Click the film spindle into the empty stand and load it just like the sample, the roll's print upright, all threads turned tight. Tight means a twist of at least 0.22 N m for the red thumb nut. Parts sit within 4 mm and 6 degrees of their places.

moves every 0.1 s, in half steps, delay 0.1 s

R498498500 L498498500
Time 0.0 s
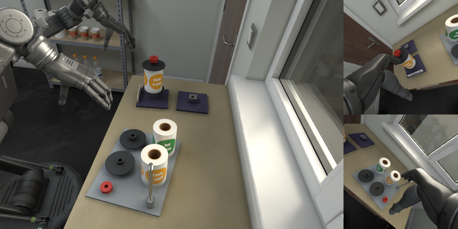C540 R449596369500600500599500512096t515488623i521606624m504606625r487607622l472604602e390589309 L450610481500600500401500488096t515512623i521394624m504394625r487393622l472396602e380598533

R496490500e506502503 L496490500e508508495
R494472501500500498500e515500509 L494472501500500498500e517512488
R492454501e517490512 L494454501e520510480
R494446501e516478515 L496446500e521500472
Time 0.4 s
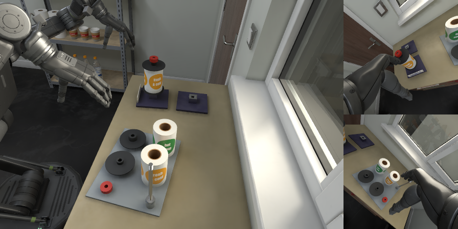C540 R449592369501600500599499512096t515488623i521606624m504606625r487607622l472604602e391589310 L449607481501600500401500488096t515512623i521394624m504394625r487393622l472396602e382599532

R496450500e512472515 L496450500e517494470
R500464502e507474511 L500464500e513496473
R504480502500500502500e509488511 L504480502500500502500e516510474
R504494502e511502507 L504496502e518520478
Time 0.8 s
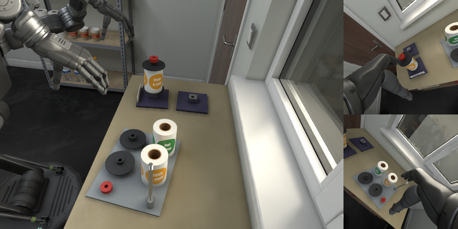C540 R448583369501600500599499512096t515488623i521606624m504606625r487607622l472604602e394584313 L449597481501600500401501488096t515512623i521394624m504394625r487393622l472396602e385598527

hold
L498498500
R496494500
hold
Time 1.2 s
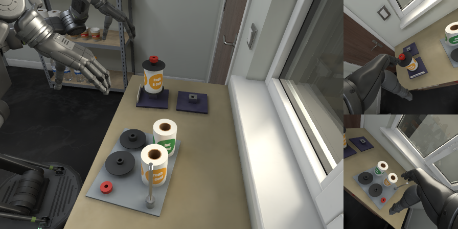C540 R449583370500600500599500512096t515488623i521606624m504606625r487607622l472604602e395584314 L450598481500600500401500488096t515512623i521394624m504394625r487393622l472396602e387601524

hold
B506500493
B517501480
B529502464
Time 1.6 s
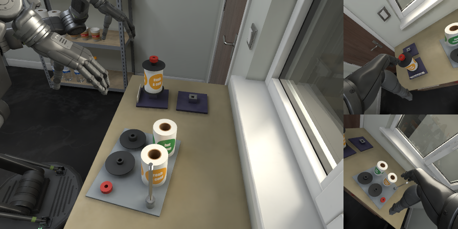C540 R449583368500600500599500511096t515488623i521606624m504606625r487607622l472604602e395584313 L451597480500600500401500489096t515512623i521394624m504394625r487393622l472396602e389601524

B540502451
B548501441
B553501436
B554501435
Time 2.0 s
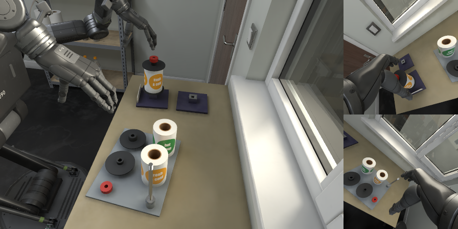C540 R459583352500600500600500495096t515488623i521606624m504606625r487607622l472604602e396584306 L477598462500600500400500504096t515512623i521394624m504394625r487393622l472396602e418601516

B552501437
B545501444
B536501455
B526501467
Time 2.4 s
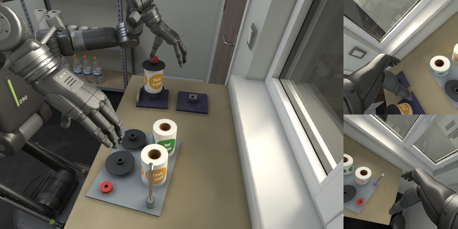C540 R466584330500600501598501478096t515488623i521606624m504606625r487607622l472604602e395584297 L504599435499600500402499522096t515512623i521394624m504394625r487393622l472396602e456601498

B514501483
hold
hold
hold
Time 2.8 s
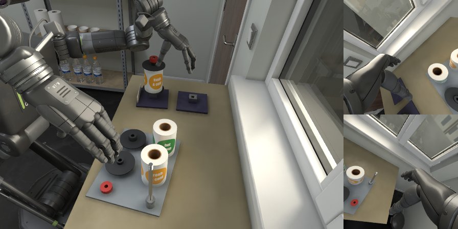C540 R466583324500600501596500474096t515488623i521606624m504606625r487607622l472604602e394584293 L509598428500600500403500526096t515512623i521394624m504394625r487393622l472396602e468601491

hold
hold
hold
hold
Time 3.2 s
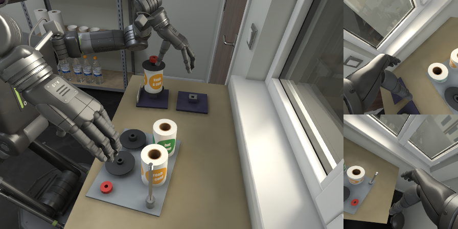C540 R466583324500600501596500474096t515488623i521606624m504606625r487607622l472604602e394584293 L509598428500600500403500526096t515512623i521394624m504394625r487393622l472396602e467601491

hold
hold
hold
E503502
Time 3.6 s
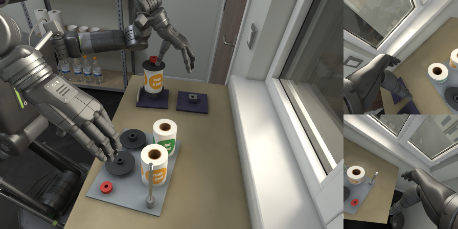C540 R466583325500600500596500474096t515488623i521606624m504606625r487607622l472604602e394584293 L509598428500600500403500526096t515512623i521394624m504394625r487393622l472396602e467601491

E521513
E549530
E573545
E578549
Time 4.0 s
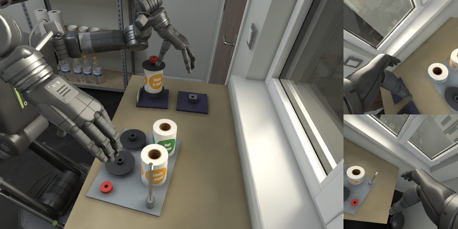C540 R466583324500600501596500474096t515488623i521606624m504606625r487607622l472604602e394584293 L509598428500600500403500526096t515512623i521394624m504394625r487393622l472396602e467601491

E560537
hold
hold
hold
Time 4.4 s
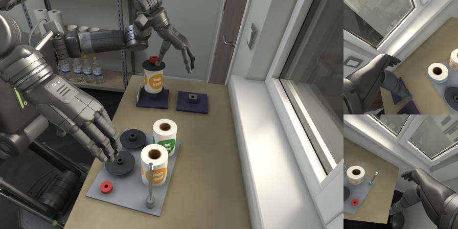C540 R466583325500600500596500474096t515488623i521606624m504606625r487607622l472604602e394584293 L509598428500600500403500526096t515512623i521394624m504394625r487393622l472396602e467601491

hold
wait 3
Le497488508
Le491468523
Le484456536
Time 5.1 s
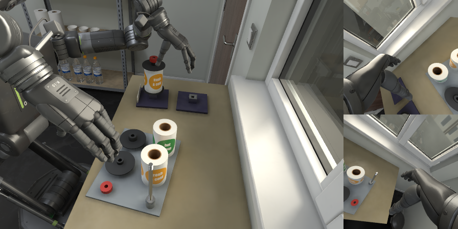C540 R466583325500600501596500474096t515488623i521606624m504606625r487607622l472604602e394584293 L509598428500600500404500526096t515512623i521394624m504394625r487393622l472396602e467600492

Le482450534
Le482454530
Re500500500 Le479450527
Le479450523
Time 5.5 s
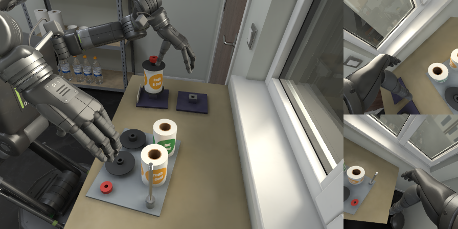C540 R466583325500600501596500474096t515488623i521606624m504606625r487607622l472604602e395584293 L509598428500600500404500526096t515512623i521394624m504394625r487393622l472396602e464591498

Le478450519
Le476450517
Le477454513
hold
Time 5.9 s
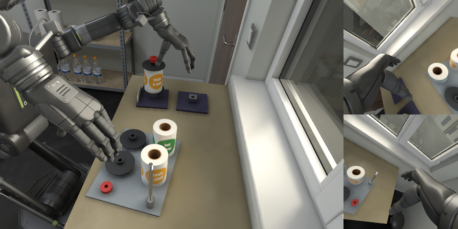C540 R466583325500600500596500474096t515488623i521606624m504606625r487607622l472604602e394584293 L509598428500600500403500526096t515512623i521394624m504394625r487393622l472396602e459581503

hold
hold
hold
hold
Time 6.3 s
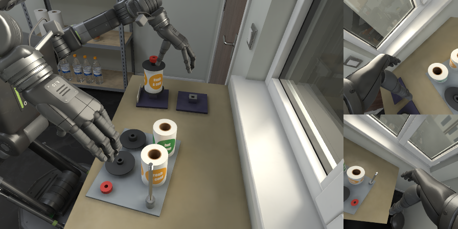C540 R466583325500600500596500474096t515488623i521606624m504606625r487607622l472604602e394584293 L509598428500600500403500526096t515512623i521394624m504394625r487393622l472396602e458578504

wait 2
Li501500500r500513502l500503502
Li502500500m501500500r500546492l502524507
Li502500500m502500500r502561468l506556494
Lr503549450l507560465
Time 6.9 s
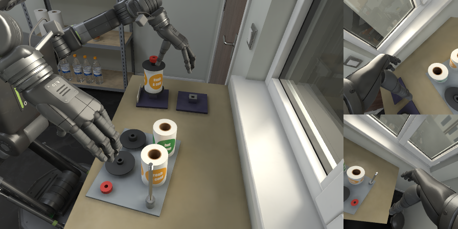C540 R466583325500600500596500474096t515488623i521606624m504606625r487607622l472604602e394584293 L509598428500600500403500526096t515512623i522395624m505394625r487426619l473412608e458578504

Lr502520455l504537454
Lr501504476l501509465
hold
L498498500t500499500i501503501m500501500r500500497l501499495
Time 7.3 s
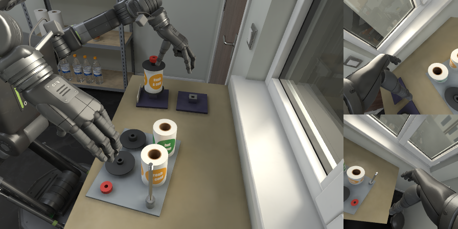C540 R466583325500600500596500474096t515488623i521606624m504606625r487607622l472604602e394584293 L509598428500600500403500526096t515512623i523394624m506394625r490460568l478462563e458578504

R497498494 L497500490500504500500t500494501i501510501m500507500
R496498482e489498495 L493504475500508500500t500488501i500515501m500512500
R495498456e472498487 L489510447500514500500t500485501i500512500m500512500
R494498432e466500484 L484516419500520500500t500487500i500511500m500512500
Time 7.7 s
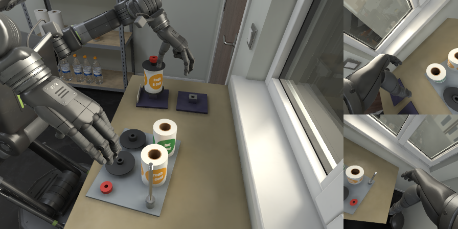C540 R466583322500600500596500474096t515488623i521606624m504606625r487607622l472604602e393584293 L508599425500600500404500530083t515503624i524407626m506403625r490460566l479461560e458578502

R492498418e468506484 L481520397500524500500t500488500i500511500m500512500
R492500414 L480524388500526498500t500486500i500511500m500512500
R494498432 L482522389500524498500t500487500i500511500m500512500e519500423
R495496456 L481522392498522500500t500489500i500512500m500512500e516504419
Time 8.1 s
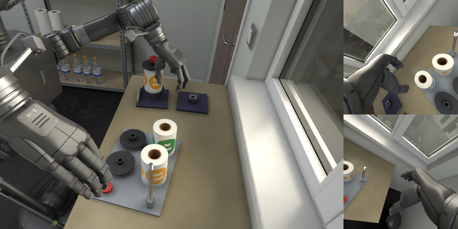C540 R465584306500600501596500473096t515488623i521606624m504606625r487607622l472604602e387585290 L505604404500600500411500545053t515487624i524421626m506418625r490460566l479461560e463578490

R496496480 L481522392498522500500t500491500i500507500m500512500e512506418
L481524392498524500500t500492500i500506500m500505500e509508412
L480522390500524498500t500498500m500505500
L480524390500522498500i500501500m500501500
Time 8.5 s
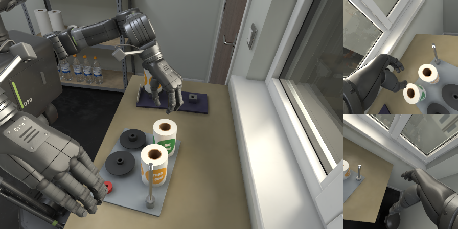C540 R464583301500600501596500474096t515488623i521606624m504606625r487607622l472604602e385586289 L501608381499600500419499559030t515475624i524431626m506430625r490460566l479461560e465579473

L481524392498522498500t501491498i499506499m500506499r500499499l500500499
L481522392498522500500t500498500i500501500m501501500r500499500l500500499
L481522394498524500500t500492499i500505499m500504499r500500499
L481522397498524498500t499503501i500498500m500499500r500500501l500500501e476516400
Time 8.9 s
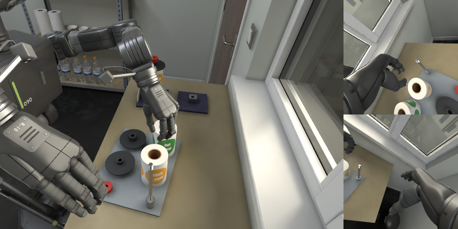C540 R464583301500600501596500474096t515488623i521606624m504606625r487607622l472604602e385586289 L498614358499600500430499571023t515471624i523434625m506434625r490459566l479461559e464582454

L484516417498520498500i500498500
L489510445500514498500
L495504474
L497500492
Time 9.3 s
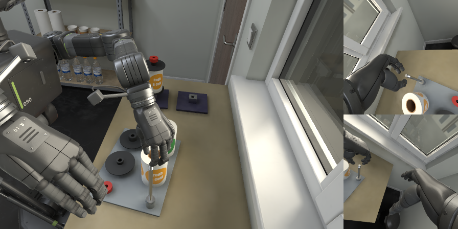C540 R464583301500600501596500474096t515488623i521606624m504606625r487607622l472604602e385586289 L495617342500600501440499580026t515473624i524433625m506433625r490460566l478461560e459585437

L498496502498500500500
hold
hold
L498498502
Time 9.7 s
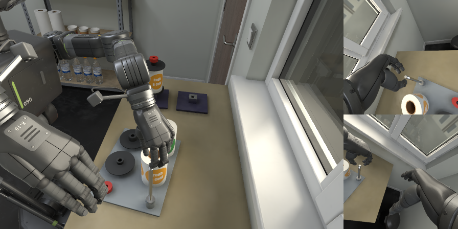C540 R464583302500600500596500474096t515488623i521606624m504606625r487607622l472604602e385586289 L495617342500600500440500580026t515474625i524433625m506433625r490460566l478461560e459586435

hold
R498494504 L498496504
hold
hold
L497496504
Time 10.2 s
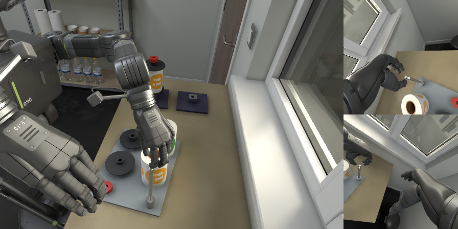C540 R464583301500600501596500474096t515488623i521606624m504606625r487607622l472604602e385586289 L495617342500600500440500580026t515474625i524433625m506433625r490460566l478461560e459586436

hold
hold
L498508504
L500522504t500496500i500502500m500502500
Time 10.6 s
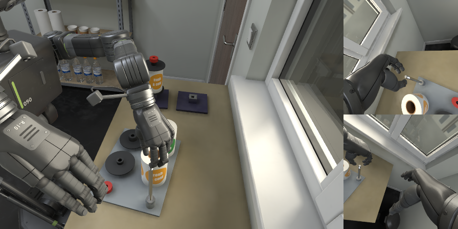C540 R464583301500600501596500474096t515488623i521606624m504606625r487607622l472604602e385586289 L495617342500600500440500580026t515474625i524433625m506433625r490460566l478461560e459586436

L500540504t501497499i500501500m500501500l501500499
L500552502t501493498i500503499m500502499r500500498l501500498
L498558502t500498500i500503500m500503500r500500499l501500500
L498554502500500498500t500498500i500501500m500501500l500500499
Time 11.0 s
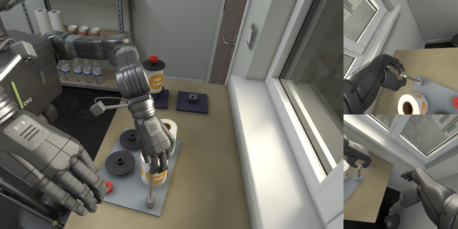C540 R464583302500600501596500474096t515488623i521606624m504606625r487607622l472604602e385586289 L495626342500600500440500580019t515468623i524435625m506435624r490460565l479461559e460590437

L498540504t500495499i500502500m500502500r500500497l500500498
L498528504t500502500i500499500m500499500r500500501l500500501
L498514502t500499500i500501500m500501500r500500501l500500501
L496504502t500503501r500500502e498494498
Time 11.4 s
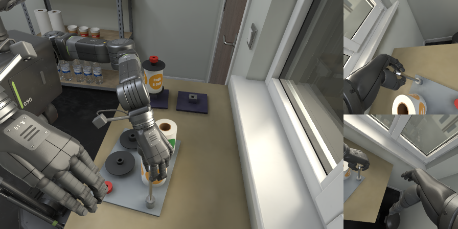C540 R464583302500600501596500474096t515488623i521606624m504606625r487607622l472604602e385586289 L495634342501600500440500580016t515467623i524436625m506436625r490460565l479461559e462594438

Lt500499500e498494498
Lt500501501
Lt500497501i500504501m500504501
Li500504500
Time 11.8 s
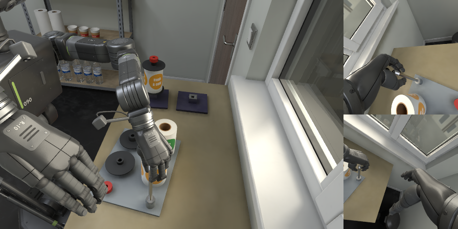C540 R464583301500600501596500474096t515488623i521606624m504606625r487607622l472604602e385586289 L495635342501600500440500580016t515468624i524437625m506437625r490460566l479461559e462594438

Lt500495500i500505500m500504500
Lt500494500i500506500m500506500
Lt500494500i500505500
Lt500500499i500501500m500505500
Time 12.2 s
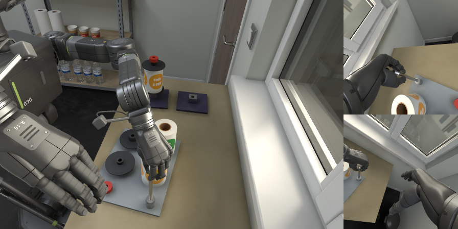C540 R464583302500600501596500474096t515488623i521606624m504606625r487607622l472604602e385586289 L495634342501600500440500580006t515464625i524443626m506443626r490460566l479461559e462594439

Lt500495498i499503499m500501499
Lt501490496i499505498m500503497r500500498l500500498
Lt501490497m500502498r500500497l501500497
Lt501492498i499504499m500502499
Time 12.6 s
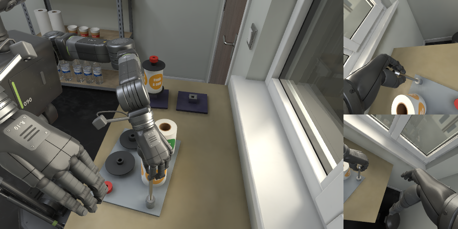C540 R464583301500600501596500474096t515488623i521606624m504606625r487607622l472604602e385586289 L495635342501600500440500580004t515463624i524444626m506444625r490460565l478461558e462594438

R497496504 Lr500500497l501499498
Lr500500497l500500498
Ll500500498
Li499505498r500499498l500499498
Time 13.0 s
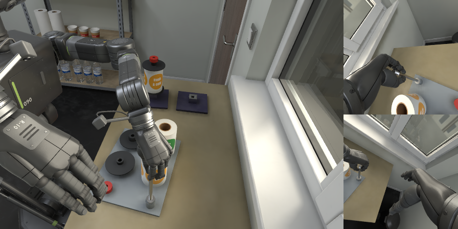C540 R464583302500600501596500474096t515488623i521606624m504606625r487607622l472604602e385586289 L495634342501600500440500580004t515463625i524443626m506444625r490460561l479461555e462594438

Lr500499498
L498490502m500503498l500499499
L498476502r500499498
L498458502t501491497l500500499
L498444504
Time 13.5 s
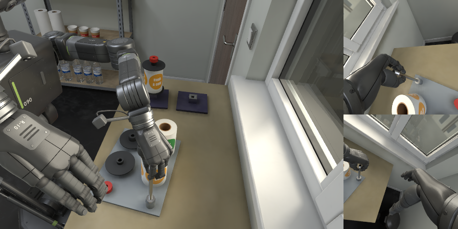C540 R464583302500600501596500474096t515488623i521606624m504606625r487607622l472604602e385586289 L495633342501600500440500580004t515463625i524444626m506444625r490459559l479459553e462593438

L503440506r499499499l500499499
L511444509m500504499
L520458518r500499499
L529466525
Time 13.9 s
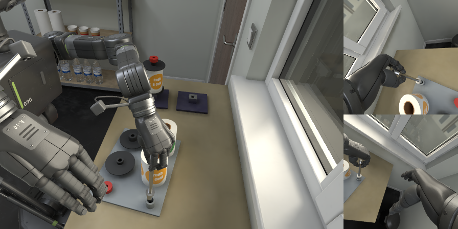C540 R464583302500600501596500474096t515488623i521606624m504606625r487607622l472604602e385586289 L496622342501600500440500580004t515462624i524443626m506444625r490458557l478458552e460589437

L541470535
L548474545
L555478556
L563482567e511494525
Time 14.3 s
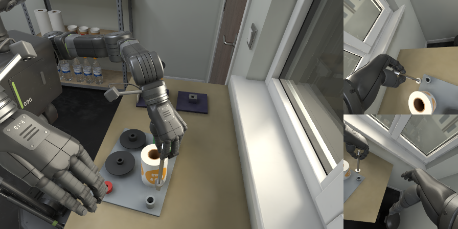C540 R464583302500600501596500474096t515488623i521606624m504606625r487607622l472604602e385586289 L504617348501600500440500580004t515462624i524443626m506444626r490457557l478458552e461587439

L566484577e512494533
L565484585e513500543
L559488589e515504544
L556492596e516506550
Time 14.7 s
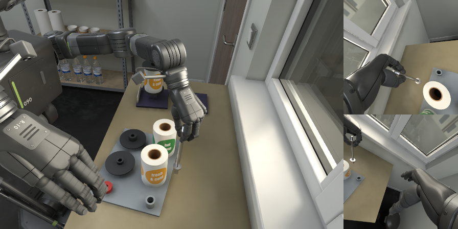C540 R464583302500600501596500474096t515488623i521606624m504606625r487607622l472604602e385586289 L518614363501600500440500580004t515462624i524443626m506444626r490457557l478458552e464587447

L550490597e513502555
L545492601
L541492602500498500500
L537496606
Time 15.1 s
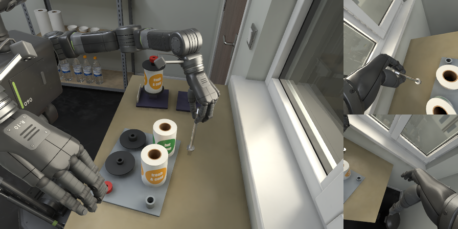C540 R464583302500600501596500474096t515488623i521606624m504606625r487607622l472604602e385586289 L529613382501600500440500580004t515462624i524443626m506444626r490457557l478458552e467588459

L531496607
L529498609
L525498610e500506564
L521498610e494504565
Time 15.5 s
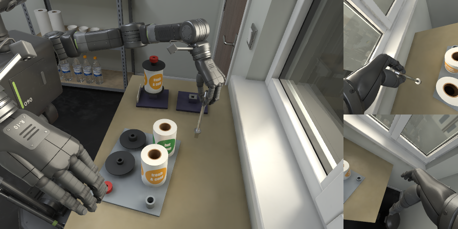C540 R464583302500600501596500474096t515488623i521606624m504606625r487607622l472604602e385586289 L536613403501600500439501579004t515462624i524443626m506444626r490457557l478458552e468590473

L518496613e492506565
L514496611e493506559
L512502613e491510558
L510502612e487508558
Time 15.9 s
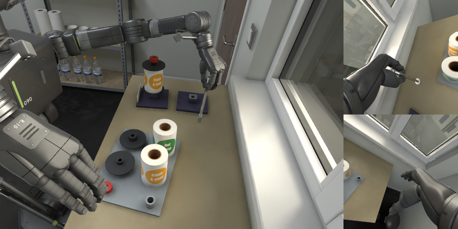C540 R464583302500600501596500474096t515488623i521606624m504606625r487607622l472604602e385586289 L541613425501600500439500579004t515462624i524443626m506444626r490457557l478458552e467591487

L505502610
L500504613
L497504609
L495506609
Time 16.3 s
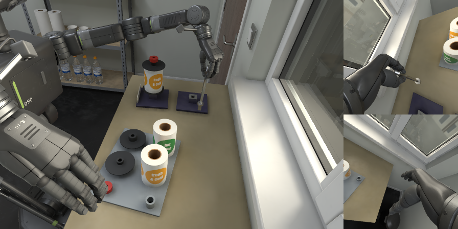C540 R464583302500600501596500474096t515488623i521606624m504606625r487607622l472604602e385586289 L542615448501600500439501579004t515462624i524443626m506444626r490457557l478458552e464594499

L494508603
L494506595
L490506582e482502534
L491506572e480502531
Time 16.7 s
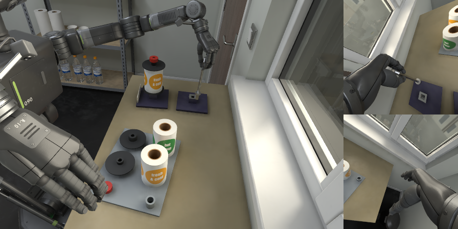C540 R464583302500600500596500474096t515488623i521606624m504606625r487607622l472604602e385586289 L542617469500600500439501579004t515462624i524443626m506444626r490457557l478458552e460596509

L491504558e487500522
L491504543
L493502529
L494500517
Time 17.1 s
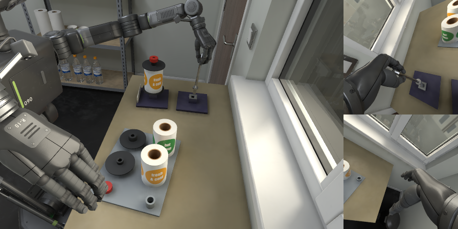C540 R464583302500600500596500474096t515488623i521606624m504606625r487607622l472604602e385586289 L541618482500600500439500579004t515462624i524443626m506444626r490457557l478458552e457597515

L497496508
hold
hold
hold
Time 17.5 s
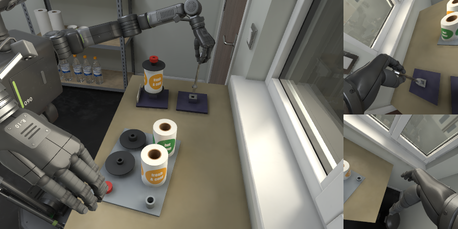C540 R464583302500600500596500474096t515488623i521606624m504606625r487607622l472604602e385586289 L540619484500600500439500579004t515462624i524443626m506444626r490457557l478458552e456597516

L496496498
hold
L496498498
L498502498
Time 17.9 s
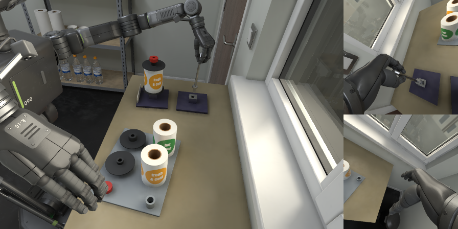C540 R464583302500600500596500474096t515488623i521606624m504606625r487607622l472604602e385586289 L540619484500600500439500579004t515462624i524443626m506444626r490457557l478458552e456597516

L496506498
L496510498
L496510498
L496510498
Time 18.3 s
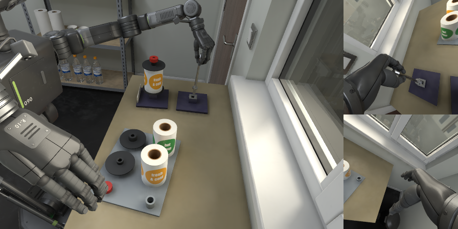C540 R464583302500600500596500474096t515488623i521606624m504606625r487607622l472604602e385586289 L540621484500600500439500579004t515462624i524443626m506444626r490457557l478458552e456598516

L496510498
L496508497
L498508496
L498508498
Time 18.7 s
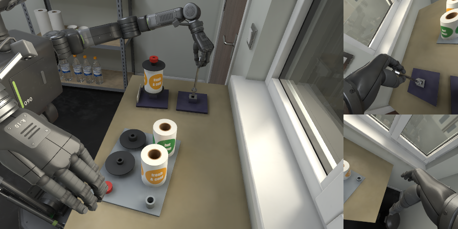C540 R464583302500600500596500474096t515488623i521606624m504606625r487607622l472604602e385586289 L540624484500600500439500579004t515462624i524443626m506444626r490457557l478458552e455600517

L496510500
L496510500
L498508500500492500500
L498508500500476500500
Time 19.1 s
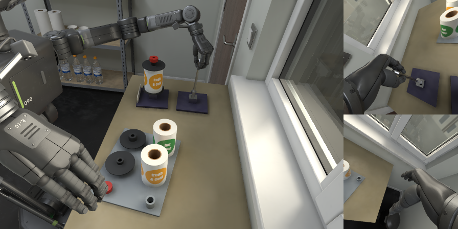C540 R464583302500600500596500474096t515488623i521606624m504606625r487607622l472604602e385586289 L540626483500600500439500579004t515462624i524443626m506444625r490457557l478458552e455601518

L498506500500464500500
L498502500500460500500
L498498500500460498500
L496500498500460498500e486494518
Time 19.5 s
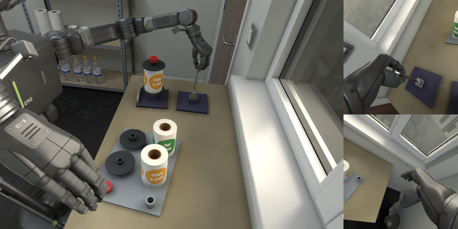C540 R464583302500600500596500474096t515488623i521606624m504606625r487607622l472604602e385586289 L540628483500600500424500565004t515462624i524443626m506444625r490457557l478458552e452602522

L496500498500470500500
L498498498500484500500t502492498i499505498m499505497l500500499
hold
hold
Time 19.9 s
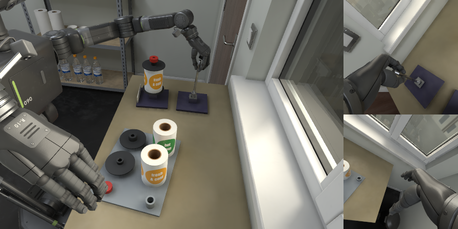C540 R464583302500600500596500474096t515488623i521606624m504606625r487607622l472604602e385586289 L540629483501600500412500548004t514462624i524444626m506444626r490457557l478458552e450602525

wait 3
L496494498
Lt504492498m500503499
hold
hold
L496502500
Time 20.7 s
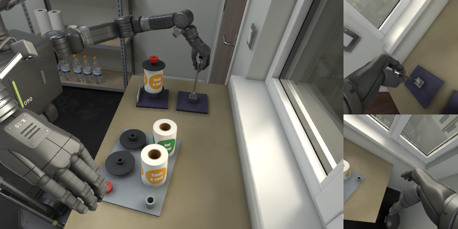C540 R464583302500600500596500474096t515488623i521606624m504606625r487607622l472604602e385586289 L540629483501600500412500547003t515462625i524444625m506444625r490457557l478458551e450602525

L494510501
L494516503
L494518503t502494499i499504499
L496512502t501498500i500501500m500501500
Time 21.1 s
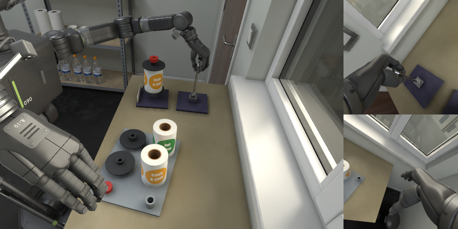C540 R464583302500600500596500474096t515488623i521606624m504606625r487607622l472604602e385586289 L539631484501600500412501547003t515462625i524444625m506444625r490457557l478458551e449603526

L498510500t500501500i500499500m500499500
L498518500i500499500m500499500
L498534500t500502500i500498500m500498500
L498544500t500502500i500497500m500497500
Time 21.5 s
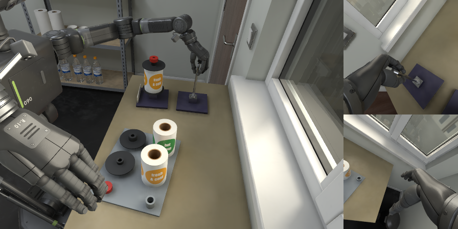C540 R464583302500600500596500474096t515488623i521606624m504606625r487607622l472604602e385586289 L539635484501600500412501547007t514464625i524443626m506443625r490457557l478458551e449604526

R498498500 L498546500t500506500i500494500m500494500r500501501l500501501
L498538500t501507499i500494500m500493500r500502503l500500503
L498528500t501505499m500496500r500503504l501502505
L498520498r500501506l501501503
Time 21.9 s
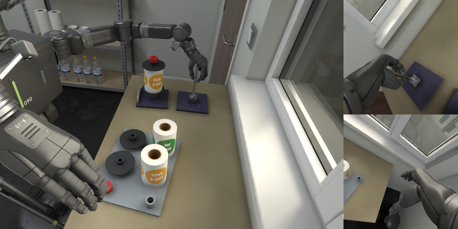C540 R464583302500600500596500474096t515488623i521606624m504606625r487607622l472604602e385586289 L539643484501600500412501547019t515470625i524437626m506436625r490459559l478459553e448607527

L496526500i499500500m501500500r500500505l501502504
L496532502
L498538504r500500502
L498540504r500500502l500500502
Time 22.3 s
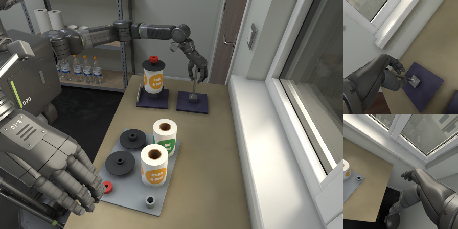C540 R463583302500600501596500474096t515488623i521606624m504606625r487607622l472604602e385586289 L539644483503600499412503547020t515471624i523436626m506436625r490460564l479461558e448608527

hold
hold
hold
L495524507
L495510507t500498500i500502500m500502500
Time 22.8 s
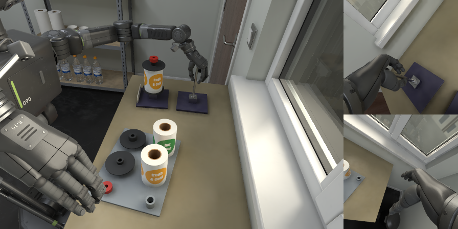C540 R464583302500600501596500474096t515488623i521606624m504606625r487607622l472604602e385586289 L539644483502600499412502547020t515471624i523436626m507436625r490460566l479461559e448608527

L497498504t500497499i500503499m500502499r500500499e497490504
L497488504t500499500i500503500m500502500r499500500
L497486504t500497500i500505500m500505500
hold
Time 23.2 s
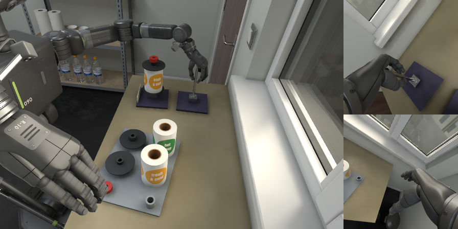C540 R464583302500600500596500474096t515488623i521606624m504606625r487607622l472604602e386586289 L539644483500600501412500547016t515469624i523439625m507438625r490460566l479461559e448607527

Lt500497501i500506500m500505500
Lt500497501i500506500m500505500
Lt500496500i500506500m500505500r501500500
Lt500494500i500505500m500500499
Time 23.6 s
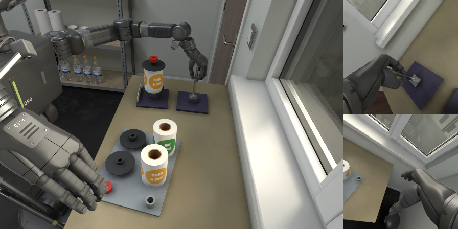C540 R464583302500600500596500474096t515488623i521606624m504606625r487607622l472604602e385586289 L539642484501600500412501547008t515466625i524445626m507443626r490460566l478461560e448606528

Lt500496499i500502499m499502499
Lt500491497i499504498m499505498r500500498l500500499
Lt501490496m499507497r500500497l501500497
Li499504498m500506497
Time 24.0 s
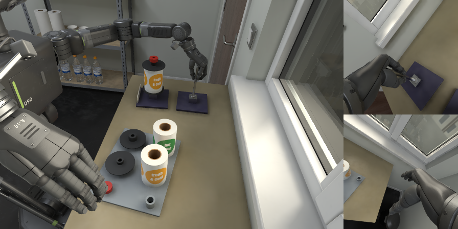C540 R464583302500600500596500474096t515488623i521606624m504606625r487607622l472604602e385586289 L539642484501600500412500547004t515464625i524448626m506443626r490460566l478461559e448606528

L498494500t501490497i499504498m500506497r500500497l501499497
L498490500m500506498r500500497
L498486500i499504499l500500498
L498484498t500489497m500507497r500500497l500500498
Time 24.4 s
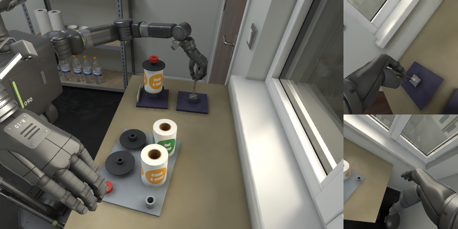C540 R464583302500600500596500474096t515488623i521606624m504606625r487607622l472604602e385586289 L539642484500600500412500547003t516464624i524448625m506444626r491460562l479460556e448606528

L498482498t500488496i498505498m500508496l500500498
L498482498t500486496i498505498m499509496r499500497l500499498
Ll500499498
L498486500t500487495r500499498
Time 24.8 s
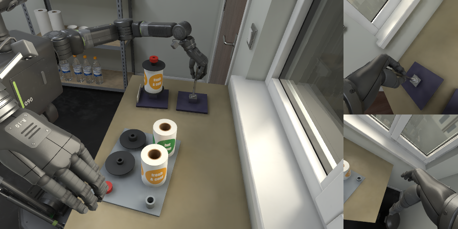C540 R464583302500600500596500474096t515488623i521606624m504606625r487607622l472604602e385586289 L539641484500600500412500547002t516463625i523449625m507444626r490460559l479460553e448606527

Lm500509495l500499499
hold
L500490500r499499499l500499499
L500488500t500493498i500502499m500505498r500499500
L498482500t500499500i500499500m499500500r500501500l500501500
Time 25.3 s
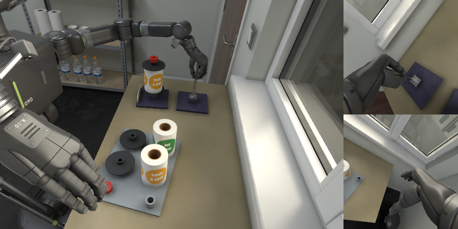C540 R464583302500600500596500474096t515488623i521606624m504606625r487607622l472604602e385586289 L539641484500600500412500547002t516463624i523449625m507444626r490459557l478458551e448606527

L498474500t500501500m499499500r500501501l500501501
L498472500i499498500m499498500
L498460498t500501500i500499500m500498500
L498438500t500502500i500498500m500497500
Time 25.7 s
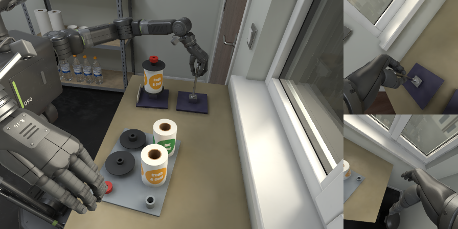C540 R464583302500600500596500474096t515488623i521606624m504606625r487607622l472604602e385586289 L539636484501600500412501547006t516465625i524447626m506443626r490459557l478459552e448605527

L498418500t499508499i500489499m500492499r500500502l501500502
L498412500t499514499i500484500m500488499r500502503
L496424498t499510500r500501505l501502505
L496444498t499504500
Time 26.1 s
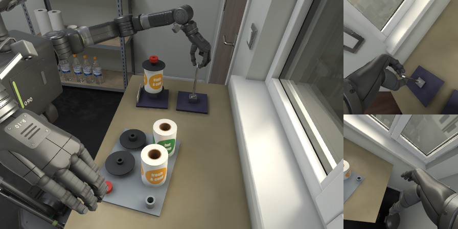C540 R464583302500600500596500474096t515488623i521606624m504606625r487607622l472604602e385586289 L539622484501600500412501547022t516473624i523437625m506435626r490460559l478459553e450600524

L498468500m501499500r500500503l500500503
L498486502t500499500r500500502l500500502
Lr500500502
hold
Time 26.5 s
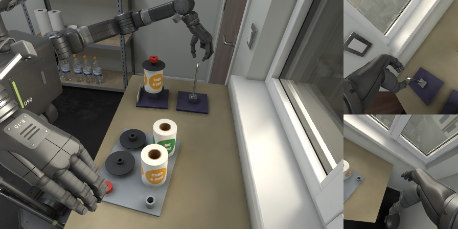C540 R464583302500600500596500474096t515488623i521606624m504606625r487607622l472604602e385586289 L539614484501600500412500547033t515477624i524430626m506430625r490461564l478460558e452597522

Lr500499501l500500501
Lr500499501
hold
hold
L500500500
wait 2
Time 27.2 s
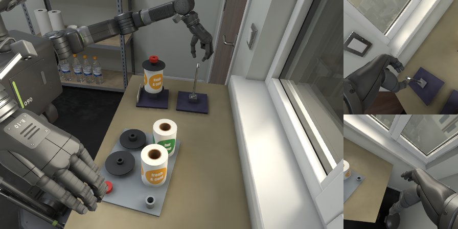C540 R464583302500600500596500474096t515488623i521606624m504606625r487607622l472604602e385586289 L539615484501600500412501547032t515477624i524430626m507430625r490460566l478461559e452597522

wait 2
Lt500504501i500495501m499504498
Lt500514502i498483502m498517486
Lt500526500i496472500m499524470
Lt500529498i494472497m501521456
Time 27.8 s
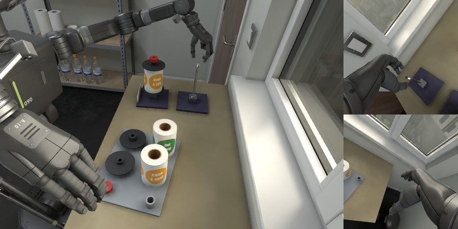C540 R464583302500600500596500474096t515488623i521606624m504606625r487607622l472604602e385586289 L539615484501600500412501547041t515486626i523418627m505442616r490460566l478461559e452597522

Lt500522497i493482496m501510468
hold
Lm500500495
Lm500499496
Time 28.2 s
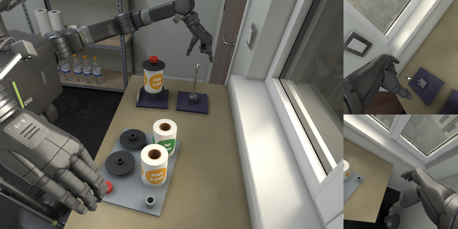C540 R464583302500600500596500474096t515488623i521606624m504606625r487607622l472604602e385586289 L539615484501600500412501547071t515512623i515395624m506457578r490460566l478461559e452597522

hold
hold
L496496498i500502501
L484492498498498500500t500494502i500512502
L469490494496498502500t500489502i500517502e484496518
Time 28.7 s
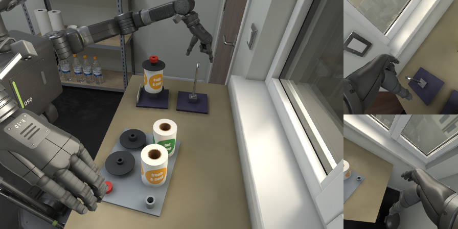C540 R464583302500600500596500474096t515488623i521606624m504606625r487607622l472604602e385586289 L539615484501600500412500547072t515512623i515395624m506456575r490460566l478461559e452597522

L443488483490496503500t500489501e472498534
L423490467487494506500t500489500i500510500
L410500455483492506500t500491499i500509499
L410508442483492506500t500490500i500503500
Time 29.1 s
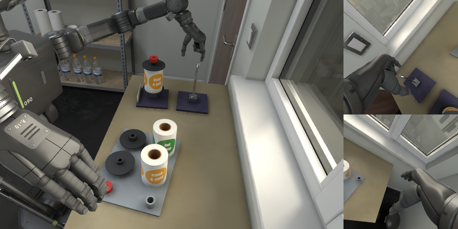C540 R464583302500600500596500474096t515488623i521606624m504606625r487607622l472604602e385586289 L529613480499600495411501545050t515499625i515413626m506456575r490460566l478461559e446597528

L414518436485492506500t500490500i500504500
L417526432485492508500t500497500i500505500m500500499
L423532429485492508500i500502500
L425536427485492506500i500501500
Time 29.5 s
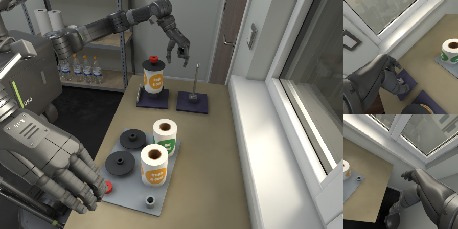C540 R464583302500600500596500474096t515488623i521606624m504606625r487607622l472604602e385586289 L512617467495599484408502539036t515489625i515420626m506456574r490460566l478461559e440601535

L431540428487494506500t500495500i500504500l501500500
L432546426487494506500t500498500i500499500m500500501e495506505
L439550427487494506500t500497500i500501500
L441552427487494506500i500497500
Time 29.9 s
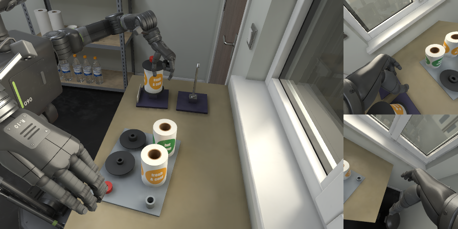C540 R464583302500600500596500474096t515488623i521606624m504606625r487607622l472604602e385586289 L497625452493596474406502534033t515487624i515422626m506456574r490460566l479461559e437603537

L445556426487494506500
L447558426489494505500
L448562424489494505500
L451564425486494504500
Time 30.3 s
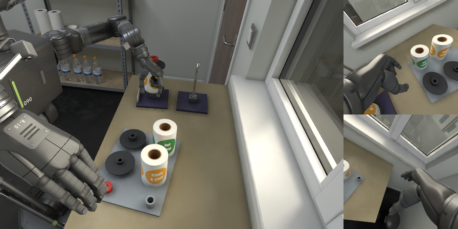C540 R464583302500600500596500474096t515488623i521606624m504606625r487607622l472604602e385586289 L486637437490593465405501530034t515486624i515420626m506456575r490460566l479461559e440606534

L457566429486494504500e536528463
L459568430489494505500
L461568432489492505500
L466566440488492503500
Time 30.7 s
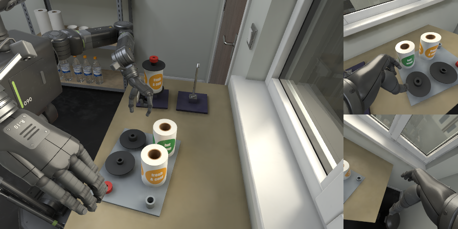C540 R464583302500600500596500474096t515488623i521606624m504606625r487607622l472604602e385586289 L477650421489590457403501526034t515486624i515420626m506456575r490460566l479461559e448612527

L476550455490496501500
L484532472494498501500
L493514489
hold
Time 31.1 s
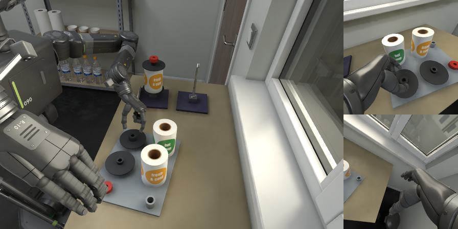C540 R464583302500600501596500474096t515488623i521606624m504606625r487607622l472604602e385586289 L472661411489587451403500523034t515486624i515420626m506456575r490460566l479461559e453621520

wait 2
L500498502
L500500502
L500508502
L500520504
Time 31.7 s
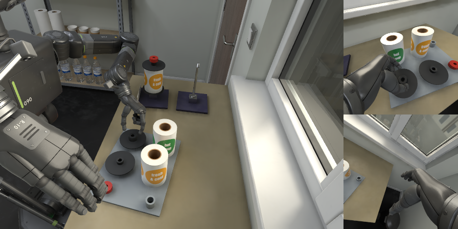C540 R464583302500600501596500474096t515488623i521606624m504606625r487607622l472604602e385586289 L472662410489587451403500522034t515486624i515420626m506456575r490460566l479461559e453621519

L500532504
L500540502
L498536500e498514498
L498526500
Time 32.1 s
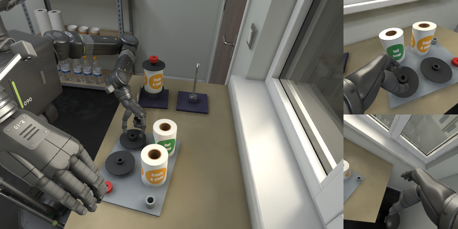C540 R464583302500600501596500474096t515488623i521606624m504606625r487607622l472604602e385586289 L472668411489587451403500522034t515486624i515420626m506456575r490460566l479461559e452625519

L498512502
hold
hold
Lt500495500i500505500
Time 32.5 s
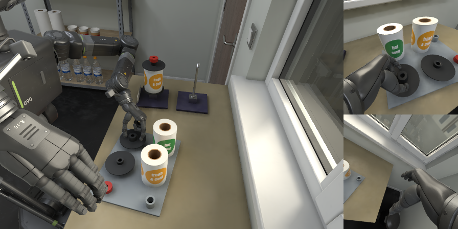C540 R464583302500600501596500474096t515488623i521606624m504606625r487607622l472604602e385586289 L472672411489587451403500522034t515486624i515419626m506456575r490460566l479461559e452626519

hold
Li500505500
Lt499496500i500505500
Lt499496500i500505500
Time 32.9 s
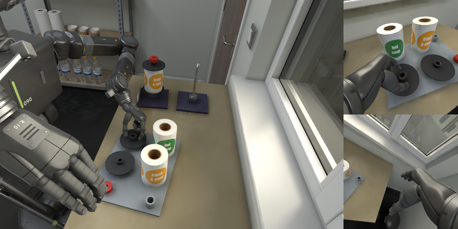C540 R464583302500600501596500474096t515488623i521606624m504606625r487607622l472604602e385586289 L472672411489587451403500522028t516483625i515424626m506456575r490460566l479461559e452626519

Lt499496500i500506500
Lt499495500i500506500
Lt499495500i500506500
Lt499495500i500501500
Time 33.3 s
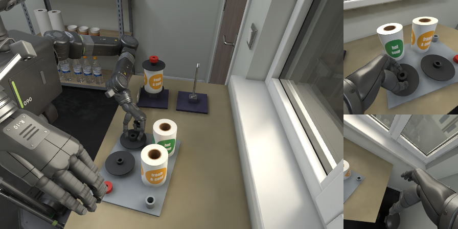C540 R464583302500600501596500474096t515488623i521606624m504606625r487607622l472604602e385586289 L472672411489587451403500522022t516479625i515428626m506456575r490460566l479461559e452626519

Lt499497499i500505499
Lt499492498i500510498m500500498r500500499l500500499
Lt500487497i502516496m500500497r500500497l500500497
Lt500485497i502516496m500500497
Lt501484496m500500497r500500497l501500497
Li501515496m500500497r500500497l501499498
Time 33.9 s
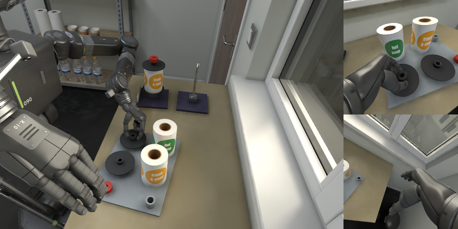C540 R464583302500600501596500474096t515488623i521606624m504606625r487607622l472604602e385586289 L472672411489587451403500522020t516478624i516431625m506456572r490460563l479461557e452626519

Lt500485497m500500497l501499498
Lm500500497r500500497l500500498
L498498502
L500486502m500500497r500499497l500500498
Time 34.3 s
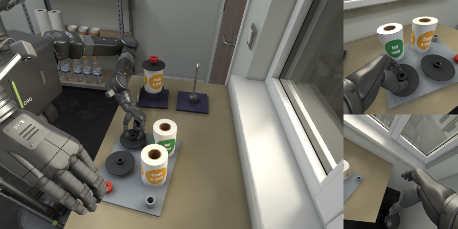C540 R464583302500600501596500474096t515488623i521606624m504606625r487607622l472604602e385586289 L472672411489587451403500522020t516478624i515431625m506456568r490460560l479460554e452626519

L500466502
L500438502t500489498i501510498m500500497l500499498
L503416506t500493499i501507499r499499499
L510400515t501491498i502508498m500499498l500499499e501442512
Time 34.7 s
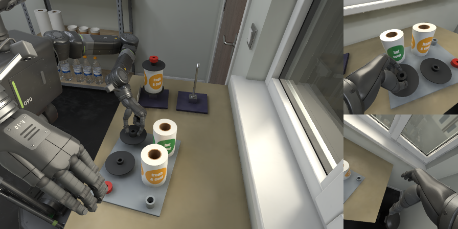C540 R464583302500600501596500474096t515488623i521606624m504606625r487607622l472604602e385586289 L472664411489587451402500522020t515478624i515431625m506456565r491459557l479459552e452623519

L519392524t501489498i502510498r499499499e494436519
L528390535t501488497i501512497r500498499e485440526
L536396544t501487497i501513497e478450531
L545406553t501485497i501515497e472458534
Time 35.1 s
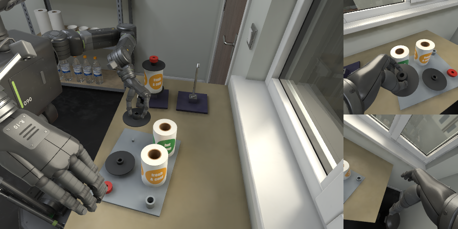C540 R464583302500600501596500474096t515488623i521606624m504606625r487607622l472604602e385586289 L477643416489587451402500522020t515478624i515431625m506455563r490457556l478459551e451611523

L554410560500500500500i502515496
L559418567
L561426571t501485497
L566434575
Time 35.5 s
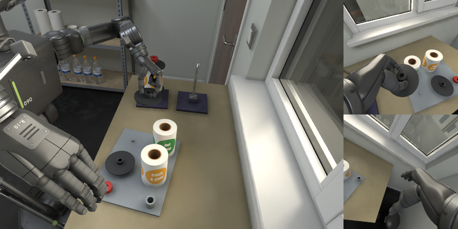C540 R464583302500600501596500474096t515488623i521606624m504606625r487607622l472604602e385586289 L488625428489587451402500522020t515478624i514431625m506455563r490457556l478459551e446604530

L568444574
L570450580
L572456582
L573462584
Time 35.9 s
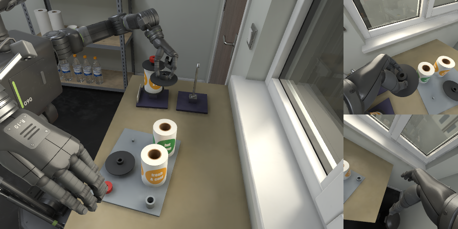C540 R464583302500600500596500474096t515488623i521606624m504606625r487607622l472604602e385586289 L503614444489587451403500522020t515478624i514431625m506455563r490457556l478459551e442602533

L573470584e502490498
L575478586
L577484587
L577494585
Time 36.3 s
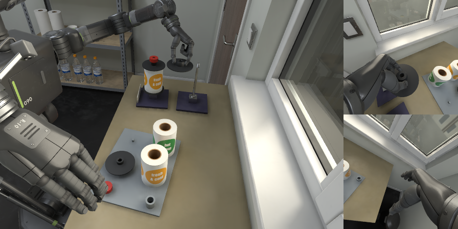C540 R464583302500600500596500474096t515488623i521606624m504606625r487607622l472604602e385586289 L519609461489586451403500522020t515478624i514431625m506455563r490457556l478459551e442601533

L577498585
L572508582
L566514577
L549516556
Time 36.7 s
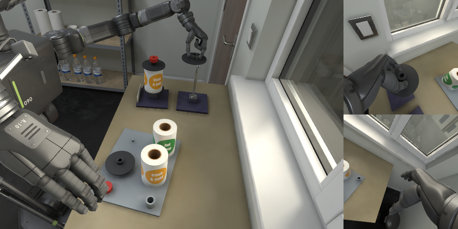C540 R464583302500600500596500474096t515488623i521606624m504606625r487607622l472604602e385586289 L534610478488586451403500523020t515478624i514431625m506455563r490457556l478459551e447601528

L531514537
L514508516
Lt501487497i502512497
Lt501491499i502508499
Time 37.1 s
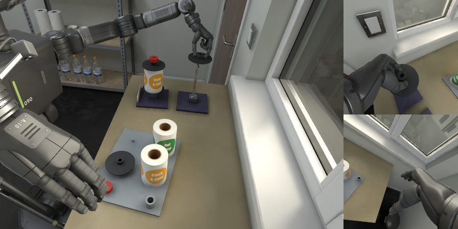C540 R464583302500600500596500474096t515488623i521606624m504606625r487607622l472604602e385586289 L540613485489586451403500522020t515478624i515431625m506455563r490457556l478459551e451601524

Lt500492499i501506499
Lm500500501r500501501l500500501
L496498498i501508498
L494498497t501493498m500501502
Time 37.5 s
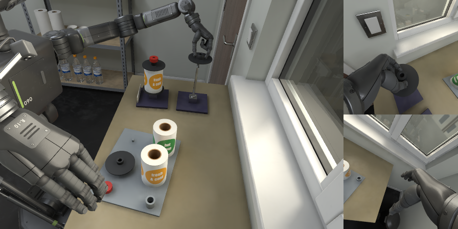C540 R464583302500600500596500474096t515488623i521606624m504606625r487607622l472604602e385586289 L540613485489587451402500522021t515478625i515430626m506455564r490457557l478459552e451601524

L492502497
L494506499
L496508500e498498504
L498508500
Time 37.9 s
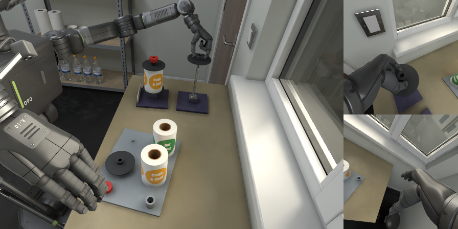C540 R464583302500600500596500474096t515488623i521606624m504606625r487607622l472604602e385586289 L540614484489587451402500522020t515478624i515431625m506456565r490458557l478459552e450602525

L498508500
L498510498
L498508498
hold
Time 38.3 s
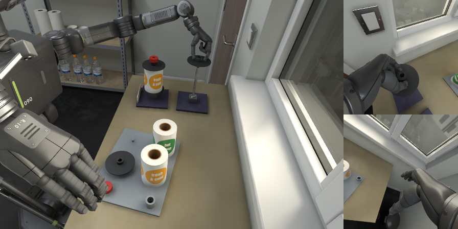C540 R464583302500600500596500474096t515488623i521606624m504606625r487607622l472604602e385586289 L540616484489587451402500522020t515478624i515431625m506456565r490458557l478459552e449602525

hold
hold
L498510500
L498526500
L498548500
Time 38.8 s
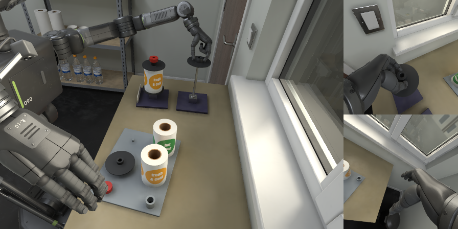C540 R464583302500600500596500474096t515488623i521606624m504606625r487607622l472604602e385586289 L540617484489587451402500522020t516478624i515431625m506456565r490458557l478459552e449603526

L496564500
L498576500t501491499i500506499r500500501l501500501
L498578500
L498578500
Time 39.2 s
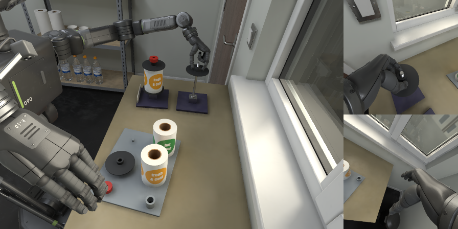C540 R464583302500600500596500474096t515488623i521606624m504606625r487607622l472604602e385586289 L540630484489587451402500522020t516478624i515431625m506456565r490458557l478459552e447608528

L498578500e491522507
L498578500
L498574500
L498568500
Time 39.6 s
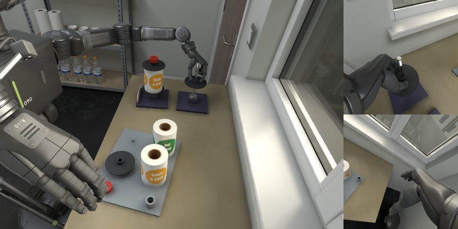C540 R464583302500600500596500474096t515488623i521606624m504606625r487607622l472604602e385586289 L540646484489587451402500522020t516478624i515430625m506456565r490458558l479459553e446613529

L498556500
L498538500
L498524500t500494499i501506499
L498510498t500498500i500502500
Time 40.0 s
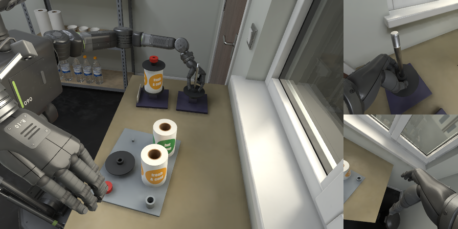C540 R464583302500600500596500474096t515488623i521606624m504606625r487607622l472604602e385586289 L540659484489587451402500522020t516478624i514430625m506456565r490458558l479459553e445618529

Lt500501500i500499500
Lt500501500i500499500
L498498500t500502500i500498500
Lt500502500i500498500
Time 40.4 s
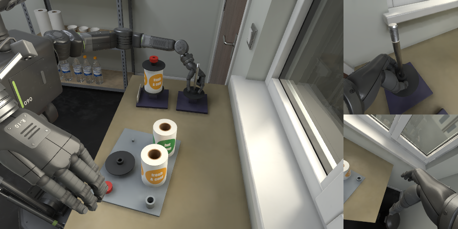C540 R464583302500600500596500474096t515488623i521606624m504606625r487607622l472604602e385586289 L540660484489587451402500522023t516479625i514429626m506456565r490458558l479459553e445618529

Lt500505500i500493500m500500501r500500501l500500501
Li500493500m500501505r500501504l500500502
Lt499502500i500493500m500500506r500501504l500502505
Li501496499m500500506r500500503
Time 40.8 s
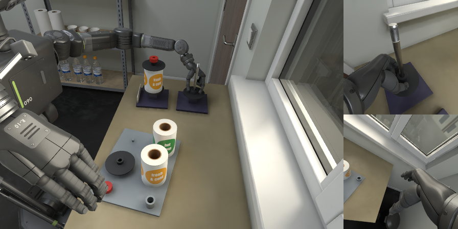C540 R464583302500600500596500474096t515488623i521606624m504606625r487607622l472604602e385586289 L540661484489587451402500522029t516484625i515423626m506456567r490458560l478459554e445619529

Lt499500500i501498499m500500504r500500502
Li500501500m500500503r500500502l500500502
Li500502501
Li499503501r500500502
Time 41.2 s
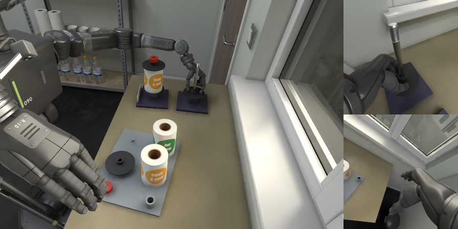C540 R464583302500600500596500474096t515488623i521606624m504606625r487607622l472604602e385586289 L540661484489587451402500522031t515484625i515420625m506457573r490459563l478461558e445619529

Lt499495500i500504500r500501502
Lt500490499i501509499m500500497r500501499l501500498
L498490500t500494500i501505500m500500498l501500499
L498476500t500511502i500489502m500500499r500500499
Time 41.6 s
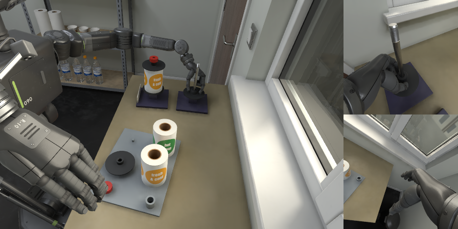C540 R464583302500600500596500474096t515488623i521606624m504606625r487607622l472604602e385586289 L540661484489587451402500522025t515480624i515425625m506456573r490459565l478461559e445619529

L500448500t499528500i499472500m500500502r500500502l500500501
L498420498t500531498i500470497l500500502
L498398498m500500502e508462499
L498388498e508454497
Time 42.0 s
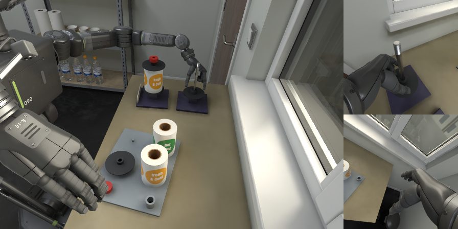C540 R464583302500600500596500474096t515488623i521606624m504606625r487607622l472604602e385586289 L540652484489587451402500522059t515503625i515402626m506457573r490460566l479461559e445616529

L498382500t500503499e515458490
L498384500e514460486
L498390498
L496404497
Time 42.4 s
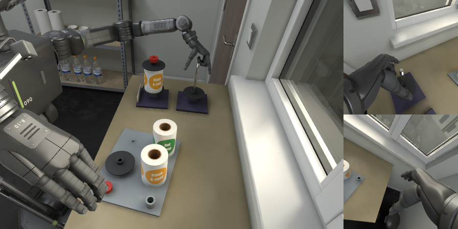C540 R464583302500600500596500474096t515488623i521606624m504606625r487607622l472604602e385586289 L540629484489587451402500522072t515512623i515394624m506457574r490460566l479461560e447607528

L489426479502500500500
L480448450506500499500
L470470419508500499500
L462486400510500497500
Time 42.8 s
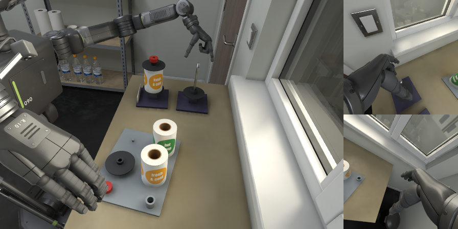C540 R464583302500600500596500474096t515488623i521606624m504606625r487607622l472604602e385586289 L538613480489587453402500522072t515512623i515394624m506457574r490460566l479461560e449601526

L459496392510500497500e505494493
L459502392510500497500e509488489
L459508392508500499500
L459512394508500499500
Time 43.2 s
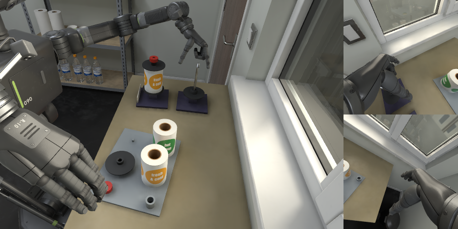C540 R464583302500600500596500474096t515488623i521606624m504606625r487607622l472604602e385586289 L530612459491591459402500522072t515512623i515394624m506457574r490460566l479461560e450600524

L459514392508502499500
L459516394508500499500
L459520396508500499500e529492456
L459522396508500497500e528488452
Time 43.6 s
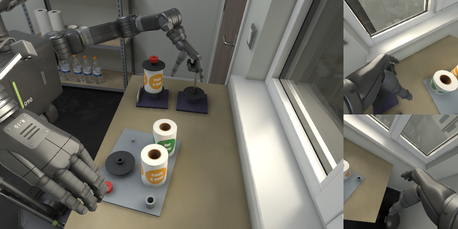C540 R464583302500600500596500474096t515488623i521606624m504606625r487607622l472604602e385586289 L522616438492593465402500522072t515512623i515394624m506457574r490460566l479461560e455599518

L459524394508500497500e533488440
L459524394506500497500e532492436
L459526396508500499500e532494430
L459528398508500499500e531494422
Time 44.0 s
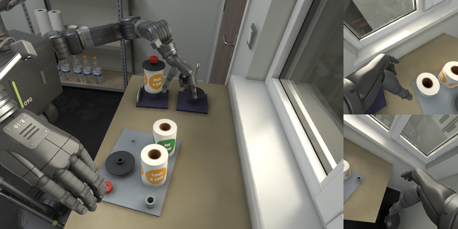C540 R464583302500600500596500474096t515488623i521606624m504606625r487607622l472604602e385586289 L514621416493595470402500522072t515512623i515394624m506457574r490460566l479461560e461596506

L459528396508500497500e528494416
L459532398508500497500e525498408
L460532400508500499500e519498409
L460536400508500499500e514500404
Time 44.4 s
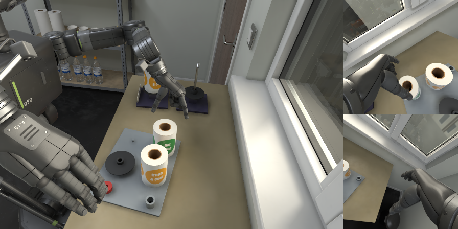C540 R464583302500600500596500474096t515488623i521606624m504606625r487607622l472604602e385586289 L507627395495597475402500522072t515512623i515394624m506457574r490460566l479461560e467595489

L462538404508500497500e510506400
L465538408508500497500e504506401
L471532425506500499500e498504420
L478522450504500500500
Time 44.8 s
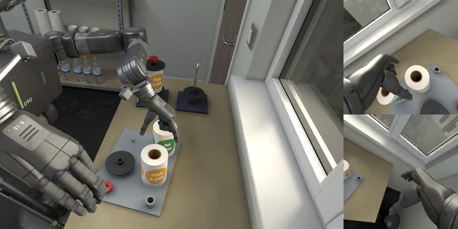C540 R464583301500600501596500474096t515488623i521606624m504606625r487607622l472604602e385586289 L499636375496598481402500522072t515512623i515394624m506457574r490460566l479461560e469596469

L487512473
hold
hold
hold
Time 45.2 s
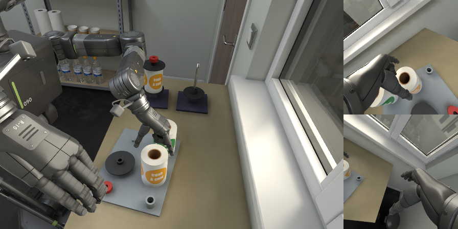C540 R464583302500600501596500474096t515488623i521606624m504606625r487607622l472604602e385586289 L496639368496598483402500522072t515512623i515394624m506457574r490460566l479461560e469596461

L498498502
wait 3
L498496504
hold
hold
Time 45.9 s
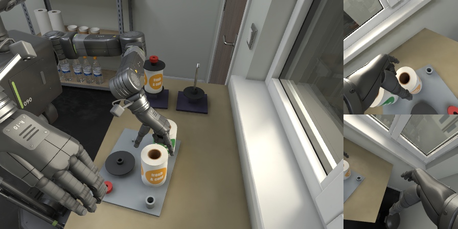C540 R464583302500600501596500474096t515488623i521606624m504606625r487607622l472604602e385586289 L496639368496598483402500522072t515512623i515394624m506457574r490460566l479461560e469596461

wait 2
Lt500504499i501495498m500498506r500500502
Lt499512494i502487493m498485526r499498518l500501507
Lt499518489i504480487m497450539r496473543l499492531
Lt499518487i505482487m498429529r495430542l494456544
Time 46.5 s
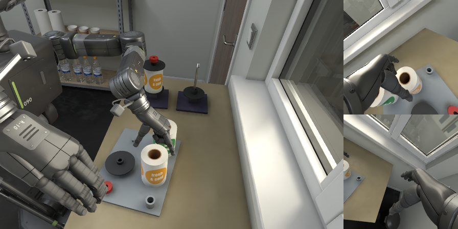C540 R464583302500600501596500474096t515488623i521606624m504606625r487607622l472604602e385586289 L496639368496598483402500522081t515517621i516389621m506454584r490460571l479461561e469596461

Lt502513489i503488490m500434508r498415518l490420520
Lr501443498l490428495
Lt500503497m501481493l497460481
Lm500492496r501490494l501488489
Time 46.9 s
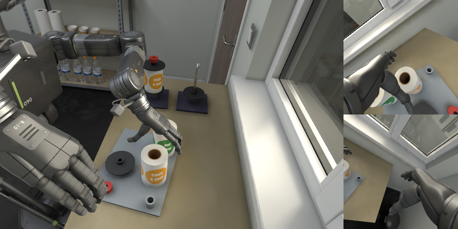C540 R464583302500600501596500474096t515488623i521606624m504606625r487607622l472604602e385586289 L496639368496598483402500522096t516536607i521371608m504378612r487379610l469389597e469596461

L498500504t499497503i500504504m500501503r500499501l503503503
L498510504500502498500t500491507i500510508m500510509r500507507l502509509
L498522504t500488509i500513510m500512510r500512509
L498538504t500488508i500513510m500513509r500512509l501504503
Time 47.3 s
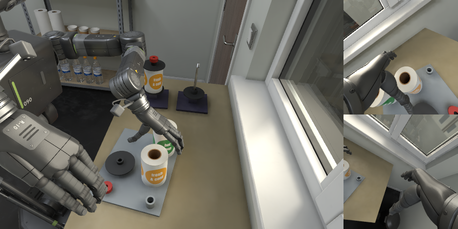C540 R464583302500600501596500474096t515488623i521606624m504606625r487607622l472604602e385586289 L496640368496598483402500522096t515533610i521374611m504375613r487375610l471383592e469597462

L498544504i500506504m500506504r500505504l500504503
L498538502t500495503i500506504m500505503r500504503
L498526502t500496502
L498512502t500498502i500504502m500502501
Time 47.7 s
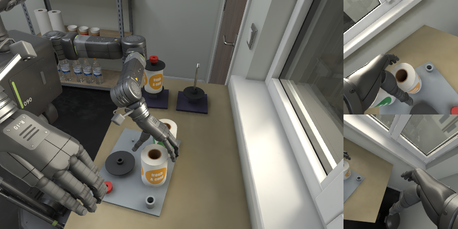C540 R464583302500600501596500474096t515488623i521606624m504606625r487607622l472604602e385586289 L496648368496598483403500523096t515521618i521386620m504386621r488386618l472392600e469601462

Lt500493502i500508503m500505501r500501500
Lt501500500i501500500m500501500
Lt500493502i500504502m500502501r500505502l500502501
Lt500485504i500508503m500503501r500507503l500504503
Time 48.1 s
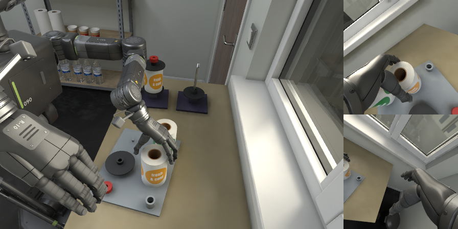C540 R464583302500600501596500474096t515488623i521606624m504606625r487607622l472604602e385586289 L496650368496598483403500523096t515515621i521392623m504390623r488388619l472392600e469602462

Lt500497502i500505502m500504502r500504503l500505503
Lt500502501i500502501m500504502r500503501l500504502
Lt500504499i500504500r500506500l500502501
Lt500499501i500507501m500503501r500505500l500499500
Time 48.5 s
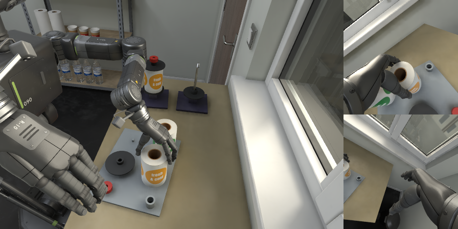C540 R464583302500600501596500474096t515488623i521606624m504606625r487607622l472604602e385586289 L496650368496598483403500523096t515511623i521396625m504394625r488393622l472399604e469602462

Lt500494501i500502500m500506500r500505500
Lt500496501i500498500r500505500
Lm500505500r500505500l500504502
Lm500505500r500505500l500504502
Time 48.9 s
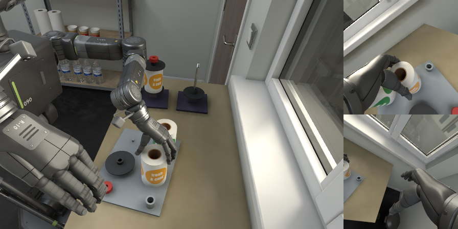C540 R464583302500600501596500474096t515488623i521606624m504606625r487607622l472604602e385586289 L496650368496598483403500523096t515511623i521399625m504399625r488401621l473399604e469602462

Lm500505500r500505500l500505502
Lm500501500r500505500l500505502
Lt500490503i500505501m500501500r500501500l499500500
Ll499497499
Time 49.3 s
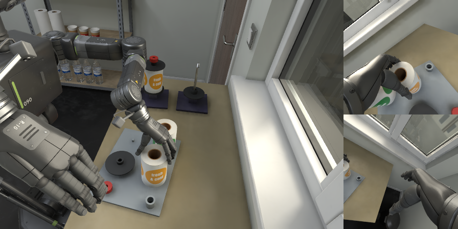C540 R464583302500600501596500474096t515488623i521606624m504606625r487607622l472604602e385586289 L496650368496598483403500523094t515509624i521398625m504403625r488407621l473408608e469602462

L498498502t499492502i500506501m500504500l499497499
Lt500492502
Lt500491502i500505501m500505501
Lt500488502
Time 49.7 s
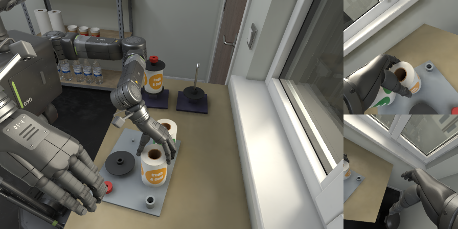C540 R464583302500600501596500474096t515488623i521606624m504606625r487607622l472604602e385586289 L496650368496598483403500523090t515507625i521402626m504403625r488407621l472406607e469602462

Lt500487502i500505501m500505500
Lt500486502i500506501m500506500
Lt499487502i500507501
Lt499486502i500508501m500507500
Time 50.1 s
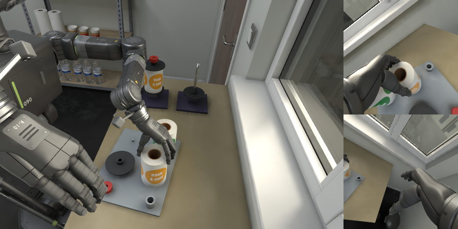C540 R464583302500600501596500474096t515488623i521606624m504606625r487607622l472604602e385586289 L496650368497598483403500523087t515504625i521402626m504404625r488407621l472406607e469602462

hold
Lt500483502
Lt500482502i499508501m500507500
Lt501481502i499509502m500508500
hold
Lt501480502i499511502m500509500
hold
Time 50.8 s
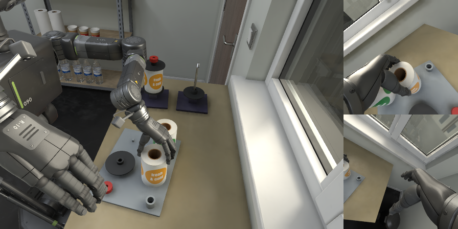C540 R464583302500600501596500474096t515488623i521606624m504606625r487607622l472604602e385586289 L496650368497598483403501523085t515503625i521402626m504404625r488407621l472406607e469602462

Lt500478502i499513502
L500492502t500476502i500514502m501510500
L502480502
L514462502t500474502i499515502m501511500
L535440506
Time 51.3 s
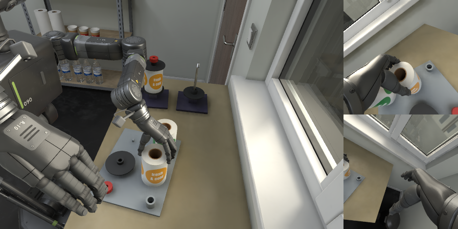C540 R464583301500600501596500474096t515488623i521606624m504606625r487607622l472604602e385586289 L497648368496599483403500522085t515502625i521403626m504403626r488407621l472406607e469602462

L556420513t501472502i499517502m500512500e496462500
L569414520e496460497
L574414527t501471501i499518502m501513499e496464497
L571418536e496470500
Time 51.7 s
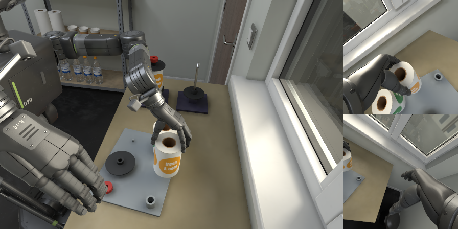C540 R464583302500600501596500474096t515488623i521606624m504606625r487607622l472604602e385586289 L509634371496599483403500522085t514502626i521402626m504403626r488406621l472406607e469596462

L570418544e495468505
L565418553
L560418559
L550422564
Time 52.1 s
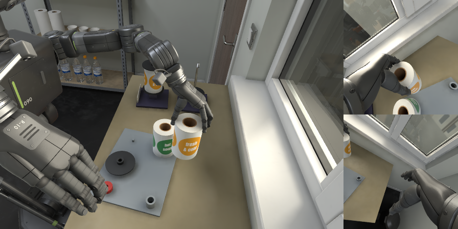C540 R464583302500600501596500474096t515488623i521606624m504606625r487607622l472604602e385586289 L523618379496598483403500523084t515501626i521402626m504403626r488406621l472406607e468590463

L549422573
L544424579
L536430584
L529434589e493472529
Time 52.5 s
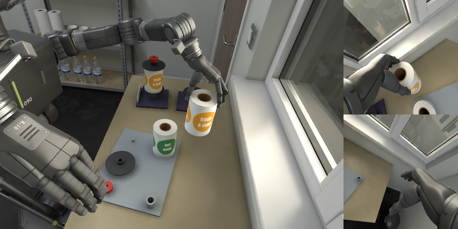C540 R464583302500600501596500474096t515488623i521606624m504606625r487607622l472604602e385586289 L533604394496598483403500523084t515501626i521402626m504403626r488406621l472406607e467584467

L526438596e490472537
L518442601
L515446603
L509452606
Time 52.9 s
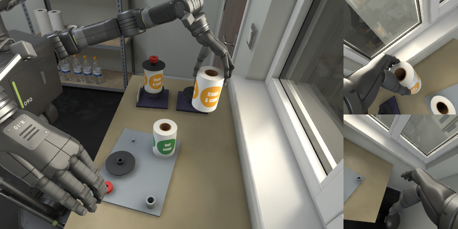C540 R464583302500600501596500474096t515488623i521606624m504606625r487607622l472604602e385586289 L539593413496598483403500523084t515501626i521402626m504403626r488406621l472406607e465580475

L505458606t502473501i498519502m501514500
L501462609
L499468609e486490552
L495474611e483492557
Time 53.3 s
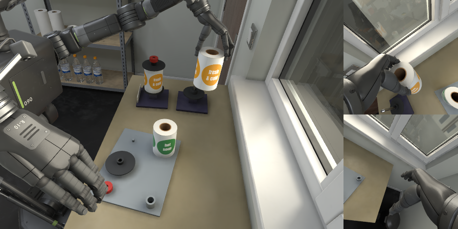C540 R464583302500600501596500474096t515488623i521606624m504606625r487607622l472604602e385586289 L540586434496598483403500523084t515502626i521403626m504403626r488406621l472406607e463578487

L493480612
L491488612
L491492610
L491500612
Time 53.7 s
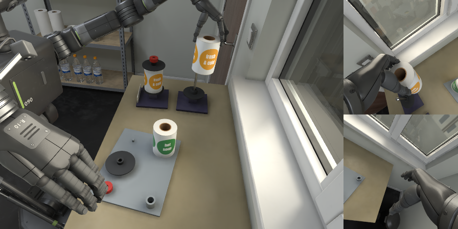C540 R464583302500600500596500474096t515488623i521606624m504606625r487607622l472604602e385586289 L540583457497598483403501522084t516502626i521403626m504404626r488406621l472406607e460578499

L491510610
L494518601
L498520583t500473501m501513499e482514536
L501518556e487506524
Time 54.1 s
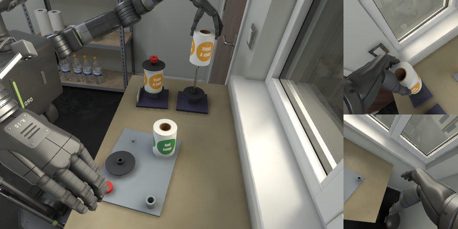C540 R464583302500600500596500474096t515488623i521606624m504606625r487607622l472604602e385586289 L539587479497598483403501523084t516502626i521403626m504404626r488406621l472406607e456582510

L500512530502500500500e495504511
hold
hold
hold
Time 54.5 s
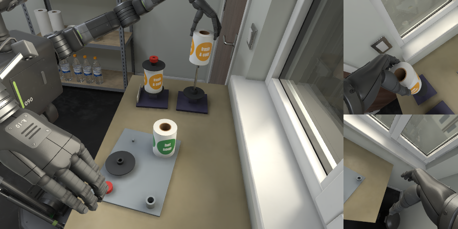C540 R464583302500600500596500474096t515488623i521606624m504606625r487607622l472604602e385586289 L540590485496599483403500522084t515502625i521403626m504404626r488406621l472406607e454584514

hold
hold
L496494500
L496498498500500498500
L494508497500500496500
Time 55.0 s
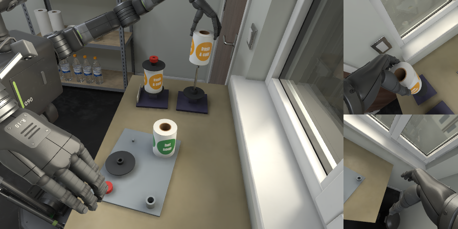C540 R464583302500600500596500474096t515488623i521606624m504606625r487607622l472604602e385586289 L540590485496599483403500522084t515502625i521403626m504404626r488406621l472406607e454584514

L491526495499500494500
L492546497
L496562498
L498568500
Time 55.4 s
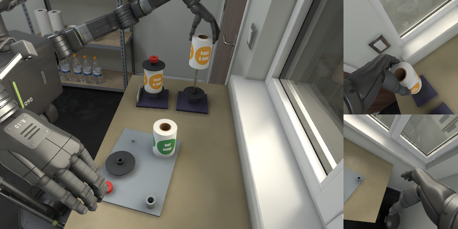C540 R464583302500600500596500474096t515488623i521606624m504606625r487607622l472604602e385586289 L539596484499599483403503522084t515502625i521403626m504404626r488406621l472406607e452589519

L498570500t499473501
L496570500
L496570500e485528522
L496570498e484522520
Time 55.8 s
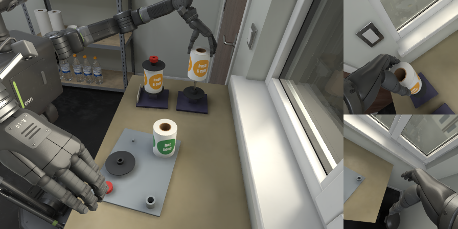C540 R464583302500600500596500474096t515488623i521606624m504606625r487607622l472604602e385586289 L539611484499599483403503522084t514502625i521403626m504404626r488406621l472406607e450597524

L496564498
L496556498
L498542498
L498532500t502473501
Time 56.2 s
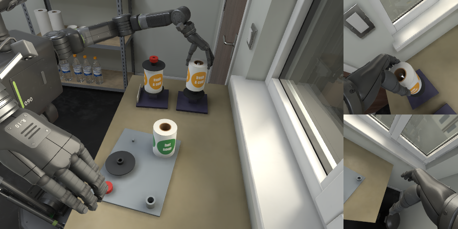C540 R464583302500600500596500474096t515488623i521606624m504606625r487607622l472604602e385586289 L539626484499599483403503522084t513502625i521403626m504404626r488406621l472406607e447602528

L496524500
L496518500
L498512498
L498502498
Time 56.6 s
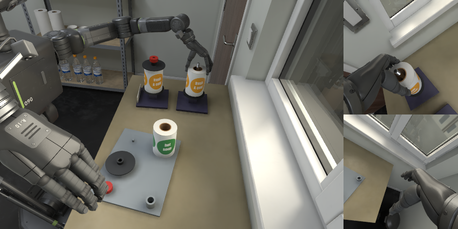C540 R464583302500600500596500474096t515488623i521606624m504606625r487607622l472604602e385586289 L539633484499599483403503522084t514502625i521403626m504404626r488406621l472406607e446604529

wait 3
L498500500t501485502i499510501m501507500
Lt500499500i500501500m500501500
Lt500501500i500499500m500499500r500499500l500499500
Lt500501500i500498500m500498500r500498500l500498499
Lt500501500i500498500m500498500r500497500l500497499
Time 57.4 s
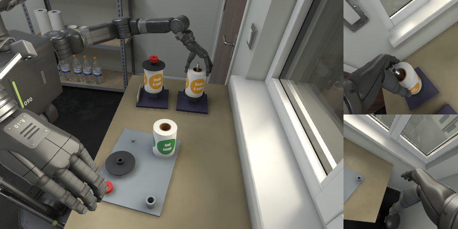C540 R464583302500600500596500474096t515488623i521606624m504606625r487607622l472604602e385586289 L539634484499599483403503522088t514505625i521401626m504403626r488406621l472406607e446605529

Lt500501500i500499500m500497500r500496500l500496498
Lt500507498i500493498m500491499r500491500l500492496
Lt501513494i500487494m500488496r500484497l500487492
Lt501513494
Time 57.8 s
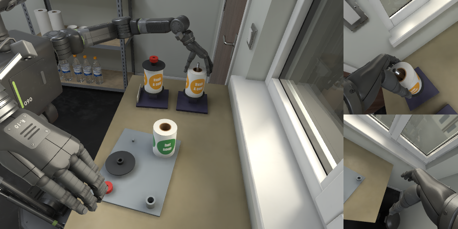C540 R464583302500600500596500474096t515488623i521606624m504606625r487607622l472604602e385586289 L539634484499599483403503522096t514510624i521396624m504396626r488398622l472400604e446605529

Lt500506497i500495498m500495498
hold
Li500502501
L498492500
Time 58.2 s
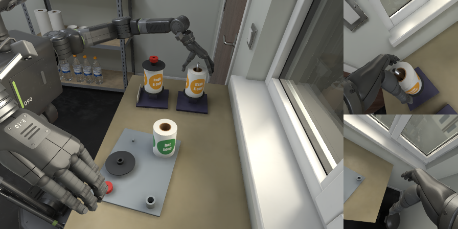C540 R464583302500600500596500474096t515488623i521606624m504606625r487607622l472604602e385586289 L539634484499599483403503522096t515518620i521388621m504389623r488388619l472391599e446605529

L498482500
L498466498
L498446498
L498432498
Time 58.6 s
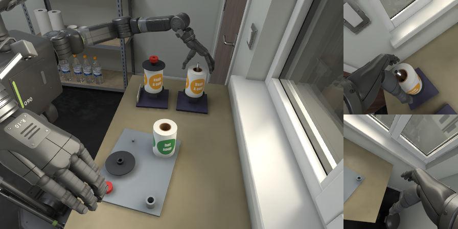C540 R464583302500600500596500474096t515488623i521606624m504606625r487607622l472604602e385586289 L539630484499599483403503522096t515518620i521389621m504389623r488388619l472391599e446604529

L498426500
L498434500
L498450500
L498472500
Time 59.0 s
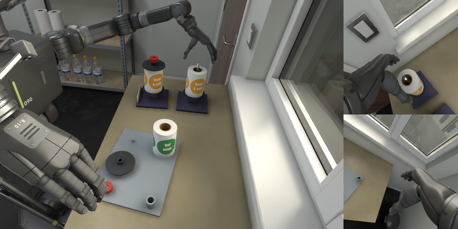C540 R464583302500600500596500474096t515488623i521606624m504606625r487607622l472604602e385586289 L539617484499599483403503522096t515518620i521389621m504389623r488388619l472391599e449600526

L498486500
hold
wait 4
L496498498
hold
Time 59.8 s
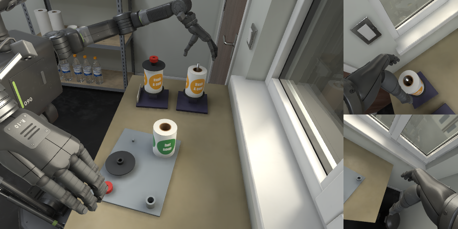C540 R464583302500600500596500474096t515488623i521606624m504606625r487607622l472604602e385586289 L539615484499599483403503522096t515518620i521389621m504389623r488388619l472391599e449598525

L498498498
hold
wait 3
Lt500499501i498501501m500512502r500507502l500501501
Lt500497502i496503502m500542492r500536500l500515507
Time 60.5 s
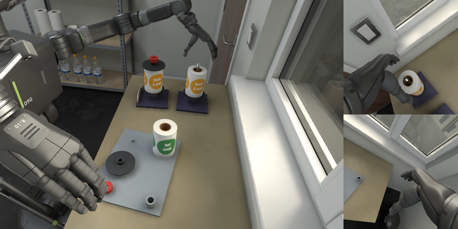C540 R464583302500600500596500474096t515488623i521606624m504606625r487607622l472604602e385586289 L539615483499599483403503522096t515518620i521389621m504389623r488388619l472391599e449598525

Lt500495503i495505502m502563466r501566477l504550504
Lt500495503m502549456r502560451l507567477
Lm502523466r501532451l506550455
Lr501507474l503519462
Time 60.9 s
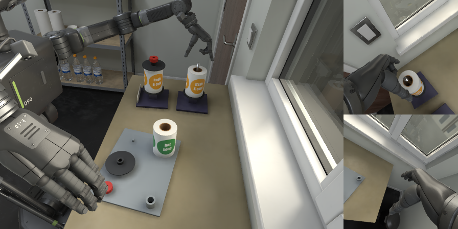C540 R464583302500600500596500474096t515488623i521606624m504606625r487607622l472604602e385586289 L539615483499599483403503522074t515513623i516395624m505453586r489458584l478454591e449598525

Lm501502493
Lm500501495r500500498l501500497
Lr500499497l500500498
Ll500500498
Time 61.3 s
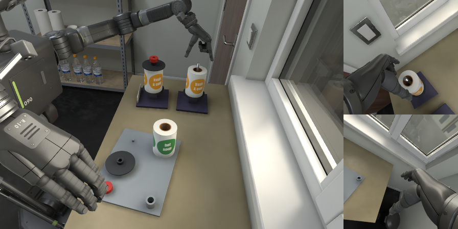C540 R464583302500600500596500474096t515488623i521606624m504606625r487607622l472604602e385586289 L539615483499599483403503522072t515512623i516396624m506456575r490460569l479462563e449598525

L494496497t500491501i499504501r500500498l500499497
L486496486502500500500t500485501i499510501
L474496467t500485501i500512501e493492507
L457496441504500500500t500487500i500509499
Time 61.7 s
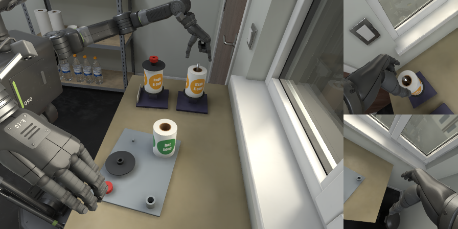C540 R464583302500600500596500474096t515488623i521606624m504606625r487607622l472604602e385586289 L537615482499599484403503522056t515501624i515404626m506457575r490460566l479461560e449598526

L444498422504500500500t500487500i500509499
L435504409506500499500t500486500i500511500
L434510407t500494500i500513500
L434512407504500502500t500497500i500506500
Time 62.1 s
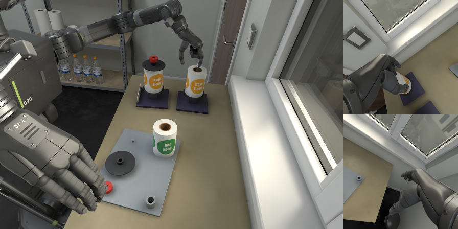C540 R464583302500600500596500474096t515488623i521606624m504606625r487607622l472604602e385586289 L526615466500599487403503522033t515485624i515417625m506457575r490460566l479461560e448598527

L435514409504500502500t500498500i500505500e514490482
L432514408
L432516408504500500500t500499500i500503500
L432522408t501490498i501512498m500500498r500500498l500500498
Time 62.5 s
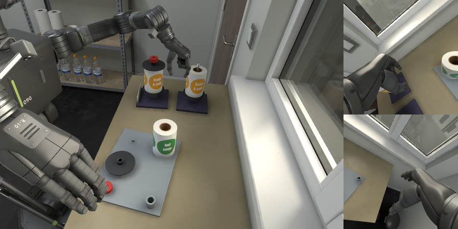C540 R464583302500600500596500474096t515488623i521606624m504606625r487607622l472604602e385585289 L513618447500599489403502522028t515483624i515424625m506457575r490460566l479461560e450596523

L435522409504500502500t500499500i500502500m501500500r500500499l500501500
L435524409i500498500e534486446
L435526409504500500500m500500501r500500501l500500501
L435526413504500500500
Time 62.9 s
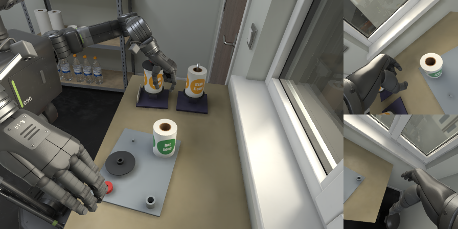C540 R464583302500600500596500474096t515488623i521606624m504606625r487607622l472604602e385586289 L500624428500600492402501522024t515481624i515426625m507457574r490460565l478461560e457595514

L435528411
L435534411502500500500
L437536415504500500500e531498410
L437540415e527500406
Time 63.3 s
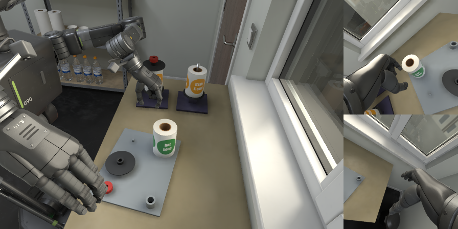C540 R464583302500600500596500474096t515488623i521606624m504606625r487607622l472604602e385586289 L487630410500600495402501522026t515481624i515425625m506457574r490460566l478461560e464594499

L439542417504500500500e523504405
L440548419e516508399
L442554422504500502500
L447560428
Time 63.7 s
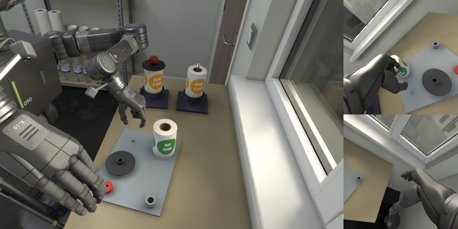C540 R464583302500600501596500474096t515488623i521606624m504606625r487607622l472604602e385586289 L475640393501600498402501522026t515481624i515425625m506457574r490460566l478461560e469595479

L452570435504500500500
L459578447
L469574461
L481558480e499530472
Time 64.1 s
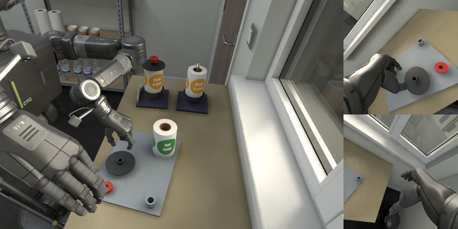C540 R464583301500600501596500474096t515488623i521606624m504606625r487607622l472604602e385586289 L466655380500600500402500522026t515481624i515425625m506457574r490460566l478461560e469601461

L493536495e499514488
hold
hold
hold
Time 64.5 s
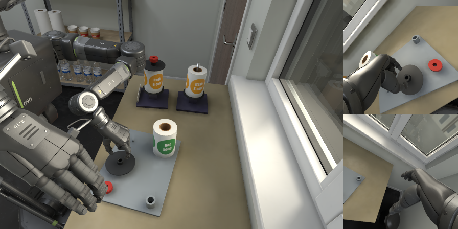C540 R464583302500600500596500474096t515488623i521606624m504606625r487607622l472604602e385586289 L464662378501600500402501522026t515481624i515425625m506457574r490460566l478461560e469606457

hold
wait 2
L498498504
L500498504
L500498504
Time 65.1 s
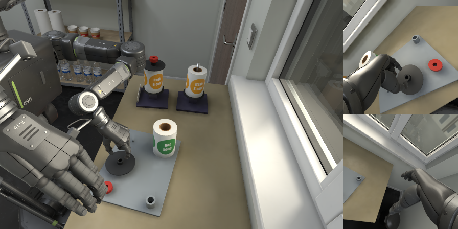C540 R464583302500600501596500474096t515488623i521606624m504606625r487607622l472604602e385586289 L464662378500600500402500522026t515481624i515425625m506457574r490460566l478461560e469606457

hold
hold
L498508502
L498518502500500502500
L498528502
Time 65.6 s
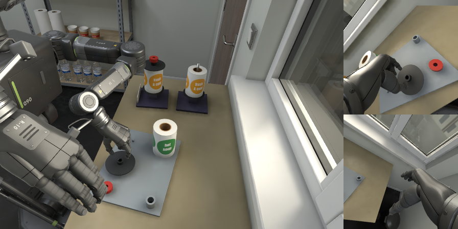C540 R464583302500600501596500474096t515488623i521606624m504606625r487607622l472604602e385586289 L464662378501600500402500522026t515481624i515425625m506457574r490460566l478461560e469606458

L498532502
L498530502
L498522502
L498510502
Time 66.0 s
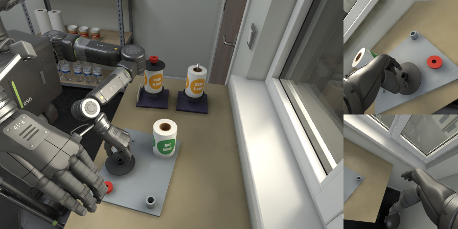C540 R464583302500600501596500474096t515488623i521606624m504606625r487607622l472604602e385586289 L464669378499600500402499522026t515481624i515425625m506457574r490460566l478461560e469610457

hold
hold
Lt501497500i500502500
Lt501494500i500504500
Lt500495500
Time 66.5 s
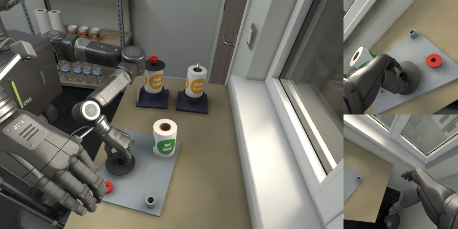C540 R464583302500600501596500474096t515488623i521606624m504606625r487607622l472604602e385586289 L464670378500600500402499522025t515481624i515425625m506457574r490460566l478461560e469611457

Lt500495500i500504500
Lt500496500i500503500
Lt500496500i500504500
Lt500496500
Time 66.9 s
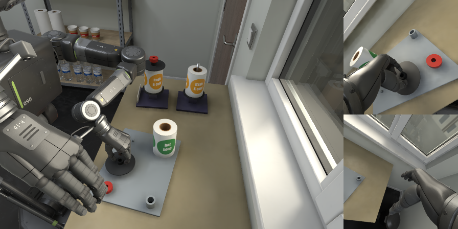C540 R464583302500600501596500474096t515488623i521606624m504606625r487607622l472604602e385586289 L464670378500600500402499522017t515475624i516430625m506457574r490460566l478461560e469611457

Lt500496500i500504500
Lt500496500
Lt500501500i500504500
Lt500496499i500503499l501500499
Lt500491497i500508498m500500497r500500497l501500497
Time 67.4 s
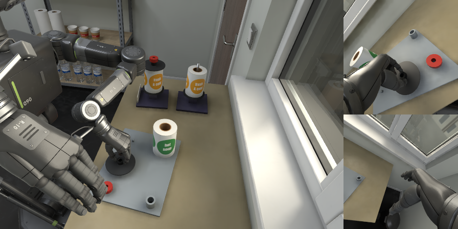C540 R464583302500600501596500474096t515488623i521606624m504606625r487607622l472604602e385586289 L464670378500600500402499522012t515472625i516433626m506457574r490460566l478461560e469611457

Lt501486496i501510497
Li501511497m500500497r500500497l501500497
Li502512497m500500497r500500497l501500497
Lm500500497
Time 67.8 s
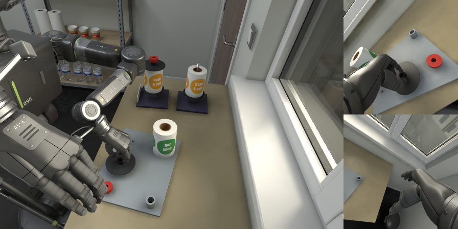C540 R464583302500600501596500474096t515488623i521606624m504606625r487607622l472604602e385586289 L464670378500600500402499522010t515469624i515434625m506457571r490460563l479461556e469611457

Lm500500497r500500497l500500498
Lm500500497r500499497l500500498
L500490502
L500478502m500500497r500499497l500499498
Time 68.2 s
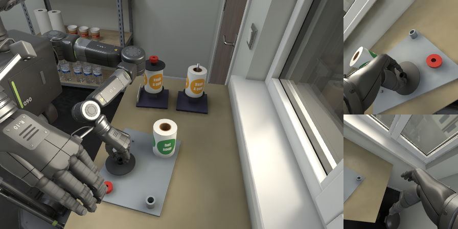C540 R464583302500600501596500474096t515488623i521606624m504606625r487607622l472604602e385586289 L464670378499600500402499522010t515470624i516434625m506457567r490460559l479461554e469611457

L499458510
L501438522500502500500e505462522
L505424542m500499498r500499499l500499499e505452542
L514418563500504500500e504450568
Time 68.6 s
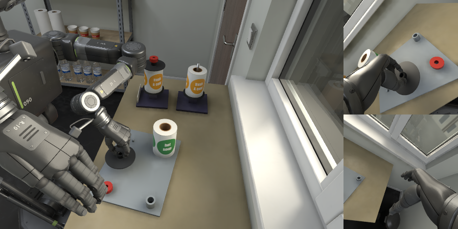C540 R464583301500600501596500474096t515488623i521606624m504606625r487607622l472604602e385586289 L465661381500600500403499523010t515470624i516434625m506457565r490459557l478460552e469607460

L522422578500504500500t501487496i501513496r499499499l500499499e500456585
L529428585500504500500m500499499r499499499
L533430587
L537432586500504500500
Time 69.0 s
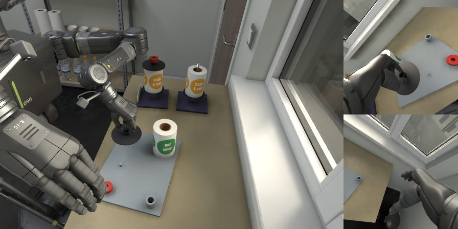C540 R464583302500600501596500474096t515488623i521606624m504606625r487607622l472604602e385586289 L470646396500600500403500525010t515469624i515434625m506455563r490458556l478458551e469598476

L541436588
L545440587502504500500e470478598
L549444587502504500500e465482593
L553446586500504500500e461488589
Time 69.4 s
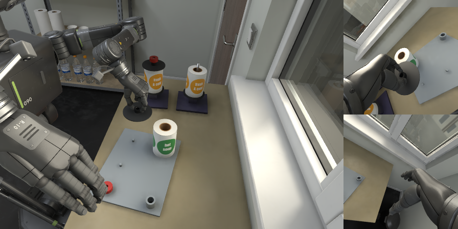C540 R464583302500600501596500474096t515488623i521606624m504606625r487607622l472604602e385586289 L478634414500600501404500528010t515469624i515434625m506455562r490458556l478458551e465594497

L555450588500504500500
L557450588
L559454587500504500500
L561458585
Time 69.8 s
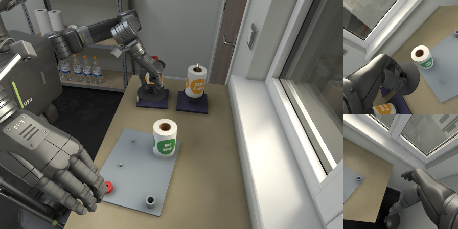C540 R464583302500600501596500474096t515488623i521606624m504606625r487607622l472604602e385586289 L490624431500600500405499530010t515469624i515434625m506455562r490458556l478458551e457592514

L565462585500504500500
L567462587
L569466586502504498500e477502529
L569470584502504498500e483500522
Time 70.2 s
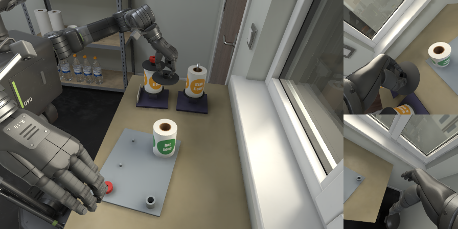C540 R464583302500600501596500474096t515488623i521606624m504606625r487607622l472604602e385586289 L504616448499600500405499532010t515469624i515434625m506455562r490458556l478458551e450594523

L570474582500504498500e490500513
L572476582500504500500e495502507
L576480581500504500500e502500500
L576486579500504500500e507496493
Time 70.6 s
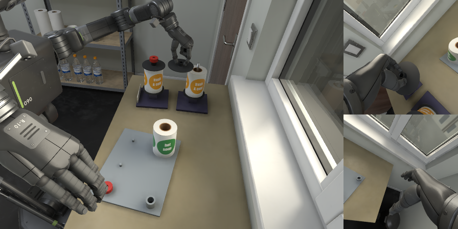C540 R464583302500600500596500474096t515488623i521606624m504606625r487607622l472604602e385586289 L519611465499600500407499536010t515469624i515434625m506455562r490458556l478458551e447594527

L576492575502504498500
L573494572502504498500
L562500559
L545502541500502498500
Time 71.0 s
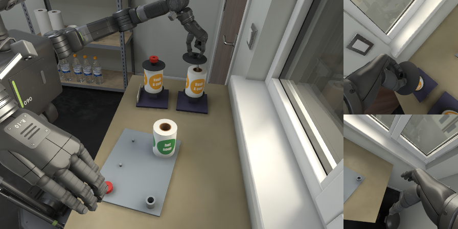C540 R464583302500600500596500474096t515488623i521606624m504606625r487607622l472604602e385586289 L535610480499600501408499538010t515469624i515434625m506455562r490458556l478458551e450594524

L525502521
L507500507
hold
hold
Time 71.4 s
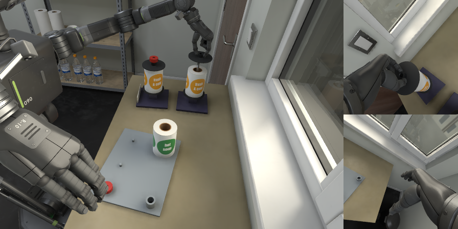C540 R464583302500600500596500474096t515488623i521606624m504606625r487607622l472604602e385586289 L540611485500600500408500539010t515469624i515434625m506455562r490458556l478458551e452594521

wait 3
L498496498
L498496496
hold
Lt500488496r500499500
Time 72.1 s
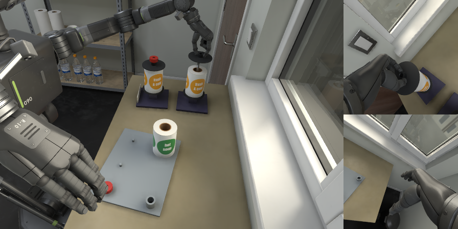C540 R464583302500600500596500474096t515488623i521606624m504606625r487607622l472604602e385586289 L540611484500600500408500539010t515469624i515434625m506455562r490458556l478458551e452594521

hold
hold
L496500500
L494502499
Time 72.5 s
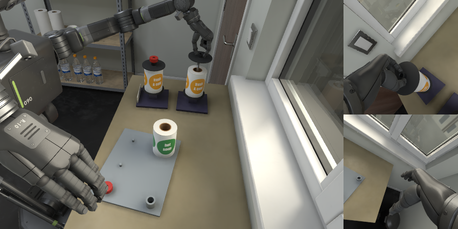C540 R464583302500600500596500474096t515488623i521606624m504606625r487607622l472604602e385586289 L540611484500600500408500539010t514470624i515434625m506455562r490457556l478458551e452594521

L494506499
L494506499
L496508500
L498510500
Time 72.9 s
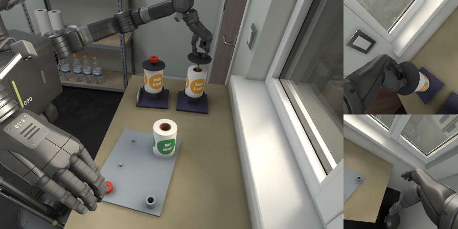C540 R464583302500600500596500474096t515488623i521606624m504606625r487607622l472604602e385586289 L539613484500600500408500539010t514470624i515435625m506455562r490457556l478458551e451595522

L498510500
L498510500
L498506500
hold
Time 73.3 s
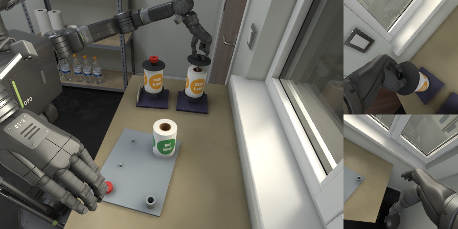C540 R464583302500600500596500474096t515488623i521606624m504606625r487607622l472604602e385586289 L539615484500600500408500539010t514470624i515435625m506455562r490457556l478458551e451596523

hold
hold
L498506500
L498518500
L498528500
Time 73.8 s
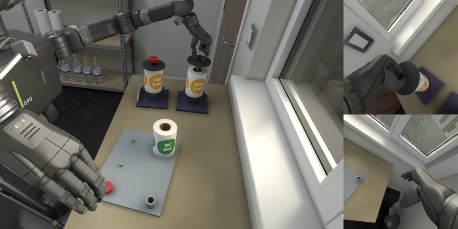C540 R464583302500600500596500474096t515488623i521606624m504606625r487607622l472604602e385586289 L539616484500600500408500539010t514470624i515435625m506455562r490457556l478458551e451596523

L498532500
L496532500
L498528500
L498522500
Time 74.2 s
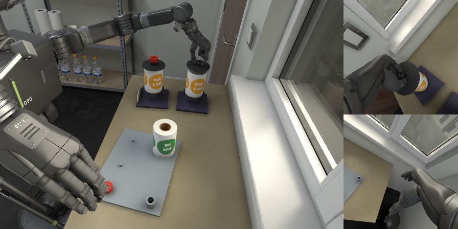C540 R464583302500600500596500474096t515488623i521606624m504606625r487607622l472604602e385586289 L539623484500600500408500539010t514470624i515435625m506455562r490457556l478458551e450599525

L498516500t501490498i502510498
L498508500t500497499i500503499
Lt500501500i500499500
L498498500t500501500i500499500
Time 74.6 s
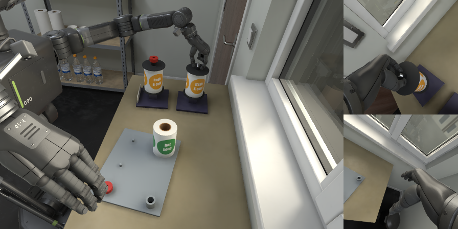C540 R464583302500600500596500474096t515488623i521606624m504606625r487607622l472604602e385586289 L539627484500600500408500539011t514470624i515434625m506455562r490457556l478458551e449601525

Lt500501500i500498500
Lt500502500i500498500
Lt500506500i500495500m500501502r500501501l500501501
Lt501506500m500501506r500500503
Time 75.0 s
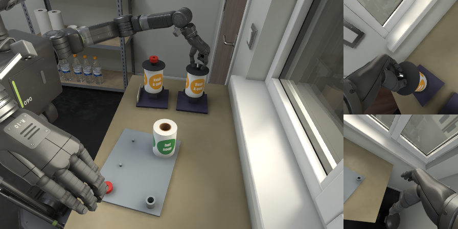C540 R464583302500600500596500474096t515488623i521606624m504606625r487607622l472604602e385586289 L539627484500600500408500539015t514473624i515432625m506455562r490457556l478458551e449601525

Lr500502506l501502505
Lm500500506r500501503l501501504
Lt500501500m500500506r500503504l501502504
Lr500502504l500500504
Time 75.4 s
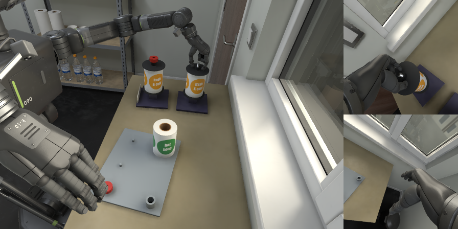C540 R464583302500600500596500474096t515488623i521606624m504606625r487607622l472604602e385586289 L539627484500600500408500539022t515478624i515428625m506456569r490459561l478461555e449601525

hold
Lm500500502
Lr500499501l501500501
Lr500499501
L498488500t500507500i500494500e502492498
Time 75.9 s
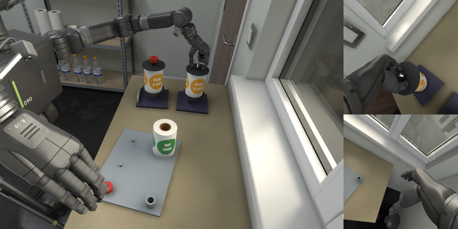C540 R464583302500600500596500474096t515488623i521606624m504606625r487607622l472604602e385586289 L539627484500600500408500539022t515479624i515427625m506456574r490460565l478461559e449601525

L498474500t500510500i500490500r500500501e503482496
L496454498
L496436497
L486432482
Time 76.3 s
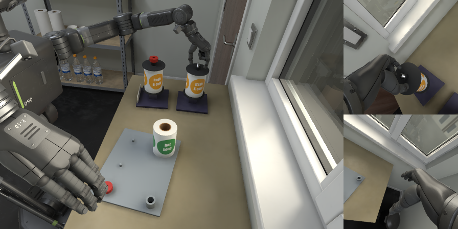C540 R464583302500600500596500474096t515488623i521606624m504606625r487607622l472604602e385586289 L539623484500600500408500539035t515487624i515419625m506456574r490460566l479461559e450598525

L470442455
L453464427
L443480410
L438494405
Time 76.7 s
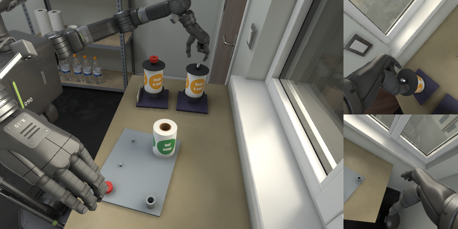C540 R464583302500600500596500474096t515488623i521606624m504606625r487607622l472604602e385586289 L534612476500600500408500539037t515488624i515418625m506456574r490460566l479461559e451594523

L436502401e507488491
L438510401
L438516403
L436522403
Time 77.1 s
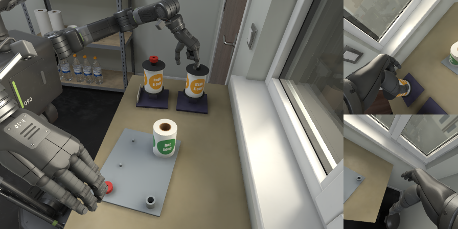C540 R464583302500600500596500474096t515488623i521606624m504606625r487607622l472604602e385586289 L522612456501600501408500539037t515488624i515418625m506456574r490460566l479461559e452593521

L438524405
L438526405
L440528407e527492454
L440532407e526492452
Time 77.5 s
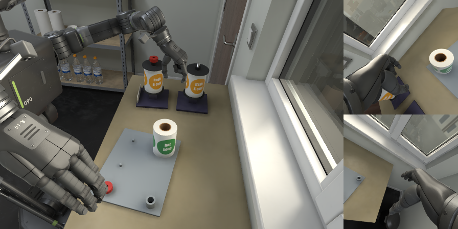C540 R464583302500600500596500474096t515488623i521606624m504606625r487607622l472604602e385586289 L509617436500600501408500539037t515488624i515418625m506456574r490460566l479461559e456593515

L440532407e529494442
L440538409e530500436
L441538411e528500434
L441542411
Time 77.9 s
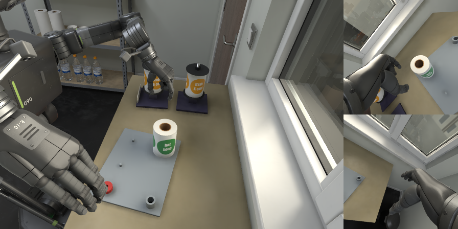C540 R464583302500600500596500474096t515488623i521606624m504606625r487607622l472604602e385586289 L497624417500600501408500539037t515488624i515418625m506456574r490460566l479461559e462592503

L441540411
L441546411
L443546412
L443550412e513510408
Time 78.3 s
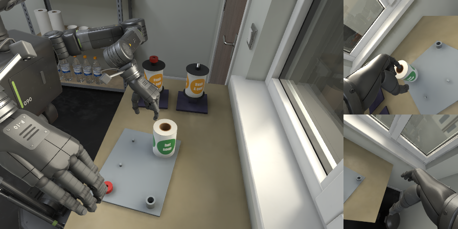C540 R464583302500600501596500474096t515488623i521606624m504606625r487607622l472604602e385586289 L485633398500600501408500539037t515488624i515418625m506456574r490460566l479461559e467593487

L443550414
L443552416
L445556416498500500500
L448554418
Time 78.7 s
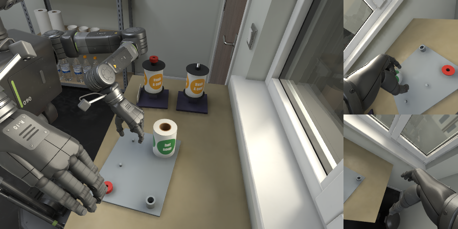C540 R464583302500600501596500474096t515488623i521606624m504606625r487607622l472604602e385586289 L474644380500600501408500539037t515488624i515418625m506456574r490460566l479461559e469596467

L446558418e486530403
L448560422e481530408
L451560425e475550414
L458550441e476560432
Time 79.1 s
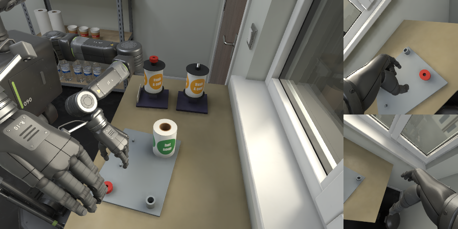C540 R464583302500600501596500474096t515488623i521606624m504606625r487607622l472604602e385586289 L463657363500600501408500539037t515488624i515418625m506456574r490460566l479461559e466603448

L469538459
L485522480
hold
L498500500
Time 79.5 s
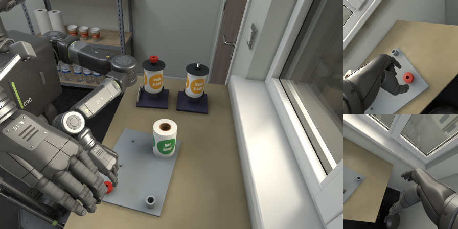C540 R464583302500600501596500474096t515488623i521606624m504606625r487607622l472604602e386586289 L457665353500600500408500539037t515489624i515418625m506456574r490460566l479461559e462611437

hold
hold
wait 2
L498498504
L501498506
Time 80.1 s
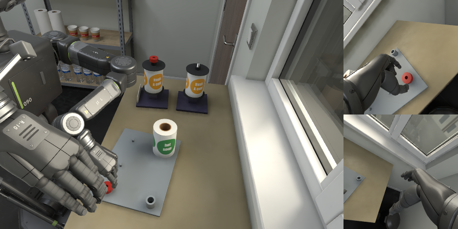C540 R464583302500600501596500474096t515488623i521606624m504606625r487607622l472604602e386586289 L457665353500600500408500539037t515489624i515418625m506456574r490460566l479461559e462612437

hold
hold
hold
L498506502
L498516502e496528498
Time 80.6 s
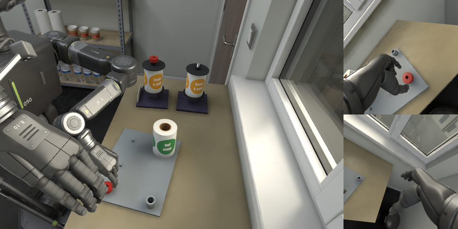C540 R464583302500600501596500474096t515488623i521606624m504606625r487607622l472604602e386586289 L457665353500600500408500539037t515489624i515418625m506456574r490460566l479461559e462612438

L498530502e494546501
L498536502e494544501
L498532502e494534499
L498522500e496526500
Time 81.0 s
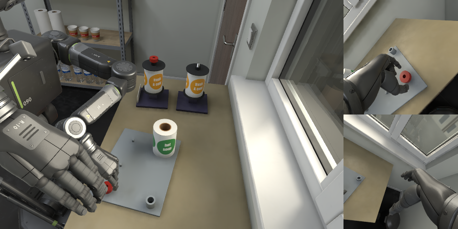C540 R464583302500600501596500474096t515488623i521606624m504606625r487607622l472604602e385586289 L457671353500600500408500539037t515489624i515418625m506456574r490460566l479461559e462619438

L498510502e496518498
L498504502
hold
Lt500496500i500503500
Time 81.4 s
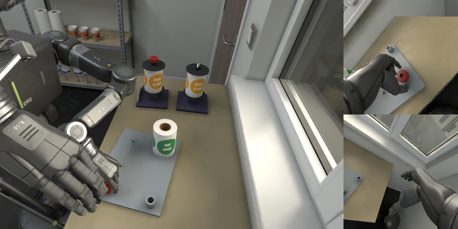C540 R464583302500600501596500474096t515488623i521606624m504606625r487607622l472604602e385586289 L457674353500600500408500539037t515489624i515418625m506456574r490460566l479461559e461622438

Lt500493500i500505500
Li500505500
Li500505500
Lt500497500i500505500
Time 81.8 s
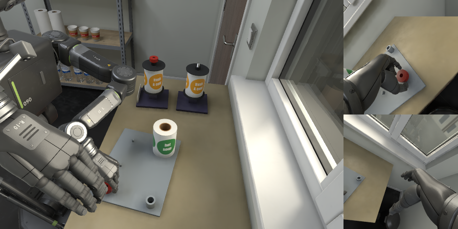C540 R464583302500600501596500474096t515488623i521606624m504606625r487607622l472604602e385586289 L457674353500600500408500539029t515483624i515422625m506456574r490460566l479461559e461623438

Lt500497500i500504500
Lt500497500i500504500
Lt500497500i500504500
Lt500497500i500504500
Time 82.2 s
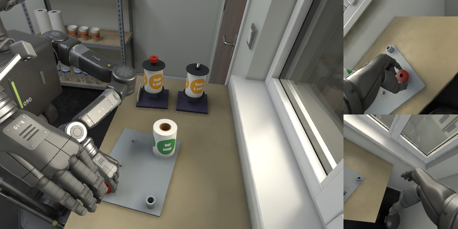C540 R464583302500600501596500474096t515488623i521606624m504606625r487607622l472604602e385586289 L457674353500600500408500539023t515480624i515427625m506456574r490460566l479461559e461622438

Lt500499500i500501500
Lt501494499i501506499m500500498r500500499l500500499
Lt501488498i501511498m500500497r500500497l500500497
Lt501486497i501513497m500500497
Lt501485497i502514497m500500497r500500497
Li502514497m500500497r500500497l501499498
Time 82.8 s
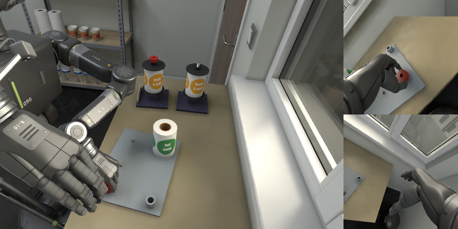C540 R464583302500600501596500474096t515488623i521606624m504606625r487607622l472604602e385586289 L457674353500600500408500539021t515478624i515429625m506456572r490460564l479461557e461622438

Lm500500497l501499498
Lm500500497r500500497l501499498
Lm500500497l500500498
L498490502m500500497r500499497l500500498
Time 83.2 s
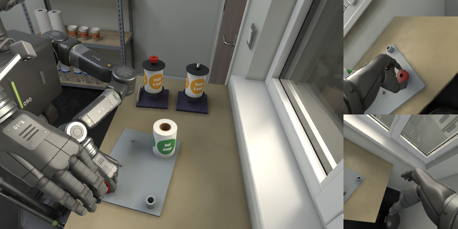C540 R464583302500600501596500474096t515488623i521606624m504606625r487607622l472604602e385586289 L457674353500600500408500539020t515478624i516429625m506456568r490460561l479460555e461622438

L498476502
L503456510m500500497r500499498l500499498
L513438521500496500500
L523428540500490500500
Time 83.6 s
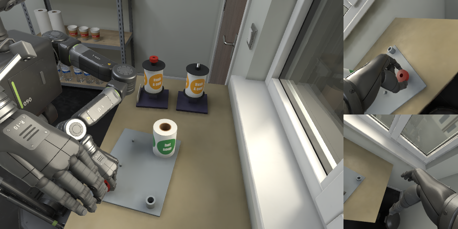C540 R464583302500600501596500474096t515488623i521606624m504606625r487607622l472604602e385586289 L457670353500600500408500539020t515478624i516429625m506456565r490459558l479460552e462621438

L533424558500482500500m500499499r499499499l500499499e521458540
L541428572500480500500e522460552
L548430579500478500500e521458560
L548438581500480500500r500498499e520444566
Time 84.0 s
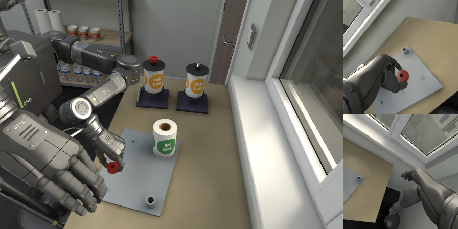C540 R464583302500600501596500474096t515488623i521606624m504606625r487607622l472604602e385586289 L464656364500600500404500529021t515478624i516429625m506455563r490459556l478458551e466613447

L551440584500480500500e517438572
L549444585502480500500e508430569
L551444584502480500500e505446572
L551448586500482500500e501464574
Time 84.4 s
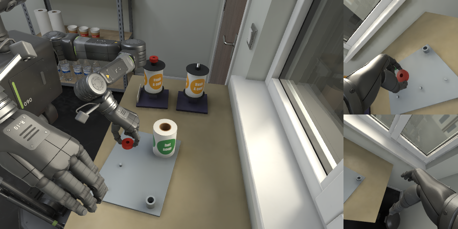C540 R464583302500600501596500474096t515488623i521606624m504606625r487607622l472604602e385586289 L474644380500600500401500515021t515478624i516429625m506455563r490457556l478458551e469601461

L551454588500482502500e499480575
L553452590500480500500e495480573
L553456590500480500500e492484567
L555456590500482500500e488482570
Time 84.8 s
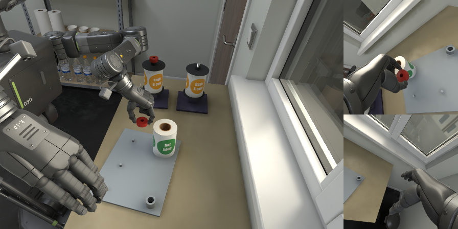C540 R464583302500600501596500474096t515488623i521606624m504606625r487607622l472604602e385586289 L485634398500600499400500502021t515478624i516429625m506455563r490457556l478458551e469595477

L553462590502482500500
L556460592502482500500
L554464592500482500500
L556466592500482500500
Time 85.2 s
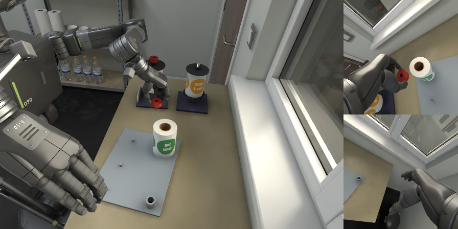C540 R464583302500600501596500474096t515488623i521606624m504606625r487607622l472604602e385586289 L496626416500600500401500489021t515478624i516429625m506455563r490457556l478458551e466593491

L556470594500480500500e480492553
L556472594500480500500e480488547
L556474592500480498500
L556474596502480498500
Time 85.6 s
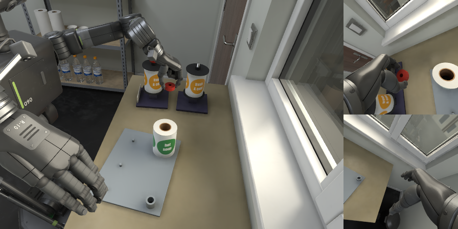C540 R464583302500600501596500474096t515488623i521606624m504606625r487607622l472604602e385586289 L508620434499600500403499475021t515478624i516429625m506455563r490457556l478458551e462591502

L556478594502480500500
L556482594500480500500
L558484596500480498500
L558486596500480498500e487494524
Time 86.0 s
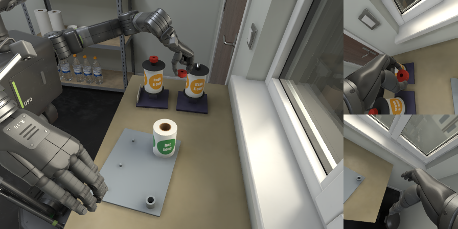C540 R464583302500600501596500474096t515488623i521606624m504606625r487607622l472604602e385586289 L520616453499600500408499462021t515478624i516429625m506455563r490457556l478458551e459591509

L556490596500478500500
L556492594500476500500
L553500590502476498500
L543502575502480498500
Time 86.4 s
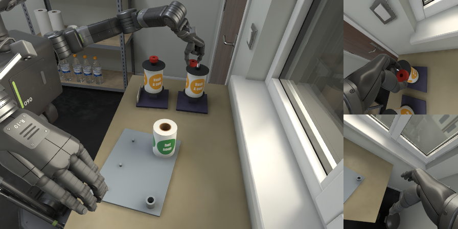C540 R464583302500600500596500474096t515488623i521606624m504606625r487607622l472604602e385586289 L532614473499600499414499448021t515478624i516429625m506455563r490457556l478458551e457591512

L528504551502488498500
L516502528500494498500
hold
hold
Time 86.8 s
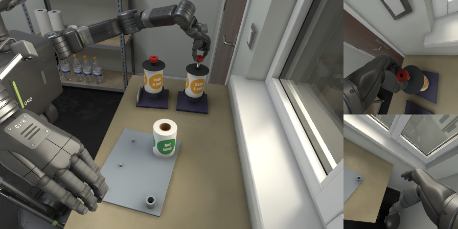C540 R464583302500600500596500474096t515488623i521606624m504606625r487607622l472604602e385586289 L539615484500600500420500440021t515478624i516429625m506455563r490457556l478458551e457592512

L498496498
hold
L498498500
L496500500
L496504498
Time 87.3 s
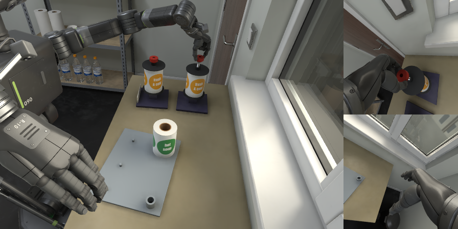C540 R464583302500600500596500474096t515488623i521606624m504606625r487607622l472604602e385586289 L540615484500600500420500440021t515478624i516429625m506455563r490457556l478458551e457592512

L496506498
L496508498
L498510500
L498512500
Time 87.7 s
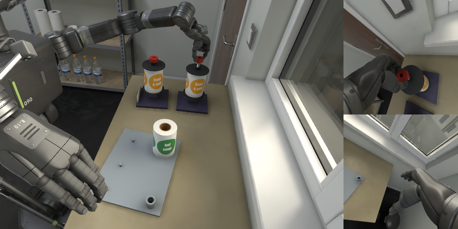C540 R464583302500600500596500474096t515488623i521606624m504606625r487607622l472604602e385586289 L539617484500600500420500440021t515478624i516429625m506455563r490457556l478458551e457593513

L498510502
L498508502
L498504500
hold
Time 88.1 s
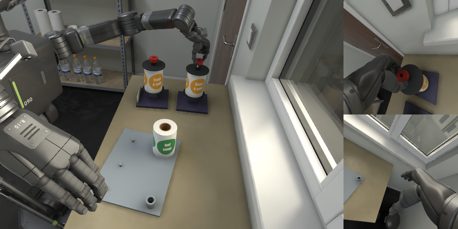C540 R464583302500600500596500474096t515488623i521606624m504606625r487607622l472604602e385586289 L539619484500600500420500440021t515478624i516429625m506455563r490457556l478458551e457594514

hold
hold
hold
hold
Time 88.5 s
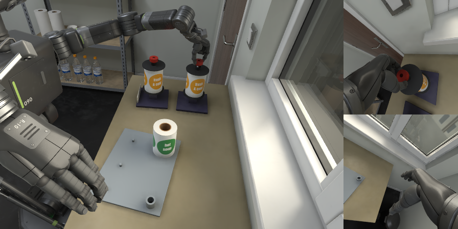C540 R464583302500600500596500474096t515488623i521606624m504606625r487607622l472604602e385586289 L539620484500600500420500440021t515478624i516429625m506455563r490457556l478458551e457594514

L496498500
hold
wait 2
L498500500
L498504500500506500500
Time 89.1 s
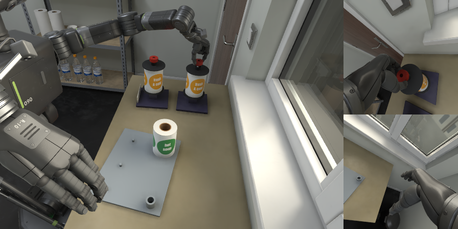C540 R464583302500600500596500474096t515488623i521606624m504606625r487607622l472604602e385586289 L539620484500600500420500440021t515478624i516429625m506455563r490457556l478458551e457594514

L498502500500538500500e483500526
L498500500500576500500
L496500500500602500500
L496502502500610500500
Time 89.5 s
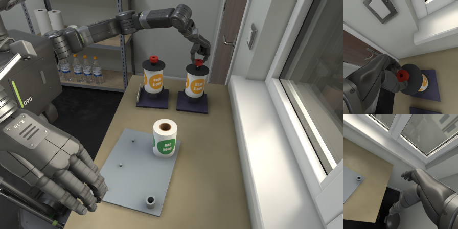C540 R464583302500600501596500474096t515488623i521606624m504606625r487607622l472604602e385586289 L539620484500600500404500470021t516477624i515429625m506455563r490457556l478458551e454595519

L498500500500610500500
L498500500498606500500
L498500500498602500500
L498500500498594500500t500489498i501512498
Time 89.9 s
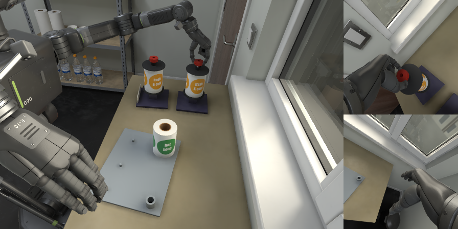C540 R464583302500600500596500474096t515488623i521606624m504606625r487607622l472604602e385586289 L539620484499600500410499544021t516477624i515429625m506455563r490457556l478458551e451599523

L498500500500564498500t500495499i500505499
L498500500500532498500t500501500i500499500
L498500500500502500500
L498500500500482500500t499501500i500498500e490494513
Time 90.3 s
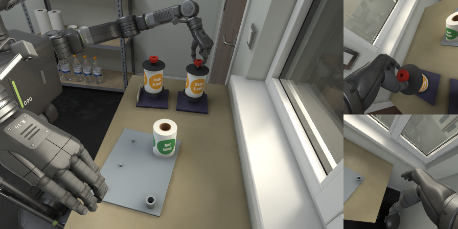C540 R464583302500600500596500474096t515488623i521606624m504606625r487607622l472604602e385586289 L539620484500600500433500574023t517479624i515428625m506455563r490457556l478458551e454599519

L498498500500452500500t499502500i500498500
L498496500500420500500t500504500i501496500m500500501
L498496498500400500500t499510500i500491500m500501505r500501502l500501501
L498496498500394500500t499510500i500491500m500502507r500502506l501502505
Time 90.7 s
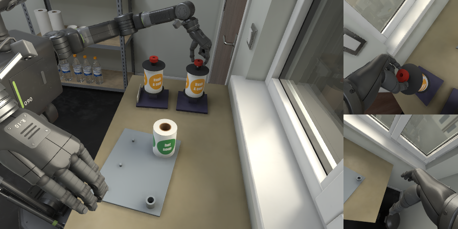C540 R464583302500600500596500474096t515488623i521606624m504606625r487607622l472604602e385586289 L539621484499600500409500542028t516482624i516424625m506455563r490457556l478458551e451599523

L498496498500390500500m500502508r500502504l500502504
L500496498500386500500t500503500m500500506r500501506l501502506
L500498498500398498500m500499504r500501505e531474454
L498496498502418498500r500501505l501500504
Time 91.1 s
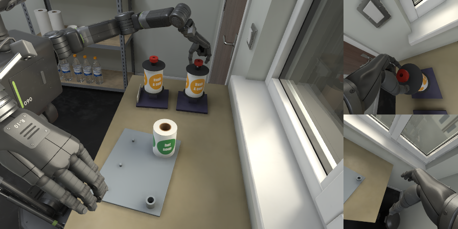C540 R464583302500600500596500474096t515488623i521606624m504606625r487607622l472604602e385586289 L539621484500600499405499467039t515491624i515416625m506457572r490459562l478461557e453596521

L496496500502448500500r500500502l500500502
L496498500500476502500m500500501r500500501
hold
hold
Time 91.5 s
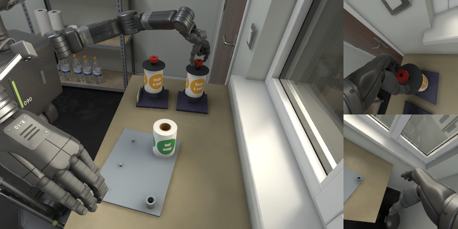C540 R464583302500600501596500474096t515488623i521606624m504606625r487607622l472604602e385586289 L539620484500600500420500439040t515491624i515416625m506456574r490460566l478461559e457593514

hold
L464498502
L438498502
L465498492
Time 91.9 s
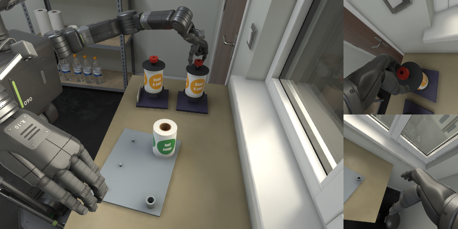C540 R464583302500600501596500474096t515488623i521606624m504606625r487607622l472604602e385586289 L535621484500600500420500440040t515491624i515416625m506456574r490460566l478461559e456593515

L511500476
L529500456
L517500442i502504500
L489498441i502508501
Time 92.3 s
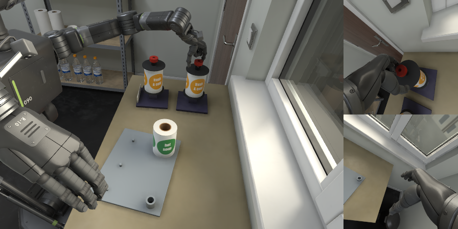C540 R464583302500600500596500474096t515488623i521606624m504606625r487607622l472604602e385586289 L536621480500600500421500439044t515491624i514409625m506456574r490460566l478461559e456594514

L462498456i501511501
L446496486i500512501
L445498515i499508500e476500537
L462498537i499502500
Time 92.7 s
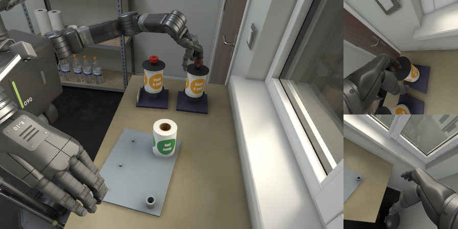C540 R464583301500600501596500473096t515488623i521606624m504606625r487607622l472604602e385586289 L529621473500600500420500440038t515491624i516419626m506456574r490460566l478461559e457594513

L486500548i500497500
L514500547i500495500
L535500538i500493500
L548502514i500488500
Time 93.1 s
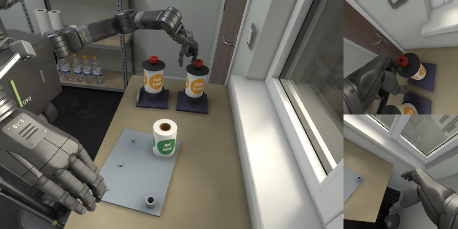C540 R464583302500600501596500474096t515488623i521606624m504606625r487607622l472604602e385586289 L527621482500600500420500440035t515491624i515426625m506456574r490460566l478461559e453594520

L555502489i501487499
L543500458i502491499
L519500443i503498500
L487498443i502503501
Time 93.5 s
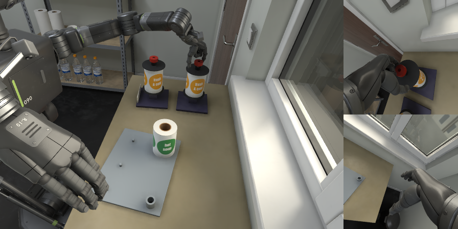C540 R465583302500600500596500474096t515488623i521606624m504606625r487607622l472604602e385586289 L536621479499600500421499439044t515491624i514408624m506456574r490460566l478461559e457594514

L461496458i501506501
L448494488i500507501e487496522
L447498515i499507500
L463500541i499505500
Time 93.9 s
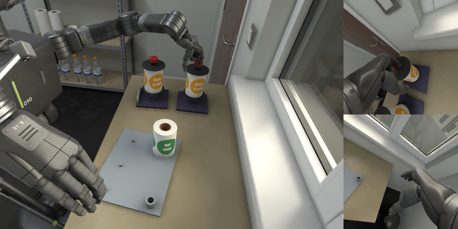C540 R464583301500600501596500473096t515488623i521606624m504606625r487607622l472604602e385586289 L529621472500600500420500440041t515491624i518414626m506456574r490460566l478461559e457594513

L485500554i498502500
L513500555i498498500
L535502542i498494500
L551504518i499490500
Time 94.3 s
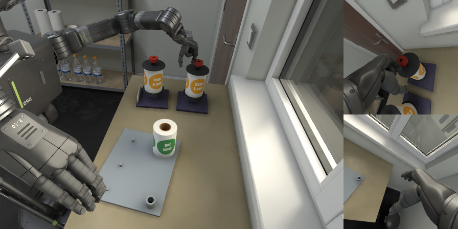C540 R464583302500600501596500474096t515488623i521606624m504606625r487607622l472604602e385586289 L527621481500600500420500440035t515491624i515426625m506456574r490460566l478461559e453595520

L555504489i500487500
L543502459i501490500
L521500443i503498500
L489498445e510494481
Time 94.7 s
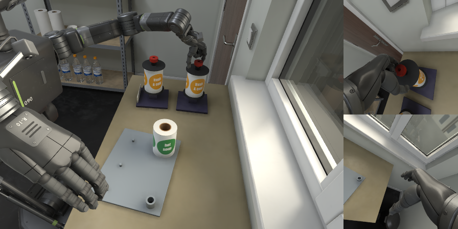C540 R465583302500600500596500474096t515488623i521606624m504606625r487607622l472604602e385586289 L536622479499600500421500439044t515491624i513407624m506456574r490460566l478461559e457594514

L463496458i503508501e498494500
L448494488i501508501e487500522
L447496515i500510500e480502533
L462500539
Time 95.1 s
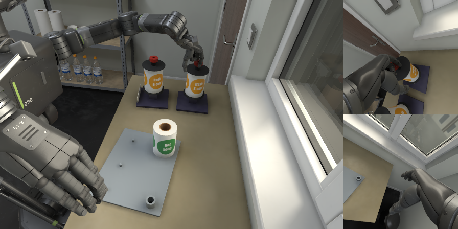C540 R464583301500600501596500473096t515488623i521606624m504606625r487607622l472604602e385586289 L529622472500600500420500440041t515491624i518414626m506456574r490460566l478461559e457593513

L484500552i498502500
L513502553i498499500
L536504544i497495500
L551504518i498491500
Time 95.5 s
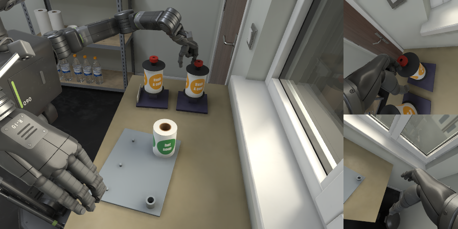C540 R464583302500600501596500474096t515488623i521606624m504606625r487607622l472604602e385586289 L527621481500600500420500440035t515491624i515426625m506456574r490460566l478461559e453594520

L557504491i499488501
L545502458i501490500
L523500441
L489498443i503503501
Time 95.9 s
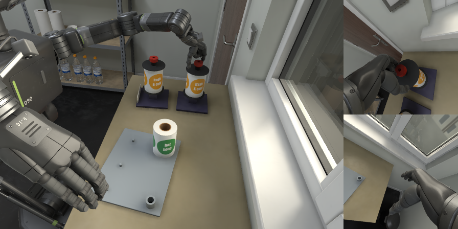C540 R465583303500600500596500474096t515488623i521606624m504606625r487607622l472604602e385586289 L536622480500600500421500439044t515491624i512408624m506456574r490460566l478461559e457594514

L460496456i503507501
L446496486i502508501e487498522
L445498515i500510501e476500537
L461500541i499507500e473504542
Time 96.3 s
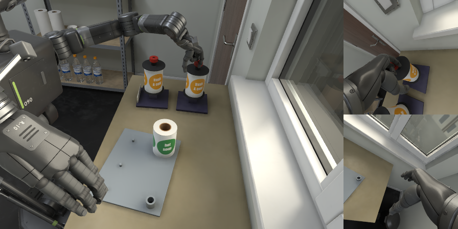C540 R464583301500600501596500473096t515488623i521606624m504606625r487607622l472604602e385586289 L529622472500600500420500440041t515491624i518414626m506456574r490460566l478461559e457594513

L485500554i498503500e474506537
L515500553
L537502542i498497500
L552502516i499493500
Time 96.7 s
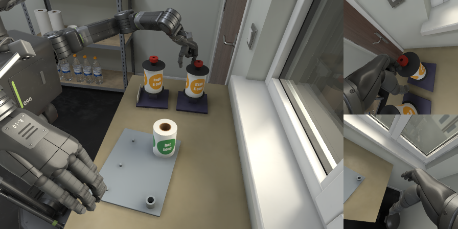C540 R464583302500600500596500474096t515488623i521606624m504606625r487607622l472604602e385586289 L527622482500600500420500440035t515491624i515425626m506456574r490460566l478461559e453595520

L557502489i500490500
L543500457i502492500
L521500439i503498500
L489498441i503503500
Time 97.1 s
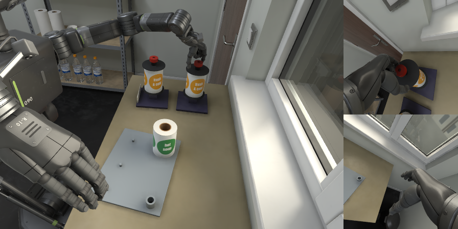C540 R465583302500600500596500474096t515488623i521606624m504606625r487607622l472604602e386586289 L536623480500600500421500439044t515491624i513408625m506456574r490460566l478461559e457594515

L462496456i502507500
L446494484i501508500e487498522
L445496513i500507500e478500535
L462498539i499504500e475504539
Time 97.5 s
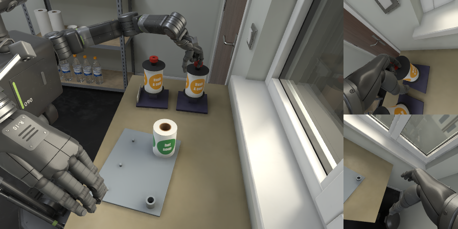C540 R464583301500600501596500473096t515488623i521606624m504606625r487607622l472604602e385586289 L529622472500600500420500440040t515491624i517416625m506456574r490460566l478461559e457594513

L484500552i498501500e476504535
L514502553i498499501
L538502544i498496501
L553502518i499492501
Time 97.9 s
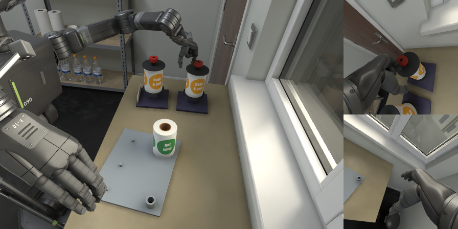C540 R464583302500600501596500474096t515488623i521606624m504606625r487607622l472604602e385586289 L527622482500600500420500440036t515491624i514425625m506456574r490460566l478461559e453595520

L557502489i501490500
L543500457i502493500
L521496439i503499500
L487494439i503503500
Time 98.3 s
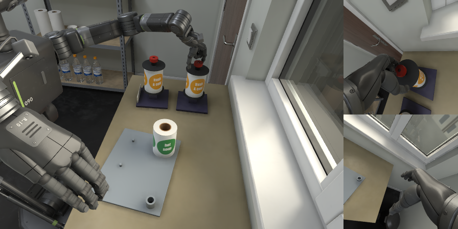C540 R465583302500600500596500474096t515488623i521606624m504606625r487607622l472604602e386586289 L536623480499600500421499439044t515491624i514409625m506456574r490460566l478461559e457595515

L460494454i502507500
L446496486i501507500e487500522
L445498515i500505500e476500537
L463498541i499502500e473504542
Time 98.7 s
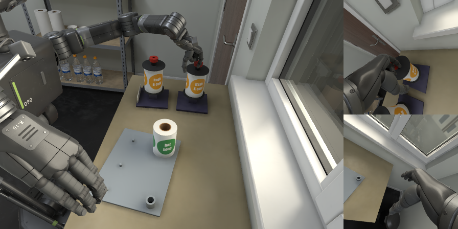C540 R464583301500600501596500474096t515488623i521606624m504606625r487607622l472604602e385586289 L529622472500600500420500440040t515491624i517415625m506456574r490460566l478461559e457594513

L484500554i498500500e474504537
L514500553
L537500542i499495500
L554500516i500493500
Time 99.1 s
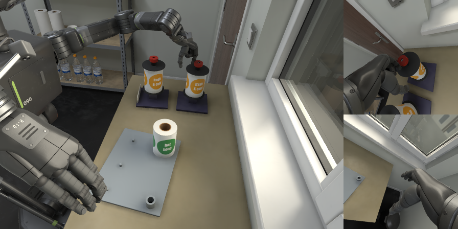C540 R464583302500600501596500474096t515488623i521606624m504606625r487607622l472604602e385586289 L527622482500600500420500440036t515491624i514423625m506456574r490460566l478461559e453595520

L559500489i500490500
L552502460i501486501
L538508445i502485500
L532510462i503490500
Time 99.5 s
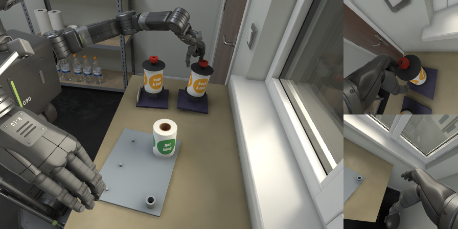C540 R463582302500600500596500474096t515488623i521606624m504606625r487607622l472604602e385586289 L535621481500600500422501438041t515491624i512414625m506456574r490460566l478461559e456594515

L529510486i505498501
L524510495i506504502
Li506505502
Li507505501
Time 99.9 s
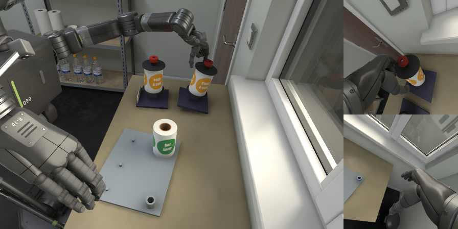C540 R463583302500600500596500474096t515488623i521606624m504606625r487607622l472604602e385586289 L538620480501600501422501437044t515491624i512409625m506456574r490460566l478461559e459594511

Li507506501
Li507506501
L508512485i508505501
L506512487i508506501
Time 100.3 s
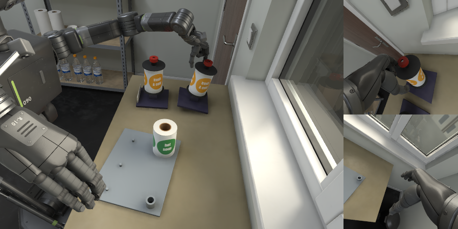C540 R463582302500600500596500474096t515488623i521606624m504606625r487607622l472604602e385586289 L538620480501600501422502437042t515491624i512413625m506456574r490460566l478461559e459594511

L505512489
L503512490i508506501
L501512492
L501510492i508504501
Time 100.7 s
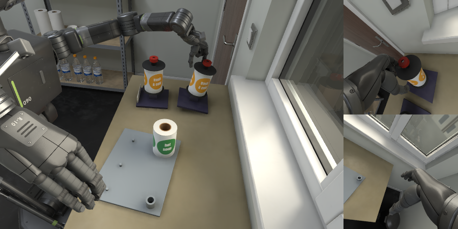C540 R463582302500600500596500474096t515488623i521606624m504606625r487607622l472604602e385586289 L537621481501600501422502437040t515491624i514416625m506456574r490460566l478461559e458594512

L503510492
Li507501501
L508510487
Li505499501
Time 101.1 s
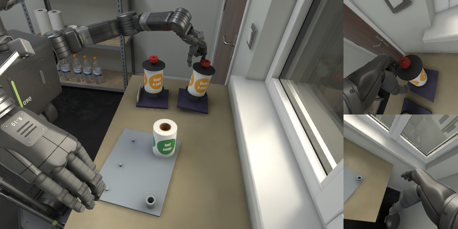C540 R463582302500600500596500474096t515488623i521606624m504606625r487607622l472604602e385586289 L536621482501600501422501437039t515491624i517419626m506456574r490460566l478461559e457594514

hold
Li505498501
L508510487
L505510489i504498500
L503510494i504497500
L502510496
L502508498i504495500
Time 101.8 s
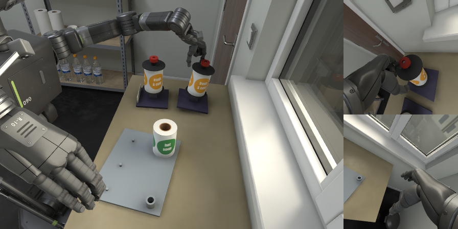C540 R463582302500600500596500474096t515488623i521606624m504606625r487607622l472604602e385586289 L535621483501600501422501438038t515491624i516419626m506456574r490460566l478461559e457595515

L502508498i503494500
L504508498i503493500
Li503492500
L508506497i503491500
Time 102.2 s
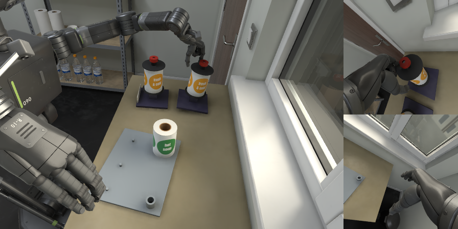C540 R463583302500600500596500474096t515488623i521606624m504606625r487607622l472604602e385586289 L534621483501600501421501439038t515491624i516420626m506456574r490460566l478461559e456595516

Li502490499
Li502490499
Li502489499
L506506499i502488499
L502506500
L498506500i501488499
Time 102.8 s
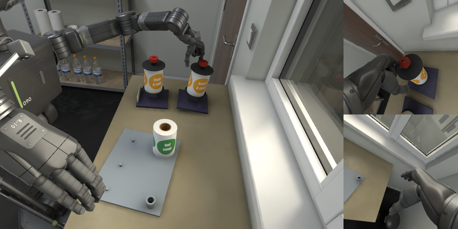C540 R464583302500600500596500474096t515488623i521606624m504606625r487607622l472604602e385586289 L533621483500600500421501439039t515491624i516419625m506456574r490460566l478461559e455595517

L498504502
L498502502i501487499e497494504
L500502502
hold
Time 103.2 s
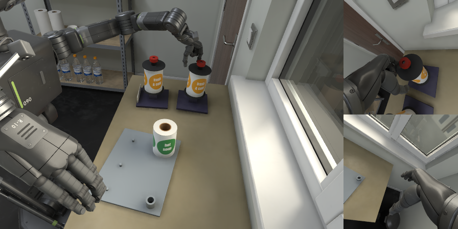C540 R464583302500600500596500474096t515488623i521606624m504606625r487607622l472604602e385586289 L531622484500600500421500439042t515491624i515411625m506456574r490460566l478461559e454595518

L502498498i501498500
Li499507501
Li499509501
Li499510501
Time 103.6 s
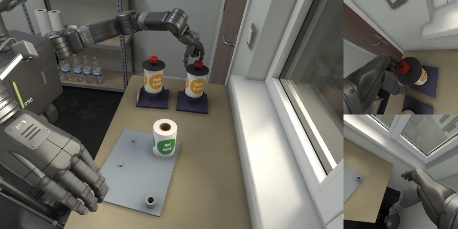C540 R464583302500600500596500474096t515488623i521606624m504606625r487607622l472604602e385586289 L532622483500600500420500440045t515491624i516407625m506456574r490460566l478461559e454595519

Li499510501
Li499510500
L500498500i500510500
L502498502i501511500
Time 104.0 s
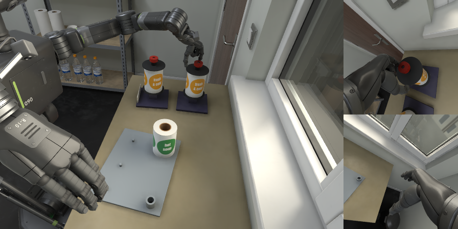C540 R464583302500600500596500474096t515488623i521606624m504606625r487607622l472604602e385586289 L532622484500600500420500440042t515491624i514412625m506456574r490460566l478461559e454595519

L502498504
L504498503i501509500
L507498505
L506498503
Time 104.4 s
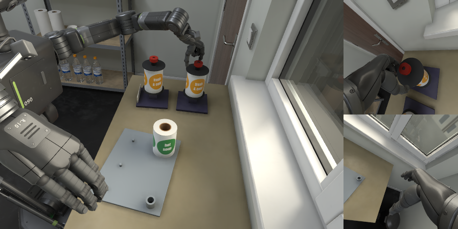C540 R464583302500600500596500474096t515488623i521606624m504606625r487607622l472604602e385586289 L534622485500600500420500440039t515491624i515418625m506456574r490460566l478461559e454595519

L502498502i500504500
Li500502500
Li500500501
Li500499500
Li501498500
hold
L500498500t500497500i500501500
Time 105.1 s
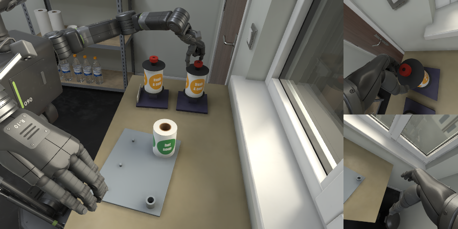C540 R464583302500600500596500474096t515488623i521606624m504606625r487607622l472604602e385586289 L534622485500600500420500440038t515491624i515419625m506456574r490460566l478461559e454595518

L508498497t500495500i499500500
L516498496t500495500
L521496493t500495500
L519496494t500495500i501507500m500500499
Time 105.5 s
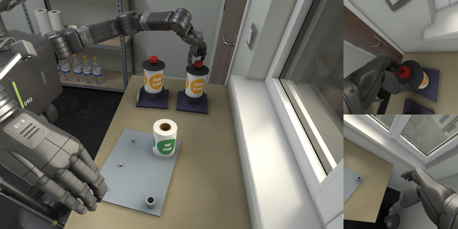C540 R464583302500600500596500474096t515488623i521606624m504606625r487607622l472604602e385586289 L537622485500600500420500440034t515486624i515419625m506456574r490460566l478461559e455595517

L512498497t500499500i501502500m499500500
L504498500t500495499i501506499
Lt500501500i499500500m500500501
Lt500499500i500502500
Lt500497500i500504500
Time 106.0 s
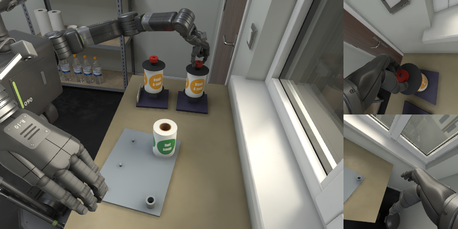C540 R464583302500600500596500474096t515488623i521606624m504606625r487607622l472604602e385586289 L539622484500600500420500440027t515482624i515424625m506456574r490460566l478461559e457594514

Li500505500
Lt500496500i500505500
Lt500496500i500504500
Lt499500500i500501500
Lt500491498i501510498m500500498r500500499l501500499
Lt501482496i502519495m500500497r500500497l501500497
L498498500500502500500t502475493i503525492m500500497
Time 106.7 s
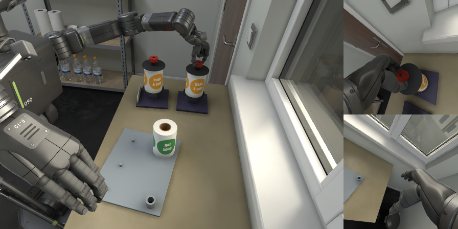C540 R464583302500600500596500474096t515488623i521606624m504606625r487607622l472604602e385586289 L539622484500600500420500440021t515478624i515429625m506456573r490460565l479461559e457594514

L498498500500516500500m500500497r500500497l501500497
L496498500500532500500t502475493i504525492m500500497r500500497l501499497
L496498500500540500500m500500497
L498498500500540498500t499476493m500500497r500500497l500500498
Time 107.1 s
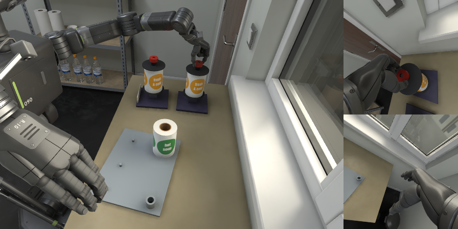C540 R464583302500600500596500474096t515488623i521606624m504606625r487607622l472604602e385586289 L539622484499600500413500452019t519477624i515429625m506456569r490460561l479461555e456595516

L498498498500532498500t496476493m500500497l500500498
L498498500500500500500m500500497r500499497
hold
Lt494476493m500500497l500499499
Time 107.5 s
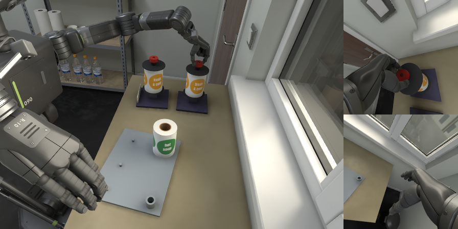C540 R464583302500600500596500474096t515488623i521606624m504606625r487607622l472604602e385586289 L539622484500600500408500461019t520477624i515429625m506456566r490460558l479460553e454596519

hold
L498498500m500499498r499499499l500499499
hold
L498498498500512500500
L498498500500528500500t494476493i503526492r500499499l500499499
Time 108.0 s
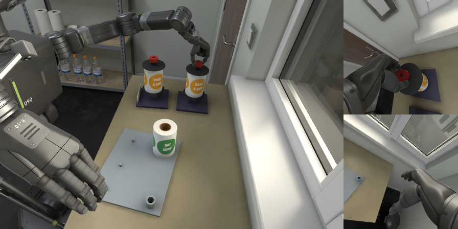C540 R464583302500600500596500474096t515488623i521606624m504606625r487607622l472604602e385586289 L539622484500600500408500460020t519477624i515429625m506455563r490459557l478459552e454596518

L498498500500530498500
L498498500500518498500
hold
hold
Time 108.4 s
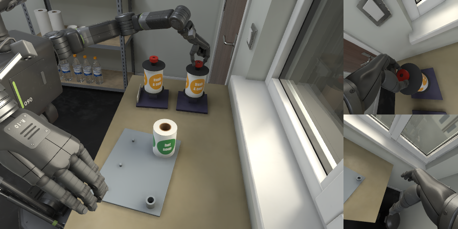C540 R464583302500600500596500474096t515488623i521606624m504606625r487607622l472604602e385586289 L539622484500600500403500474020t520477624i514429625m506455563r490458556l478458551e453597521

Lt494483496i504519495
Lt498495499i501506499
Lt500501500i500499500
Lt500501500i500499500
Lt499502500i500498500
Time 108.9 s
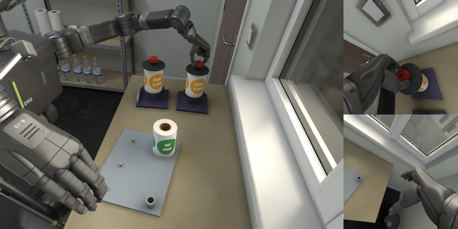C540 R464583302500600500596500474096t515488623i521606624m504606625r487607622l472604602e385586289 L539622484500600500403500475022t521478624i514428625m506455563r490458556l478458551e453597521

Lt499502500i500498500
Lt498506500i500494500m500501502r500501502l500501501
Lt497505500i501495500m500501506r500501504l500502504
Lt496504500i501497500m500502507l500501503
Lm500501507r500501506l501501505
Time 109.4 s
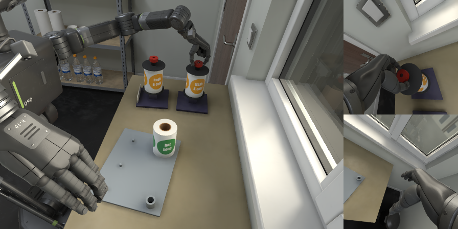C540 R464583302500600500596500474096t515488623i521606624m504606625r487607622l472604602e385586289 L539622484500600500403500475030t519483624i514422625m506456565r490459558l478459552e453597521

L498494500m500500505r500501505
L498484500t499500500m500499504r500501505l500500503
L496470498t499500500r500500502l500500502
L492452499r500500502l500500502
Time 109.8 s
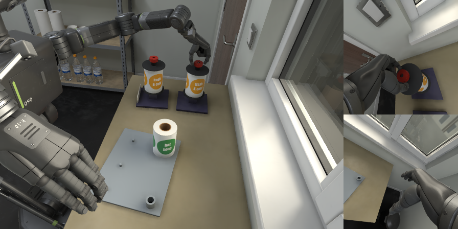C540 R464583302500600500596500474096t515488623i521606624m504606625r487607622l472604602e385586289 L539621484500600500403500475031t516485624i515422625m506457573r490460564l478460557e453597521

L482440498
L457440497
L433446496l501501501e477480523
L421452498e471482530
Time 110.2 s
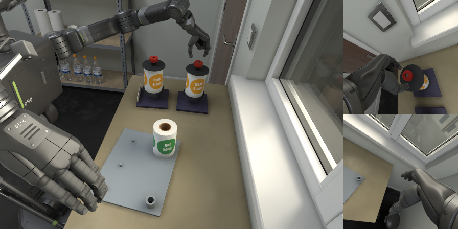C540 R464583302500600500596500474096t515488623i521606624m504606625r487607622l472604602e385586289 L535611484500600500403500475031t515485624i515422625m506456574r490460566l478460559e452594521

L423458495
L443472495500500502500
L463480496
hold
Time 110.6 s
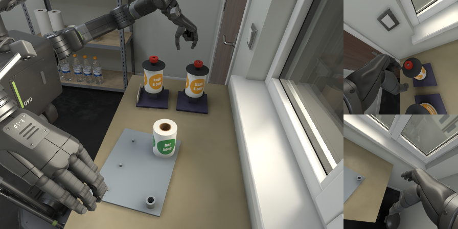C540 R464583302500600500596500474096t515488623i521606624m504606625r487607622l472604602e385586289 L521603483501600500403501475031t515485624i515422625m506456574r490460566l479461560e447591526

L494496501
hold
hold
hold
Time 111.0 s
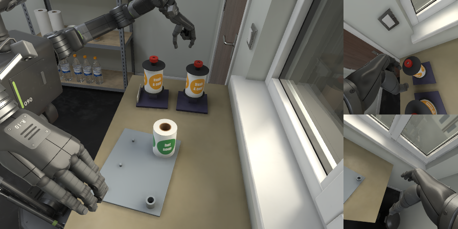C540 R464583302500600500596500474096t515488623i521606624m504606625r487607622l472604602e385586289 L519602483500600500403500475031t515485624i515422625m506456574r490460566l479461560e447591526

hold
hold
hold
hold
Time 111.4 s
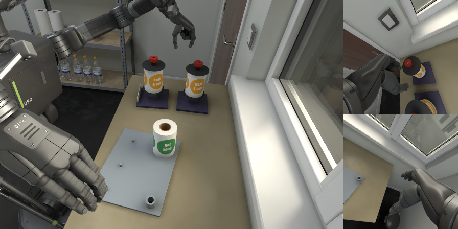C540 R464583302500600500596500474096t515488623i521606624m504606625r487607622l472604602e385586289 L519602483500600500403500475031t515485624i515422625m506456574r490460566l479461560e447591527

hold
hold
hold
hold
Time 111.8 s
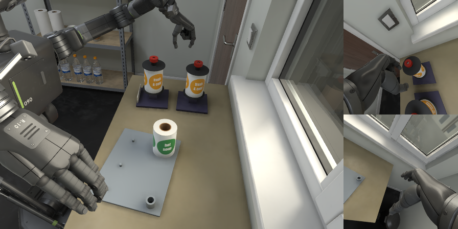C540 R464583302500600500596500474096t515488623i521606624m504606625r487607622l472604602e385586289 L519602483500600500403500475031t515485624i515422625m506456574r490460566l479461560e447591526

done
